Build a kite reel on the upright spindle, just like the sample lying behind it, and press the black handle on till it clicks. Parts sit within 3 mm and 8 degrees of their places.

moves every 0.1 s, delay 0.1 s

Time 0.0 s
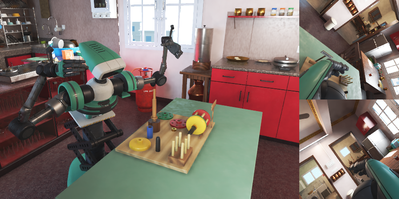C521 R429552499599505514515464408096t515488623i521606624m504606625r487607622l472604602e339635507 L535547600458504409414468539096t515512623i521394624m504394625r487393622l472396602e520617682

hold
R499498501 L499498501
R498493502e499494501 L498493502e499494501
R498487502e499488503 L498487502e498488502
R498481503499500499500e498483505 L498481503499500499500e497483502
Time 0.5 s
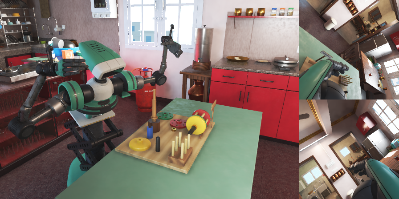C521 R429550499599505514515464408096t515488623i521606624m504606625r487607622l472604602e339634507 L534545600458504409414468539096t515512623i521394624m504394625r487393622l472396602e520616682

R498478502e497480506 L498478502e495479504
R499475501e495474506 L498475501e494473507
R499474500e494472506 L499473501e493470508
R499478500e495476506 L500477501e494474506
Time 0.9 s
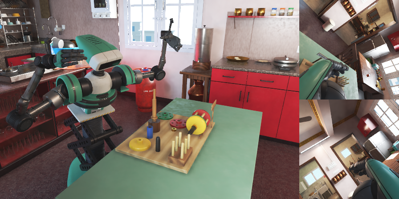C521 R428540500599504515515462409096t515488623i521606624m504606625r487607622l472604602e337624509 L533535601458504409413469539096t515512623i521394624m504394625r487393622l472396602e518606685

R500479500e496478506 L500479500e495477504
R500479500e497478506 L500479499e496478503
R500479500e496477506 L500478500e496477503
R500480500e496479506 L500480500e496478503
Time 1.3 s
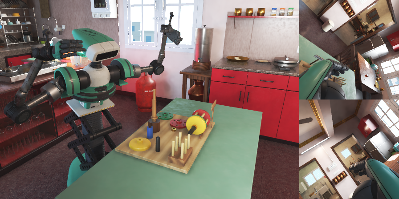C521 R428530501599504515515463408096t515488623i521606624m504606625r487607622l472604602e335614511 L533526601458504409413469539096t515512623i521394624m504394625r487393622l472396602e516596687

R500480500e496478506 L500479500e495477504
R500479500e496478506 L500479500e496478503
R500479500e496477506 L501479500e496477503
R500478499e496476506 L501479499e496476504
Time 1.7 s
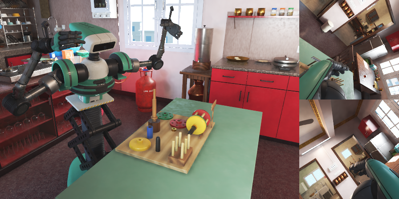C521 R428522501599504515515463409096t515488623i521606624m504606625r487607622l472604602e334605514 L533517602458504409413469539096t515512623i521394624m504394625r487393622l472396602e514586688

R501478499e495475506 L501477499e496475504
R501478499e495475505 L500477499e496476503
R501481500e496477505 L500480500e497478502
R500481500e496477505 L501481499e497479501
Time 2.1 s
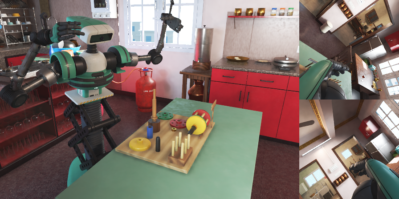C521 R428512500599504515515463408096t515488623i521606624m504606625r487607622l472604602e332594516 L533508601458504409413469539096t515512623i521394624m504394625r487393622l472396602e512575690

R500480499e496477505 L501480499e498479501
R500480499e496477505 L500480499e498479500
R500480499e496477504 L500480499e498479500
R501481499e496477504 L501481499e498480499
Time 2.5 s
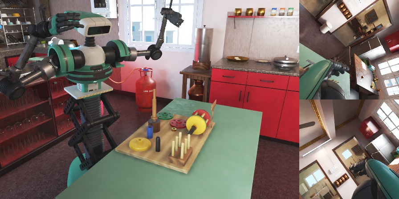C521 R428504500599504515515463408096t515488623i521606624m504606625r487607622l472604602e330585518 L534500601458504409413469539096t515512623i521394624m504394625r487393622l472396602e511567690

R501481499e496476504 L501480500e499480499
R501481499e496477504 L501481499e499480498
R501482499501500501500e497478504 L501482499e499481498
R501485499e498482505 L501486499501500501500e498483500
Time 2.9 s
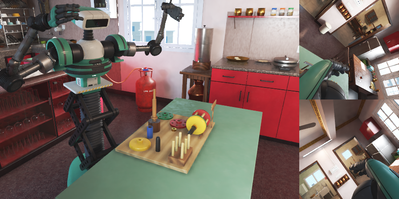C521 R429496500599504515515463408096t515488623i521606624m504606625r487607622l472604602e328575520 L534492600458504409413469539096t515512623i521394624m504394625r487393622l472396602e511558689

R501491499e498488504 L501491499
L501496499
hold
hold
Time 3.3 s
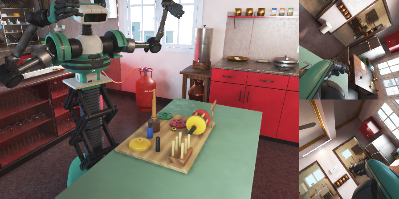C521 R429494499599505515516464408096t515488623i521606624m504606625r487607622l472604602e328570521 L535489600458504409414467539096t515512623i521394624m504394625r487393622l472396602e510553689

hold
hold
L499499501
B503497506
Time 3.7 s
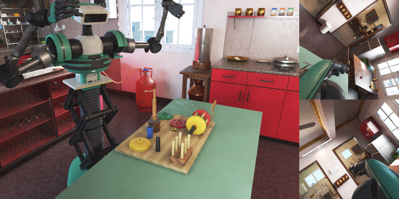C521 R429494499599505515516464408096t515488623i521606624m504606625r487607622l472604602e328570521 L535488600458504409414467539096t515512623i521394624m504394625r487393622l472396602e510553689

B509489520
B517480538
B525472553
B530466563
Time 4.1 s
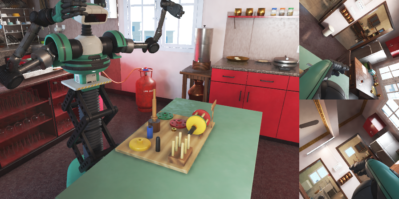C521 R438493496597505522522463410096t515488623i521606624m504606625r487607622l472604602e333569512 L535488605465504407411468532096t515512623i521394624m504394625r487393622l472396602e506553690

B532464567
B531466566
R501498502 B527470558
B521476546
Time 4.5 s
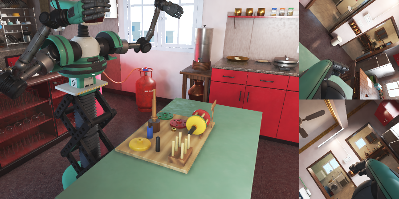C521 R460494484591505540539464415096t515488623i521606624m504606625r487607622l472604602e354569482 L536488608483505402407468515096t515512623i521394624m504394625r487393622l472396602e491553689

B513485529
hold
hold
hold
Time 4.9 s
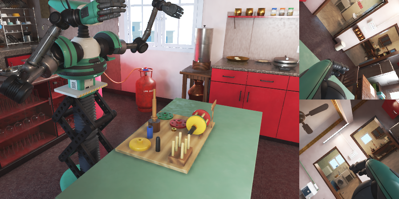C521 R470494481588505547545464418096t515488623i521606624m504606625r487607622l472604602e367569469 L537489611490505401406467508096t515512623i521394624m504394625r487393622l472396602e484553688

hold
hold
hold
hold
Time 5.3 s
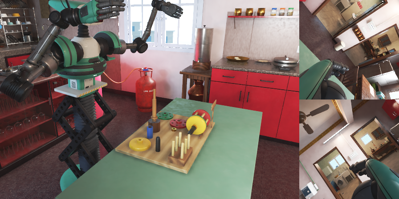C521 R469493483588505546545464418096t515488623i521606624m504606625r487607622l472604602e366569470 L536488612490504401406468508096t515512623i521394624m504394625r487393622l472396602e484553689

hold
hold
hold
Li499500500m500510500r500504501
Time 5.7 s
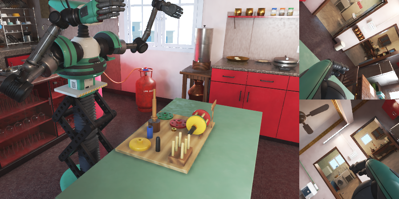C521 R469493483588505546545464418096t515488623i521606624m504606625r487607622l472604602e366569470 L536488612490504401406468508096t515512623i521394624m504394625r487393622l472396602e484553688

Li497500500m500534493r500524499l501512505
Li495500500m501554471r501557481l504543504
Li495500500m502547457r502558455l507562480
Lm502524463r503535451l505548456
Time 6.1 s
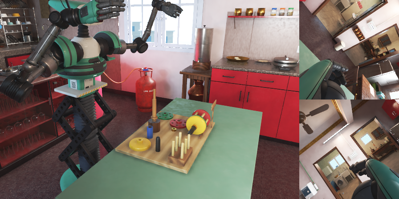C521 R470493482588505546545464418096t515488623i521606624m504606625r487607622l472604602e366569470 L536488612490504401406467508078t515512623i517395624m505443606r488440611l475428608e484553688

Lr501510470l502519458
R500500500 Lm500502493l500501479
Lm500501495r500500494l501500494
Ll501499497
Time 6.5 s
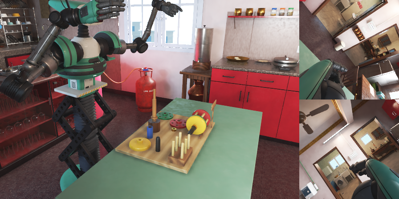C521 R470493482588505546545464418096t515488623i521606624m504606625r487607622l472604602e366569470 L536488612490504401406468508071t515512623i515395624m506456577r490461570l478462563e484553688

Rm500499500 Lm500500498r500499497l501500498
Ri498500500m500485500r500492501l500499501
Ri496500500m500453485r500462496l502480507 Ll500500499
Ri495500500m501446465r502438471l505448498
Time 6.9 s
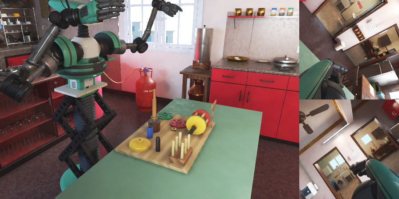C521 R470493482588505546545464418096t515488623i520606624m504595625r487600622l472603603e366569470 L536488612490504401406468508071t515512623i515395624m506457575r490460566l479462560e484553688

Rm502461454r503449450l507439471
Ri498500500m502484466r503477452l505461452
Rl502488465
Rr500500492l500501484
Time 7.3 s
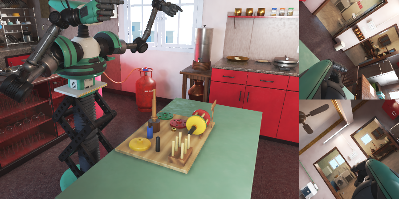C521 R470493482588505546545464418072t515488623i516605624m506544577r490540570l479537569e366569470 L536488612490504401406468508071t515512623i515395624m506457575r490460566l479461560e484553688

Rr500500498
Rl500501497
R501500501501499500500
R502501506504496499500
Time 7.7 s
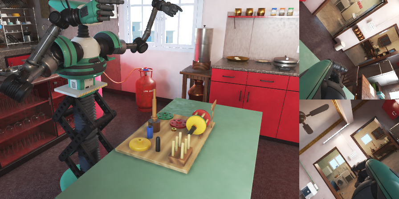C521 R470493482588505546545464418072t515488623i515606624m506543575r490540566l478539560e366569470 L536488612490504401406468508071t515512623i515395624m506457575r490460566l479461560e484553688

R504502513509491498500e500502501 L500500500
R507503520515486497500e500502501
R508504525521482497500e500503501
R507504529527477497500e502506501
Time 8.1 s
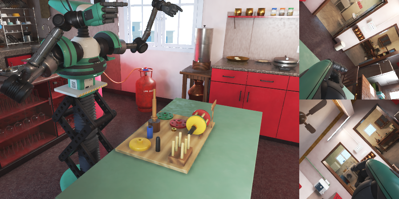C521 R471494489581494559556475421072t515488623i515606624m506543575r490540566l478539560e366570470 L536489612490504401406467508071t515512623i515395624m506457575r490460566l479461560e484553688

R506503530533473497500e502508502
R504502529541470497500e502509503
R502501524548468498500e503510504
R502502515555467500500e502511504
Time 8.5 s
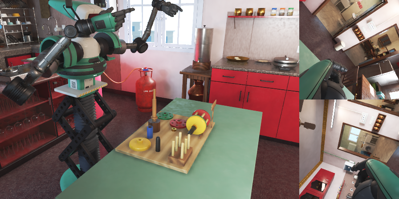C521 R472494502552456573583509445072t515488623i515606624m506543575r490540566l478539560e367573471 L536489612490504401406467508071t515512623i515395624m506457575r490460566l479461560e484553688

R504503504561466502500e502511504
R507509491567465504500e502512505
R512519478573466506500e502514506
R519535468578469508500e502515506
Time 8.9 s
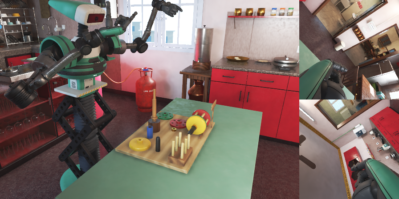C521 R473494500529408526593533514072t515488623i515606624m506543575r490540566l478539560e368577472 L536489612490504401406468508071t515512623i515395624m506457575r490460566l479461560e484553688

R525553465582472510500e501514507
R529575465584476512500e500513507
R528595473585482514500e499513508
R524613484585488517500e499513508
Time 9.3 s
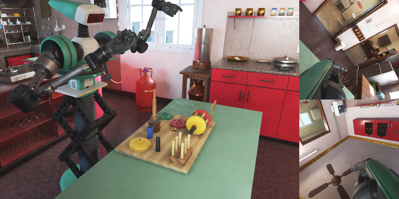C521 R485520482550439438573491568072t515488623i515606624m506543575r490540566l478539560e368583475 L536488612490504401406468508071t515512623i515395624m506457575r490460566l479461560e484553688

R515619497582495518500e500511507
R505616508578501518500e502511507
R497602514571506517500e504510506
R495580514564510515500e507508505
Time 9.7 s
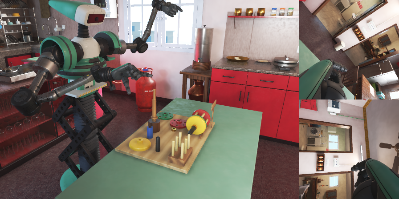C521 R491572481557541429578446532072t515488623i515606624m506543575r490540566l478539560e368589479 L536489612490504401406468508071t515512623i515395624m506457575r490460566l479461560e484553688

R495559511557512512500e510507504
R497541510551514509500e512507503
R499530510546514507500e512507502
R500520510541513506500e512505502
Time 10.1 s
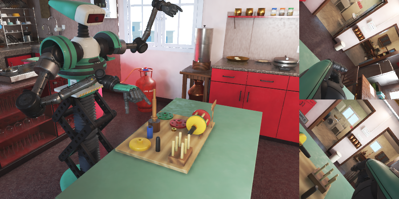C521 R489598488538589475587457476072t515488623i515606624m506543575r490540566l478539560e371592481 L536489612490504401406468508071t515512623i515395624m506457575r490460566l479461560e484553689

R499514511536512506500e511504502
R499510512531510506500e510503502
R499507511525509506500e509502501
R499504509520507505500e507502501
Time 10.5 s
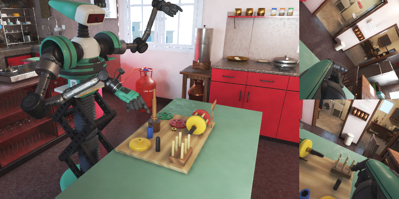C521 R488604494529594517583484446072t515488623i515606624m506543575r490540566l478539560e375594482 L536488612490504401406467508071t515512623i515395624m506457575r490460566l479461560e484553689

R499503507515505504500e505502501
R500501505510503502500e503501501
R500500503505502501500
hold
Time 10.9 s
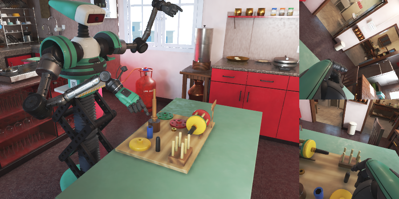C521 R488605497526591533579499439072t515488623i515606624m506543575r490540566l478539560e377595482 L536489612490504401406467508071t515512623i515395624m506457575r490460566l479461560e484553689

hold
hold
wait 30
R500505500t500504501i500497501 L500509496502500500500t500496501i500509502
R499511500t500509502i500491502 L500520492504500499500t500491502i500515502
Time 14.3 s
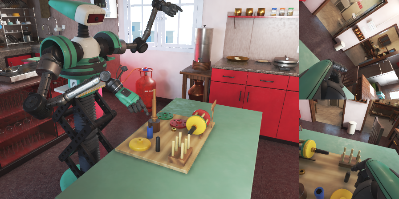C521 R488605498526591533579500439072t515488623i515605624m506543575r490540566l478539560e378595482 L536489612490504401406468508071t515512623i515395624m506457575r490460566l479461560e484553689

R499514500t500511501i500489501 L501533487507499498500t500489501i500516501
R500514500t500513500i500488500 L501543483509499498500t500487500i500511500
R500514500t500510500i500489500 L501549480511499498500t500490500i500511500
R500514500t500511500i500488500 L501551480511499498500t500489500i500504500
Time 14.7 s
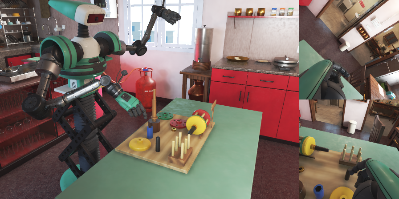C521 R488611498526591533579500439050t515503625i515591625m506543575r490540566l478539560e376596483 L537504606491515402405469504047t515497625i515414626m506457574r490460566l479461560e482559689

R500514500t500503500i500499500 L501550480511499498500t500490500i500504500
R500514500t500510500i500491500m500500498r500500499l501500499 L501551479511499498500t500497500i500504500m500500499
R499513500t499500500i500498500m500500499r499500500l501500500 L500551479512499497500t500487499i501517498m500500497r500499498l500499498
R499513500500499500500t500503500i500495500 L500551479512499497500t500498500i500501500m500499500r501500500l501500500
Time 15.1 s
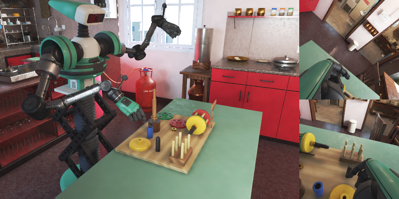C521 R488617498526591533579500439035t515512625i515581626m506543574r490540566l479539559e374597485 L537526598493531405404472498034t515488625i515421626m506457574r490460566l479461559e480567688

R499513500i500497500 L501550479511499498500m500500501r500500501l500500501
R500514500t501515498i501484498m500500499r500500498l500500499 L501551479511499498500r500500501
R500514500t500500499i499500500m500500501r501500500l500499500 L501551479511499498500
R500512500t500499500l500500501 L501551479511499498500
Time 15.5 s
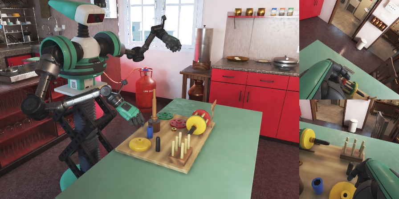C521 R488622498525591534580500440023t516519624i516571625m506543573r490540565l479539559e373598486 L538548589496546411403476492032t515486625i515421626m506457574r490460566l478461560e478571689

R500507499i499508501r500500501l500500501 L501551479511499498500
L500550479511499497500
L501550479511499497500
L501551479511499498500
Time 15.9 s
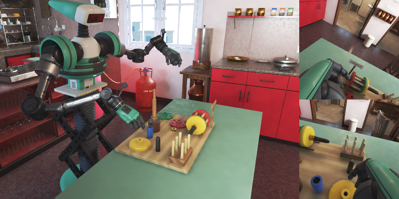C521 R488625497526591534580500440031t515515624i515579626m506543575r490540566l478539560e372599487 L538570581499560420403481488032t515486625i515421626m506457574r490460566l478461560e480573686

L501551479511499498500
L501551479511499498500
L501551478511499497500
L501551478511499497500
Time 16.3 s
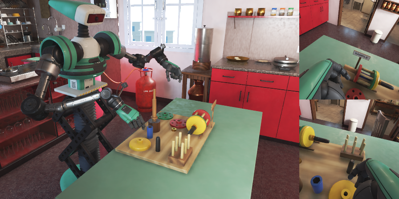C521 R488625497526591534580500440031t515515624i515579626m506543575r490540566l478539560e372599487 L539592572501572430402486484032t515486625i515421626m506457574r490460566l478461560e482582678

L500551479511498497500
L500551479511498498500
L501552478511499498500e502518471
L501551478511499498500e501516470
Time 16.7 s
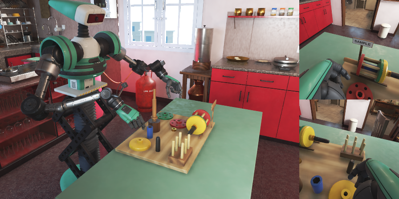C521 R488625497526591534580500440031t515515624i515579626m506543575r490540566l478539560e372599487 L540614564505582443402492481032t515486625i515421626m506457574r490460566l478461560e483591666

L501549479511499497500e499515469
L500545481510499497500e498514470
L500536486508499498500
L500524491505499499500
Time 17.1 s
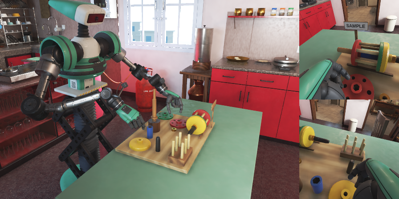C521 R488625497526591534580500440031t515515624i515579626m506543575r490540566l478539560e372599487 L540635556508589456402499479032t515486625i515421626m506457574r490460566l478461560e483598654

L501511496
hold
L500500500
hold
L500500500
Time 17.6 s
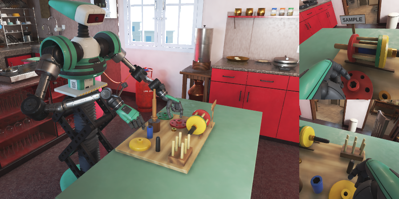C521 R488625497526591534580500440031t515515624i515579626m506543575r490540566l478539560e372599487 L541639554509591459402500479032t515486625i515421626m506457574r490460566l478461560e483600650

L506503499
L511506499
L513508498500499500500
L511510498t500495500i500503500
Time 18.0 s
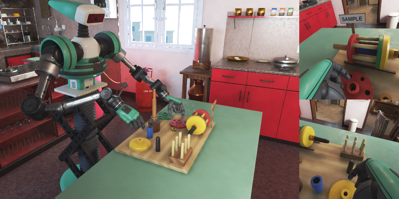C521 R488625497526591534580500440031t515515624i515579626m506543575r490540566l478539560e372599487 L543641554509591459402500479032t515486625i515421626m506457574r490460566l478461560e483600648

L506511499t500493500i500505500
L502510500i500506500
L500506500t500495500i500506500
L499502500t500496500i500506500
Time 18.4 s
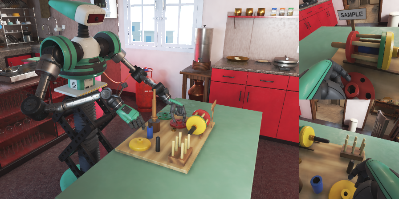C521 R488625497526591534580500440031t515515624i515579626m506543575r490540566l478539560e372599487 L546645553509591459402500478023t515480625i515426626m506457574r490460566l478461560e483600647

Lt500496500i500506500
Lt500495500i500506500
Lt500495500i500502500
Lt500494498i501507498r500500499l501500499
Lt501488497i502514496m500500497r500500497l501500497
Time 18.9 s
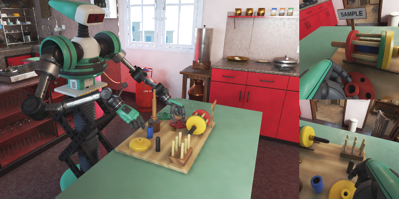C521 R488625497526591534580500440031t515515624i515579626m506543575r490540566l478539560e372599487 L546645553509591459402500478017t515476625i515431626m506457574r490460566l478461560e482601646

Lt501483495i502519494
Lm500500497r500500497l501500497
Lt501482495m500500497r500500497
Lm500500497r500500497l500500498
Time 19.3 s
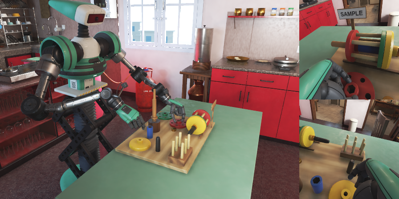C521 R488625497526591534580500440031t515515624i515579626m506543575r490540566l478539560e372599487 L546646553509591459402500478015t515475624i515432625m506457571r490460563l479461556e482601646

Lm500500497r500500497l500500498
Lt501491498i502509498m500500499r500500499l500500499
Lt501500500i500501500m500500502r500500502l500500501
Lt500501500i500499500r500500502
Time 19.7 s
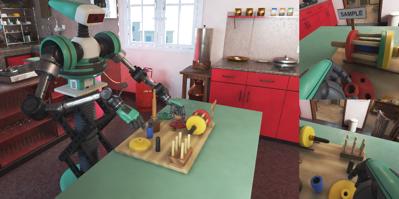C521 R488625497526591534580500440031t515515624i515579626m506543575r490540566l478539560e372599487 L546646553509591459402500478016t515475624i515432625m506457568r490460560l479461554e482601646

Lt500501500i500499500
Lt500502500i500498500
Lt500502500i500498500
Lt500503500i500498500
Lt500502500i500498500m500500502r500500502l500500502
Lt500501500
Lm500500502r500500502
Lm500500502r500500502l500500502
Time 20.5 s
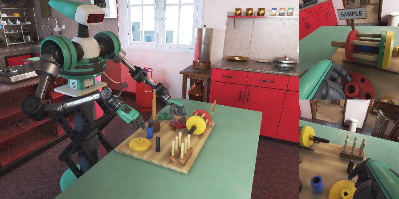C521 R488625497526591534580500440031t515515624i515579626m506543575r490540566l478539560e372599487 L546645553509591459402500478023t515480624i515427625m506457572r490460564l478461558e482601646

Lm500500502
L500499500r500500502
hold
L500499502
L499500504
L499500505t500495500i500505500m500500501
hold
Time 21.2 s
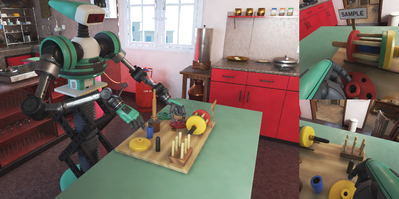C521 R488625497526591534580500440031t515515624i515579626m506543575r490540566l478539560e372599487 L545645554509591459402500478022t515480624i515427625m506457574r490460566l478461559e482601647

L500500501t500495500i500506500
Lt500496500i500506500
Lt500497499i500504499
Lt501491498i501509498m500500498r500499498l501500499
Lt501485496i502514496m500500497r500500497l501500497
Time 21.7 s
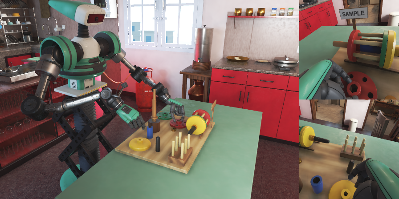C521 R488625497526591534580500440031t515515624i515579626m506543575r490540566l478539560e372599487 L545645555509591459402500478016t515476624i515432626m506457574r490460566l478461559e482601648

Lt501484496i502515496m500500497
Lt501483496i502516495m500500497r500500497l501500497
Lm500500497r500500497
Li503517495m500500497l500500498
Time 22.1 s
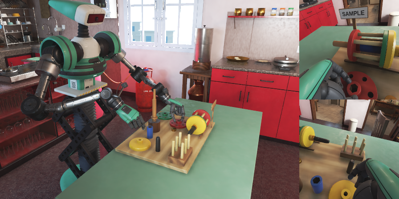C521 R488625497526591534580500440031t515515624i515579626m506543575r490540566l478539560e372599487 L545645555509591459402500478014t515474624i515433625m507457570r491460562l479461556e482601648

Lt502483495m500500497r499500497l500500498
Lt502482495m500500497l500500498
Lm500500497r500499497l500499498
Lm500500497
hold
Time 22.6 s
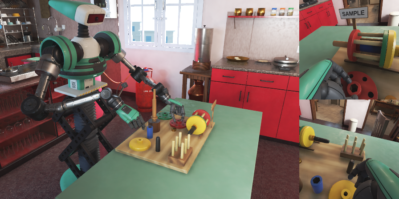C521 R488625497526591534580500440031t515515624i515579626m506543575r490540566l478539560e372599487 L545646555509591459402500478014t515474624i515433625m507457566r490460559l479460553e482601648

Lm500499498r499499499l500499499
L500495500
L499488500
L496477501500503500500m500499499r500499499l500499499e506492507
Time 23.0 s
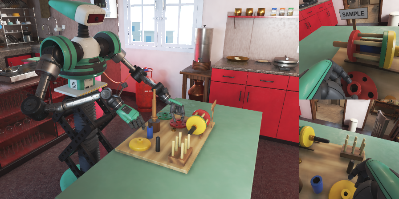C521 R488625497526591534580500440031t515515624i515579626m506543575r490540566l478539560e372599487 L545644555509591459402500478014t515474624i515433625m507456563r490459557l478459552e482601648

L490466501500508500500e508488513
L484458502500511500500e509486517
L481453502500513500500
L479452502500514500500
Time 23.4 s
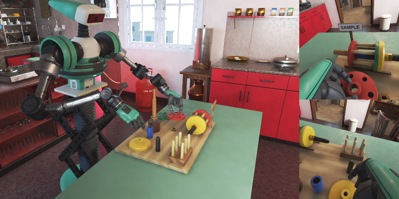C521 R488625497526591534580500440031t515515624i515579626m506543575r490540566l478539560e372599487 L540630555505591458401500489015t515474624i515433625m507455562r490458556l478458551e485596653

L479451501500514500500
L478451501500514500500
L477451501500515500500e510482509
L477452501500515501500e511481507
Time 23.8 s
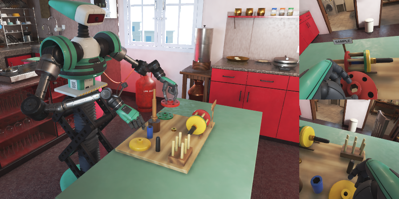C521 R488625497526591534580500440031t515515624i515579626m506543575r490540566l478539560e372599487 L531610555497591458400501508015t515474624i515433625m507455562r490458556l478458551e488591658

L478452501500514501500e510482504
L479453501500514500500
L480454501500513500500
L483462501500511500500
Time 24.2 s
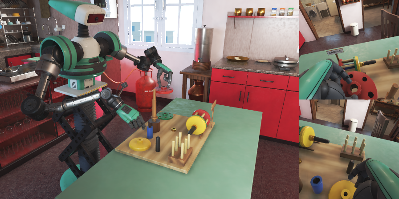C521 R488625497526591534580500440031t515515624i515579626m506543575r490540566l478539560e372599487 L522591556489591459404500528015t515474624i515433625m507455562r490458556l478458551e492583660

L488473501500508501500
L493484501500505501500
hold
hold
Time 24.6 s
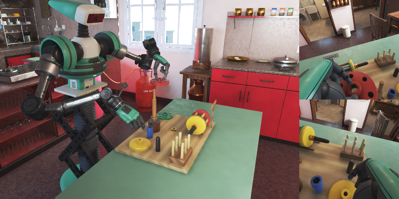C521 R488625497526591534580500440031t515515624i515579626m506543575r490540566l478539560e372599487 L517581556484591461407500538015t515474624i515433625m507455562r490458556l478458551e494580659

hold
L497500492
L494500484
L491500477500499500500
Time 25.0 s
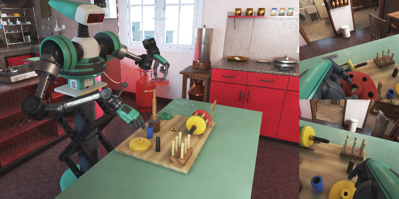C521 R488625497526591534580500440031t515515624i515579626m506543575r490540566l478539560e372599487 L516581554484591461407500538015t515474624i515433625m507455562r490458556l478458551e495580658

L489501473
L488501470500499501500
L489501471
L491500477
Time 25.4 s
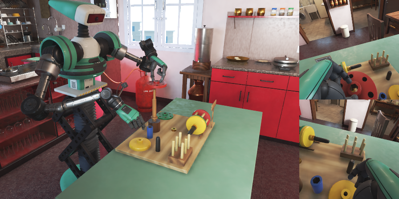C521 R488625497526591534580500440031t515515624i515579626m506543575r490540566l478539560e372599487 L512581543483591461407499536015t515474624i515433625m507455562r490458556l478458551e497581647

L493501484499499500500
L496505492
L498511498
L499518500
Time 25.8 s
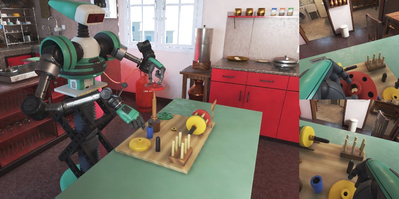C521 R488625497526591534580500440031t515515624i515579626m506543575r490540566l478539560e372599487 L510583537484590460407499536015t515474624i515433625m507455562r490458556l478458551e497582640

L500523500
L500526500e495507510
L500525501
L500521501
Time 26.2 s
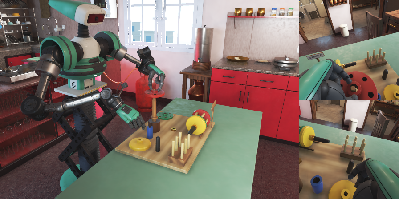C521 R488625497526591534580500440031t515515624i515579626m506543575r490540566l478539560e372599487 L510593537484590460407499536015t515474624i515433625m507455562r490458556l478458551e495585643

L500515501
L500515500
L500517500
L500524500
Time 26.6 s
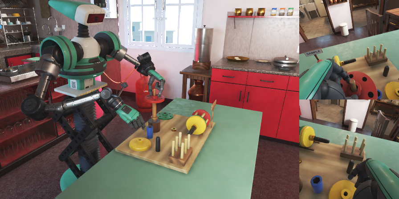C521 R488625497526591534580500440031t515515624i515579626m506543575r490540566l478539560e372599487 L510600537484590460407499536015t515474624i515433625m507455562r490458556l478458551e493588645

L500530500
L499534500
L499533500
L500529500
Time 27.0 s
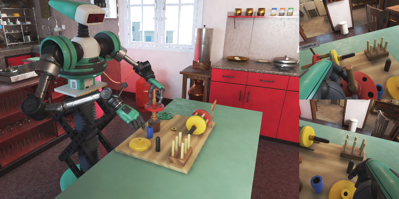C521 R488625497526591534580500440031t515515624i515579626m506543575r490540566l478539560e372599487 L510613537484590460407499536015t515474624i515433625m507455562r490458556l478458551e490592648

L500525500e495505505
L500519501
L500513501
L500507500
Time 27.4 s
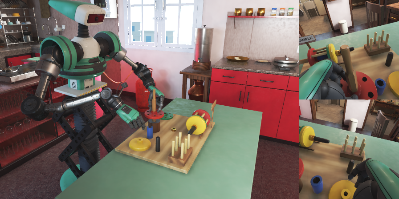C521 R488625497526591534580500440031t515515624i515579626m506543575r490540566l478539560e372599487 L510623537484590460407499536015t515474624i515433625m507455562r490458556l478458551e487594650

hold
hold
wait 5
Lt501491498i501509498
Lt501500500i500501500
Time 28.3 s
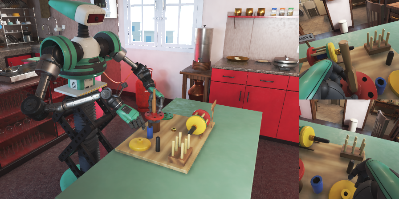C521 R488625497526591534580500440031t515515624i515579626m506543575r490540566l478539560e372599487 L510624537484590460407499536015t515474624i515433625m507455562r490458556l478458551e487595650

Lt500501500i500499500
L500500500t500501500i500498500
Lt500501500i500498500
Lt500502500i500498500
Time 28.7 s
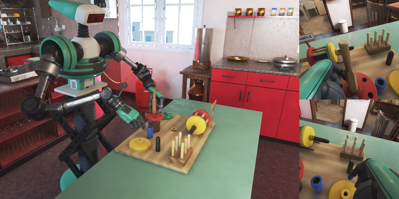C521 R488625497526591534580500440031t515515624i515579626m506543575r490540566l478539560e372599487 L510624537484590460407499536018t515476624i515431626m507455562r490458556l478458551e487595650

Lt500506500i500494500m500501504r500500503l500502503
Lm500502507r500501504l500501503
Lm500501508r500503504l501502506
Lm500500506r500501505l501500503
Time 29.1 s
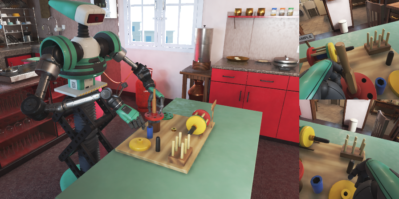C521 R488625497526591534580500440031t515515624i515579626m506543575r490540566l478539560e372599487 L510624537484590460407499536025t515481624i515425626m507457568r490459559l478459554e487595650

Lm500500505r500500504l500500503
Lr500499503l500500502
R501500504 Lr500500502
R504502509 Lr500500502l500500501
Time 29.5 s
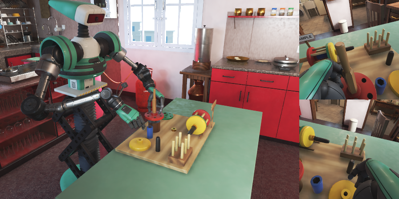C521 R488625497526591534580500440031t515515624i515579626m506543575r490540566l478539560e372599487 L510624537484590460407499536026t515482624i515425626m507457574r490460564l478460558e487595650

R509504517 Ll500500501
R514507525500501501500
R516507530 Ll501501501
R516508531
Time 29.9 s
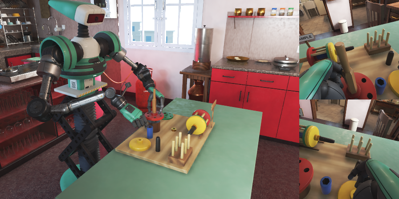C521 R492627505525591534579501439031t515515624i515579626m506543575r490540566l478539560e376603490 L510624537484590460407499536026t515482624i515425626m507457574r490460566l478460559e487595650

R513506526 L501497504
R509505518 L504493512
R505502510 L508492524500499500500
R502501505 L512494534500498500500
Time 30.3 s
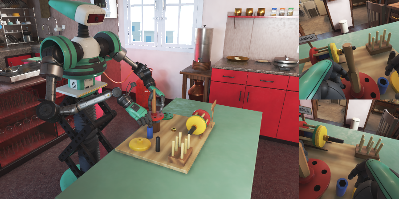C521 R497630515525591534579501439031t515515624i515579626m506543575r490540566l478539560e383607495 L511622540484590460407499536026t515482624i515425626m507457574r490460566l479461559e487594652

L515500542500497500500t500501500i500499500
L516508548500496500500e492481545
L515516551500495500500e488478547
L515522551501495500500e485478543
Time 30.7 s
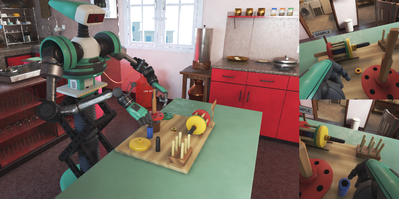C521 R497630515525591534579501439031t515515624i515579626m506543575r490540566l478539560e384608496 L517624558486590459405499531027t515483624i515424626m507457574r490460566l479461559e485589667

L513525548501495500500e484479538
L512526545500495499500e486478532
L510523538500496499500
R500499500 L508517529500497500500
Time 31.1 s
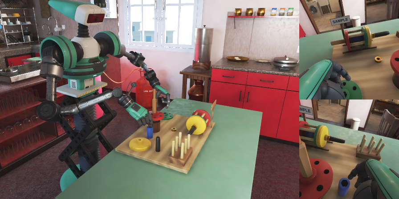C521 R497630515525591534579501439031t515515624i515579626m506543575r490540566l478539560e384608496 L523634578490591459403500524027t515483624i515424626m507457574r490460566l479461559e479579684

L505510517500498500500
L502505507
L500501501
hold
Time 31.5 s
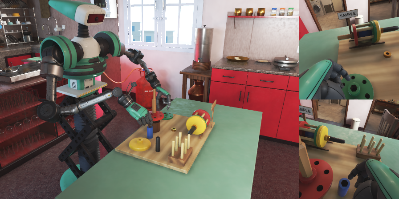C521 R497630515525591534579500439031t515515624i515579626m506543575r490540566l478539560e384608496 L524638584491590458402500522027t515483624i515424626m507457574r490460566l479461559e476575688

hold
R507504499
R514508497
R514512496500500499500
R510513497t500503500i501496500
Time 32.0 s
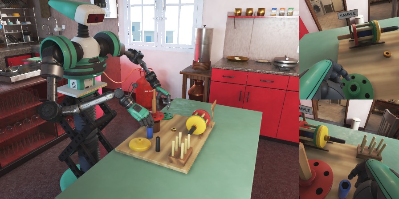C521 R500631515525591534579500439031t515515624i515579626m506543575r490540566l478539560e386608497 L524638584491591459402500522027t515483624i515424626m507457574r490460566l479461559e476575688

R504514499t500506500i501494500
R501512500i500494500
R499508500t500504500i500493500
Rt500504500i500493500
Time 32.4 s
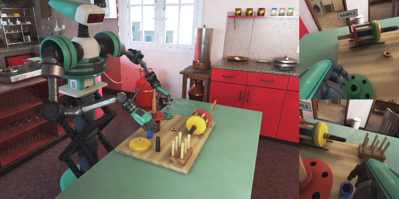C521 R503637514526591534579500439024t515520624i515574626m506543575r490540566l478539560e387609498 L524638584491591459402500522027t515483624i515424626m507457574r490460566l479461559e476575688

R500500500t500504500i500493500
Rt500504500i500493500
Rt500505500i500498499
Rt500506499i501493498m500500499r500500499l500500499
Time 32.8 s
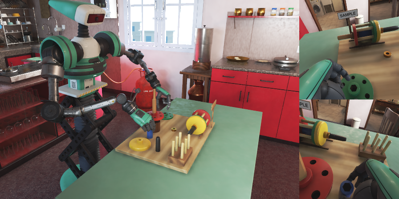C521 R503638514526590534579500439017t515523625i515567626m506543575r490540566l478539560e387609498 L524638584491591459402500522027t515483624i515424626m507457574r490460566l479461559e476575688

Rt501512497i502487496m500500497r500500497l501500497
Rt501517495i503481494
Rm500500497r500500497l501501497
Rt501518495i502481494m500500497r500500497l501501497
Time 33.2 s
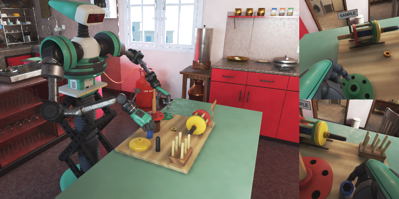C521 R502638514526591534579500439015t516524624i516565625m507544572r490540564l479539558e387609498 L524638584491591459402500522027t515483624i515424626m507457574r490460566l479461559e476575688

R500498500m500500497r500500497
R500492500m500500497r500500497l500500498
R499484500
R495471500500501500500i503482494m500500497r500501497l500500498e502494491
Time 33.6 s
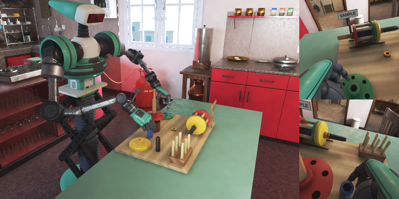C521 R502637514526591534579500439015t515525624i515565625m507544569r490540560l479540554e387609498 L524638584491591459402500522027t515483624i515424626m507457574r490460566l479461559e476575688

R490461500500502500500
R487454501500503500500m500500497l500501498
R485451501500503501500
R487449503500503501500m500501498r500501499
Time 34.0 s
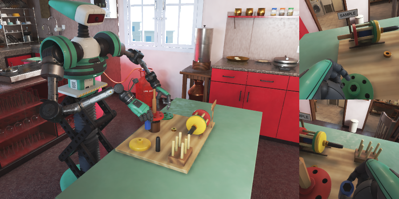C521 R499622514527590533577499437015t515525624i515565625m507544565r490541557l479540552e387607495 L524638584491591459402500522027t515483624i515424626m507457574r490460566l479461559e476575688

R490449504500503500500
R497450509501503500500
R504450514501503501500m500501499r499501499l500501499
R511452519500503501500
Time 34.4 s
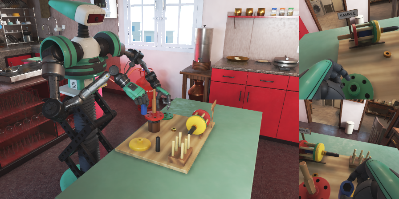C521 R495601516529590532574499433015t515525624i515565625m507545563r490542557l478541552e394604493 L524638584491591459402500522027t515483624i515424626m507457574r490460566l479461559e476575688

R514454522500503500500e550482504
R515457522500503500500e547479506
R514460519
R510469514500502500500
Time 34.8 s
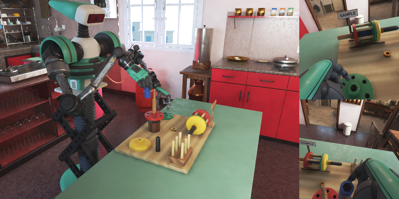C521 R500582524530590530571500430016t515525624i515565625m507546563r490542556l478542551e414597495 L524638584491591459402500522027t515483624i515424626m507457574r490460566l479461559e476575688

R506480510
R503490505
hold
hold
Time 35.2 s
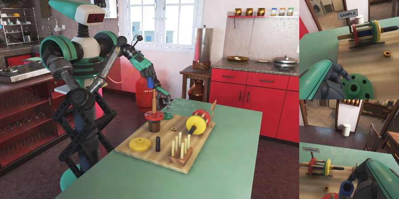C521 R503573529530591530570500428016t515525624i515565625m507546563r490542556l478542551e424592497 L524638584491591459402500522027t515483624i515424626m507457574r490460566l479461559e476575688

R506502506500499500500
R512504513
R514504516500499501500
R512504513500499501500
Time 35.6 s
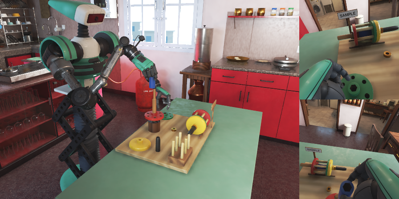C521 R506574532530591530571500429016t515525624i515565625m507546563r490542556l478542551e425592499 L524638584491591459402500522027t515483624i515424626m507457574r490460566l479461559e476575688

R507507508
R501513503
R499519500
R499524499
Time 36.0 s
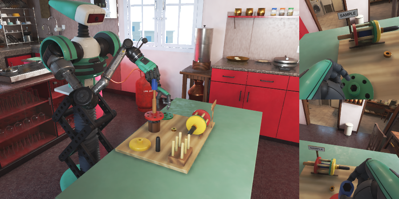C521 R508578535529591530571501430016t515525624i515565625m507546563r490542556l478542551e427592501 L524638584491591459402500522027t515483624i515424626m507457574r490460566l479461559e476575688

R500526500
R500525500
R500521500
R499517500
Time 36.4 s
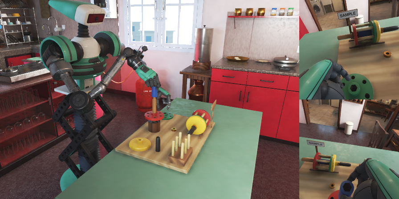C521 R509588535529591530571501430016t515525624i515565625m507546563r490542556l478542551e421597501 L524638584491591459402500522027t515483624i515424626m507457574r490460566l479461559e476575688

R499516500
R500518500
R500525500
R500531500e483509497
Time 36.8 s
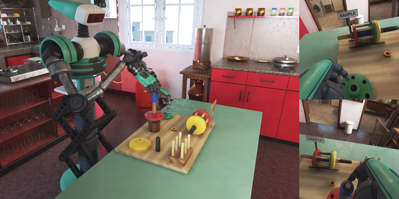C521 R509596535529591531571501430016t515525624i515565625m507546563r490542556l478542551e417600501 L524638584491591459402500522027t515483624i515424626m507457574r490460566l479461559e476575688

R499531500
R499527500
R499520500t500517495r500501500
R500514500
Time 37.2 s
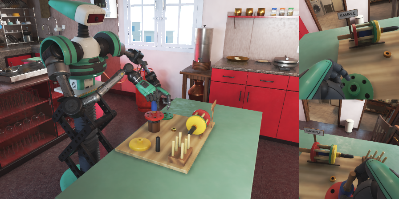C521 R508608535529591530571501430016t515525624i515565625m507546563r490542556l478542551e410604501 L524638584491591459402500522027t515483624i515424626m507457574r490460566l479461559e476575688

R500507500
hold
hold
Rt501513497i502486496 L503505499
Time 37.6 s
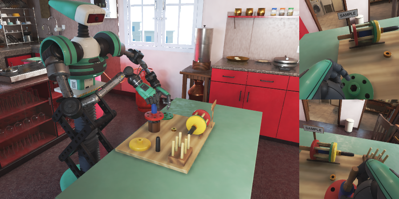C521 R508611535529591531571501430016t514524624i515565625m507546563r490543556l478542551e409605501 L524638584491591459402500522027t515483624i515424626m507457574r490460566l479461559e476575688

R500500500t501505499i501495499 L507511497
Rt500499500i500501500 L508515496
Rt500499500i500501500 L506515497t500497500i500503500
Rt500498500i500502500 L503514498500499500500t500495500i500506500
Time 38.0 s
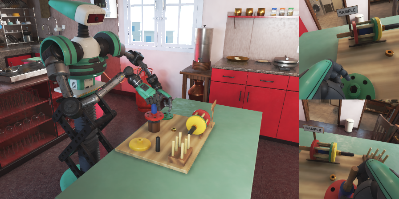C521 R508611535529591530571501430018t515523624i515566626m507546563r490543556l478542551e408605501 L527642583491591459402500522027t515483624i515424626m507457574r490460566l479461559e476578686

Rt500498500i500502500 L501512500t500495500
Rt500495500i500507500m500499502r500499501l500499501 L500507500t500495500i500506500
R499499499t500495500i500508500m500499505r500500503 Lt500496500i500506500
R494496494t500498500m500500506r500498506l501498505 Lt500496500i500506500
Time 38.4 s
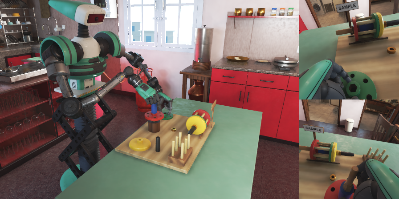C521 R508611535529591531571501430024t514519624i515571626m507545564r490543557l478541551e409605501 L527647583491591459402500521018t515477624i515430626m507457574r490460566l479461559e476581685

R488491488500499500500m500500506r500499503l501499503 Lt500499500i500503500
R483487481500497500500m499500505r500497504l501499506 Lt500493499i501508498m500500499r500500499l500500499
R479484476500494500500t500498500i500502500m499499505r500498504 Lt501486497i502515496m500500497r500500497l500500497
R475480470500490500500t500494500i500506500e471489472 Lt502482495i503518494
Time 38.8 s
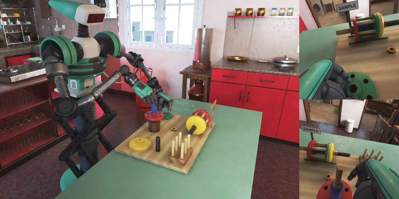C521 R503607529528591531573501432027t514518624i515576626m506544571r490540562l479539557e405604498 L527646583491591459402500521016t515476625i515433626m507457573r490460565l479461559e476581685

R472477465501487499500r500500502l500500502 Lm500500497r500500497l501499497
R470475463501486499500 Lt501481495i502518494m500500497r500500497
R470476464500486500500r500501501 Li502518495m500500497l501499498
R471477465500486500500t501499500 Lm500500497r500500497l500500498
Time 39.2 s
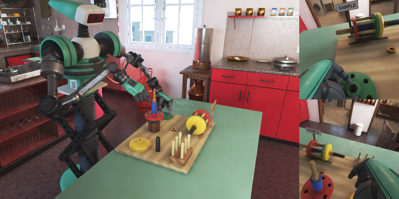C521 R491598515523590536584500446035t514512624i515581626m506544574r490540565l478539560e391598486 L527647583491591459402500521015t515476624i515434625m507457569r490460561l479460555e476581685

R474479468500487500500
R480483476501491500500 Lt502481495m500500497r500499497l500500498
R487489484501494500500
R494495492500497500500 Lm500500497r500499498l500499498
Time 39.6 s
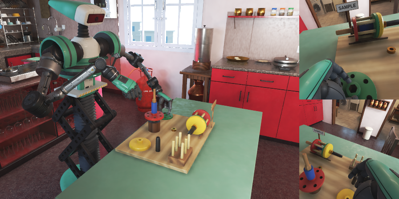C521 R481590503517590539592500460036t515512624i515581626m506544574r490540566l478539560e379591479 L527647583491591459402500521015t515476624i515433626m507456566r490459558l479460553e476581685

hold
hold
Lm500498499r499499499l500499499
L500498500
L500492500
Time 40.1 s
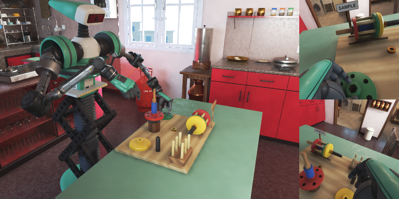C521 R480589502516591539592500462036t515512624i515581626m506544574r490540566l478539560e378590478 L527647583491591459402500521016t515476624i515433626m507455563r490458556l478458551e476581685

L499483498
L497471493
L494461487
L492454483
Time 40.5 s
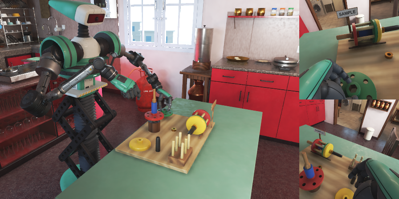C521 R480589502516591539592500462036t515512624i515581626m506544574r490540566l478539560e378590479 L527638581491591458402500521016t515476624i515433626m507455563r490458556l478458551e477579685

L490452480
L490452478
L489453477e515501483
L489453477
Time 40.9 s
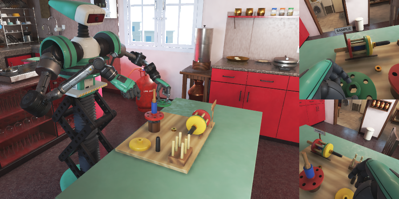C521 R480589502516591539592500461036t515512624i515581626m506544574r490540566l478539560e378590478 L523618573491591459402500521016t515476624i515433626m507455563r490458556l478458551e481579682

L489453477
L488453477
L488453477
L488456478
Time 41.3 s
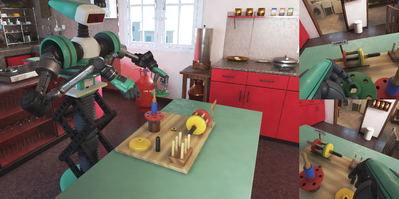C521 R480589502516591539592500461036t515512624i515581626m506544574r490540566l478539560e378590479 L518599563491590458402500521016t515476624i515433626m507455563r490458556l478458551e488580672

L489460480
L492469484
L494479489
L497490495
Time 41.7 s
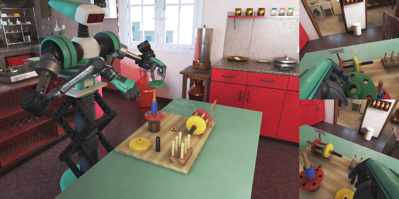C521 R480590502516591539592500461036t515512624i515581626m506544574r490540566l478539560e378590479 L514584555491591459402500521016t515476624i515433626m507455563r490458556l478458551e495579658

hold
hold
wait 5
Ri500502500m500500501
Rt500494501i502508501m500501512
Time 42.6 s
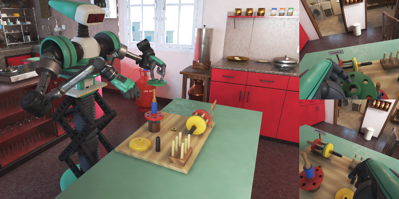C521 R480589502516591539592500461036t515512624i515581626m506544574r490540566l478539560e378590479 L514582555491590458402500521016t515476624i515433626m507455563r490458556l478458551e496579656

Rt500486501i505516501m499513534
Rt500480499i506517499m499543546
Rt500483498i507515497m501557535
Rm502542514
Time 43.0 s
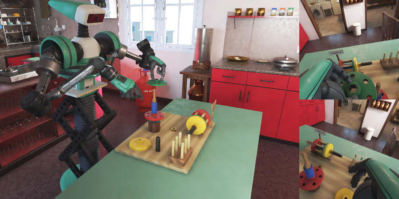C521 R480589502516591539592500462076t515495624i520599626m505571619r490540566l478539560e378590479 L514582555491590458402500521016t515476624i515433626m507455563r490458556l478458551e496579656

Ri502504499m501522501
Rm500509500
hold
R503501499499498500500t500505501i500490501m500492500 L499500495
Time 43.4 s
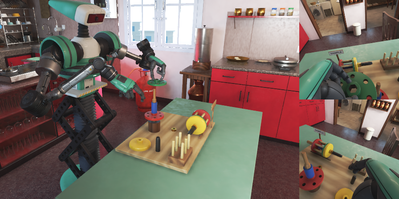C521 R480589502516591539592500461096t515488623i524606624m506605625r490540566l478539560e378590479 L514582555491590458402500521016t515476624i515433626m507455563r490458556l478458551e496579656

R510505496498496499500t500511501i500485501m500489499 L496500485e505499486
R517508493496494499500t500514501i500487501m500489500 L494500474
R521510491495493499500t500513500i500489500m500489500 L492501467499499500500
R522510490495493499500t500512500i500489500m500488500 L493501467
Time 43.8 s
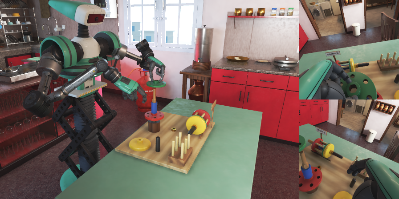C521 R485592500515592536595498468076t515501624i524590626m506593625r490540566l478539560e381590479 L512583547491590458402500521016t515476624i515433626m507455563r490458556l478458551e498579650

R521510491495493499500t500513500i500490500m500488500 L493500472
R520510492495493498500t500512500i500489500m500488500 L495502482
R520510492495493498500t500511500i500488500m500488500 L497508492
R521510492495493498500t500509500i500487500m500488500 L500513499
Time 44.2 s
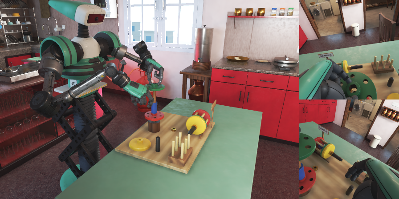C521 R494596496513594531597494478046t515516624i524576626m506577625r490540566l478539560e388591479 L510584537491590458402500520016t515476624i515433626m507455563r490458556l478458551e499580638

R521510492495493499500t500509500i500494500m500493500 L500518501
R521510492495493499500t500508500i500496500m500495500 L500522501
R521510491495493498500t500504500m500497500 L500524500
R521510491495493498500t500500499i500497500m500499500 L500523500
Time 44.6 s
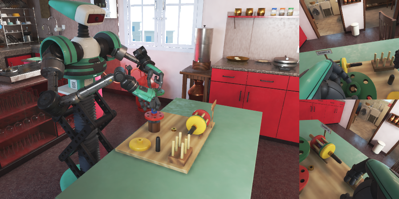C521 R503601492511596526599492489025t515527625i524566626m506567625r490540566l478539560e395590480 L510592537491590458402500520016t515476624i515433626m507455563r490458556l478458551e497583640

R520510491495493499500t500506499i500496499m500496499r500500499l501500499 L499519501
R520510491495493499500t500501500i500500499m500499500r500500501l501500500 L500514501e498502506
R521510492495493499500i500501500r500500501 L500512500
R521510492495493498500 L500511500
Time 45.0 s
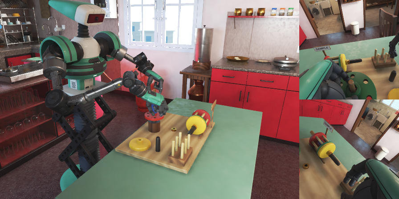C521 R512605488510598520600490500020t515529624i524564625m506565625r490540566l479539560e403589482 L510600537491590458402500520016t515476624i515433626m507455563r490458556l478458551e495586643

R521510492495493498500 L500511500
R520510491495493498500 L500508500
R520510491495493498500
R520510491495493499500
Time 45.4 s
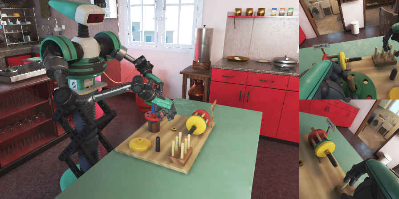C521 R521610485510598514599488512022t515528624i524565625m506565625r490540566l479539560e411587484 L510604537491590458402500520016t515476624i515433626m507455563r490458556l478458551e494587644

R521510492495493499500
R521510492495493498500
R521510492495493498500
R519509492495494499500
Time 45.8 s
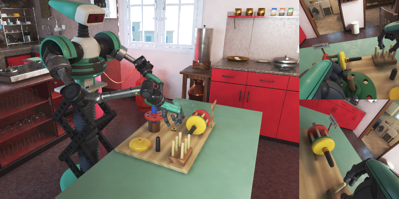C521 R530614481510599509597488523022t515528624i524565625m506565625r490540566l479539560e420584488 L510604537491590458402500520016t515476624i515433626m507455563r490458556l478458551e494587644

R517508493495495499500
R512506495496496499500
hold
hold
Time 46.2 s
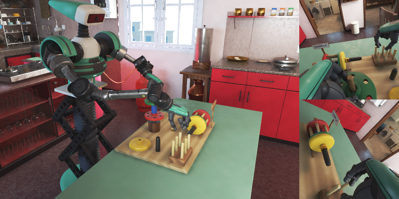C521 R536617478511599504595489530022t515528624i524565625m506565625r490540566l479539560e429579492 L510604537491590458402500520016t515476624i515433626m507455563r490458556l478458551e494587644

hold
hold
R502505504 L500500501t501486497i502514496r500499500
R504511508 L500501501t501495499i501505499
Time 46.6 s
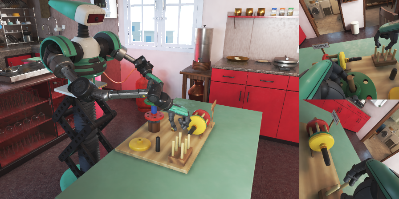C521 R536617478511599503595489530022t515528624i524565625m506565625r490540566l479539560e429578492 L510604537491590458402500520016t515476624i515433626m507455563r490458556l478458551e494587644

R503515509500500499500 Lt500501500i500499500r500501500
R502515506499500499500t500502500i500497500m500497500 L500500500t500501500i500499500r500501500
R501513503t500505500i500495500m500495500 Lt500502500i500498500
R500511501i500494500m500495500 Lt500502500i500498500
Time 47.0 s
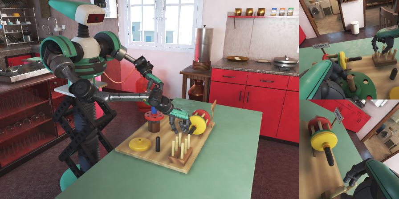C521 R537623481512599503595488530019t515529624i524563626m506564625r490540566l479539560e430581494 L510604537491590457402500520019t515478624i515431626m507455563r490458556l478458551e494587644

R499507500t500504500i500494500m500495500 Lt500505500i500494500m500501502r500500501l500501501
Rt500504500i500494500m500495500 L500499502t500505500i500493500m500501505r500502503l501503503
Rt500504500i500494500m500495500 L502495509t500503500i500495500m499500506r500501506l500501504
Rt500504500i500494500m500495500 L505491518m499500506r500501504l500501503
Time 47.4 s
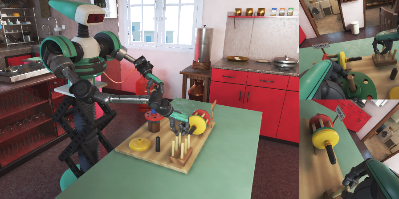C521 R537626481512599503595488530007t515535624i524556626m506557626r490540566l479539560e430582494 L510604538491590458402500520027t515482624i515425626m507456566r490460558l478460553e494587644

Rt500502499i500498499m500499499 L512491527499502500500m500500505r500500503l501501505
Rt501509497i499496498m500496498r500500498l500500498 L521495532498504501500t501498500i501503500m500501505r500500505l501501505
Rt501516494i498494497m500494496r500500497 L530508530497506501500m500500502r500500502l500500502e493488543
Rt502517494i498493497m500492496r500500497l500500497 L535523526497507501500t500498500m500500502r500500502l500500502e491490539
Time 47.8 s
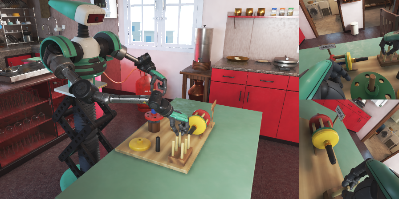C521 R537626481512599503595488530003t515536624i524553625m506556625r490540565l479539559e430581494 L516601549489589456403500524026t515482624i515425626m506456573r490460564l479461558e493585656

Ri498492497m499491496r500500497 L538534521497507501500t500499500m500500501r500500501e489495531
R500500500t501515495r500500497l501500497 L538539518496508501500e490498521
Rr500500497 L538541515496508501500e493500512
Rr500500497l501501498 L537543514496507501500e496502504
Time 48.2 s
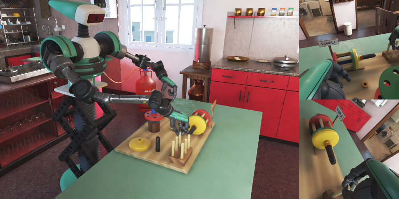C521 R537626481512599503595488530001t516538624i524552625m505555625r490540561l479539555e430581494 L531616557482587454406499535024t515481624i516426626m506456574r490460566l478461560e489582668

Rr500501497l500500498 L536542513497507501500
L533539511497507501500
R500500500r500501498l500500498 L526530508497505500500
L517521505498503500500
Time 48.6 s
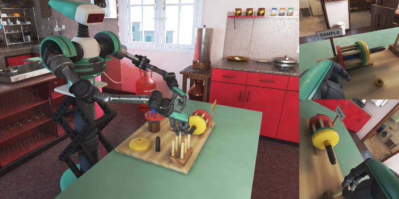C521 R537626481512599503595488530000t516538624i524552625m505555625r490541558l479540553e430581494 L545632563476584452410499544024t515481624i516426626m506456574r490460566l478461560e488583668

L508511503
Rr499501499l500501499
hold
hold
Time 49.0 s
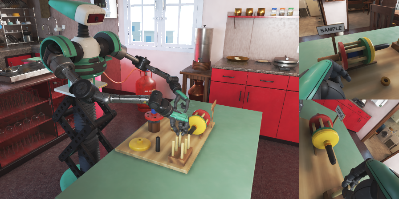C521 R537626481512599503595488530000t516538624i524552625m505555625r490542557l479541552e430581494 L549636564475584451411500546024t515481624i516426626m506456574r490460566l478461560e489584666

Rt500514494m501491495r500502499l500501499
R500499500
R500492500
R500484500
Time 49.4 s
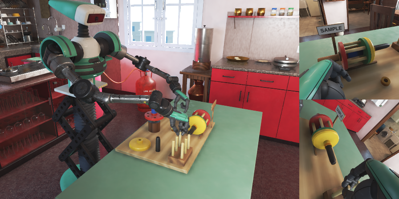C521 R537626481512599503595488530001t516538623i524552625m507556625r490543556l478542551e430581494 L549636564475584452411500546024t515481624i516426626m506456574r490460566l478461560e489584666

R499475503
R497469508500499500500
R494465518501497500500
R491463528501495500500
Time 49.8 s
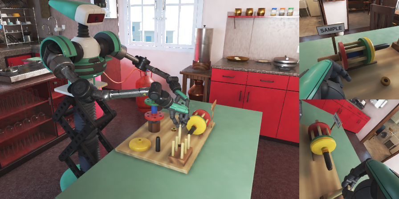C521 R537615483512599503594488531001t516538623i524552625m507556625r490543556l478542551e429580492 L549636564475584452411500546024t515481624i516426626m506456574r490460566l478461560e489584666

R488462534500495501500
R488462536500494501500e495497493
R488462536501494501500
R488463535501494501500
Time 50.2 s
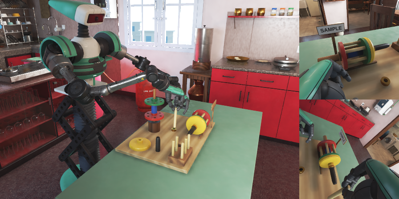C521 R532599497511599504592488538001t516538623i524552625m507556625r490543556l478542551e426580490 L548636564475584452411500546024t515481624i516426626m506456574r490460566l478461560e489584666

R487464536501494500500
R486465538501494500500
R484468539500495501500
R483470540500495501500
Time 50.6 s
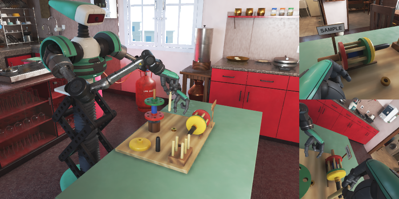C521 R526585513511599505588488545001t516538623i524552625m507556625r490543556l478542551e426578489 L549636564475584452411500546024t515481624i516426626m506456574r490460566l478461560e489585666

R483473540501494500500
R483475538501494500500
R486484530500496501500
R490493521500497501500
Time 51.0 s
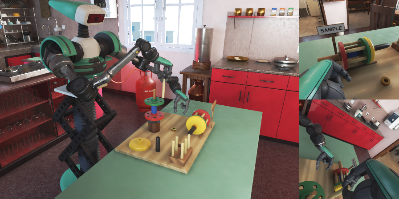C521 R519574529510599506585488552001t516538623i524552625m507556625r490543556l478542550e429577490 L549636564475584452411500546024t515481624i516426626m506456574r490460566l478461560e489585666

R495503512t499514496i498495498
R498508504
R500507500
hold
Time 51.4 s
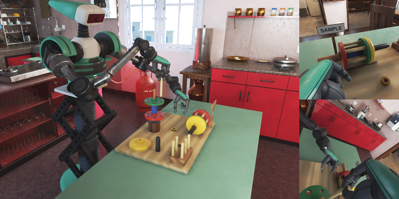C521 R517575533509599506584489553001t515538624i524552625m507556625r490543556l478542551e429578491 L549636564475584452411500546024t515481624i516426626m506456574r490460566l478461560e489585666

hold
hold
R499503499
R499506497499500499500
R499508496498500499500
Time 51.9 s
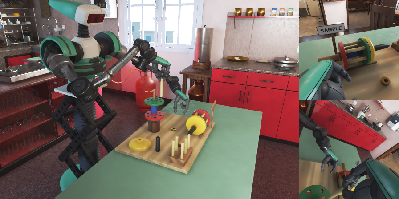C521 R517576533509599506584489553001t515538624i524552625m507556625r490543556l478542550e429578491 L549636564475584452411500546024t515481624i516426626m506456574r490460566l478461560e489585666

R499508496
R499509497
R499509499t501514494
R500508500
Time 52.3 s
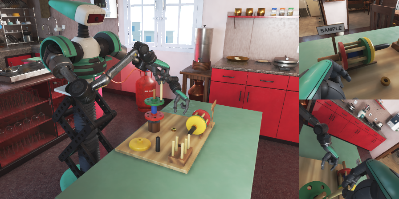C521 R516580531510599504584489554001t515538624i524552625m507556625r490543556l478542551e427580490 L548636564475584452411500546024t515481624i516426626m506456574r490460566l478461560e489585666

R500507500
R500504500
hold
R500500500499500500500
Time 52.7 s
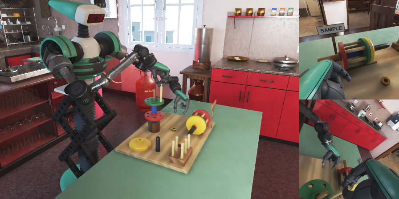C521 R516583531510599505584489554001t516538623i524552625m507556625r490543556l478542550e426581490 L549636564475584452411500546024t515481624i516426626m506456574r490460566l478461560e489585666

hold
hold
R499508500
R499517500
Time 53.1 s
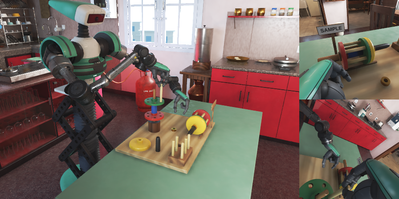C521 R517583531510599504584489554001t516538623i524552625m507556625r490543556l478542550e426581490 L549636564475584452411500546024t515481624i516426626m506456574r490460566l478461560e489585666

R499523500
R499523500
R499520500t501514495i499495498m499489494
R500516500
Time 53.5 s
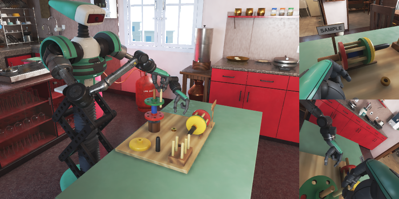C521 R516591531510599504584490554001t516538623i524552625m507556625r490543556l478542550e423585490 L549636564475584452411500546024t515481624i516426626m506456574r490460566l478461560e489585666

R500514500
R500514500
R500513500
R499513500
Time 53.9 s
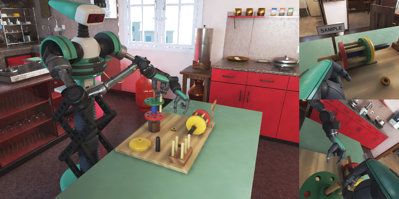C521 R516597531510599504584489554001t516538624i525552625m507556625r490543556l478542550e421588491 L549636564475584452411500546024t515481624i516426626m506456574r490460566l478461560e489585666

R499513500
R500512500
R500507500
hold
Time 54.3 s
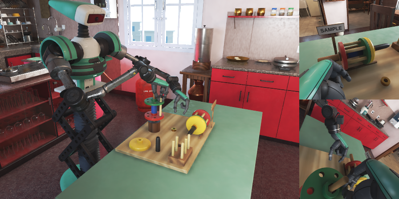C521 R516603531510599504584489554001t516538624i525552625m507556625r490543556l478542550e419590491 L548636564475584452411500546024t515481624i516426626m506456574r490460566l478461560e489585666

hold
Rt500507498i499498499m499494497
Rt501500500i500499500m500499500
Rt500499500i500501500m500501500
Rt500498500i500502500m500502500
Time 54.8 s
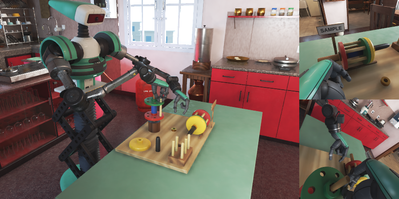C521 R516603531510599504584489554003t516537624i525552625m507557626r490543556l478542550e419590491 L548636564475584452411500546024t515481624i516426626m506456574r490460566l478461560e489585666

Rt500497500i500502500m500502500
Rt500497500i500503500m500502500
Rt500496500i500503499m501503499
Rt500496500
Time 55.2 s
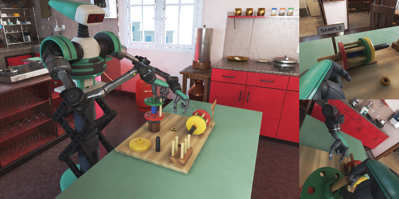C521 R516603531510599504584489554007t516536623i525555625m507560626r490543556l478542550e419590491 L548636564475584452411500546024t515481624i516426626m506456574r490460566l478461560e489585666

Rt500496501i500501500m500501500
Rt500496501
hold
R500500500t500496501
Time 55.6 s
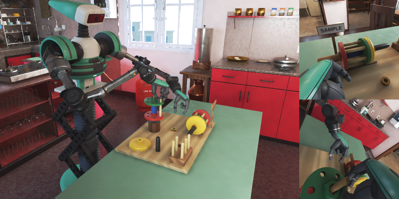C521 R516603531510599504584489554011t516533623i525557625m507562625r490543556l478542550e419590491 L548636564475584452411500546024t515481624i516426626m506456574r490460566l478461560e489585666

R500499500
R500497500t501497501
R500493499t500494501i500506500m500502500r500498504l500499504
R500487497500501500500i499506501m499502500r500499503l500499503
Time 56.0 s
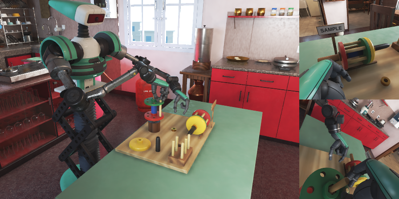C521 R516603531510599504584490554014t516530624i525557625m507561625r490543556l478542551e419590491 L549636564475584452411500546024t515481624i516426626m506456574r490460566l478461560e489585666

R502487486500503500500t499497500i499507500m499504500r500498506l501498505
R504492471501506500500t499501500i499504500r500499504l501499502
R506500458501508500500r500500504l500500502
R507509452501509500500r500500502l500500502
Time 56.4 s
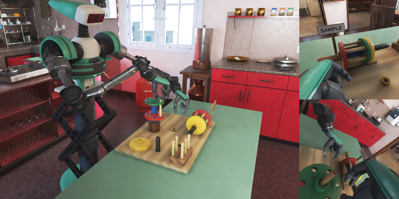C521 R518599523510599504587489549023t515527624i524565625m506565625r490541562l478540556e419588490 L549636564475584452411500546024t515481624i516426626m506456574r490460566l478461560e489585666

R508514451500510500500r500500502
R508516451500510500500r500500502
R508516452500510500500r500500502l500500502
R509517452500510500500r500499501
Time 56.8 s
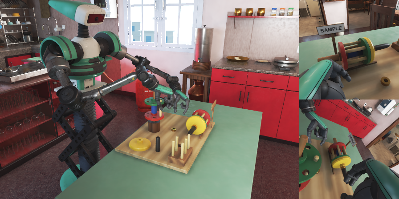C521 R521604503510599503593489536023t515528625i524565625m506566625r490541565l478540558e416587487 L549636564475584452411500546024t515481624i516426626m506456574r490460566l478461560e489585666

R510517452500510500500r500499501l501500501
R511517453500510500500l501500501
R511518455500509500500
R511518458500509500500
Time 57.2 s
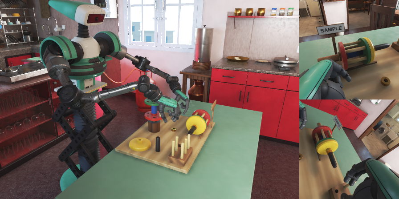C521 R526612483510599503597490523023t515528625i524565625m506566625r490540566l479539559e417585486 L548636564475584452411500546024t515481624i516426626m506456574r490460566l478461560e489585666

R510514466499508499500
R507510476499505499500
R504505486499503499500
hold
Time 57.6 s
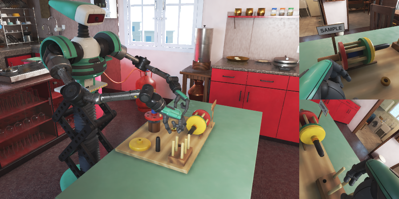C521 R529617470511599502598489514023t515528625i524565625m506566625r490540566l479539560e421583487 L549636563475584452411500546024t515481624i516426626m506456574r490460566l478461560e489585666

R500500499500501500500
hold
hold
R504504505
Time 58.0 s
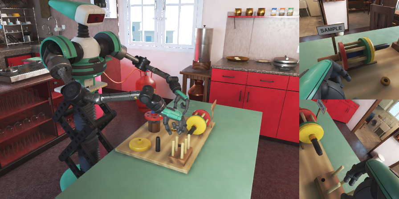C521 R529618469511599502599489512023t515528625i524565625m506566625r490540566l479539560e421582487 L548636564475584452411500546024t515481624i516426626m506456574r490460566l478461560e489585666

R508509508499499499500
R508513509
R505514506t500503500i500498500m500497500
R502514504t500506500i500496500m500495500
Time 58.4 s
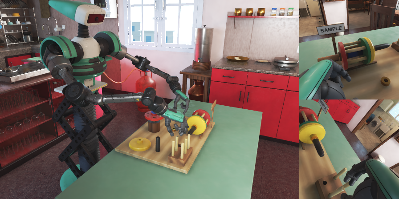C521 R532622472512599501598488513022t515528625i524565625m506566625r490540566l479539560e423583489 L549636564475584452411500546024t515481624i516426626m506456574r490460566l478461560e489585666

R500512501i500496500m500495500
R500508500t500505500i500496500m500495500
Rt500505500i500496500m500495500
Rt500505500i500496500m500495500
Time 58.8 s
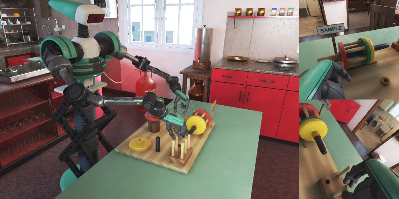C521 R533626472512599501598488513010t515535625i524560625m506559625r490540566l479539560e424584490 L548636563475584452411500546024t515481624i516426626m506456574r490460566l478461560e489585666

Rt500505500i500495500m500495500
Rt500501499i500499500m500499499
Rt501508497i499497499m500497498r500500499l500500499
Rt501514495i498495498m499494497r500500497l500500497
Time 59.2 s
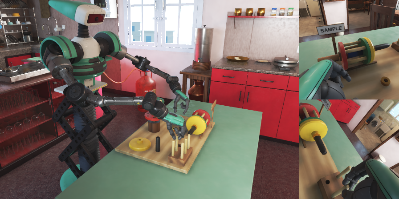C521 R533626472512599501598488513006t515536625i524558626m506556626r490540566l479539560e424584490 L548636564475584452411500546024t515481624i516426626m506456574r490460566l478461560e489585666

Rt502518493i498492497m499492496
Rr500500497l501500497
Ri498490496m500494497r500500497
R500498500t501514495i498489496m500497499r500500497l501501498
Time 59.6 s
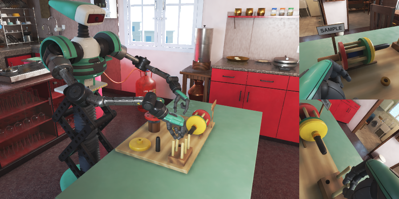C521 R533626472512599501598488513000t515540623i524559626m505552623r490540562l479540556e424584490 L549636564475584452411500546024t515481624i516426626m506456574r490460566l478461560e489585666

R500492500t501511496m501500500r500500497l500500498
R500483501t500509497i498491497m501501501r500500497l500500498
R498475504l500500498
R496469509500501500500r500501498l500501498e493495491
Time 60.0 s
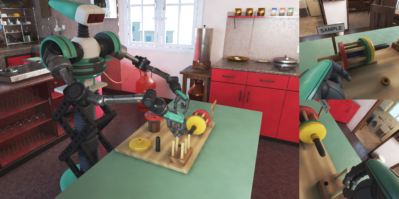C521 R533621472512599501598488513000t515540624i524559626m506552624r490540559l479540553e424584490 L549636563475584452411500546024t515481624i516426626m506456574r490460566l478461560e489585666

R492466521500502500500
R488465532500503500500t500511496i498490496r500501499l500501499
R486465538500504501500t501513496i498489496r499501499l500501499
R485464539501504501500t501514495i498488496m500499500
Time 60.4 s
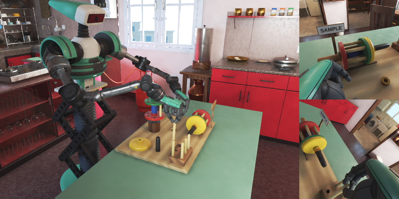C521 R529607482512599500599488510000t515540624i524559626m506552624r490541557l478541552e419583486 L549636563475584452411500546024t515481624i516426626m506456574r490460566l478461560e489585666

R485464539501503501500i498488495r500501499
R485465538500503500500i497487495m500498499r500502499
R485466539500504500500t501515494m500497499
R485467540501504501500
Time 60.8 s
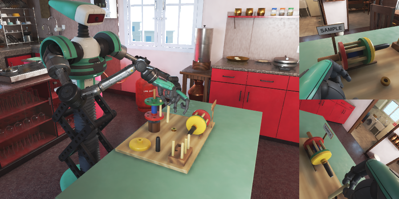C521 R522593498512599500599488505000t515541624i525558625m506552624r490543556l478542551e417584485 L549636564475584452411500546024t515481624i516426626m506456574r490460566l478461560e489585666

R484468542501503501500
R484469542500503501500
R483471542500503501500
R483474539500504501500
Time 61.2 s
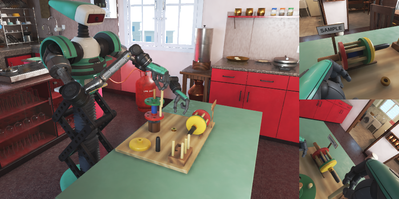C521 R515580515512599500599488499000t515541624i524559625m506552624r490543556l478542551e420582486 L548636564475584452411500546024t515481624i516426626m506456574r490460566l478461560e489585666

R486483531
R489493522500502500500
R494503512i497486495m500499500
R497509504
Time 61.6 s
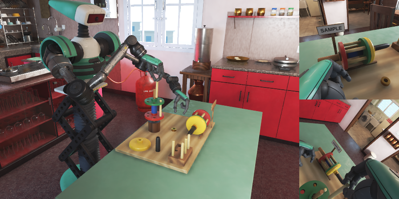C521 R510574527512599499599488495000t515541624i524559625m506552624r490543556l478542551e425581489 L548636564475584452411500546024t515481624i516426626m506456574r490460566l478461560e489585666

R500507500
hold
R500500500
hold
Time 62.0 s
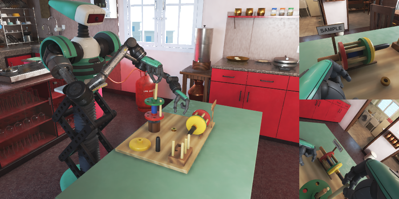C521 R510577527512599499599488495000t514541624i525558626m506552625r490543556l478542551e424582489 L549636563475584452411500546024t515481624i516426626m506456574r490460566l478461560e489585666

R499500499
R496502498501500498500
R493503496501500497500t503514495
R491504496501500496500
R492505496501500496500
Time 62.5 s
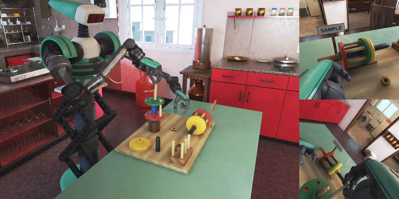C521 R508577527514599500599486495000t514541624i525558626m506552625r490543556l478542551e421584488 L549636564475584452411500546024t515481624i516426626m506456574r490460566l478461560e489585666

R494507498501500497500
R497508499t502509497i497489496m500501501
R499508500
R500509500
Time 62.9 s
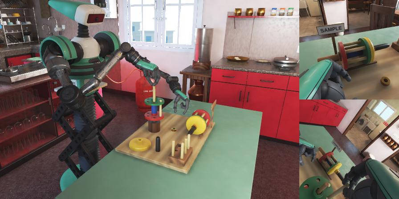C521 R506580526518598501598482495000t515540624i525558626m506552625r490543556l478542551e416587487 L548636564475584452411500546024t515481624i516426626m506456574r490460566l478461560e489585666

hold
Rt502511496i497488495m500501500
Rt503512496i496487495m500500499
Rt503514495m500499499
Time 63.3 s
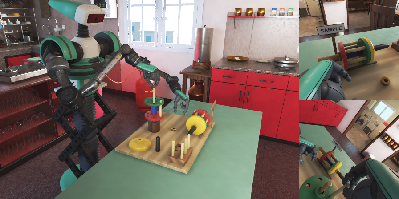C521 R506582526518598501598482495000t515540624i525558626m506552625r490543556l478542551e415587487 L548636564475584452411500546024t515481624i516426626m506456574r490460566l478461560e489585666

Ri497486495
R501498500i498487495
R502493501i497486494
R503491502t503511496i496487495m501500500
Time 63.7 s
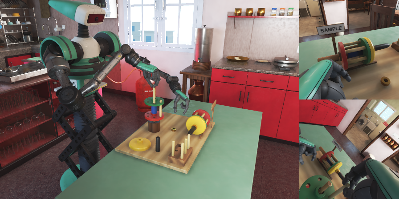C521 R506582526518598501598482495000t514541624i525558626m506552624r490543556l478542551e416587487 L548636564475584452411500546024t515481624i516426626m506456574r490460566l478461560e489585666

R503490503t503509497i497489496m501501501
R503492503i498490497
R503492503i497489496
Ri497488495
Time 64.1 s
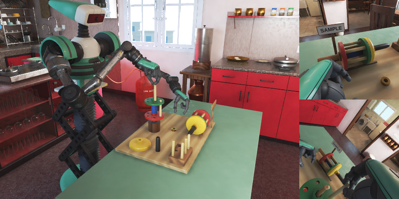C521 R507578527518598501598482495000t515541624i525559626m506553625r490543556l478542551e419585487 L549636564475584452411500546024t515481624i516426626m506456574r490460566l478461560e489585666

hold
hold
R498501498
R496504496501500501500
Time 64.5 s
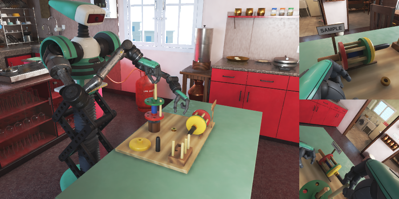C521 R508577527518598501598482495000t515540624i525558626m506552625r490543556l478542551e420585488 L549636564475584452411500546024t515481624i516426626m506456574r490460566l478461560e489585666

R496507496
R497508497501500500500
R499508499
R500508500
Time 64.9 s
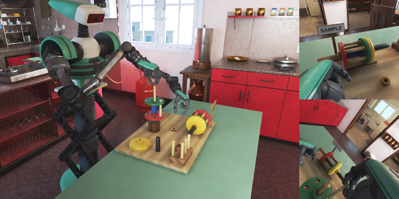C521 R507580526517599502598483495000t515540624i525558625m506552625r490543556l478542551e417586487 L548636564475584452411500546024t515481624i516426626m506456574r490460566l478461560e489585666

R500506500
hold
hold
hold
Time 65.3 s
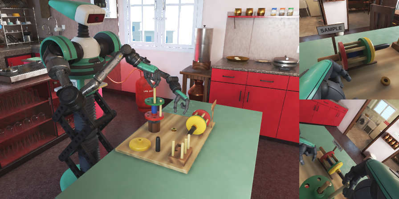C521 R507582526517598503598483495000t515540624i525558625m506552625r490543556l478542551e416587487 L549636564475584452411500546024t515481624i516426626m506456574r490460566l478461560e489585666

R500508500
R500517501
R500523501
R500523500
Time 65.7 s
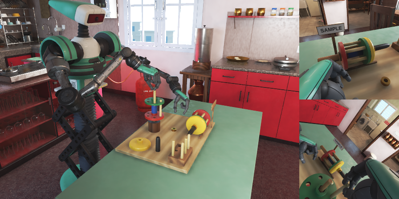C521 R507586526517598503598483495000t515540624i525558625m506552625r490543556l478542551e414589487 L549636564475584452411500546024t515481624i516426626m506456574r490460566l478461560e489585666

R500521500
R499517500
R499514500
R500513500
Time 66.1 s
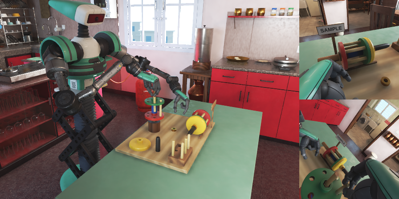C521 R507595526517598503598483495000t515540624i525558625m506552625r490543556l478542551e410592488 L549636564475584452411500546024t515481624i516426626m506456574r490460566l478461560e489585666

R500513500500500501500
R500514500e494501498
R500514500
R500512500
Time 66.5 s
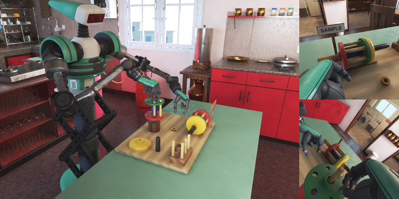C521 R507601526516599503599484495000t515540624i525558625m506552625r490543556l478542551e408594488 L549636564475584452411500546024t515481624i516426626m506456574r490460566l478461560e489584666

hold
hold
R500500500
hold
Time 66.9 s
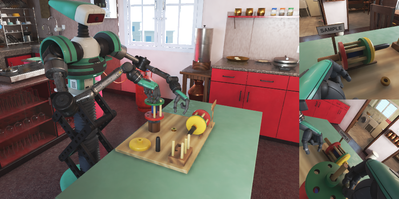C521 R507603526516599503599484495000t515540624i525558625m506552625r490543556l478542551e407594488 L548636564475584452411500546024t515481624i516426626m506456574r490460566l478461560e489584666

Rt503507498i497492497
Rt501502499i499497499m500501500
Rt500499500i500501500
Rm500502500
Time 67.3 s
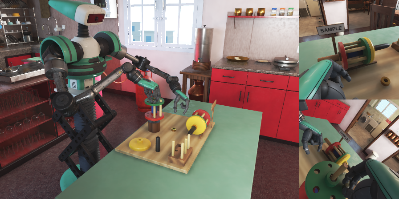C521 R507603526516599503599484495001t515540624i525560626m506552625r490543556l478542551e407594488 L548636564475584452411500546024t515481624i516426626m506456574r490460566l478461560e489584666

Rt500498500i500501499m500503500
Rt500497500i500501499m500504500
Rt500494500i499503500m500508501r500499501l500499501
Rt499493500i499503500m500508501r500500503l500500503
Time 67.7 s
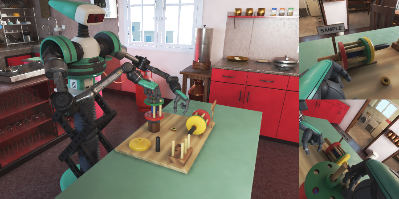C521 R507603526516599503599484495006t515538624i525562625m506556624r490543556l478542551e407594488 L548636564475584452411500546024t515481624i516426626m506456574r490460566l478461560e489584666

Rt500493500i499501500r500499504l500499503
Rt500495501i499498500m500501500r500497504l501498506
Rt500496501r500498505
R500499500r500500504l500500503
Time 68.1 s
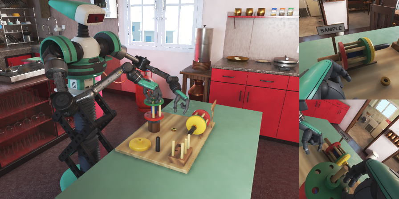C521 R507603526516599503599484495016t515531624i524563625m506562625r490540561l478540556e407594488 L548636564475584452411500546024t515481624i516426626m506456574r490460566l478461560e489584666

R500499500i500499500r500501503l500500502
R500497500t500499500r500500502
R499495500t500498500i500502500m500502500
R499490501500501500500t500499500i500502500r500499501
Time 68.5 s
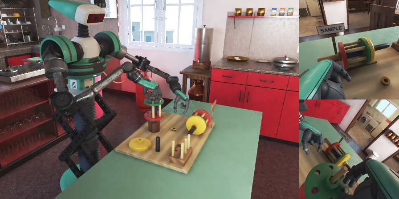C521 R507602526516599503599484495017t515529624i524562625m506562625r490541565l478539559e407594488 L549636564475584452411500546024t515481624i516426626m506456574r490460566l478461560e489584666

R500487502500503501500i500503500m500503500r500500501
R500488504500508503500
R500493507500513505500
R500495508500515506500
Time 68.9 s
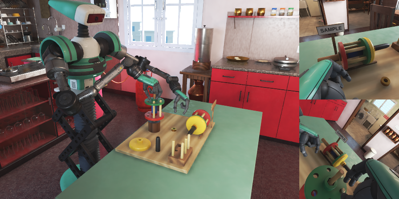C521 R506598527514599502598487487021t515529624i524565625m506565625r490540566l478539559e410593488 L548636563475584452411500546024t515481624i516426626m506456574r490460566l478461560e489584666

R500496509500516506500
R500496508500516506500
R500497509500515506500
R502497509500513505500
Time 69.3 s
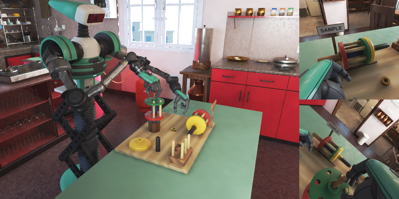C521 R506596530506600500594495465021t515529624i524565625m506565625r490540566l478539559e419592494 L549636564475584452411500546024t515481624i516426626m506456574r490460566l478461560e489584666

R503498511500510505500
R505498512500506503500
R505499512
R503499508
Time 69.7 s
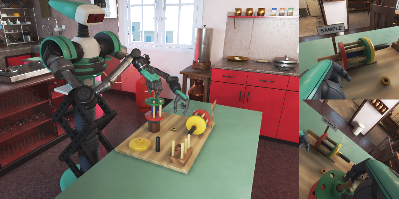C521 R508596535500600500589500454021t515529624i524565625m506565625r490540566l478539559e427591500 L549636564475584452411500546024t515481624i516426626m506456574r490460566l478461560e489584666

hold
R500500500
Rt500504500i500497500m500498500
Rt500506500i500495500m500495500
Rt500506500i500495500
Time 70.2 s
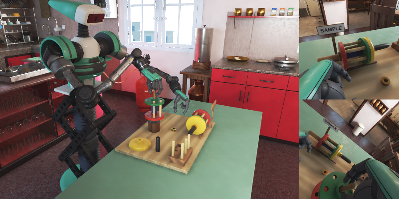C521 R508596536500600500589500454020t515529624i524564626m506564625r490540566l478539559e428590501 L548636563475584452411500546024t515481624i516426626m506456574r490460566l478461560e489584666

Rt500505500i500494500m500495500
Rt500505500i500494500m500495500
Rt500505500i500494500m500495500
Rt500500499i500494500m500501500
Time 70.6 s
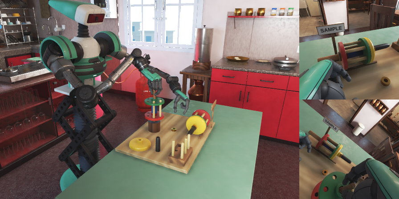C521 R508596536500600500589500454007t515536625i524557626m506558625r490540566l478539559e428590501 L549636564475584452411500546024t515481624i516426626m506456574r490460566l478461560e489584666

Rt500505498i499498499m500498499
Rt501512496i498496498m500494497r500500498l501500498
Rt502514496m500493497r500500497
R500499500500496500500t501512496i499496498r500500497l501500497
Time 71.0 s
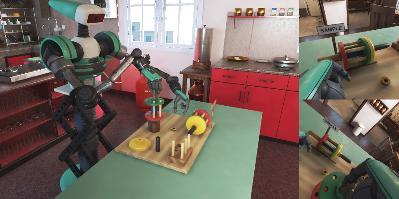C521 R508596536500600500589500454004t515537624i524554626m506558625r490540566l479539559e428590501 L549636564475584452411500546024t515481624i516426626m506456574r490460566l478461560e489584666

R500499500500478500500i499495498m499493497r500500497
R500500500500458500500r500500497l500500498
R499500499501446499500t501512496i499494498m500492497r500500497l500500498
R499499499502444499500t500513495i499493497r500500497l500501498
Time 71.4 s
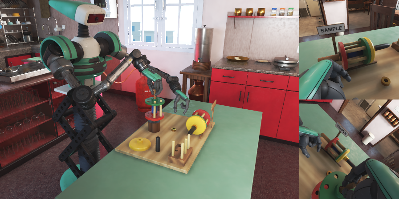C521 R508596536499600500598500482002t516539624i524554625m506557625r490540562l479539556e425590497 L549636564475584452411500546024t515481624i516426626m506456574r490460566l478461560e489584666

R500499499502444499500t499515495m500492496l500501498
R501499500501444499500t498515494i498493497r500501497l500501498
R501499501501444499500l500501498
R500498501501444500500m500491496
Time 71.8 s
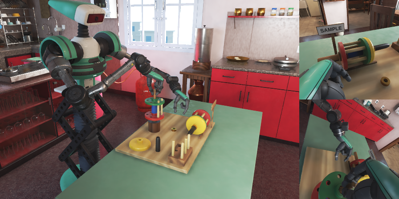C521 R508596536500600499582500558001t517539624i524553625m506557625r490540558l479540553e422587491 L548636563475584452411500546024t515481624i516426626m506456574r490460566l478461560e489584666

R500498501501444500500r499501499l500501499
R500498500501444499500
R499498501501443499500e533461514
R499498501501447500500t497514495m499490495r500502499e531452512
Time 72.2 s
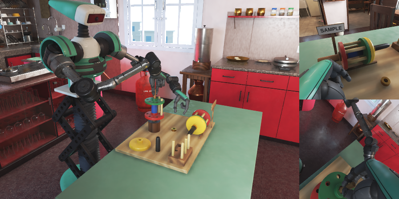C521 R508596536500600500515500599001t517540624i524553625m506557625r490542557l478542551e433579496 L549636563475584452411500546024t515481624i516426626m506456574r490460566l478461560e489584666

R500498500501467500500t496515494m500492496
hold
R499498500500498500500t495512495i498495498m500493496
Rt495514495i498494498
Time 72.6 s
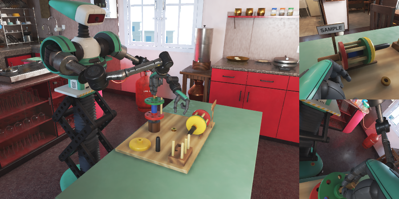C521 R508596536500600501466499594000t518539624i524553625m506556625r490543556l478542551e441566500 L549636564475584452411500546024t515481624i516426626m506456574r490460566l478461560e489585666

Rm500492496
Rt495509497i499496499m500493497
Rm500494497
Rm500493496
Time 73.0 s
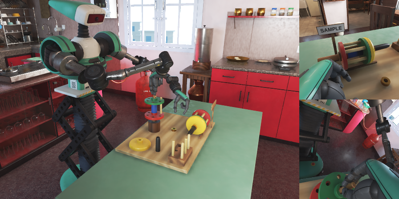C521 R508596536500600500466500594001t516539624i524553625m506557625r490543556l478542551e441566500 L549636563475584452411500546024t515481624i516426626m506456574r490460566l478461560e489585666

R499498501
hold
hold
Ri499498499
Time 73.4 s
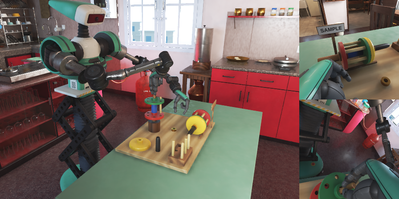C521 R508596536500600500466500594001t515539624i524552625m506558625r490543556l478542551e441566500 L549636563475584452411500546024t515481624i516426626m506456574r490460566l478461560e489585666

hold
Rt498505498i500499499m500496498e499496497
Rt501500500i500499500m500499500
Rt500499500i500501500m500501500
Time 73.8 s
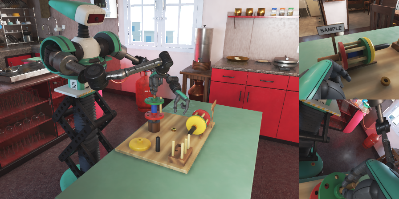C521 R508596536500600500466500594002t515538624i524553625m506558625r490543556l478542551e441566499 L549636563475584452411500546024t515481624i516426626m506456574r490460566l478461560e489585666

Rt500499500i500502500m500502500
Rt500498500i500503500m500502500
Rt500498499i500503500m500503499
Rt500492499i500510500m500508499r500498504l501498502
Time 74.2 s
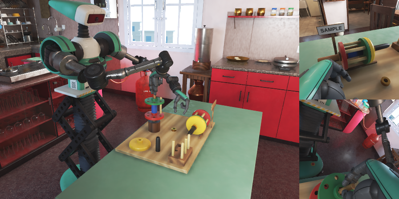C521 R508595536500600500466500594008t515535625i524555625m506560626r490543556l478542551e441565499 L549636564475584452411500546024t515481624i516426626m506456574r490460566l478461560e489585666

Rt500493500m500505500r500499503l500499503
Rr500498506l500498505
Rr500500504l500499504
Rr500500504l500500503e499496498
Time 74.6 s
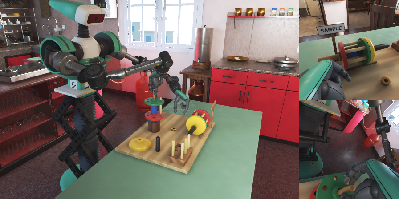C521 R508595536500600500466500594022t515528624i524564625m506566625r490541561l478540555e441565499 L549636564475584452411500546024t515481624i516426626m506456574r490460566l478461560e489585666

Rr500500502l501500502
R504497501r500500502e502490500
R512494504500501499500l501500502e508484506
R518491503500505499500r500499501e510482509
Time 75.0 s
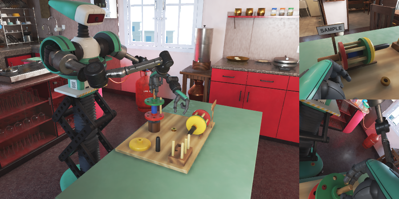C521 R509595537500600500466500594022t515528624i524565625m506566625r490541564l479539558e442563499 L548636563475584452411500546024t515481624i516426626m506456574r490460566l478461560e489585666

R521493499500511499500r500499501l500500501
R519496494501516499500r500499501
R517499489501519499500
R514503484501520499500
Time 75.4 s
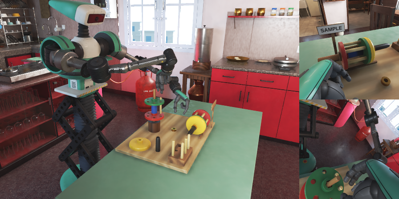C521 R517593536501600501482499598022t515528624i524565625m506566625r490540565l479539559e445558502 L549636564475584452411500546024t515481624i516426626m506456574r490460566l478461560e489585666

R511506481501520499500
R509508480501520499500
R508509479500520499500
R508509479500520499500
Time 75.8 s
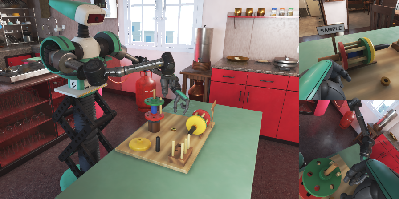C521 R522595528502600502511498599022t515528624i524565625m506566625r490540566l479539559e441560497 L549636564475584452411500546024t515481624i516426626m506456574r490460566l478461560e489585666

R508509479501520499500
R509508480501520498500
R508508479501520498500
R508509479501520499500
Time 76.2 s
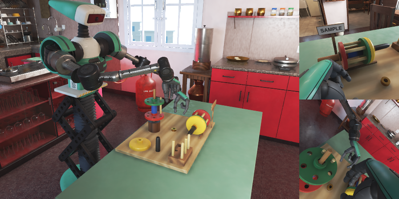C521 R526599520505600502539496592022t515528624i524565625m506566625r490540566l479539559e436563492 L549636564475584452411500546024t515481624i516426626m506456574r490460566l478461560e489585666

R508509479501520499500
R509509480500520499500
R509508480500520499500
R508509480501520499500
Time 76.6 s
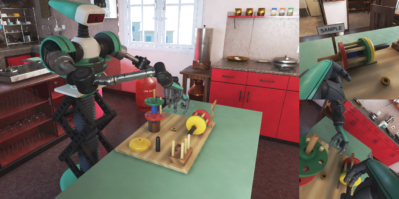C521 R530603511506600502564494577022t515528624i524565625m506566625r490540566l479539559e432566488 L549636564475584452411500546024t515481624i516426626m506456574r490460566l478461560e489585666

R508509479501520499500
R508509479501520499500
R508509479500521499500
R508509480500521499500
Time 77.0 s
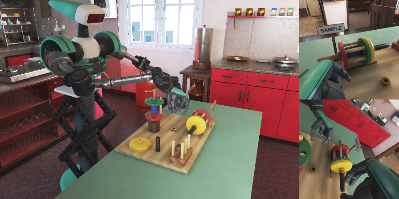C521 R534606502508600502583492555022t515528624i524565625m506566625r490540566l479539559e428568485 L549636564475584452411500546024t515481624i516426626m506456574r490460566l478461560e489585666

R508508480500520499500
R508508479501520499500
R508508479501520499500
R508508479500520499500
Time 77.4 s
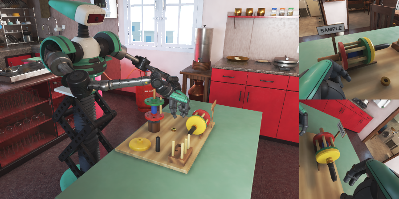C521 R537610493509600500596491528022t515528624i524565625m506566625r490540566l479539559e427569484 L548636564475584452411500546024t515481624i516426626m506456574r490460566l478461560e489585666

R507508479500520499500e500497499
R507507479500520499500
R506507478500520499500
R505507479501520499500
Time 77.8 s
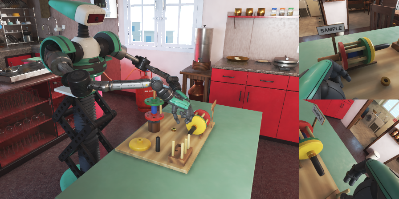C521 R540613484510599498599490499022t515528624i524565625m506566625r490540566l479539559e427568484 L549636564475584452411500546024t515481624i516426626m506456574r490460566l478461560e489584666

R504507479501519499500
R504505482500516499500
R503504487500512499500
R502502493500507499500
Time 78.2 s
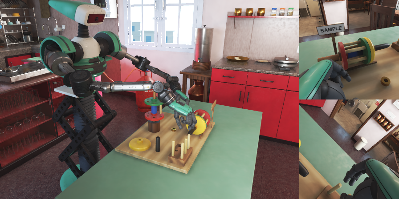C521 R542616476511599497596489475022t515528624i524565625m506566625r490540566l479539559e428569486 L549636563475584452411500546024t515481624i516426626m506456574r490460566l478461560e489585666

R500501497
R500500499499501500500
hold
R500499501500500500500
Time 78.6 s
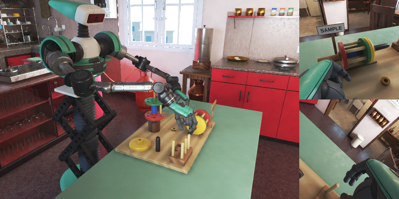C521 R543617475511599496595488470022t515528624i524565625m506566625r490540566l479539559e429569486 L548636564475584452411500546024t515481624i516426626m506456574r490460566l478461560e489585666

R502502502
R507509503
R510515504
R510517505499500501500
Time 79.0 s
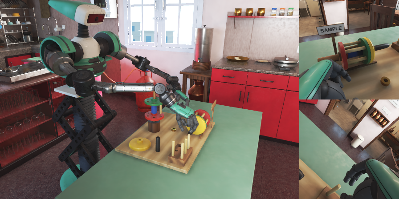C521 R545619476511599497595488470022t515528624i524565625m506566625r490540566l479539559e431569488 L548636563475584452411500546024t515481624i516426626m506456574r490460566l478461560e489585666

R507516504t500505500i500496500m500495500
R503514502
R500510500t500505500i500496500m500494500
Rt500505500i500496500m500494500
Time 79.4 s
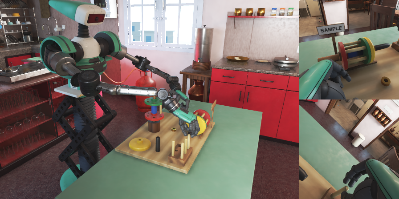C521 R547626477510599496595489470014t515532624i524561625m506561626r490540566l479539559e435571493 L549636564475584452411500546024t515481624i516426626m506456574r490460566l478461560e489585666

Rt500504500i500496500m500494500
Rt500505500i500496500m500494500
Rt499503500i500495500m500494500
Rt500504499i499499500m500498499
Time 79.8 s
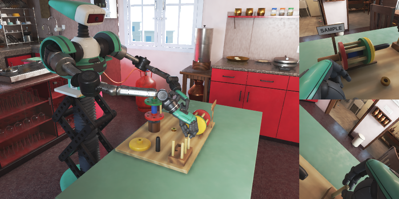C521 R547626477511599496595489470005t516536625i524557625m506555626r490540566l479539559e435571493 L549636564475584452411500546024t515481624i516426626m506456574r490460566l478461560e489585666

Rt501510496i499497498m500496497r500500498l500500499
Rt501517493i498494497m499494495r500500497l501500497
Rt501517494i498492497m499492496r500500497
R500500500i498491497r500500497l501501497
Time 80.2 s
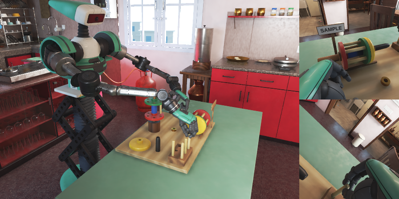C521 R547626477511599496595489470002t516539624i524558625m506553624r490540563l479539557e435571493 L549636564475584452411500546024t515481624i516426626m506456574r490460566l478461560e489585666

Ri498490497m500495498r500500497
Ri498488496r500500497l500500498
Ri497487495m500498499r500500497l500500498
hold
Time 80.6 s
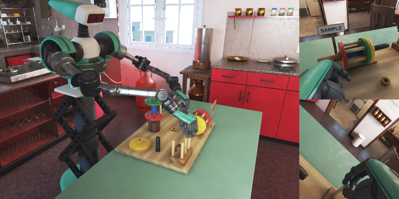C521 R547626477511599496595489470000t515540624i525558626m506550624r490540560l479540555e435571493 L549636564475584452411500546024t515481624i516426626m506456574r490460566l478461560e489585666

R499500499t502515494r500501498l500501498
hold
hold
R500500500r499501499l500501498
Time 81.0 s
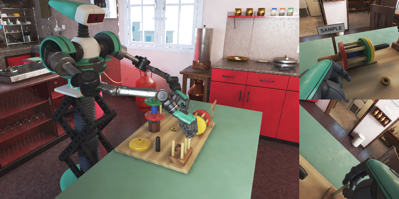C521 R547626477511599496595489470000t515540624i524558626m506550624r490541557l478541552e435571493 L549636564475584452411500546024t515481624i516426626m506456574r490460566l478461560e489585666

hold
R500499500
R500492500m500499500r500501499
R500483501
R498472504500498500500
R495466509500495500500
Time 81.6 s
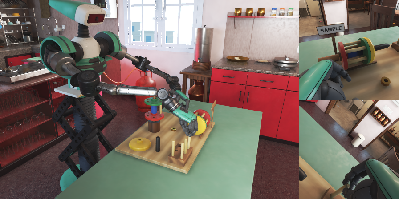C521 R547623477511599496595489470000t515540624i524558626m506551624r490542556l478542551e434570492 L549636563475584452411500546024t515481624i516426626m506456574r490460566l478461560e489585666

R489462518501491500500e485489481
R484460527501487500500e482488478
R481459532500484500500
R480461534500483501500
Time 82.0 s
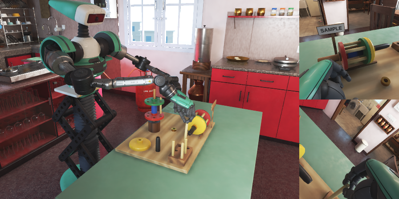C521 R543608484512599497598488481000t515540624i524558626m506550624r490542556l478542551e429566485 L549636563475584452411500546024t515481624i516426626m506456574r490460566l478461560e489584666

R480463537501483501500
R479467540501484500500
R479470542501484500500i497486495m500499500r500501500
R478471543501483501500
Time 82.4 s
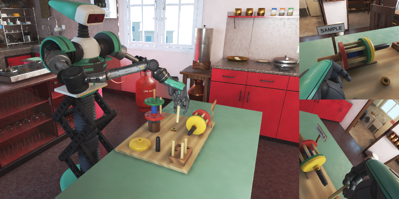C521 R534593499512599499599488505000t515540624i524558626m506550624r490542556l478542551e423563480 L549636564475584452411500546024t515481624i516426626m506456574r490460566l478461560e489585666

R478473544501483501500
R478473544501483501500e499492498
R478473544501484500500e501491499
R479475542501485500500e504492501
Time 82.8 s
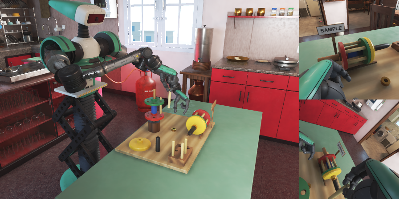C521 R525582516511599502595489528000t515540624i523558626m506550624r490543556l478542551e421561478 L549636564475584452411500546024t515481624i516426626m506456574r490460566l478461560e489585666

R483482534501487501500e504495502
R488490525501490501500
R493500513
R498508505t502514495i498485494m501500500 L500500500
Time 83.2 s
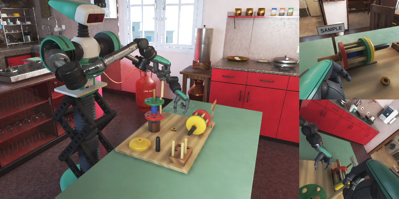C521 R518574531510599505589489545000t515540624i523558626m506550624r490543556l478542551e422558478 L548636564475584452411500546024t515481624i516426626m506456574r490460566l478461560e489584666

R500507501
hold
hold
R498502497501500499500
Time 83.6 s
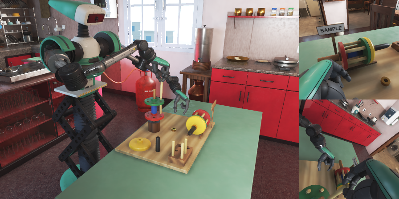C521 R517577532510599505588489545000t515540624i526557626m506551624r490543556l478542551e422559478 L549636563475584452411500546024t515481624i516426626m506456574r490460566l478461560e489584666

R497505494503500498500
R496507493503500497500
R497507495503500497500
R498507497
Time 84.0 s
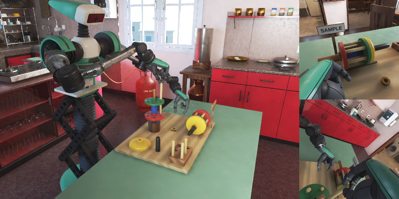C521 R516578530512599508588485545000t515540624i526557625m507551624r490543556l478542551e419562477 L549636564475584452411500546024t515481624i516426626m506456574r490460566l478461560e489584666

R499508499
R500508500
R500508500
R500505500t504514495i495486494m500500501
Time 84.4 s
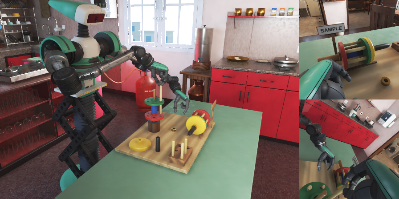C521 R516581530514599510588483545000t515540624i526557625m507551624r490543556l478542551e417564476 L549636564475584452411500546024t515481624i516426626m506456574r490460566l478461560e489584666

hold
R499500500
Ri497487494m500501500
R500501500
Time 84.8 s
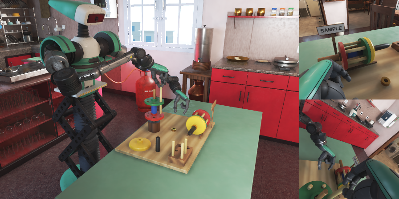C521 R516583530514599510588483545000t515539624i524557626m506550625r490543556l478542551e417564476 L549636564475584452411500546024t515481624i516426626m506456574r490460566l478461560e489584666

R500508500
R500517500t503509497i497489496m500502501
R500523500
R500523500
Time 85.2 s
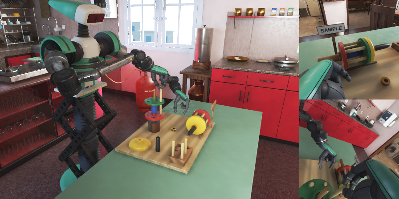C521 R516586530514599510588483545000t515540624i524558625m506551624r490543556l478542551e416566476 L549636564475584452411500546024t515481624i516426626m506456574r490460566l478461560e489584666

R499520500
R499517501
R499514501
R500514500
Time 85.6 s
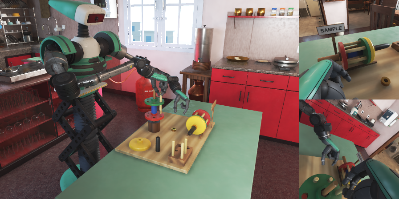C521 R516595530514599510588483545000t515540624i524558626m506551625r490543556l478542551e415570477 L549636564475584452411500546024t515481624i516426626m506456574r490460566l478461560e489584666

R500514500
R500514500
R500513500
R500511500
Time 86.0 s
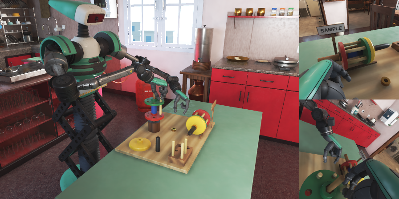C521 R516601530514599510588483545000t515540624i524558626m506551625r490543556l478542551e414572477 L549636564475584452411500546024t515481624i516426626m506456574r490460566l478461560e489584666

R500507500
Re499498498
Rt503510496i497487495m500500501
R499503500t503512496i497486495m500499500
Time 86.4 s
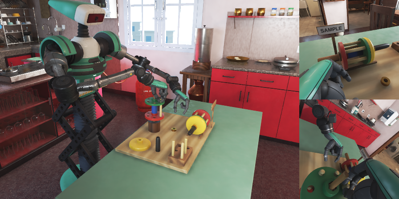C521 R516603530514599510588483545000t515540624i524558626m506551625r490543556l478542551e413573477 L548636564475584452411500546024t515481624i516426626m506456574r490460566l478461560e489584666

R499502500t503513495i497485494
R499497500
R499491500500500501500t504513495
R500486500t504511496i497487494m501501500
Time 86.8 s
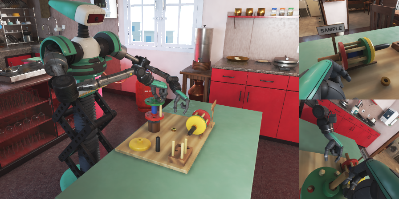C521 R516603530514599510588483545000t515540624i525558626m506551625r490543556l478542551e413572477 L549636564475584452411500546024t515481624i516426626m506456574r490460566l478461560e489585666

R501483501t503509498i497489496
R500479501t503509497
R500474500
R500471500m500501501
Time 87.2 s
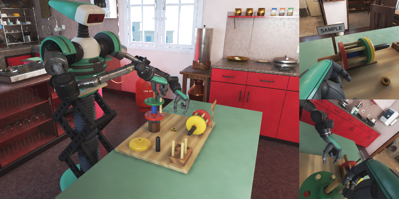C521 R516597530513599510588484545000t516539624i525558626m506551625r490543556l478542551e415570476 L549636564475584452411500546024t515481624i516426626m506456574r490460566l478461560e489585666

R500470501
R500472501
R500475501
R501482502501500501500
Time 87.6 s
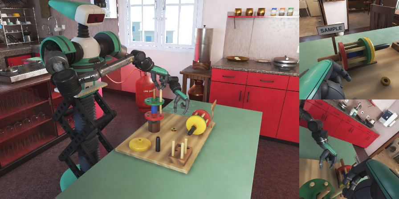C521 R516585530513599510588484545000t516539624i524558626m506551625r490543556l478542551e417565476 L549636564475584452411500546024t515481624i516426626m506456574r490460566l478461560e489585666

R501487503
R502491504
R501492505
R501495503
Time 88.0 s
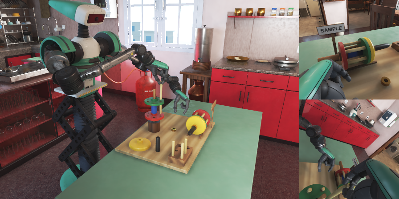C521 R516579531512599510588484545000t516539624i524558626m506551625r490543556l478542551e419563477 L549636564475584452411500546024t515481624i516426626m506456574r490460566l478461560e489585666

R500497501
hold
hold
R498503497498500499500
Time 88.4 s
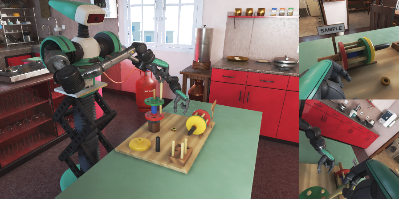C521 R516577532512599510588484545000t516539624i524558626m506551625r490543556l478542551e420562477 L549636564475584452411500546024t515481624i516426626m506456574r490460566l478461560e489585666

R497505495496500499500
R498508496496500500500
R499509498
R500510500499500500500e498500499
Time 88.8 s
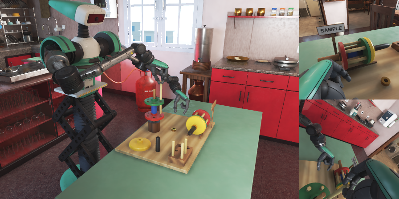C521 R516579530513599506588485545000t516539624i524558626m506551625r490543556l478542551e419563477 L549636564475584452411500546024t515481624i516426626m506456574r490460566l478461560e489585666

R500508500
R500504500
hold
hold
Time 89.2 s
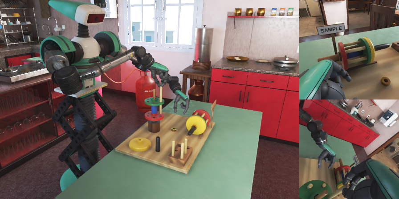C521 R516583530513599506588486546000t516539624i524558626m506551625r490543556l478542551e418563476 L549636564475584452411500546024t515481624i516426626m506456574r490460566l478461560e489584666

hold
R500508500
R499517500
R499524500
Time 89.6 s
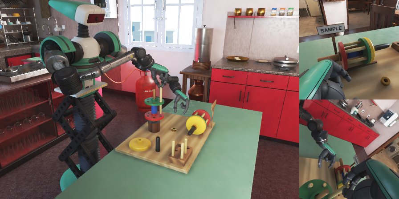C521 R516585530513599506588486546000t516539624i524558626m506551625r490543556l478542551e418563476 L549636564475584452411500546024t515481624i516426626m506456574r490460566l478461560e489584666

R499524499
R500520499
R500516500
R500513500
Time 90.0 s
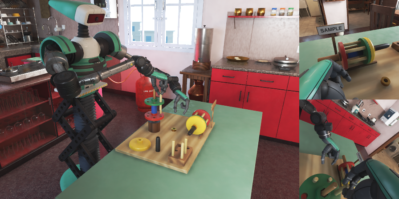C521 R516594530513599506588486546000t516539624i524558626m506551625r490543556l478542551e416568477 L549636564475584452411500546024t515481624i516426626m506456574r490460566l478461560e489584666

R499514500
R499513500
R500513500
R500513500
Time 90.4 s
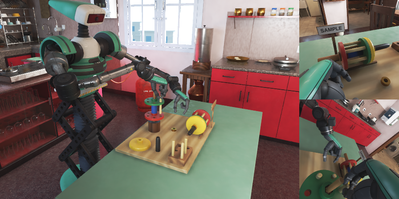C521 R516600530513599506588486546000t516539624i524558626m506551625r490543556l478542551e415570477 L549636564475584452411500546024t515481624i516426626m506456574r490460566l478461560e489584666

R500512500
R500507500
hold
Ri497488495
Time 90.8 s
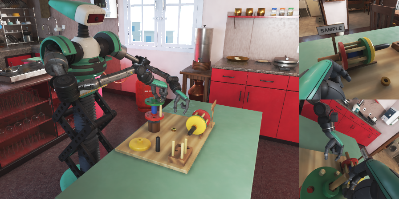C521 R516603530514599506588485546000t516540624i524558626m506551625r490543556l478542551e414572477 L549636564475584452411500546024t515481624i516426626m506456574r490460566l478461560e489584666

Rt503511497i497487495m500500499
Rt502509497i498490496
Rt501503499i499497499m500500501
Rt500499500i500501500m500501501
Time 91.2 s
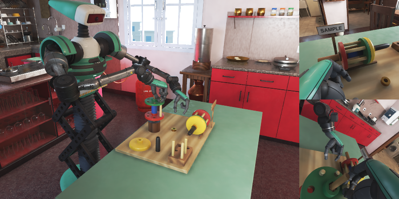C521 R516603530514599506588485546000t515540624i525558626m506551624r490543556l478542551e414572477 L549636564475584452411500546024t515481624i516426626m506456574r490460566l478461560e489584666

Rt500498500i500501500m500501500
Rt500497500i500501500m500503500
Rt500497500i499502500m500503500
Rt500494500i499504499m500508500r500499501l500499501
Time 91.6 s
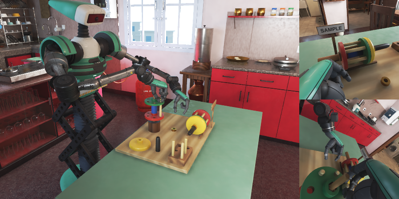C521 R516603530514599506588485546003t516539623i525561626m506553625r490543556l478542551e414572477 L549636564475584452411500546024t515481624i516426626m506456574r490460566l478461560e489584666

Rt500492501i499503499m500510500r500500503l501497503
Rt499491502i499501500r500499504l500499504
Rt500492502i500498501m500502501r500497505l500499503
Rt500492501i500497500r500497504l500499505
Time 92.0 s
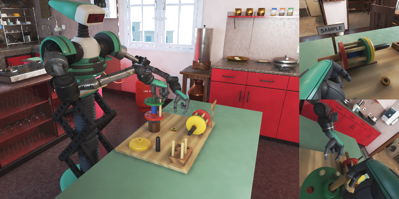C521 R516603530514599506588485546014t515534624i524564626m506563625r490542560l478540554e414572477 L549636564475584452411500546024t515481624i516426626m506456574r490460566l478461560e489584666

R499501500t500493501r500498504l501499504
R499500500r500500502l501500504
R500498500r500500502
R500496499t501494501i500502500m500502500
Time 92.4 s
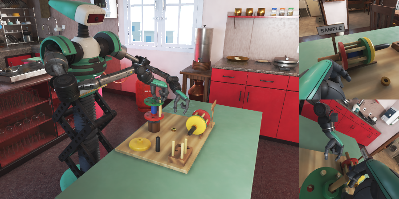C521 R516603530513599506588486546016t514530624i524561625m506562626r490539564l479539559e414572477 L549636564475584452411500546024t515481624i516426626m506456574r490460566l478461560e489584666

R500490496501501500500r500501501
R501485490500503500500i500504500m500503500r500501501
R503488476500507500500t500502500
R505496460500511501500e491492493
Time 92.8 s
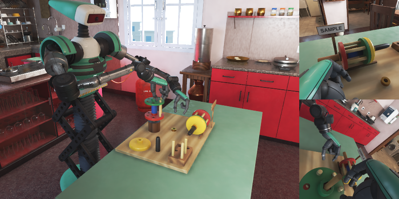C521 R516599527513599505589486543024t515525625i524564625m506564626r490540566l479539560e414570477 L549636564475584452411500546024t515481624i516426626m506456574r490460566l478461560e489584666

R506507450500514501500t500503499
R506514448500515501500
R506519448500515501500
R506518449500515501500
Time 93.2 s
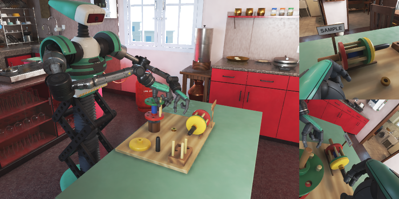C521 R519602507512599503596487524022t515528624i524565625m506565626r490540566l479539560e410569474 L549636564475584452411500546024t515481624i516426626m506456574r490460566l478461560e489584666

R506517449499515501500
R506517449499515500500
R506517449500516500500
R506518449500516501500
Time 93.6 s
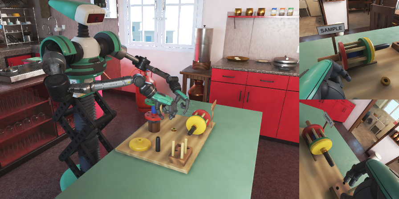C521 R522610485512599501599488503022t515528624i524565625m506565626r490540566l479539560e408570474 L549636564475584452411500546024t515481624i516426626m506456574r490460566l478461560e489584666

R505517451499515501500e505500502
R503515455499513500500e505498501
R501511465499510500500
R500507477500507500500
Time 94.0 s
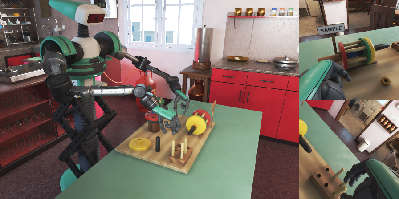C521 R524617465511599499598489483022t515528624i524565625m506565626r490540566l479539560e410571474 L549636564475584452411500546024t515481624i516426626m506456574r490460566l478461560e489584666

R500503489
hold
hold
hold
R505505503499500500500
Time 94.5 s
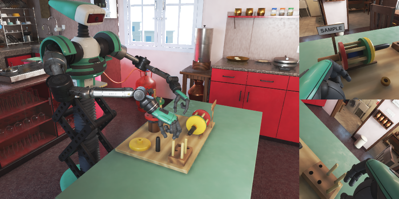C521 R524618461511599498597489479022t515528624i524565625m506565626r490540566l479539560e411571475 L549636564475584452411500546024t515481624i516426626m506456574r490460566l478461560e489584666

R510510506
R512513507499501500500
R509514505498501500500t500502500i500498500m500497500
R505514503t500504500i500495500m500495500
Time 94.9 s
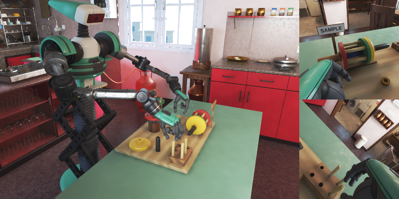C521 R527621463510599497597489478022t515528624i524565625m506565626r490540566l479539560e414572477 L549636564475584452411500546024t515481624i516426626m506456574r490460566l478461560e489584666

R501512501m500494500
Rt499503500i500495500m500494499
R499502500t499503500i500495500m500494499
Rt500503500i500495500m500495500
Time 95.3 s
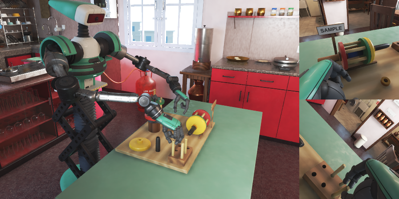C521 R528626463510599496597489478012t515532624i524560625m506558625r490540566l479539560e416574479 L549636563475584452411500546024t515481624i516426626m506456574r490460566l478461560e489584666

Rt500504500i500495500m500496500
Rt500504500i500495500m500496500
R500500500t500503499i499498499m500499499
Rt501509497i498496498m500497498r500500498l500500498
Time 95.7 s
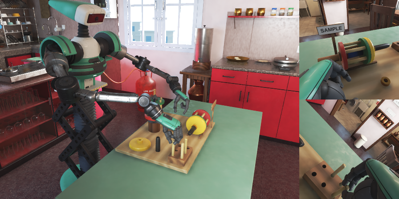C521 R528626463511599496597489478005t515535625i524555626m506553625r490540566l479539560e415574479 L549636564475584452411500546024t515481624i516426626m506456574r490460566l478461560e489584666

Rt502516494i498493496m500494496r500500497
Rr500500497l501500497
Rt502515495i498490497m499493497r500500497
R500498500i498490497r500500497l501501497
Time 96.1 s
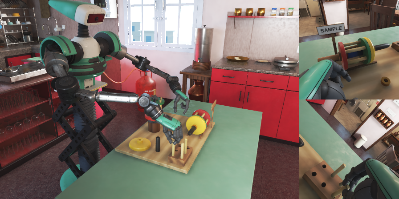C521 R528626463511599496597489478002t515537623i524556625m506552624r490540563l479539557e415574479 L549636564475584452411500546024t515481624i516426626m506456574r490460566l478461560e489584666

R500491500m500495498r500500497
R500482501t501514495i497487495m500498500r500500497l500500498
R498473505m500499500r500501497l500500498
R496467512
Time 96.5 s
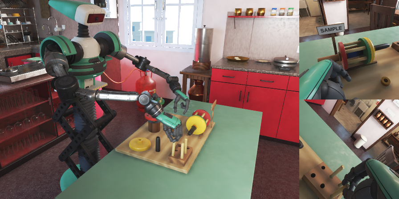C521 R528623464511599496597489478000t515539623i525556626m506548623r490540560l479540554e415573478 L549636564475584452411500546024t515481624i516426626m506456574r490460566l478461560e489584666

R492464524t503514495i496487495r499501498l500501498
R489463536
R488464541501500500500e490489492
R488465543i497486494r500501499l500501499
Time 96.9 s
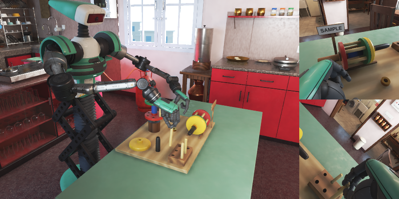C521 R525609473511599496597488478000t514539623i524556626m505548623r490541557l479541552e411569475 L549636564475584452411500546024t515481624i516426626m506456574r490460566l478461560e489584666

R487467545
R487468546
R487469547i497490496m500496498r500501499
R487468547
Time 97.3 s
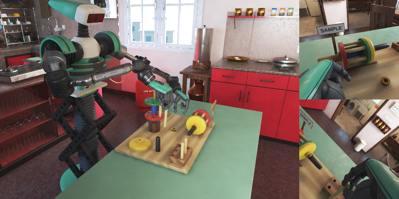C521 R520595491511599496597488478000t514539623i525555626m505548623r490542556l478542551e410565473 L549636564475584452411500546024t515481624i516426626m506456574r490460566l478461560e489584666

R487469547500499500500
R487470547
R487472548e518488506
R488475546
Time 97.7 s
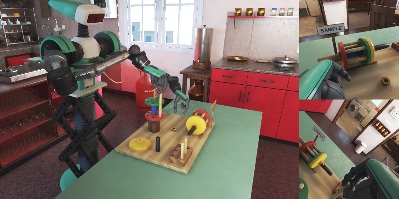C521 R514582510512599496597487478000t514540623i525556626m506547623r490543556l478542551e414563474 L549636564475584452411500546024t515481624i516426626m506456574r490460566l478461560e489584666

R490483538
R492489528
R495499515
R498506505t502509497i497491497m500499500
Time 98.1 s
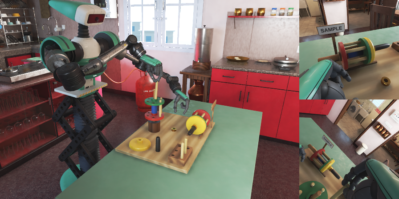C521 R509575526512599496597488479000t514540623i525556626m506547623r490543555l478542551e421559477 L549636564475584452411500546024t515481624i516426626m506456574r490460566l478461560e489585666

R499507501
R500503500i497491497
hold
hold
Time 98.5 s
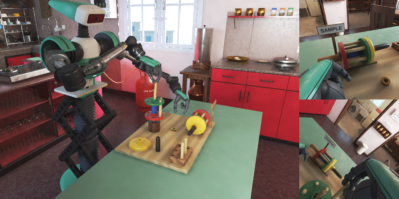C521 R509577528512599497597488479000t514539623i525556626m505547623r490543555l478542551e421560478 L549636563475584452411500546024t515481624i516426626m506456574r490460566l478461560e489585666

R496502498503500498500
R493504496506500497500
R492506495507500496500
R492506497506500496500
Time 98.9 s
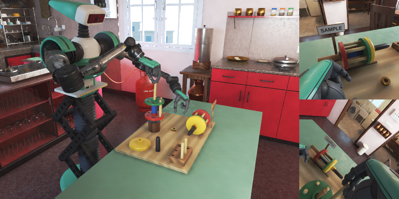C521 R508577527514599501597487478000t514539623i525557626m505547623r490543555l478542551e418562476 L549636564475584452411500546024t515481624i516426626m506456574r490460566l478461560e489585666

R495507498
R498508499501500499500
R500509500
R500508500
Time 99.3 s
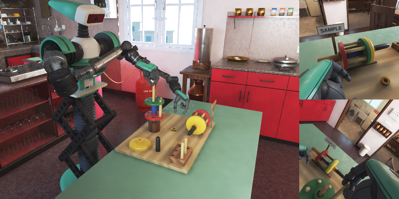C521 R506580526517598506596484477000t514539623i525557626m505547623r490543555l478542551e413565474 L548636564475584452411500546024t515481624i516426626m506456574r490460566l478461560e489585666

R499505500
R499502500
hold
hold
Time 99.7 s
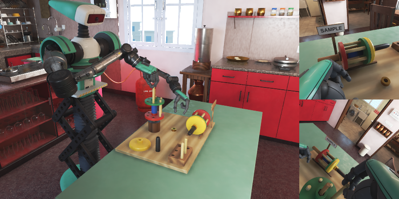C521 R506583526517598506596484477000t514539623i525557626m505547623r490543555l478542551e413566474 L549636564475584452411500546024t515481624i516426626m506456574r490460566l478461560e489585666

R500509500
R500518500
R500523500
R500523500
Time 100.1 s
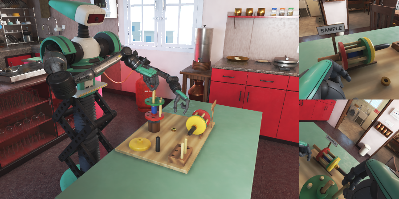C521 R506588526517598506596484477000t514539623i525557626m505547623r490543555l478542551e412567474 L549636564475584452411500546024t515481624i516426626m506456574r490460566l478461560e489585666

R500519500e494505499
R500516500
R500514500
R499515500
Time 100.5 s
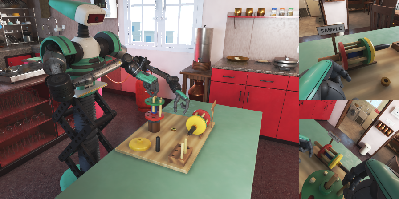C521 R506595526517598506596484477000t514539623i525557626m505547623r490543555l478542551e410570474 L549636564475584452411500546024t515481624i516426626m506456574r490460566l478461560e489584666

R499514500
R500513500
R500513500
R500512500
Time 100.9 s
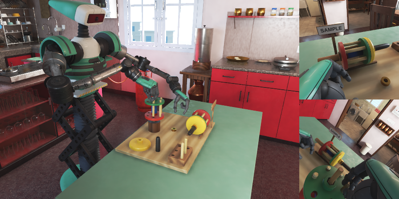C521 R506601526517598506596484477000t514539623i525557626m505547623r490543555l478542551e408572475 L549636564475584452411500546024t515481624i516426626m506456574r490460566l478461560e489585666

R500507500
hold
Rt502510497i497490497
Rt502512496i497489496m500498498
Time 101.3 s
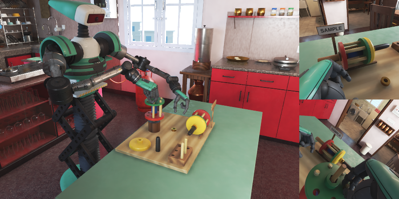C521 R506604526518598506596484477000t514539623i525557626m505547623r490543555l478542551e408574475 L548636564475584452411500546024t515481624i516426626m506456574r490460566l478461560e489584666

Rr500501500
Rt502507498i498492497m500501500r500499502l500499501
Rt501499500i499499499m501508502r500499504l500499503
Rt501493501i499504499m501513502r500498508l501497506
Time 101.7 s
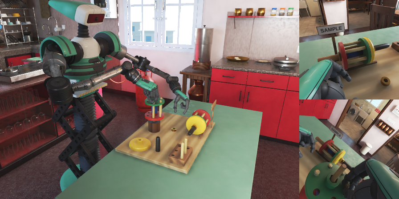C521 R506604526518598506596484477000t514540623i525557626m506548623r490542557l478541552e408574475 L548636564475584452411500546024t515481624i516426626m506456574r490460566l478461560e489585666

Rt501492501i499505499m501513502r500499505l501498507
Rt501491502m501512503
Rt501492502i499501500m500504501r500500502l500500502
Rm499500500l500500501
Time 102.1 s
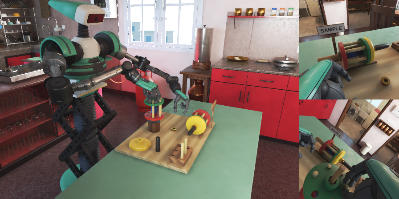C521 R506603526518598506596484477013t515535624i524562625m507563626r490541563l479539559e408574475 L548636564475584452411500546024t515481624i516426626m506456574r490460566l478461560e489584666

Rt501494501m500498500r500500502
Rt501494501r500500502
R500501500m500499500
R500499501
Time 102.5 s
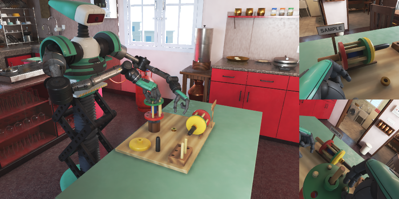C521 R506603526518598506596484477015t515532624i524561626m507561626r490541566l478539560e408574475 L548636564475584452411500546024t515481624i516426626m506456574r490460566l478461560e489585666

R500497501t500494501i500502500m500502500
R500491502500501500500
R500486502500503501500t500495500i500503500m500503500
R501487506499509504500t500500499
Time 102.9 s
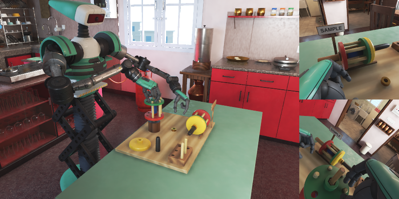C521 R506601527517598506596485476022t515526625i524563625m506563626r490541566l479539560e409573475 L549636564475584452411500546024t515481624i516426626m506456574r490460566l478461560e489585666

R501492509499514508500t500503500
R501495511499516509500t500504500
R501495511498516509500e531493517
R502495511498514508500e529492517
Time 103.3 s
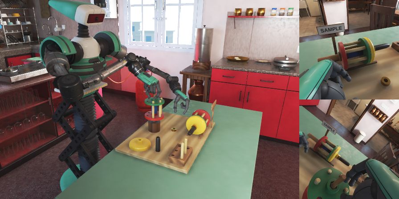C521 R506598530508600503591494458021t515528625i524565626m506565626r490541566l479539560e418572479 L549636564475584452411500546024t515481624i516426626m506456574r490460566l478461560e489584666

R503496512499511507500
R506498513499506504500
R508499513
R505499509500501500500
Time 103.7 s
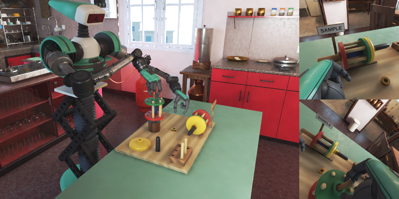C521 R507597535500600500585500447021t515529625i524565626m506565626r490541566l479539560e429570486 L549636564475584452411500546024t515481624i516426626m506456574r490460566l478461560e489585666

hold
R500500500500500500500
Rt500504500i500497500m500497500
Rt500506500i500495500m500494500
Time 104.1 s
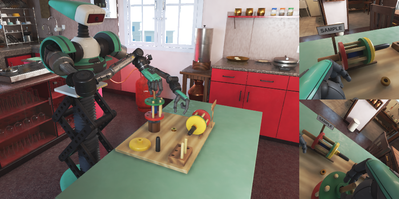C521 R508597536500600500584500446021t515529625i524565626m506565626r490541566l479539560e431570488 L549636564475584452411500546024t515481624i516426626m506456574r490460566l478461560e489584666

Rt500506500i500494500
Rt500506500i500494500m500494500
Rt500505500i500494500m500494500
Rt499501500i500494500m500499500
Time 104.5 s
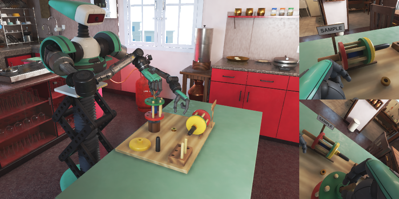C521 R508597536500600500584500446007t516536625i524558626m506558626r490541566l479539560e431570488 L549636564475584452411500546024t515481624i516426626m506456574r490460566l478461560e489584666

Ri500494500m500500499
Rt500509497i499497498m500495497
Rt501515495i499496498m500491497r500500497l501501498
Rt501515495i499498498m499491497
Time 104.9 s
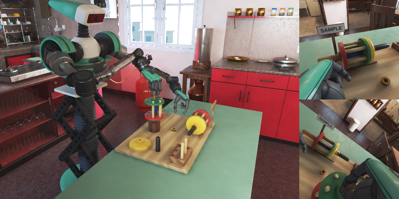C521 R508597536500600500584500446003t515537625i523553625m507558626r490541566l479539559e431570488 L549636564475584452411500546024t515481624i516426626m506456574r490460566l478461560e489584666

R499499500500497500500i499497498r500500497l501500497
R499499500500480500500m499491496r500500497l500500497
R500500500501461500500
R500499499501451499500r500500497l500500498e473497477
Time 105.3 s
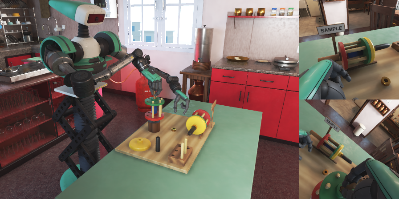C521 R508597536499600500593500463002t516538624i523553625m506557626r490541561l479539556e429570486 L549636564475584451411500546024t515481624i516426626m506456574r490460566l478461560e489584666

R499499499501450499500t500515495i499495499m500491496r500500497l500501498
R500499500501449499500t498516494i499493498l500501498
R501499500501449499500t498517493i498493497m500490495r499501497l500501498
R501499500502449499500t497516494l500501498
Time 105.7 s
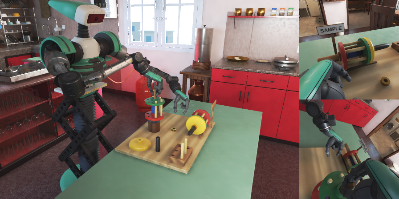C521 R508597536500600499594501533000t518539624i524553625m506556626r490541558l479540553e420569479 L548636563475584452411500546024t515481624i516426626m506456574r490460566l478461560e489585666

R500499500502449500500
R500499501501450500500r500501499l500501499
R500499501501450499500
R500498501501449499500
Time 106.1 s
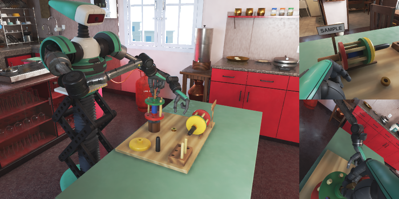C521 R508597536500600500549500587001t518539624i523553625m506556626r490542556l478542551e423569481 L549636563475584452411500546024t515481624i516426626m506456574r490460566l478461560e489585666

R500498501501449499500t496516494r500501499
R500499501500449500500
R499499501500453500500e533478533
R499498501500470500500
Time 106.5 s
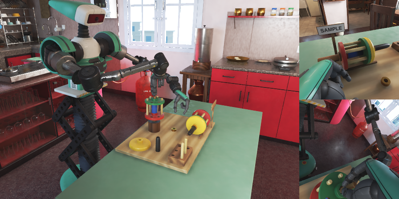C521 R508597536500600501479499598001t517539624i523553625m506556626r490543556l478542551e437566493 L549636563475584452411500546024t515481624i516426626m506456574r490460566l478461560e489585666

R500498500500488500500
Rt495516493i499494498
R499498500
R499499500499498499500t494511496i499497499m500493497
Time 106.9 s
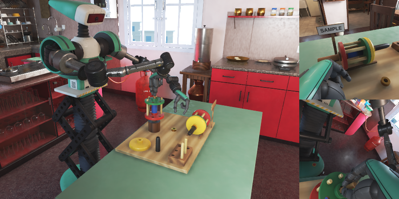C521 R508597536500600501461499592001t517539624i524553625m506556626r490543556l478542551e442561499 L549636563475584452411500546024t515481624i516426626m506456574r490460566l478461560e489584666

R500499501499485499500e509485509
R500499501500474500500m500492496e516475519
R500498500500480500500i500498499
R500498500500492500500t495513495i500497499m500491496
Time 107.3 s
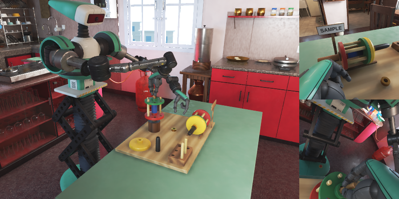C521 R508597536500600501441499581002t516539625i523553625m506557626r490543556l478542551e445556502 L549636563475584452411500546024t515481624i516426626m506456574r490460566l478461560e489585666

Rt495515494i499496498m499490495
Rt496517493i499495498m499489494
Rt496514495i499497499m499490495
Rt496511496i499498500m500491496
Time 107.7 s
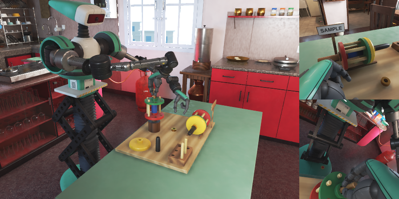C521 R508597536500600501439499579001t516539624i524553624m506557626r490543556l478542551e446555504 L549636563475584452411500546024t515481624i516426626m506456574r490460566l478461560e489585666

R500498501
hold
Rm500491495
hold
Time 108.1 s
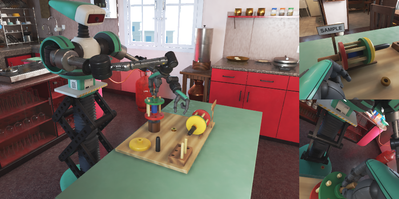C521 R508597536500600501439499579001t516539624i523553625m506557626r490543556l478542551e446555504 L549636563475584452411500546024t515481624i516426626m506456574r490460566l478461560e489585666

hold
Rt498506498i500499499m499495498
R499498501t500501500i500501500m499500500
Rt500499500m500501500
Rt500499500i500502500m501502500
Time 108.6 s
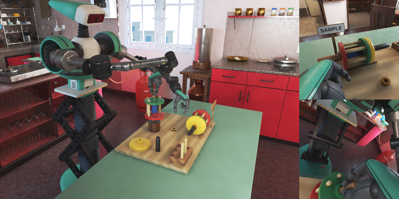C521 R508597536500600501439499579003t516538625i524553625m506557626r490543556l478542551e446555504 L549636563475584452411500546024t515481624i516426626m506456574r490460566l478461560e489585666

Rt500499499i500502500m500502500
Rt500498499i500503500m500503500
Rt499492499i500509500m500507499r500499504l501498502
R500500500t499491500i500509500l500499503
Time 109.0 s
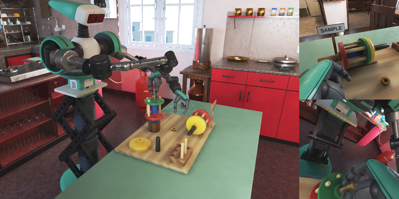C521 R508596536500600501439499579008t516535624i524556625m506560626r490543556l478542551e446555504 L549636564475584452411500546024t515481624i516426626m506456574r490460566l478461560e489585666

Rt499495500r500498506l500498506
Rm500501500r500499504l500499504
hold
Rr500500502l501500502
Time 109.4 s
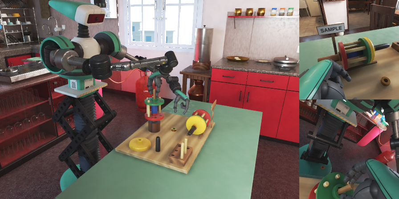C521 R508596536500600501439499579023t515528624i524565625m507566625r490541562l478539556e446555504 L549636564475584452411500546024t515481624i516426626m506456574r490460566l478461560e489585666

R503497503m500499500r500500502
R509494507r500500502
R516493508500504500500r500500502l500500501
R520496505500510500500l500500501
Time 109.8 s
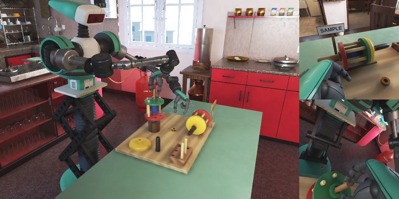C521 R511595538500600501439499579022t515528624i524565625m506565625r490541565l479539558e448554507 L548636563475584452411500546024t515481624i516426626m506456574r490460566l478461560e489585666

R522498502500516499500
R523499498501518499500
R522500495501519499500
R519502491500520499500
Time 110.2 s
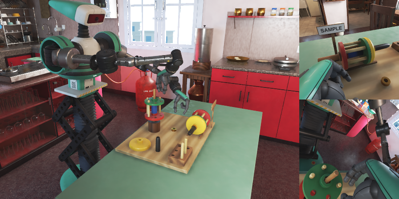C521 R520594539500600502458498591022t515528624i524565625m506565625r490541566l478539559e452551516 L549636564475584452411500546024t515481624i516426626m506456574r490460566l478461560e489585666

R515503487500520499500
R511505481501520499500e491504476
R507507478501519499500e488505469
R505507476501519499500e485508467
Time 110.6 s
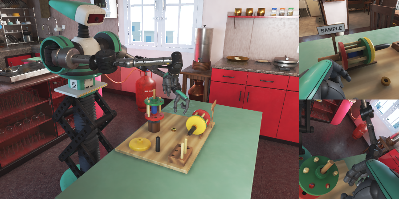C521 R526596533502600502486498599022t515528624i524565625m506565625r490541566l478539559e451551514 L549636564475584452411500546024t515481624i516426626m506456574r490460566l478461560e489585666

R505507476501520499500
R505507476501520499500
R505507476501520499500
R505508477501519499500
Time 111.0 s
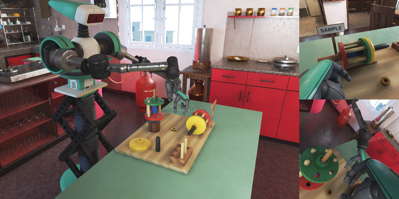C521 R528599523503600503514497599022t515528624i524565625m506565625r490541566l478539559e445554502 L549636564475584452411500546024t515481624i516426626m506456574r490460566l478461560e489585666

R505507476501519499500
R505507476501520499500
R505507476501520499500
R505507477500519499500
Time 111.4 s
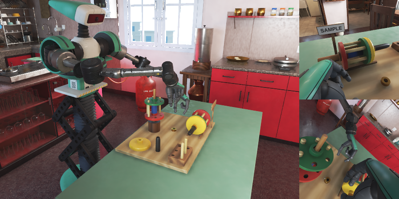C521 R531602513505600503542495591022t515528624i524565625m506565625r490541566l478539559e439557494 L549636564475584452411500546024t515481624i516426626m506456574r490460566l478461560e489585666

R505507477500519499500e487501486
R505507477501520499500
R505507476501520499500
R505508476501519499500
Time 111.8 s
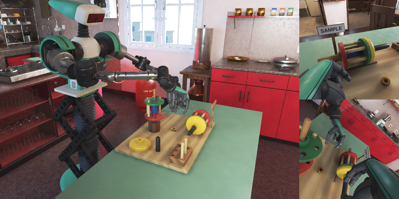C521 R533605503507600503566493575022t515528624i524565625m506565625r490541566l478539559e434558488 L549636564475584452411500546024t515481624i516426626m506456574r490460566l478461560e489584666

R505507477501519499500
R505507477500520499500
R505507477500520499500
R504507476501520499500
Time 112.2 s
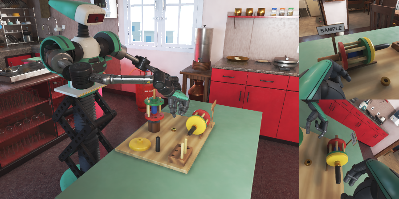C521 R535608493509600501584492554022t515528624i524565625m506565625r490541566l478539559e430560484 L549636563475584452411500546024t515481624i516426626m506456574r490460566l478461560e489584666

R503507476501519499500
R502507476501519500500e494496494
R502507476500520500500
R502506476500520499500
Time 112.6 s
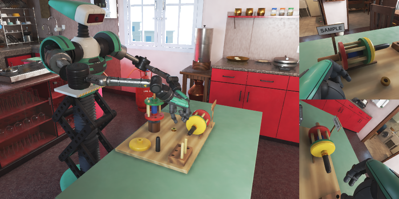C521 R537612483510600501595491528022t515528624i524565625m506565625r490541566l478539559e427560482 L548636564475584452411500546024t515481624i516426626m506456574r490460566l478461560e489584666

R502506476500520499500
R502506476501520499500
R502506477501519499500
R502506478500518499500
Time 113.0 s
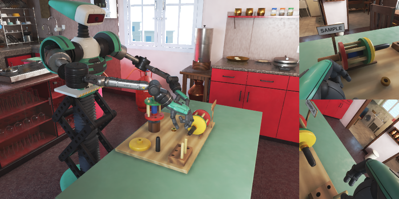C521 R538614473511599499599489500022t515528624i524565625m506565625r490541566l478539559e426558480 L549636564475584452411500546024t515481624i516426626m506456574r490460566l478461560e489585666

R502505481500515500500
R501504486500511500500
R500502492500507500500
hold
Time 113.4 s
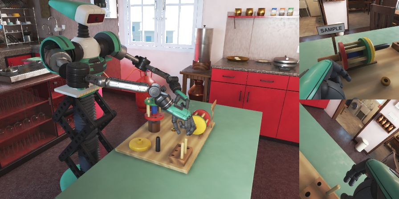C521 R539617466511599498597489481022t515528624i524565625m506565625r490541566l478539559e427558481 L549636564475584452411500546024t515481624i516426626m506456574r490460566l478461560e489585666

hold
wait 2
R500500500
R500501500
hold
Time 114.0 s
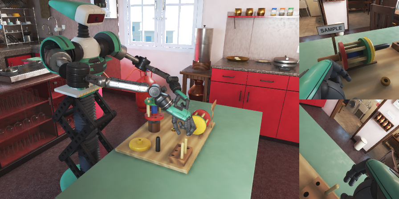C521 R539617466511599497597489479022t515528624i524565625m506565625r490541566l478539559e427558481 L549636564475584452411500546024t515481624i516426626m506456574r490460566l478461560e489585666

hold
hold
R504506503
R508513506500501500500
R509517507
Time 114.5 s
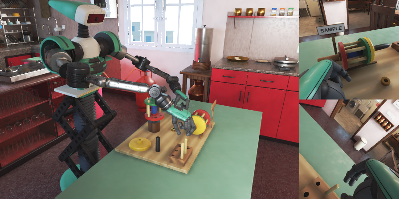C521 R539618466511599497597489479022t515528624i524565625m506565625r490541566l478539559e427559482 L548636564475584452411500546024t515481624i516426626m506456574r490460566l478461560e489585666

R508517505t500502500i500498500m500497500
R504515502t500505500i500496500m500495500
R501513501i500496500m500495500
R500507500500500499500t500504500i500495500m500494500
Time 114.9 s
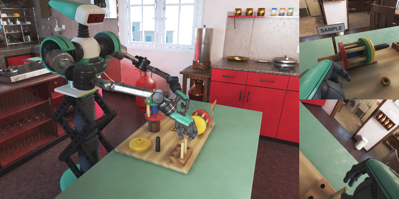C521 R542625468510599497597489478018t515530624i524563625m506562626r490541566l478539559e432563487 L549636564475584452411500546024t515481624i516426626m506456574r490460566l478461560e489585666

Rt500504500i500495500m500494500
Rt500504500i500495500m500494500
Rt500504500i500495500m500494500
Rt500499500i500495500m500499499
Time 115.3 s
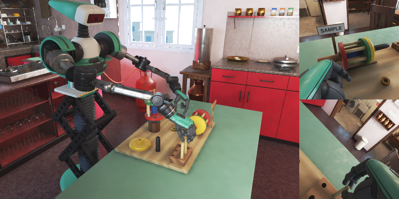C521 R542627468511599497597488478007t515534624i524557625m507556626r490541566l478539559e432564487 L549636564475584452411500546024t515481624i516426626m506456574r490460566l478461560e489585666

Ri500495500
Rt500508498i499498499m499495498
Rt501515495i499497498m499492497r500500497l501500498
Rt501515495
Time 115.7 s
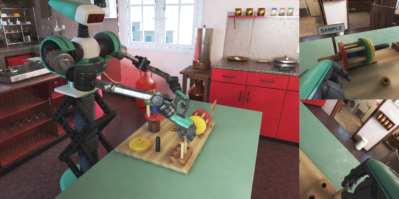C521 R542627468511599497597488478005t515534625i524553626m506555625r490541566l478539559e432564487 L549636564475584452411500546024t515481624i516426626m506456574r490460566l478461560e489585666

Rt501513496i499496498r500500497l501500497
R499498500m500492497r500500497
R500492500l500500498e500493498
R500484500t500512496r500500497l500500498
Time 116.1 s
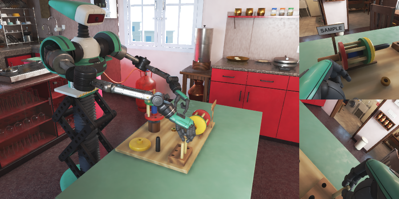C521 R542627468511599497597488478003t516536624i524554625m506554626r490540562l479539556e432564487 L549636564475584452411500546024t515481624i516426626m506456574r490460566l478461560e489585666

R499475504500499500500
R495470509500496500500t499512496r500501497l500501498
R491466520501491500500
R487466531501487500500r500501498l500501498
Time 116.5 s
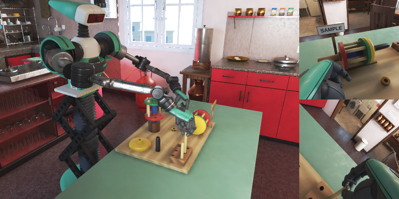C521 R542618470512599497597488481003t516536624i524554625m507554626r490541559l479540554e429558484 L549636564475584452411500546024t515481624i516426626m506456574r490460566l478461560e489584666

R485465538500485500500t499514496i498495498m499492496l500501498e481484484
R484466539500484500500t499515495i498494498m499491495r499501499e484484487
R484466539501484501500t499517494m499490495r499501499l500501499
R485466539501483501500i499493497
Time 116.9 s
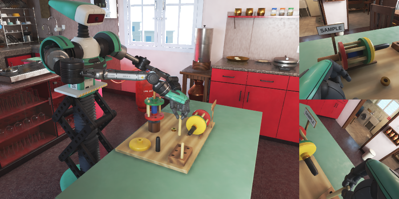C521 R536604484512599500599488500003t516536624i523554625m506554626r490542557l478541551e422552477 L548636564475584452411500546024t515481624i516426626m506456574r490460566l478461560e489585666

R485467540501483500500r500501499
R485469541501484500500
R484471543500484500500
R485473545500483501500e499490500
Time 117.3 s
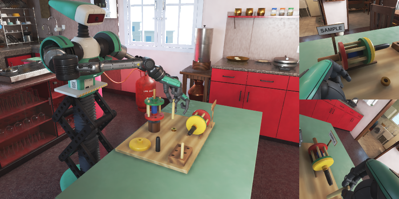C521 R529590500512599503597488523002t516536624i524553625m506554626r490543556l478542551e418548474 L549636564475584452411500546024t515481624i516426626m506456574r490460566l478461560e489584666

R485476546501483501500e503490502
R485477547501484500500
R485478545501485500500
R486481543501485500500t498514495i498496499m499491496
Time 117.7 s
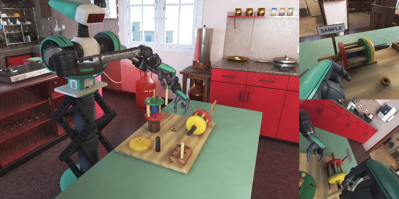C521 R522580519511599505589488545002t516536624i524553625m506554626r490543556l478542551e418545475 L549636564475584452411500546024t515481624i516426626m506456574r490460566l478461560e489584666

R490487534500488500500t499516494i498495498m499490495
R494496524500492501500t498512496i499497499m500492496
R497504512501496501500t498511496i499496498
R499508504501498500500
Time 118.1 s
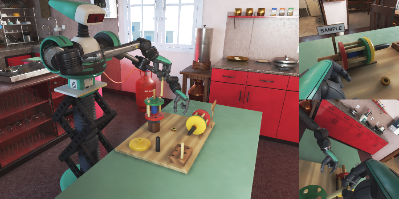C521 R518575534509599507580488559002t516537624i524554625m506554626r490543556l478542551e421544477 L549636564475584452411500546024t515481624i516426626m506456574r490460566l478461560e489584666

R499507499
hold
hold
hold
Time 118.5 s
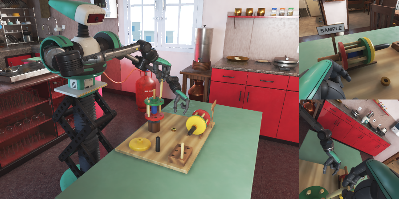C521 R517577534509599508579488560003t515536624i524553625m507554626r490543556l478542551e421545477 L549636563475584452411500546024t515481624i516426626m506456574r490460566l478461560e489584666

R499503498496500498500
R498507496494500496500
R497509497494500496500
R498510498496500497500e495498497
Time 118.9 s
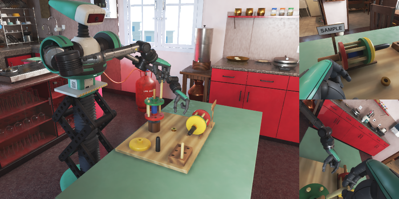C521 R517579534512599503578488561003t515536624i524553625m507554626r490543556l478542551e420545476 L549636564475584452411500546024t515481624i516426626m506456574r490460566l478461560e489584666

R499510499
R500509499
R500506500t498512496i499497499
hold
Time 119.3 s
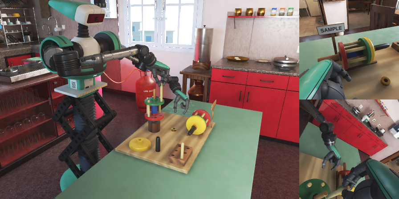C521 R517583533515599500578489561003t515536624i524553625m507554626r490543556l478542551e419545475 L549636564475584452411500546024t515481624i516426626m506456574r490460566l478461560e489584666

hold
hold
R499508501
R499516500
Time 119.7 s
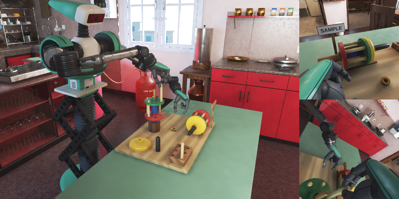C521 R517584533515599500578489561003t515536624i524554625m507554626r490543556l478542551e419545475 L549636564475584452411500546024t515481624i516426626m506456574r490460566l478461560e489584666

R499522500
R499522500
R499521500
R500516500
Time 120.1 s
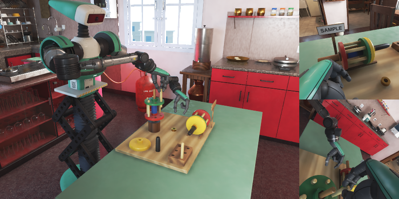C521 R516592533515599500578489561003t515536624i524554625m507554626r490543556l478542551e419549475 L549636564475584452411500546024t515481624i516426626m506456574r490460566l478461560e489584666

R500513500
R500512500
R499513500
R499514500
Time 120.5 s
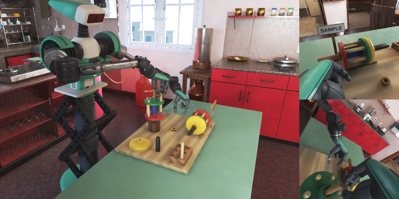C521 R517598533515599500578488561003t515536624i524554625m507554626r490543556l478542551e419552475 L549636564475584452411500546024t515481624i516426626m506456574r490460566l478461560e489584666

R500513500
R500511500e502500501
R500507500e500499500
hold
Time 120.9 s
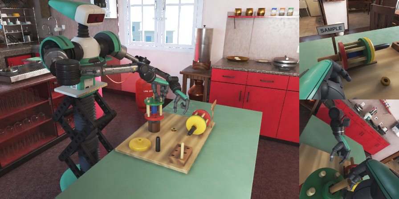C521 R516603533515599500578489561003t515536624i524554625m507554626r490543556l478542551e419554475 L549636564475584452411500546024t515481624i516426626m506456574r490460566l478461560e489585666

Rt498514495m499490495
Rt498515495i499496499
Rt499512496m499492496
Rt499504499i500499500m499497499
R499501500500500501500t500499500i500501500m500501500
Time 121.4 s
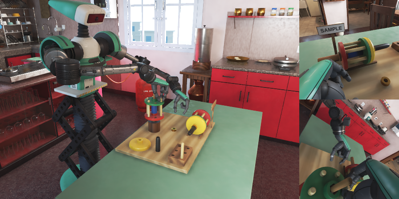C521 R517603533515599500578488561003t515536624i524554625m507554626r490543556l478542551e419553475 L549636564475584452411500546024t515481624i516426626m506456574r490460566l478461560e489584666

Rt500498500i500502500m500501500
Rt500497500m500501500
Rt500497500i500502499m500502499
Rt500495500i500504499m500504499
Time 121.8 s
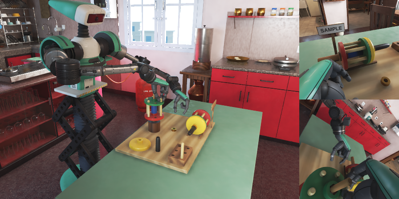C521 R517603533514599500578489561006t515535624i524556625m507557627r490543556l478542551e419553475 L549636564475584452411500546024t515481624i516426626m506456574r490460566l478461560e489584666

Rt500494500
hold
Rt500495501
Rt501495501
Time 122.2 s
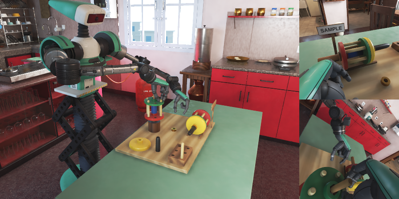C521 R517603533514599500578489561013t515532623i524560624m507560626r490543556l478542551e419553475 L549636564475584452411500546024t515481624i516426626m506456574r490460566l478461560e489584666

Rm500499500
R500500500t501496501
R500498500
R500496499t501494502i500502501m500504500r500499502l500499501
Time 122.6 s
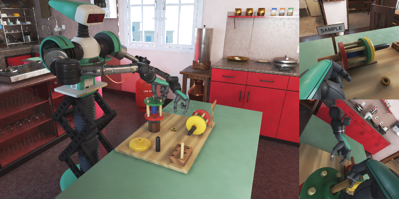C521 R517603533514599500578489561015t515530624i524560624m507560626r490543556l478542551e419553475 L549636564475584452411500546024t515481624i516426626m506456574r490460566l478461560e489584666

R500490497501501500500i500503501r500497503l500500503
R501485492501503500500i500505501m500505500r500498506l500499503
R503486477501509500500t500502499r500499504l501498506
R505493461501514500500t499504499
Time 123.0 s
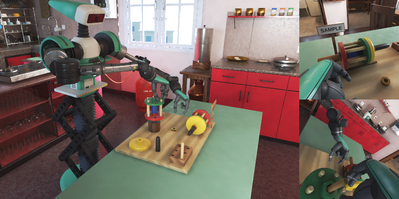C521 R517600531514599500579489560024t516524625i524563625m507564626r490540559l478541553e418552475 L549636564475584452411500546024t515481624i516426626m506456574r490460566l478461560e489584666

R506503452501517500500m499500499r500500502l500500503
R508512450502518500500r500500502l500500502
R509517450502518501500r500500502e491502496
R509518450501518501500r500500502
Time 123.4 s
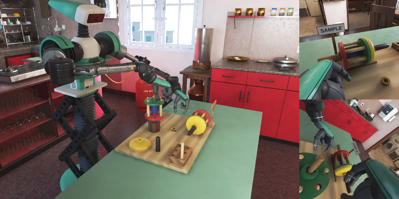C521 R519600514514599500591488540022t515528625i524565626m506565625r490540563l478540558e413552472 L548636564475584452411500546024t515481624i516426626m506456574r490460566l478461560e489584666

R509517450501518500500r500500502
R509517450501518500500r500500502
R510516450501518500500
R510516451501518500500
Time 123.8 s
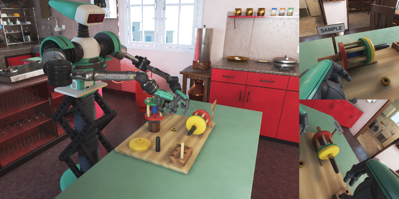C521 R524608493512599499598488515022t515528624i524565626m506565625r490540566l478539559e412554472 L549636564475584452411500546024t515481624i516426626m506456574r490460566l478461560e489585666

R511515451501519500500
R512515451501518501500e514503508
R512513453500517500500
R512511457500516500500
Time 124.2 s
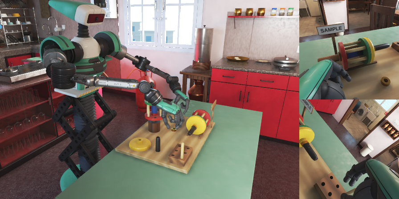C521 R528615472511599498599489489022t515528624i524565626m506565625r490540566l478539559e415557474 L549636564475584452411500546024t515481624i516426626m506456574r490460566l478461560e489584666

R509509467500513500500
R506506478500508500500
R503503490500504500500
hold
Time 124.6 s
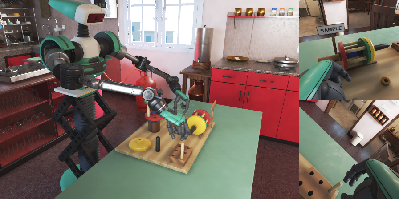C521 R532619457510599497595490471022t515528624i524565626m506565625r490540566l478539559e422559478 L549636563475584452411500546024t515481624i516426626m506456574r490460566l478461560e489584666

hold
R500499500
hold
R501500501
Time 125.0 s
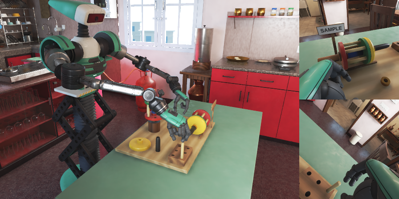C521 R532619456510599497595490470022t515528624i524565626m506565625r490540566l478539559e422559478 L549636564475584452411500546024t515481624i516426626m506456574r490460566l478461560e489584666

R506503503
R511507505499500499500
R512511506
R510513504t500503500i500496500m500498500
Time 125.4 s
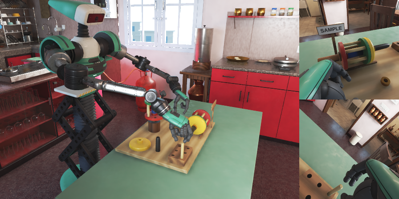C521 R536621458511599497595489470022t515528624i524565626m506565625r490540566l478539559e425560480 L549636564475584452411500546024t515481624i516426626m506456574r490460566l478461560e489584666

R505513502t500505500i500494500m500496500
R501511501t500505500i500494500m500496500
R499507500t500505500i500494500m500496500
R500503500t500505500i500494500m500496500
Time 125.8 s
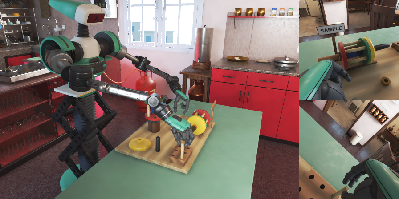C521 R537626459511599497595489470012t515533625i524559626m506561625r490540566l478539559e428563483 L549636564475584452411500546024t515481624i516426626m506456574r490460566l478461560e489584666

Rt500505500i500494500m500496501
Rt500505500i499494500m500496501
Rt500503499i499497499m500499499
Rt501509496i498495497m500496497r500500498l501500499
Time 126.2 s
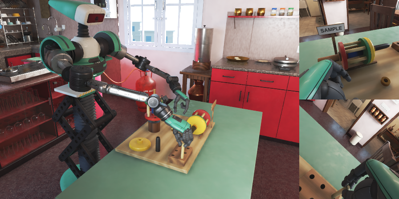C521 R538626459511599497595489470004t515537625i524554627m506558626r490540566l478539559e428563484 L549636564475584452411500546024t515481624i516426626m506456574r490460566l478461560e489584666

Rt502516494i498493496m500493496r500500497l501500497
Rt502513495i499496497m500495497r500500497
Rt502511496r500500497l501500497
Rm500494497r500500497
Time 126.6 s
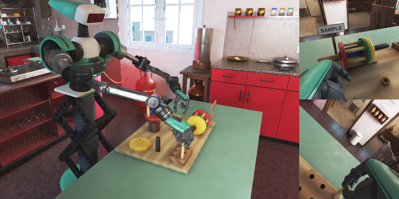C521 R538626459511599497595489470002t515539624i524553625m506558625r490540563l479540557e428563484 L549636564475584452411500546024t515481624i516426626m506456574r490460566l478461560e489584666

R500498500m500493497r500500497l500500498
R500492500
R499483501t501510497i498495498r500501497l500500498
R498474505l500501498
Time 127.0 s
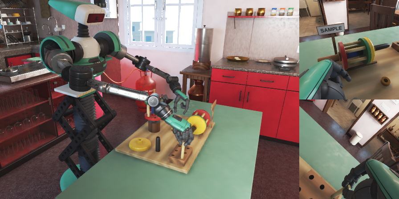C521 R538624459511599496595489470002t515539624i524553625m506558625r490540560l479540554e428563484 L549636564475584452411500546024t515481624i516426626m506456574r490460566l478461560e489584666

R496469510500499500500t501511496m499492497r500501498l500501498e489482488
R491466522r500501498
R486466532500498500500t501512496i499494498l500501499
R484466539t501513496r499501499l500501499
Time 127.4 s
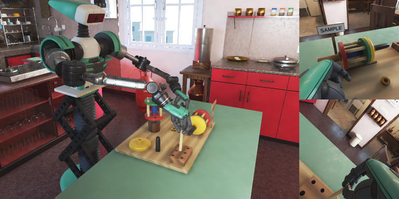C521 R535612465511599496595488471002t515539624i523553625m506558625r490541557l478541552e423556479 L549636563475584452411500546024t515481624i516426626m506456574r490460566l478461560e489584666

R484467541500498500500t501514495i499493497m500492496r499501499
R484469543m500491496r500502499
R483471543501498501500t501515495i498494498
R483471544501498501500m500490496e492485496
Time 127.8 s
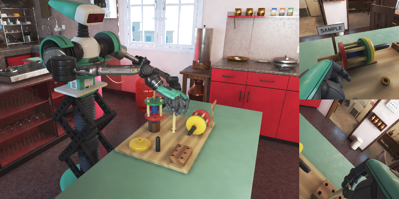C521 R528598482512599496595487473000t515539624i524551624m506558625r490543556l478542551e416550473 L549636564475584452411500546024t515481624i516426626m506456574r490460566l478461560e489584666

R483471544e496485498
R483472545500498501500e497486499
R483473545e501488501
R483473546501498501500e502487502
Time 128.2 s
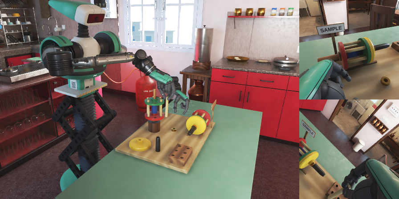C521 R521587500512599496596488475000t515540624i524551625m506558626r490543556l478542551e413544472 L548636564475584452411500546024t515481624i516426626m506456574r490460566l478461560e489585666

R483475546501498500500e505486504
R483478546500498500500i499495498m500489494
R484482545500498501500
R488487537
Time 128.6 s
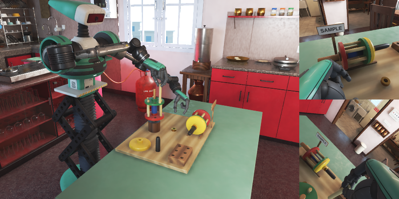C521 R513577519512599497597487478000t515540624i524551625m506558625r490543556l478542551e415539473 L548636564475584452411500546024t515481624i516426626m506456574r490460566l478461560e489584666

R491493526
R495502513500499500500
R498507505
hold
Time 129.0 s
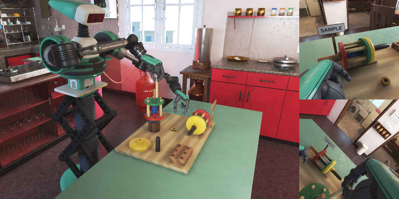C521 R510576528512599497597488479000t515540624i524551625m507558625r490543556l478542551e418537475 L549636564475584452411500546024t515481624i516426626m506456574r490460566l478461560e489584666

R500502500
hold
hold
R498502499
R496505497499500500500t500514494i498497499
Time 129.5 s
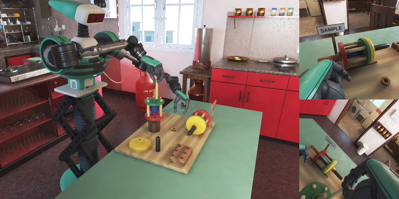C521 R510577529512599497597488479000t515540624i524551625m507558625r490543556l478542551e418538475 L549636564475584452411500546024t515481624i516426626m506456574r490460566l478461560e489584666

R495507497
R495507498499500500500
R497508499
R499508500
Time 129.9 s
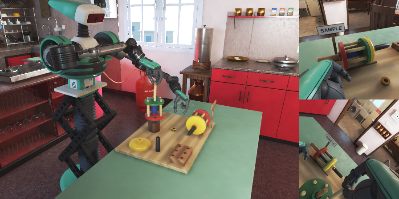C521 R508580527512599496597488479000t515539624i523551625m507558625r490543556l478542551e417539474 L549636564475584452411500546024t515481624i516426626m506456574r490460566l478461560e489584666

R500508500
R500507500
hold
hold
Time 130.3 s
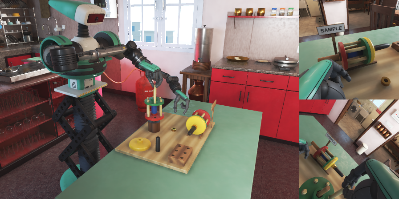C521 R508583527512599496597488479000t515539624i523551625m507558625r490543556l478542551e417540474 L549636564475584452411500546024t515481624i516426626m506456574r490460566l478461560e489584666

R499500500
hold
R500502500
R500509501
R500517501e501503500
R499521500
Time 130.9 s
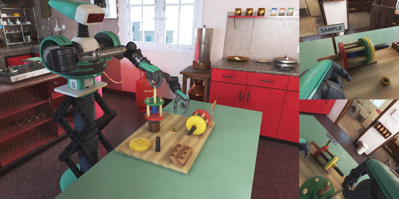C521 R508585527512599496597488479000t515539624i523551625m507558625r490543556l478542551e417541474 L549636564475584452411500546024t515481624i516426626m506456574r490460566l478461560e489584666

R500522500
R500520500
R499517500499500500500
R499513500
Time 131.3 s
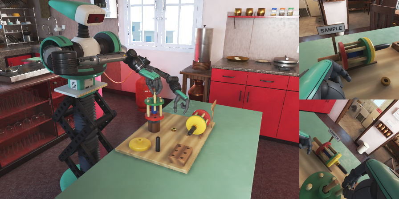C521 R508594528512599496597488479000t515539624i523551625m507558625r490543556l478542551e417544474 L549636564475584452411500546024t515481624i516426626m506456574r490460566l478461560e489585666

R500513500
R500514500
R500514500
R500513500
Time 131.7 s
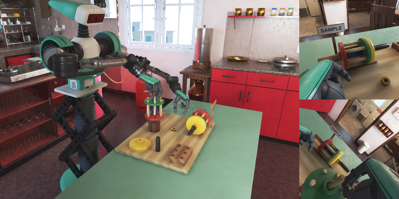C521 R508599527512599495597487480000t515539624i523551625m507558625r490543556l478542551e417547474 L549636564475584452411500546024t515481624i516426626m506456574r490460566l478461560e489585666

R500511500
R500507500
hold
hold
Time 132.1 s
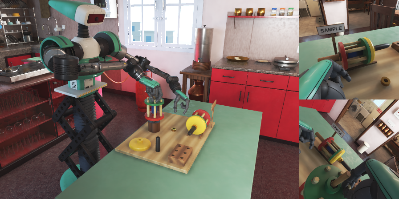C521 R508603527512599495597487480000t515540624i523551625m507559625r490543556l478542551e418549474 L548636564475584452411500546024t515481624i516426626m506456574r490460566l478461560e489585666

hold
R499498500t501513495i500498499
R499492500e500493500
R499487500501500500500
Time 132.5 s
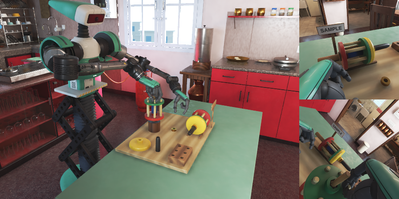C521 R508603527512599495597487480000t515540624i524551625m507559625r490543556l478542551e418549474 L548636564475584452411500546024t515481624i516426626m506456574r490460566l478461560e489585666

R499483501m499487494
R499478500
R500474500
R500471500
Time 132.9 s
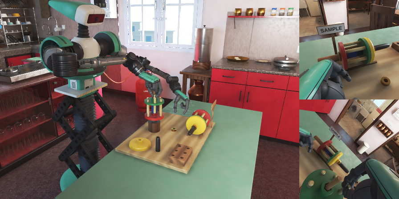C521 R508595527512599496597487479000t515540624i524551625m507558625r490543556l478542551e417546474 L549636564475584452411500546024t515481624i516426626m506456574r490460566l478461560e489585666

R500471500500500501500
R500473500e501486502
R501477501e501487502
R502482502e502492502
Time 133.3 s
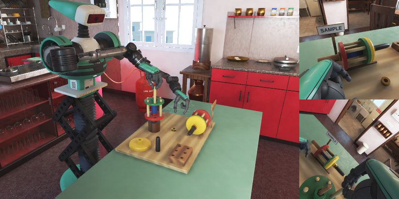C521 R508584527511599496597488479000t515540624i524551625m507558625r490543556l478542551e417541474 L549636564475584452411500546024t515481624i516426626m506456574r490460566l478461560e489585666

R503487502e503493503
R504491502
R504491502
R502496502
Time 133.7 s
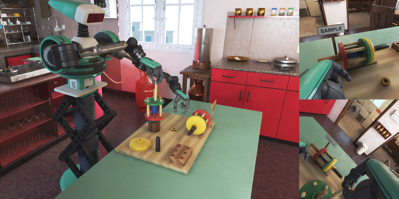C521 R509578528511599496597488479000t515540624i524551625m507558625r490543556l478542551e418537475 L549636563475584452411500546024t515481624i516426626m506456574r490460566l478461560e489584666

hold
hold
hold
R497501497502500499500
R494504495503500498500
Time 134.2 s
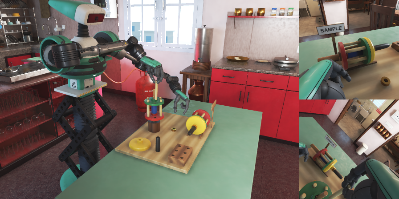C521 R510578529511599496597488479000t515540624i524551625m507558625r490543556l478542551e418537476 L549636564475584452411500546024t515481624i516426626m506456574r490460566l478461560e489584666

R494507495502500498500
R496509497501500499500
R499509499
R500509500
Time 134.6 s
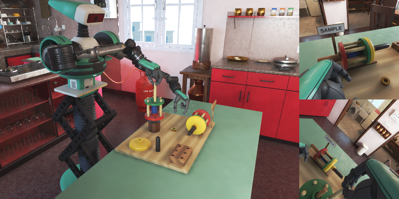C521 R508580527513599498597486479000t515540624i524551625m507558625r490543556l478542551e415539473 L548636563475584452411500546024t515481624i516426626m506456574r490460566l478461560e489584666

R500506500
hold
hold
hold
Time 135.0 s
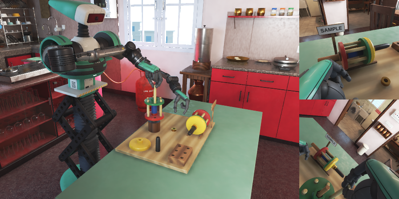C521 R508583527513599499597487479000t515540624i524551625m507558625r490543556l478542551e415541473 L549636564475584452411500546024t515481624i516426626m506456574r490460566l478461560e489584666

R500509500
R500518500
R500523500
R500523499
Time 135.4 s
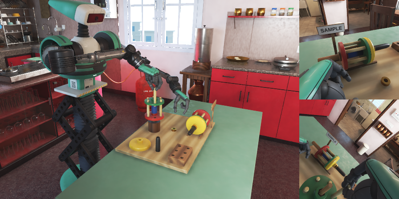C521 R508588527513599499597487479000t515540624i524551625m507558625r490543556l478542551e415542473 L549636564475584452411500546024t515481624i516426626m506456574r490460566l478461560e489584666

R500520500
R499517500e501505500
R499514500e499503499
R500514500
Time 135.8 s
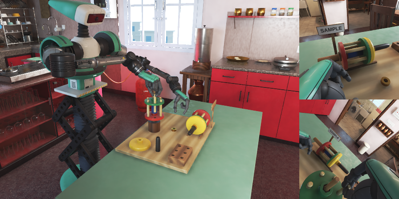C521 R508596527513599499597487479000t515540624i524551625m507558625r490543556l478542551e415546473 L548636564475584452411500546024t515481624i516426626m506456574r490460566l478461560e489584666

R500512500
R499515500
R500513500
R500512500
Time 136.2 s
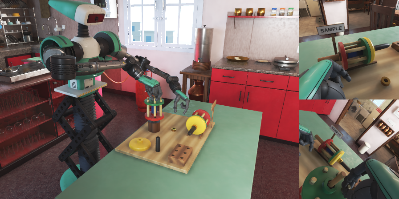C521 R508602527513599499597487479000t515540624i524551625m507558625r490543556l478542551e415548473 L549636564475584452411500546024t515481624i516426626m506456574r490460566l478461560e489584666

hold
R500502500
hold
hold
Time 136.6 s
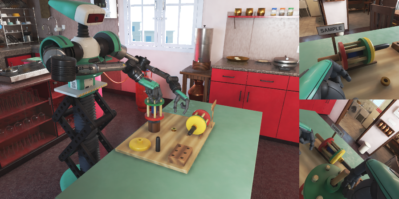C521 R508604527514599499597486479000t515540624i524552625m507558625r490543556l478542551e415550473 L548636564475584452411500546024t515481624i516426626m506456574r490460566l478461560e489584666

Rt499512495m499488494
R500500500
hold
hold
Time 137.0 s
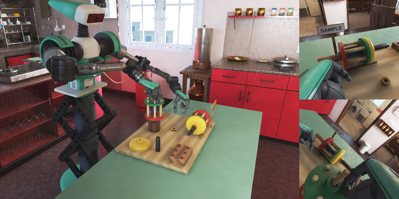C521 R508604527513599499597487479000t515539623i524551625m507558625r490543556l478542551e416550473 L549636564475584452411500546024t515481624i516426626m506456574r490460566l478461560e489584666

hold
Rt500509497i499499499m499492496
R500501500t500503499i500499500m500497499
Rt500499500i500501500m500501500
Rt500498500i500501500m500501500
Rt500498500i500503500m500501500
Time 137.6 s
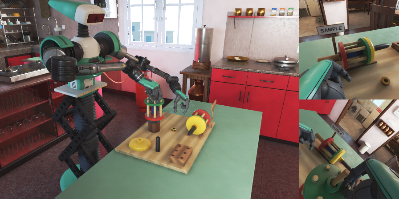C521 R508604527514599499597487479002t515539623i524552625m507560625r490543556l478542551e416550473 L548636564475584452411500546024t515481624i516426626m506456574r490460566l478461560e489584666

Rt500497500i500503500m500502499
R499501500t500496500i500504500m501502499
Rt500495500i500503500
Rt501496501
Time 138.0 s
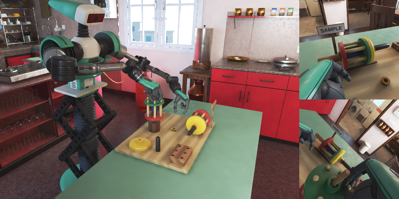C521 R508604527513599499597487479007t514537623i524555625m507562624r490543556l478542551e416550473 L549636564475584452411500546024t515481624i516426626m506456574r490460566l478461560e489584666

R500500500t501496501i500500501m500498500
R500499500t500496501i500499500
R500498500t500496501
R500496500t500494502i500504500m500501501r500499502l500499501
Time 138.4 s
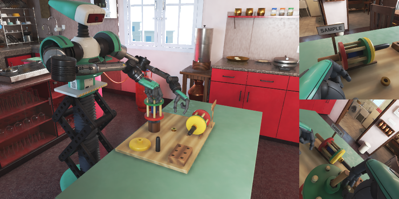C521 R508604527513599499597487479009t515535623i524557625m507561624r490543556l478542551e415550473 L549636564475584452411500546024t515481624i516426626m506456574r490460566l478461560e489584666

R500491500t500493501i500507500r500498504l500499504
R500488499t500494501i500507500m499503500r500499503l500499503
R498491497501501500500t500493500i500510500m499509500r500498506l501499505
R496496495502502500500t500489500i500514500m499513500r500499505
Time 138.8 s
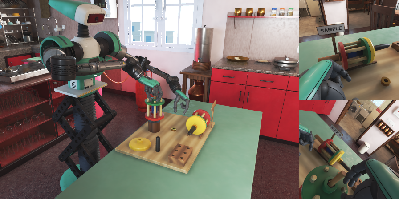C521 R508601527513599499597487479020t515527624i524562625m507563625r490542559l478540554e415549473 L549636564475584452411500546024t515481624i516426626m506456574r490460566l478461560e489584666

R497499496t500488499i500514500m500514500r500500504l500500503
Rt500492500m500509500r500500502l500500502
Rr500500502
hold
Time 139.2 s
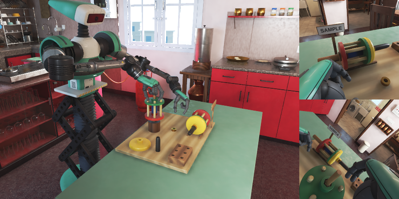C521 R507600525513599500596487477048t515515624i524578625m506578625r490541564l478540558e413549472 L549636563475584452411500546024t515481624i516426626m506456574r490460566l478461560e489584666

Ri499501500
Rt500497500i498505501m500495498
Rt500488501i496514502m499482487
Rt500480500i495520500m499470470
Rt500478498i494517498m500472458l501499501
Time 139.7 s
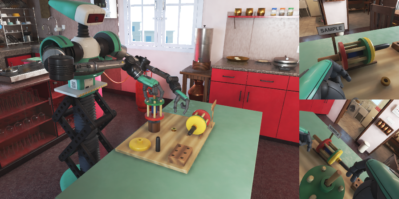C521 R507600525513599500596487477054t515510625i522586627m506571621r490541566l478540559e414549472 L549636564475584452411500546024t515481624i516426626m506456574r490460566l478461560e489584666

Ri495512497m501485466
hold
Rm500500493
hold
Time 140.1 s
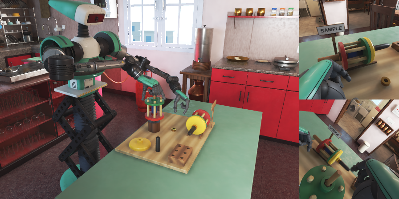C521 R507600525513599500596487477071t515489623i515605624m506543577r490541566l479539560e414549472 L549636564475584452411500546024t515481624i516426626m506456574r490460566l478461560e489584666

R499501499t500507501i500497501m500500499
R496506494502502499500t500511502i500492502
R492511488504504499500t500514501i500489502
R489515485506505499500t500512500i500488500
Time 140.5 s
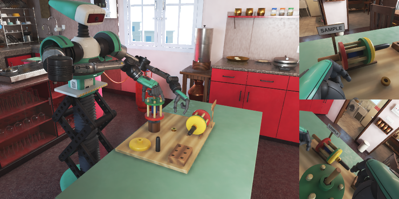C521 R506602524514599502596487475060t515497625i515599625m506544574r490541566l479539560e412549472 L549636564475584452411500546024t515481624i516426626m506456574r490460566l478461560e489584666

R488516484506506499500t500509500i500489500
R488517484506506499500t500510500i500490500
R489518484506505499500t500512500i500488500
R489518484506505499500t500510500i500489500e481505495
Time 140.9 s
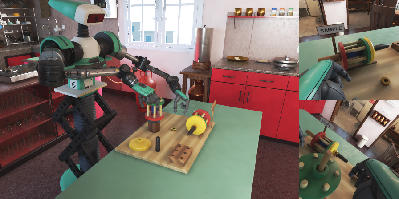C521 R501608517516598509593488466039t515511625i515585626m506544574r490541566l479539560e404553469 L549636564475584452411500546024t515481624i516426626m506456574r490460566l478461560e489584666

R489519484506506499500t500501500i500499500
R489519485506506499500t500507499i500493499m500500498r500500499l500501498
R489519485506506500500t500502500i500497500m501500500r499500500l500501500
R489518485506505500500t500503499i500494499
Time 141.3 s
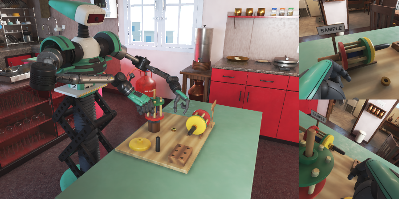C521 R497616511518597517590490458025t515519624i515575625m506544573r490541565l479539559e396556467 L549636564475584452411500546024t515481624i516426626m506456574r490460566l478461560e489585666

R489519485506505499500t500499500i500501500m500500501r500500501l500500501
R489519485506506499500i500501500
R489519485506506499500
R490518485506506499500
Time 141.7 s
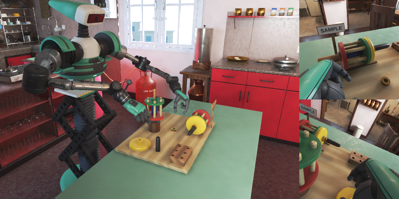C521 R493624505521595524587494450025t515519624i515575625m506544574r490541566l479539560e389559466 L549636564475584452411500546024t515481624i516426626m506456574r490460566l478461560e489585666

R489519485506506499500
R489518485506505499500
R489518485506505499500
R490516486505505499500
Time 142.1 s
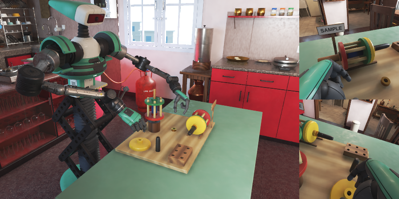C521 R489632499524592530582497443025t515519624i515575625m506544574r490541566l479539560e383561466 L549636564475584452411500546024t515481624i516426626m506456574r490460566l478461560e489585666

R491513490504504500500
R495507494
R499502498501501500500
hold
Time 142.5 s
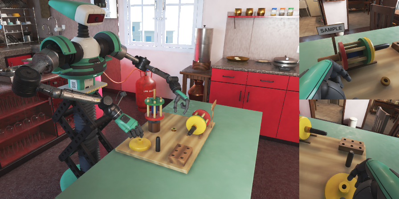C521 R486636496526591534580500440025t515519624i515575625m506544574r490541566l479539560e379562466 L548636564475584452411500546024t515481624i516426626m506456574r490460566l478461560e489585666

hold
R504504500e507500500
R508509500499500500500e513503501
R509513500
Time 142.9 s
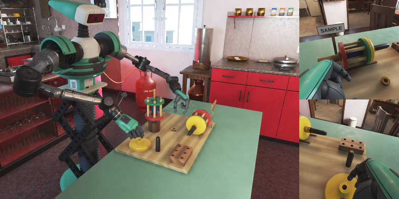C521 R487637496526590534579500439025t515519624i515575625m506544574r490541566l479539560e380562466 L548636564475584452411500546024t515481624i516426626m506456574r490460566l478461560e489585666

R507514500t500503500i499498500
R503513499t500505500i499496500
R501510500t500505500i500495500
R499506500t500504500i500495500
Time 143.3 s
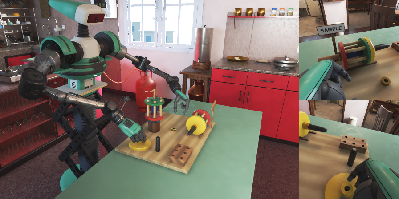C521 R489643495526591533579500439020t515523624i515572625m506544574r490541566l479539560e384565467 L549636564475584452411500546024t515481624i516426626m506456574r490460566l478461560e489584666

Rt500504500i500495500
Rt500504500i500495500
R500501501t500504500i500494500
Rt500502499i500497499
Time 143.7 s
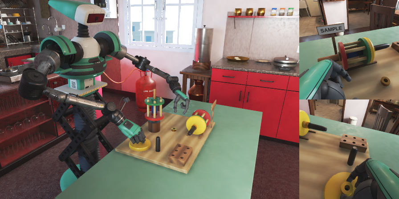C521 R489644496526591533579500439015t515526625i515568626m506544574r490541566l479539560e384565467 L548636564475584452411500546024t515481624i516426626m506456574r490460566l478461560e489584666

R500501500t500509498i501491498m500500498r500500498l500500498
Rt501516496i502485496m500500497r500500497
Rt501518495i502483495m500500497r500500497l501500497
Rt501518495i503483495m500500497r500500497
Rt501518495m500500497r500500497l501501498
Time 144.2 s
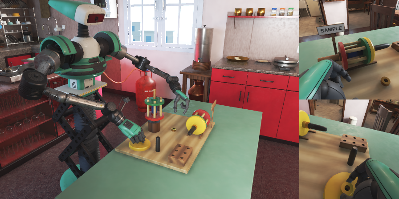C521 R489644496526591533579500439013t515527624i515566625m506544571r490541563l479539557e384565467 L548636564475584452411500546024t515481624i516426626m506456574r490460566l478461560e489584666

Rt501514497i502487497r500500498l500500498
Rt500504499i500495499m500500501r500500501l500500501
Rt500499500i499500500m500500502
Rt500498500i499501500
Rt500498500i499502500
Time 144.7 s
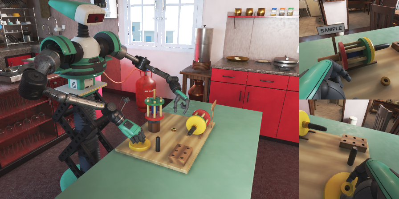C521 R489644496526591533579500439015t515526624i515567626m506544570r490540563l479540557e384565467 L548636564475584452411500546024t515481624i516426626m506456574r490460566l478461560e489584666

Rt500498500i500503500
Rt500498500i500503500
Ri500503500
Rt500498500
Ri499502500
Ri499502500
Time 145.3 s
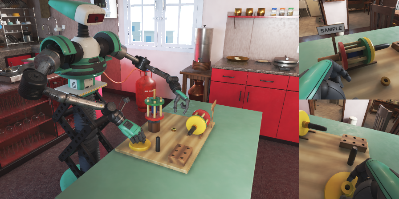C521 R489644496526591533579500439019t515523624i515570625m506544571r490541563l479540557e384565467 L549636564475584452411500546024t515481624i516426626m506456574r490460566l478461560e489584666

Rt500501500
Rt500501500
R500500500
hold
R498500497
R496500495t499502500i500498500m500500504r500500503l500499503
R496500495t499505500i500495500
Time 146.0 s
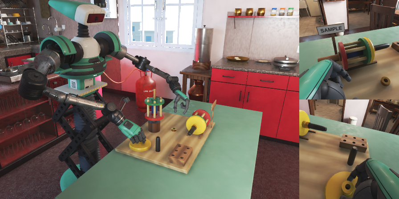C521 R489644495526591533579500439020t515523624i515572625m506544571r490541563l479540557e384565467 L549636564475584452411500546024t515481624i516426626m506456574r490460566l478461560e489584666

Rt500505500
Rt500504500i500495500
R500501500t500504500i501500500
Rt500500499i500498500
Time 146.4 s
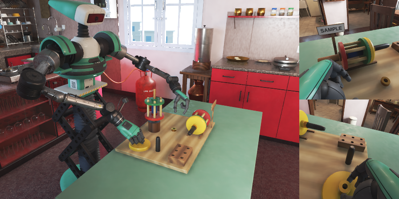C521 R488644494526591533579500439014t515527625i515568626m506544574r490540566l479539560e383565467 L549636564475584452411500546024t515481624i516426626m506456574r490460566l478461560e489584666

Rt500506498i501492498m500500499l500500499
Rt501512497i502485496m500500497r500500497l501500497
Rt501517496i502482495
Rt501517495m500500497r500500497l501501497
Rm500500497r500500497l501500497
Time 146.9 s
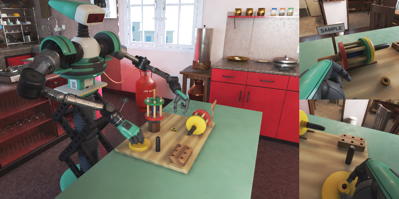C521 R488644494526591533579500439011t516529624i515566625m507544572r490540563l479539557e383565467 L549636564475584452411500546024t515481624i516426626m506456574r490460566l478461560e489584666

Rm500500497l500500498
Rm500500497r500500497l500500498
hold
Rm500500497r499500497l500501498
hold
Rm500500497r500501498l500501498
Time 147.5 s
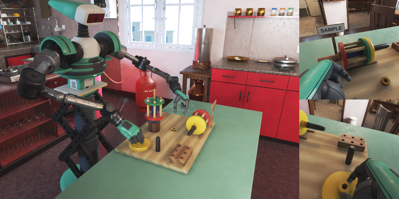C521 R488644494526591533579499439011t515529624i515566625m507544567r490540559l479540553e383565467 L548636564475584452411500546024t515481624i516426626m506456574r490460566l478461560e489584666

R500499501
R500493501
R500484502t501513496i502486496m500501498r499501499l500501499
R501471507t501508498i502491498
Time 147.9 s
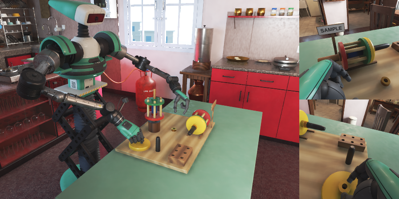C521 R488643494526591533579500439011t515530624i515566625m507544564r490541557l479541551e383565467 L549636564475584452411500546024t515481624i516426626m506456574r490460566l478461560e489584666

R501460512t500506499i501493499m500501499r500502499
R501454516i501493498m500500501e496483497
R501451518t501509498i501491498r500501500e498483497
R501450519t502511497i502489497e500485498
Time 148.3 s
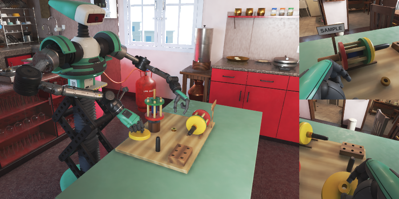C521 R488628498526591533579499439012t515528624i515566625m507545563r490543556l478542551e381559466 L549636564475584452411500546024t515481624i516426626m506456574r490460566l478461560e489584666

R500450519t502513497i502488497e502487499
R501449520t502514496i502486496m500500499e504486499
R502451521t501516495i502484495e508488499
R506452523e515487499
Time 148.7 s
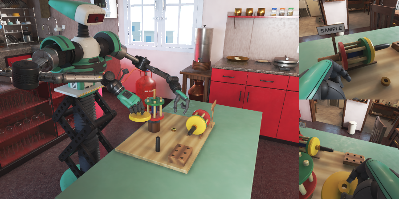C521 R488608506526591533579499439011t515529624i515566625m507545563r490543556l478542551e381553465 L549636564475584452411500546024t515481624i516426626m506456574r490460566l478461560e489584666

R509454524
R513457523t502516495
R515462521
R513471516
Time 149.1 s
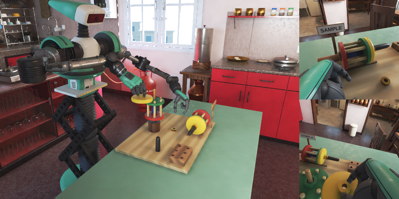C521 R492588516526591533579499439011t515530624i515566625m507545562r490543556l478542551e389548465 L549636564475584452411500546024t515481624i516426626m506456574r490460566l478461560e489584666

R509481511
R504490505
R501497502
hold
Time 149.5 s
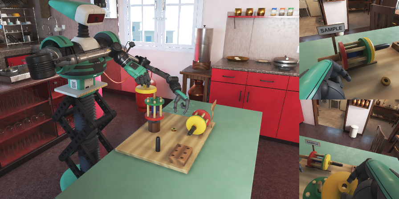C521 R496580521526591533579499439011t515530624i515566625m507545562r490543556l478542551e396545466 L549636564475584452411500546024t515481624i516426626m506456574r490460566l478461560e489584666

R500500500
R501500501 L499500499
R507501508500500499500 L496501492500502500500
R513503516e520498505 L492503483500504500500
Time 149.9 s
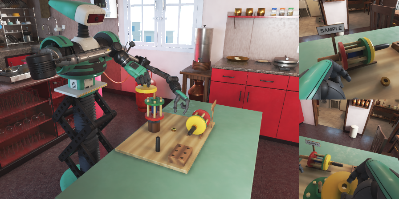C521 R496580521526591533579499439011t515530624i515566625m507545562r490543556l478542551e397545466 L548636563475584452411500546024t515481624i516426626m506456574r490460566l478461560e489585666

R519504524500500499500e529498508 L487506471500506500500
R522504527500500498500t501513496i502486496e533500511 L482508463500508500500
R519504524t501507498i502491498e529502511 L480508459500508500500
R514504518501500499500t500506498i501493498e521502509 L481507461500508500500
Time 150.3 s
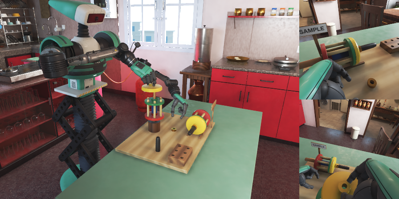C521 R504582531528590533579498439011t515529624i515566625m507545562r490543556l478542551e408545470 L542639551470584454416500554024t515481624i516426626m506456574r490460566l478461560e490587658

R507506510m500500501 L485505470500506500500
R502509503l500500501 L489503480500504499500
R500510500t501507499 L495501490
R499511500 L498500497
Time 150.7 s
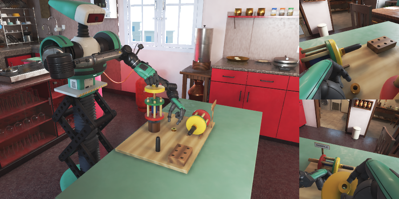C521 R507585534528590534579498439012t515528624i515566625m507545563r490543556l478542551e413547472 L537641539467584457421500561024t515481624i516426626m506456574r490460566l478461560e491590648

R499515501
R500519501
R500521500
R500521499
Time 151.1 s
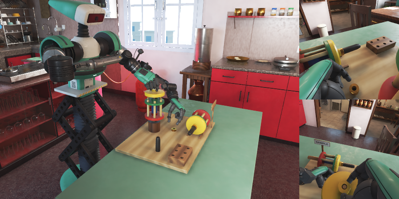C521 R507591535528590534579498439012t515528624i515566625m507545563r490543556l478542551e413550472 L537641539467584457420500561024t515481624i516426626m506456574r490460566l478461560e491590648

R499517500
R499513500e501503501
R500507500
R500502500
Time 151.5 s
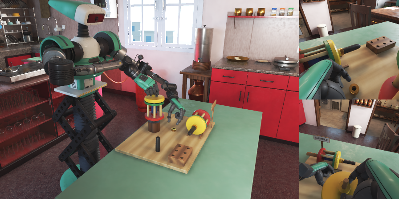C521 R507598534528590534579498439012t515528624i515566625m507545563r490543556l478542551e413553472 L536641539467584457420500561024t515481624i516426626m506456574r490460566l478461560e491590648

hold
hold
R500500500t501506499i501495499 L501505496
Rt500502500i500498500 L503510493500501501500
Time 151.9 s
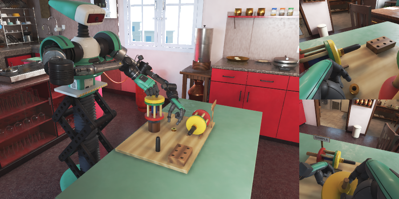C521 R507598535528590534579498439012t515528624i515566625m507545563r490543556l478542551e413553472 L537641539467584457420500561024t515481624i516426626m506456574r490460566l478461560e491590648

Rt500499500i500501500 L503514492
Rt500499500i500501500 L503514494t500497500i499504500
Rt500498500i500502500 L501514497t500495500i499506500
Rt500497500i500502500 L501511499t500495500i500507500
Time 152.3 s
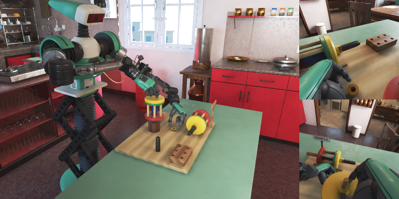C521 R507599534528590534579498439015t515527625i515568625m507545563r490543556l478542551e413553472 L538647536466584457421499561021t515479624i515428626m506456574r490460566l478461560e491592643

Rt500493500i500505500m500500502r500499501l500499501 L500506500t500495500i500507500
R499500499m500499505r500500503l501499504 Lt500496500i501507500
R494496493m500499507r500500504l500499504 Lt500496500i501508500
R489492485499500500500m499499507r500499503l500499502 Lt500499500i500504499
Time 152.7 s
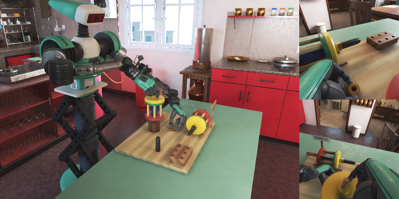C521 R507599534528590534579498439023t515521625i515573625m507544567r490543558l478540554e413553472 L538649536466584457421500561013t515474625i515436626m506456574r490460566l478461560e490593642

R487492474498498501500i500501500m499500505r500497504l501498503 Lt500493498i500508497m500500499r500500499l500500499
R489498464497495502500t500502500i500498500m500500504r500498506l501499504 Lt501487497i502512496m500500497r500500497l501500497
R494510456496492503500t500506499i501495499m500500502r500499504e470496491 Lt501484495i502514495
R500521452495491503500t500502500i500498500r500500503e476499494 Lm500500497r500500497l501499497
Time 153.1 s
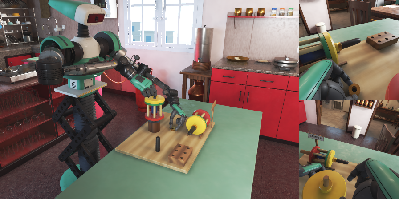C521 R502597522525591532582497443022t515521625i515573625m506543574r490540565l479539558e403551468 L538649536466584457421500561011t515474624i516438626m506456572r490460564l479461558e490593642

R504527451494491504500t500504499i500496499r500500501e483502496 Lt501484496i502515495m500500497r500500497l501499497
R505530452494491504500t500499500i500501500e490503498 Li503516495m500500497
R506530453494490504500 Lt502483496m500500497r500500497l500500498
R507530453494490503500 Lm500500497l500500498
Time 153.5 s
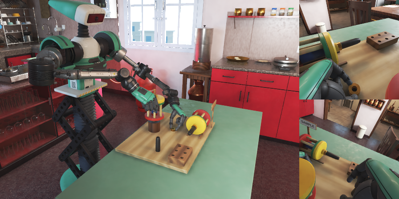C521 R503609502516595527589498455018t515524624i515570625m506543574r490540566l478539559e396552466 L538649536466584457421500561011t515473624i516438626m506456569r490460560l479460555e490593642

R508531456494491503500 Lm500500497r500499497l500500498
R508529460494492503500 Li502517494m500500497l500499498
R506523469496493502500
R504514479497495501500 Lm500499498r500499499l500499499
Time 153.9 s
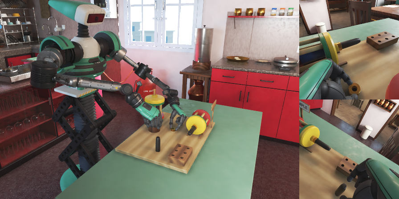C521 R507621484508597521594500467019t515523624i515571625m506543574r490540566l478539559e397554467 L538649536466584457421500561010t515473624i516438626m507456565r490459557l479460552e490593642

R501507490
R500502497
Lm500500499r499498499l500499499
hold
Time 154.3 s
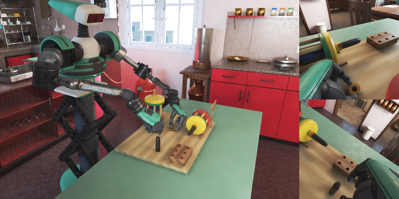C521 R507624480507598520595500470019t515523624i515571625m506543574r490540566l478539559e399555467 L538649536466584457421500561011t515473624i515438626m507455563r490458556l478459551e490593642

L500498500
L500492500
L499483502
L498470506
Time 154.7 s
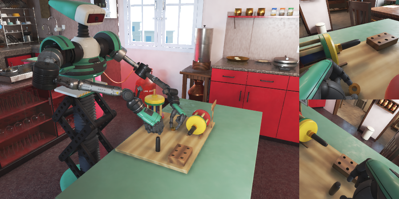C521 R507624480507598520595500470019t515523624i515571625m506543574r490540566l478539559e399555467 L538647536466584457421499561011t515473624i515438626m507455563r490457556l478458551e490593642

L496459511
L495452515
L495449517e507481526
L494448516e507479524
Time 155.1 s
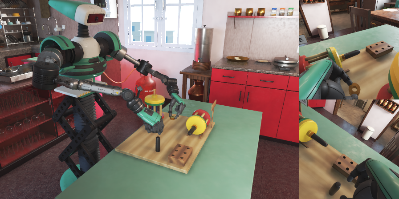C521 R507624480507598520595499470019t515523624i515571625m506543574r490540566l478539559e399555467 L536630541467584457421500561011t515473624i515438626m507455563r490457556l478458551e492588650

L493448515
L490449512
L486449510
L480451505
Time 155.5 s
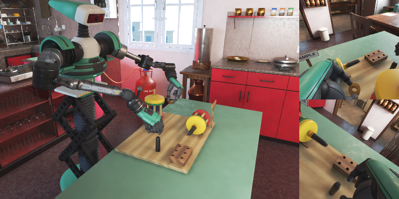C521 R507624480507598520595499470019t515523624i515571625m506543574r490540566l479539559e399555467 L533609547467584457421500561011t515473624i515438626m507455563r490457556l478458551e494580659

L475454500500500500500
L471460495
L469466493
L475475493
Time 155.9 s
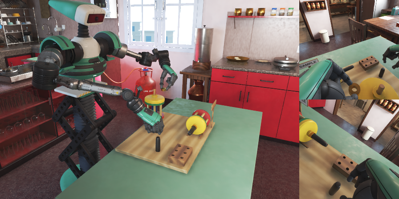C521 R507624480507598520595499470019t515523624i515571625m506543574r490540566l478539559e399555467 L522591546467584456420500560011t515473624i515438626m507455563r490457556l478458551e496575662

L483483495
L491491498
hold
hold
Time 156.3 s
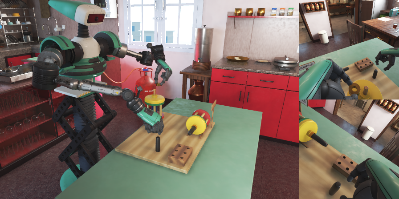C521 R507624480507598520595499470019t515523624i515571625m506543574r490540566l478539559e399555467 L516585544467584457420500560011t515473624i515438626m507455563r490457556l478458551e497574660

hold
L495500492500500501500
L490501485499500501500e503501488
L488502482499500501500
R500500500 L489502485
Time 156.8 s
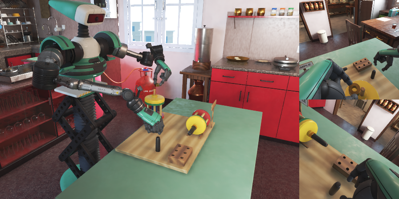C521 R507624480507598520595499470019t515523624i515571625m506543574r490540566l478539559e399555467 L514585541466583456420500561011t515473624i515438626m507455563r490457556l478458551e498574657

L493504491
L498506497
L500508500
L500509501
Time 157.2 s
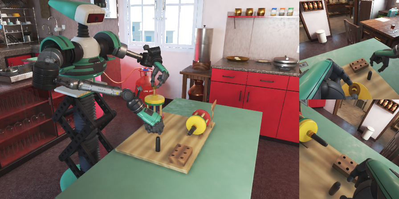C521 R507624480507598520595499470019t515523624i515571625m506543574r490540566l478539559e399555467 L511587537466583456420499561011t515473624i515438626m507455563r490457556l478458551e498575654

L499513501
L500516500
L500515500
L500512500
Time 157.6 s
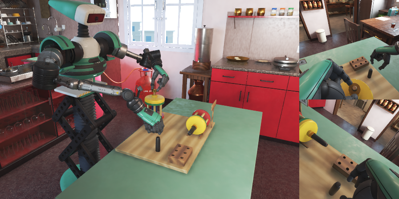C521 R507624480507598520595499470019t515523624i515571625m506543574r490540566l478539559e399555467 L511592537466583456420499561011t515473624i515438626m507455563r490457556l478458551e497577655

hold
L500502500
hold
hold
R505506504 Lt501487497i502512496
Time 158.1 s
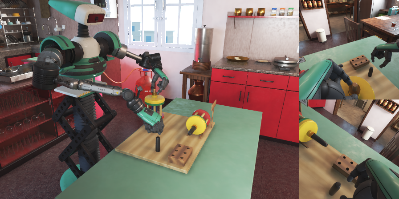C521 R507624480507598520595499470019t515523624i515571625m506543574r490540566l478539559e399555467 L511596537466583456420499561011t515473624i515438626m507455563r490457556l478458551e496578656

R511513508500500501500 L500500500t500496499i500504499
R511518509 Lt500501500i500499500
R508519506 Lt500501500i500499500
R503519502e508505503 Lt500502500i500499500
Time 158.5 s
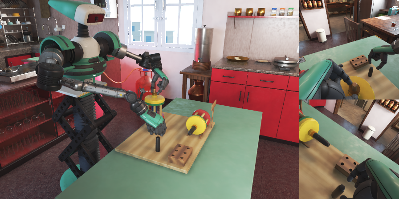C521 R511628482506598520595500470019t515523624i515571625m506543574r490540566l479539559e403557469 L511596537466583456420499561013t515474624i515437626m507455563r490457556l478458551e496579655

R501517500t500502500i500499500 Lt500502500i500498500
R500516500t500504500i500497500 Lt500505500i500493500m500500502r500501501l500501501
R500514501 L500499501t500506500i500491500r500501502
R499509500t500503500i500497500 L504495506t500503500m500501507r500502506l500501504
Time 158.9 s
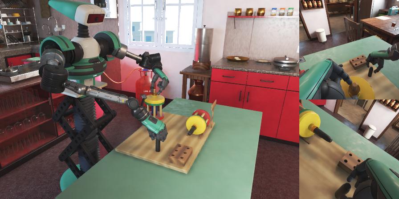C521 R512636483506598520595500470017t515525624i516570625m506543574r490540566l479539559e406560470 L511596537466583456420499561018t515477625i515433626m507455563r490457556l478458551e496579655

Rt500503500i500497500 L507491512t500498500i500499500m500500506r500501504l501503505
Rt499503500i499497500 L509490521501499499500t500503500i500496500m500500506l501502506
Rt499503500i499497500 L509491530502498498500t500509500i500491500m500501505r500502503
R500500500t500503500i500497500 L509494539503498498500t500509500r500502503l501499503e492483534
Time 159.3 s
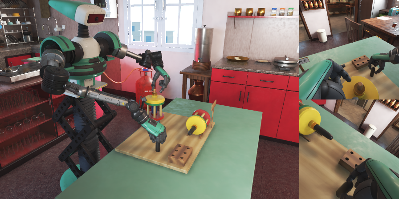C521 R512638483506598520595500470011t515529624i515567625m506543574r490540566l479539559e406561470 L514593542467583456420500560023t515479625i515427626m507455570r490459561l478461556e496577659

Rt500503500i500496500 L508496545504498497500r500501503l501500502
Rt500499500i500498500 L507497547505497497500
Rt501504499i501496499r500500499 L507498547505497497500r500499502
Rt501510497i501491497m500500497r500500497l500500498 L507497543505498497500
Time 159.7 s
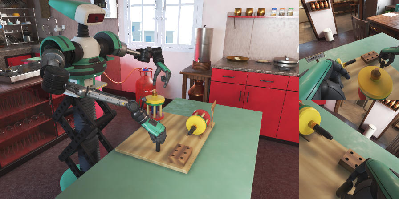C521 R512638483506598520595500470009t515530624i515565625m506543574r490540566l479539559e407561471 L517591560472587459418500557035t515488625i515418626m507457574r490461564l479461559e491569675

Rt502514496i502488496l501500497 L506497538504498497500
Rt501513496m500500497r500500497 L504497529503498498500
Rt501513496i502488497m500500497r500500497l501501497 L502498520502499499500
Rm500500497r500500497 L501499509
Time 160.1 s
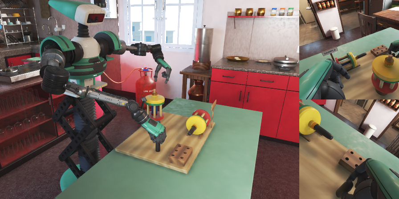C521 R512639483506598520595500470007t515532624i516564625m506543571r490540563l479539557e407561471 L520590576477590463416500554036t515489625i515418626m507457574r490460566l479461560e484560687

Rm500500497r500500497l500501498 L500500503501500500500
hold
Rm500500497r500501497l500500498
R499498500
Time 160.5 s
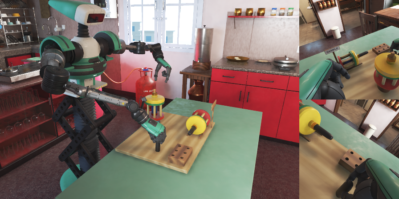C521 R512638483506598520595500470007t515532624i516564625m506543567r490540559l479540554e407561471 L520590578477591464416500554036t515489625i515418626m507457574r490460566l479461560e482559689

R500492500m500500497l500501498
R500484501
R499474507m500501498r499501499
R498466514
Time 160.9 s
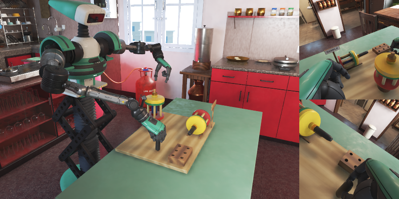C521 R512635483506598520595500470007t515532624i516564625m506543564r490541557l478541552e406560470 L520590578477591464416500554036t515489625i515418626m507457574r490460566l479461560e482559689

R498461523500499500500
R497458527m500501499r500502499e497483497 L500499500
R496457530e499483498
R496457531e500483499
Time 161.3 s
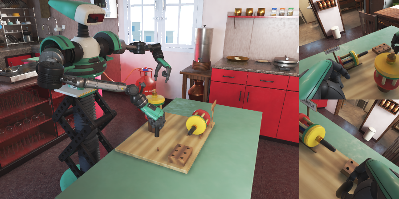C521 R510620491506598519595500470007t515532624i516564625m506545563r490542556l478541551e403554468 L520590578477591464416500554036t515489625i515418626m507457574r490460566l479461560e482559689

R496458532
R495459532
R495460533
R495459533
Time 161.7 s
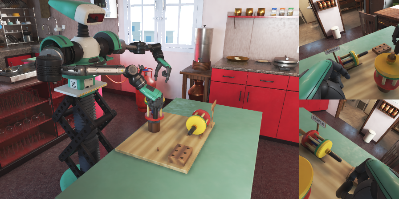C521 R508603504506598519595500470008t515532624i516564625m506545562r490543556l478541551e403548468 L520590578477591464416500554036t515489625i515418626m507457574r490460566l479461560e482559689

R496459534e510482504
R495460534e511481505
R496463533e512482506
R497466530e513484507
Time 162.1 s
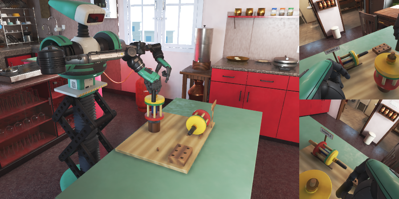C521 R506586518506598519595500470008t515532624i516564625m506545562r490543556l478541551e407541470 L520590578477591464416500554036t515489625i515418626m507457574r490460566l479461560e482559689

R497474523
R498482515
R499491507
hold
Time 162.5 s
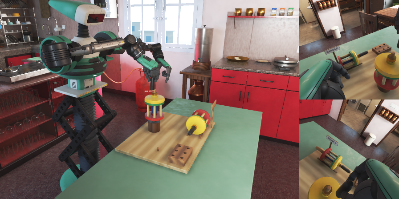C521 R505575528506598519595500470008t515532624i516564625m506545562r490543556l478541551e411536472 L520590578477591464416500554036t515489625i515418626m507457574r490460566l479461560e482559689

Rt502512497
hold
R501500501
R503501507
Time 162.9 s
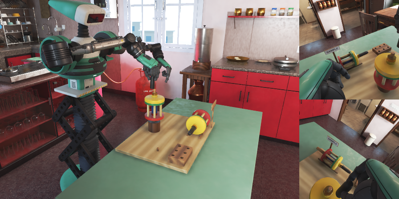C521 R505574528506598519595500470008t515532624i516564625m506545562r490543556l478541551e412535472 L520590578477591464416500554036t515489625i515418626m507457574r490460566l479461560e482559689

R506502513501500499500
R507503516501500498500
R507503514
R504505508500500499500
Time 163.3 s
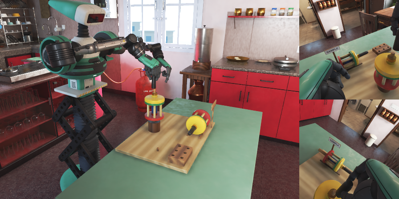C521 R507575533507598520596499470008t516532624i516564625m506545562r490543556l478541551e415536474 L520590578477591464416500554036t515489625i515418626m507457574r490460566l479461560e482559689

R501508503
R499510501
R499510500
R500510499
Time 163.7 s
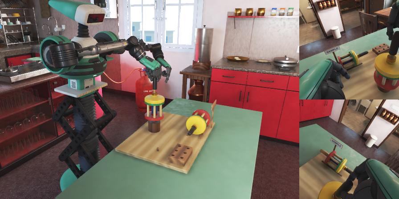C521 R508578535508598520596498470008t516532624i516564625m506545562r490543556l478541551e417537475 L520590578477591464416500554036t515489625i515418626m507457574r490460566l479461560e482559689

R500510499
R500507500e500501500
Re500499500
hold
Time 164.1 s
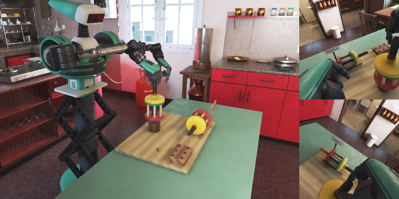C521 R508582535508598520596499470008t516532624i516564625m506545562r490543556l478541551e417539474 L520590578477591464416500554036t515489625i515418626m507457574r490460566l479461560e482559689

hold
Rt501509497i501490497
Rt500503499i500497499
Rt500499500i500501500
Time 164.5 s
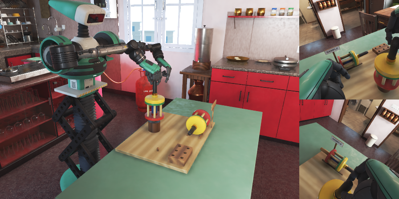C521 R508582535508598520596498470008t516532624i516564625m506545562r490543556l478541551e417538474 L520590578477591464416500554036t515489625i515418626m507457574r490460566l479461560e482559689

Rt500499500i500501500
Rt500498500i500502500
Rt500498500i500502500
Rt500496500i500504500
Rt500496500i500502500m500499504r500499502l500499502
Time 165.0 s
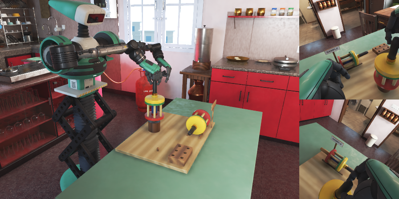C521 R508582535508598520596498470012t515529624i516567625m506545562r490543556l478541551e417538474 L520590578477591464416500554036t515489625i515418626m507457574r490460566l479461560e482559689

Rt500496500i500502500m500499506r500500504l500499503
Rm500500506r500499504
Rm500500506r500498506l501499505
Rm500499505
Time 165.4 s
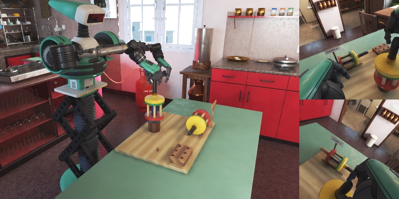C521 R508582535508598520596498470017t515525624i516570625m506544568r490542559l478540554e417538474 L520590578477591464416500554036t515489625i515418626m507457574r490460566l479461560e482559689

Rm500499504r500500503l501499504
Rm500500502r500500502l500500502
R500498500m500500502r500500502
R500491500l500500501
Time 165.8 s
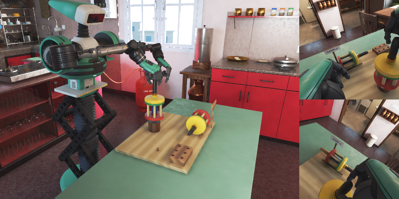C521 R508582535508598520596498470018t515524624i516570625m506543573r490541565l479539559e417538474 L520590578477591464416500554036t515489625i515418626m507457574r490460566l479461560e482559689

R500483500499500501500t500502500i500498500
R501481501494500502500t500504500i500495500
R501483503490500504500
R502486504487500505500t500503500i500495500
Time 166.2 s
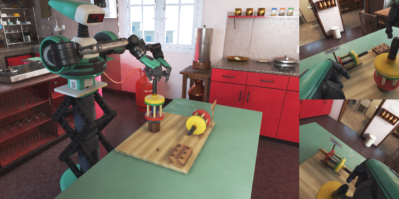C521 R508576535506599515596499470013t515527624i516567625m506543574r490541566l478539560e418536476 L520590578477591464416500554036t515489625i515418626m507457574r490460566l479461560e482559689

R503489503486500505500t500503500i500495500e516480516
R502495502491500504500t500503500i500495500
R500499501t500503500i500495500
Rt499503500i500495500
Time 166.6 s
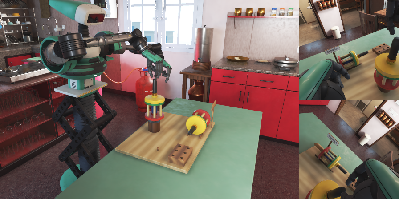C521 R509573536500600500595500470007t515530624i516561626m506543574r490541566l478539560e424529481 L520590579477590464416500554036t515489625i515418626m507457574r490460566l479461560e482559689

Rt499503500i500495500
Rt500504500i501494500
Rt500504500i501494500
Rt500504500i501495499
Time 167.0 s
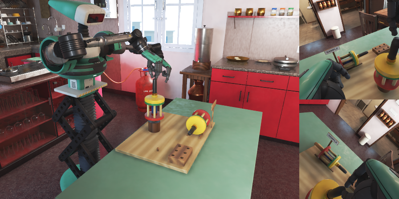C521 R509573535500600500595500470000t515534624i516555626m506543574r490541566l478539560e424529482 L520590578477591464416500554036t515489625i515418626m507457574r490460566l479461560e482559689

Rt500504500i500497499
Rt500504500
Rt500504500
R500501500t500505500
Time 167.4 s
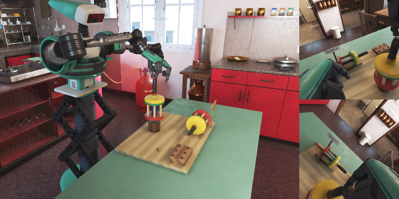C521 R509573535500600500595500470000t515538624i517552625m506543574r490541566l478539560e424529482 L520590578477591464416500554036t515489625i515418626m507457574r490460566l479461560e482559689

R500505499t500502499i500498499
R500509499499500499500t501504498i501495498m500500498r500500499l500500499
R500510499t501504498m500500497r500500497l501500497
R499510500t501508498i501492498m500500497
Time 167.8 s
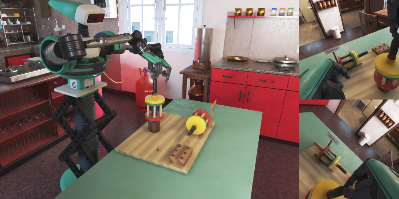C521 R509574535501600500595499470000t515540624i517552625m506543573r490541565l478539559e424529481 L520590578477591464416500554036t515489625i515418626m507457574r490460566l479461560e482559689

R499511500m500500497r500500497l501500498
R500512499t501507498m500500497l500501498
Rr500501498
R500513499
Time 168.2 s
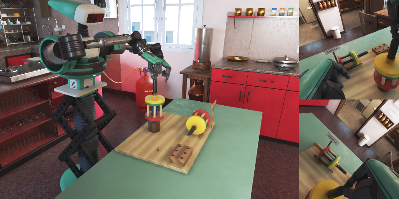C521 R509575535502600500595498470000t515541624i517551625m506543569r490541561l479540555e424530481 L520590579477591464416500554036t515489625i515418626m507457574r490460566l479461560e482559689

hold
R500514499
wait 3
R501499499
R501497499
Rt501501499i500499499m500500501r500499501l500500501
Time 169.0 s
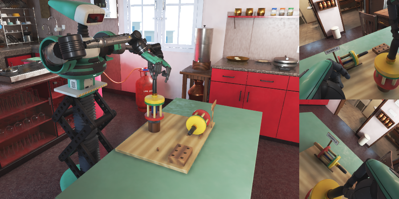C521 R509574535501600500595499470000t515540624i517550625m506543569r490542561l479540555e424530481 L520590578477591464416500554036t515489625i515418626m507457574r490460566l479461560e482559689

R499499500t501491500i499512501m500500504r500499503l500500502
Rt500484500i498520500m500500505r500498503
Ri498519500r500499503l500500502
Rt500491500i499511499
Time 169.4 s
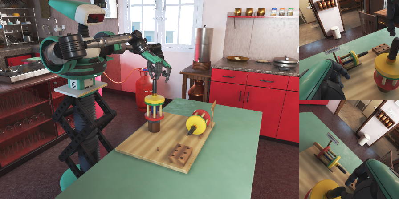C521 R509574535501600500595499470010t515529624i515564626m506543573r490540564l478540557e424530481 L520590578477591464416500554036t515489625i515418626m507457574r490460566l479461560e482559689

Rl500500501
Ri500501500r500501501
Rl500499501
hold
hold
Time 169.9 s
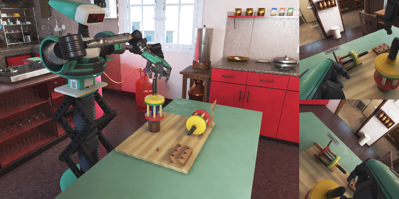C521 R509574535501600500595499470019t515523624i515571625m507543574r490540566l478539559e424530481 L520590578477591464416500554036t515489625i515418626m507457574r490460566l479461560e482559689

Rl501500501
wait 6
R500505501
R499511501
R498515501
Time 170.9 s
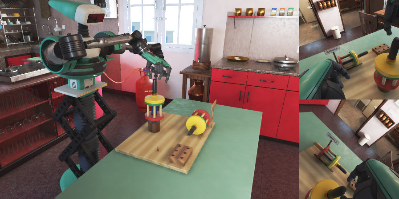C521 R509575535501600500595499470019t515523624i515571626m507543574r490540566l479539560e424530481 L520590578477591464416500554036t515489625i515418626m507457574r490460566l479461560e482559689

R498515501500500499500t500502500i500497500
R498514502t500504500i500494500
R498511501t500504500
R499506500t500504500i500494500
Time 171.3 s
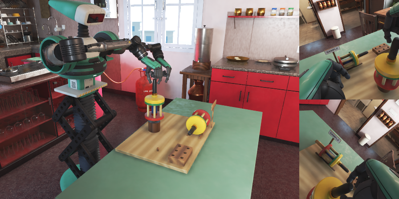C521 R508581536501600500596499470015t515525624i515567626m507543574r490540566l479539560e425533481 L520590578477591464416500554036t515489625i515418626m507457574r490460566l479461560e482559689

R500502500t500503500i501494500
Rt500503500i501494500
Rt500499500i500498499
Rt500505499i500494498r500500499l500500499
Rt501511497i502489496m500500497r500500497l500500497
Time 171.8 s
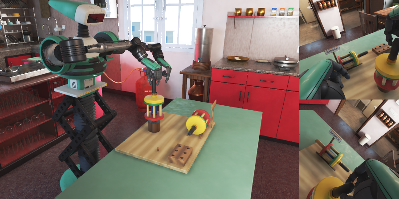C521 R508582536501600500595499470011t515527624i515562626m506543574r490540566l479539560e425533480 L520590578477591464416500554036t515489625i515418626m507457574r490460566l479461560e482559689

Rt501515496i502487496
Ri502487496m500500497r500500497l501500497
Rm500500497r500500497
Rm500500497l501501498
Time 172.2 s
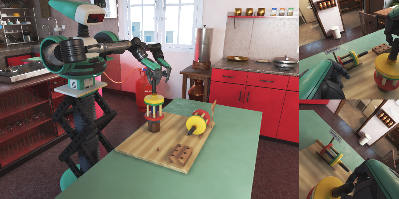C521 R508582536501600500595499470008t515529624i516561625m507543571r490540562l479539556e425533480 L520590578477591464416500554036t515489625i515418626m507457574r490460566l479461560e482559689

Rt501514496m500500497r500500497l500500498
R500499500
R500498500m500500497r499500497l500500498
R500497500
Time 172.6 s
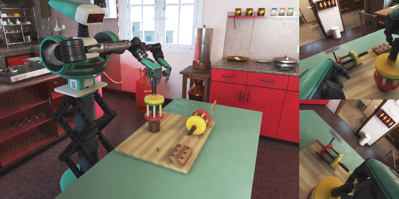C521 R508582536501600500595499470008t515529624i516561625m507544567r491540559l479539554e425533480 L520590578477591464416500554036t515489625i515418626m507457574r490460566l479461560e482559689

R499496500m500500497r500501498l500501498
hold
hold
R500498500m500501499r499501499l500501499
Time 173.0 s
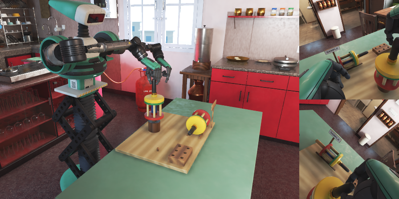C521 R508582536501600500596499470009t515529624i516561625m507544564r490541557l479541552e424533480 L520590578477591464416500554036t515489625i515418626m507457574r490460566l479461560e482559689

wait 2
Rm500501499r500502499
R500499500
R500500500
Rt501511497i502490497
Rt500504499i500497499
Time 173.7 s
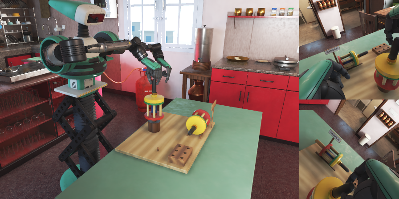C521 R508582536501600500595499470009t515529624i516561625m507546562r490543556l478542551e425533480 L520590578477591464416500554036t515489625i515418626m507457574r490460566l479461560e482559689

Rt500499500i500501500r500499500
Rt500499500
Rt500498500i500501500
Rt500498500i500502500
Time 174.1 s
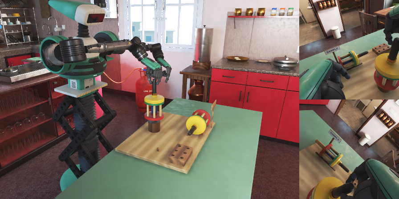C521 R508582536501600500595498470012t515527624i515563626m507546562r490542556l478542551e425533480 L520590578477591464416500554036t515489625i515418626m507457574r490460566l479461560e482559689

Rt500495500i499507500m500500502r500500501l500499501
Rt500496500m500498504r500500504l501498503
R499499499t500498500m500498508r500499503l501498505
R497495493m499498508r500498506
R494491485501500499500m499500505r500500504e486496491
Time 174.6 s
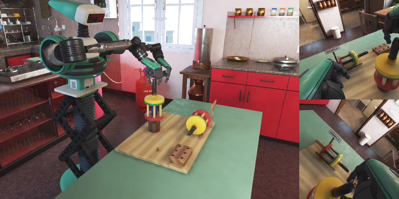C521 R508582536501600500595499470019t515523624i515570626m507544567r490542559l479539554e424533480 L520590578477591464416500554036t515489625i515418626m507457574r490460566l479461560e482559689

R489492478503501499500r500500504l500500502e477499484
R483495472506501498500t500498500i500502499m500500502r500500502e468504480
R475504466510502497500t500492500i500507499m500500502r500500502l500500502e454513475
R469508462513503495500t500489500i500511500r500500502
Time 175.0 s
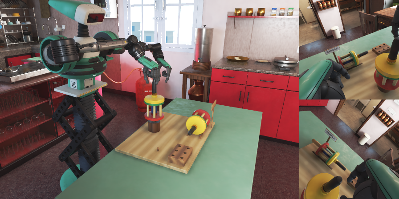C521 R504579528503600504595498469019t515523624i515571626m506543572r490541564l478539557e416533475 L520590578477590464416500554036t515489625i515418626m507457574r490460566l479461560e482559689

R464514461515503495500m500501501l500500502
R464516462516503495500r500499501
R466517465515503495500
R469517468514503496500
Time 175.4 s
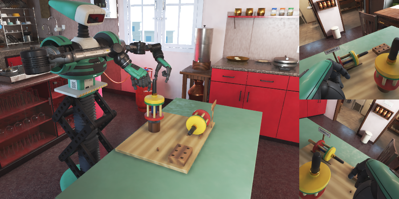C521 R491584513511597524594498465035t515512624i515582625m506544574r490541566l478539559e389542465 L520590578477590464416500554036t515489625i515418626m507457574r490460566l479461560e482559689

R476514476511502497500
R484509484507501498500
R493504492503501499500
hold
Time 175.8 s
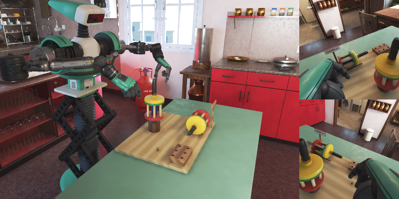C521 R481589503516591538593499462036t515512624i515582625m506544574r490540566l478539560e369547466 L520590578477591464416500554036t515489625i515418626m507457574r490460566l479461560e482559689

R500500500
hold
hold
R500500500
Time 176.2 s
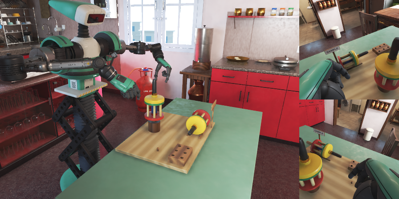C521 R480590502517591539592499462036t515512624i515582625m506544574r490540566l478539560e368547466 L520590578477591464416500554036t515489625i515418626m507457574r490460566l479461560e482559689

hold
hold
hold
hold
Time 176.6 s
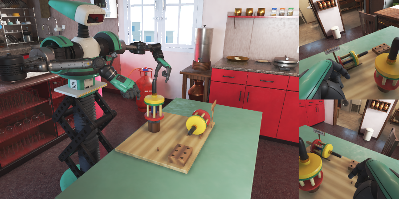C521 R480590502517591539592499462036t515512624i515582625m506544574r490540566l478539560e368547466 L520590578477591464416500554036t515489625i515418626m507457574r490460566l479461560e482559689

done
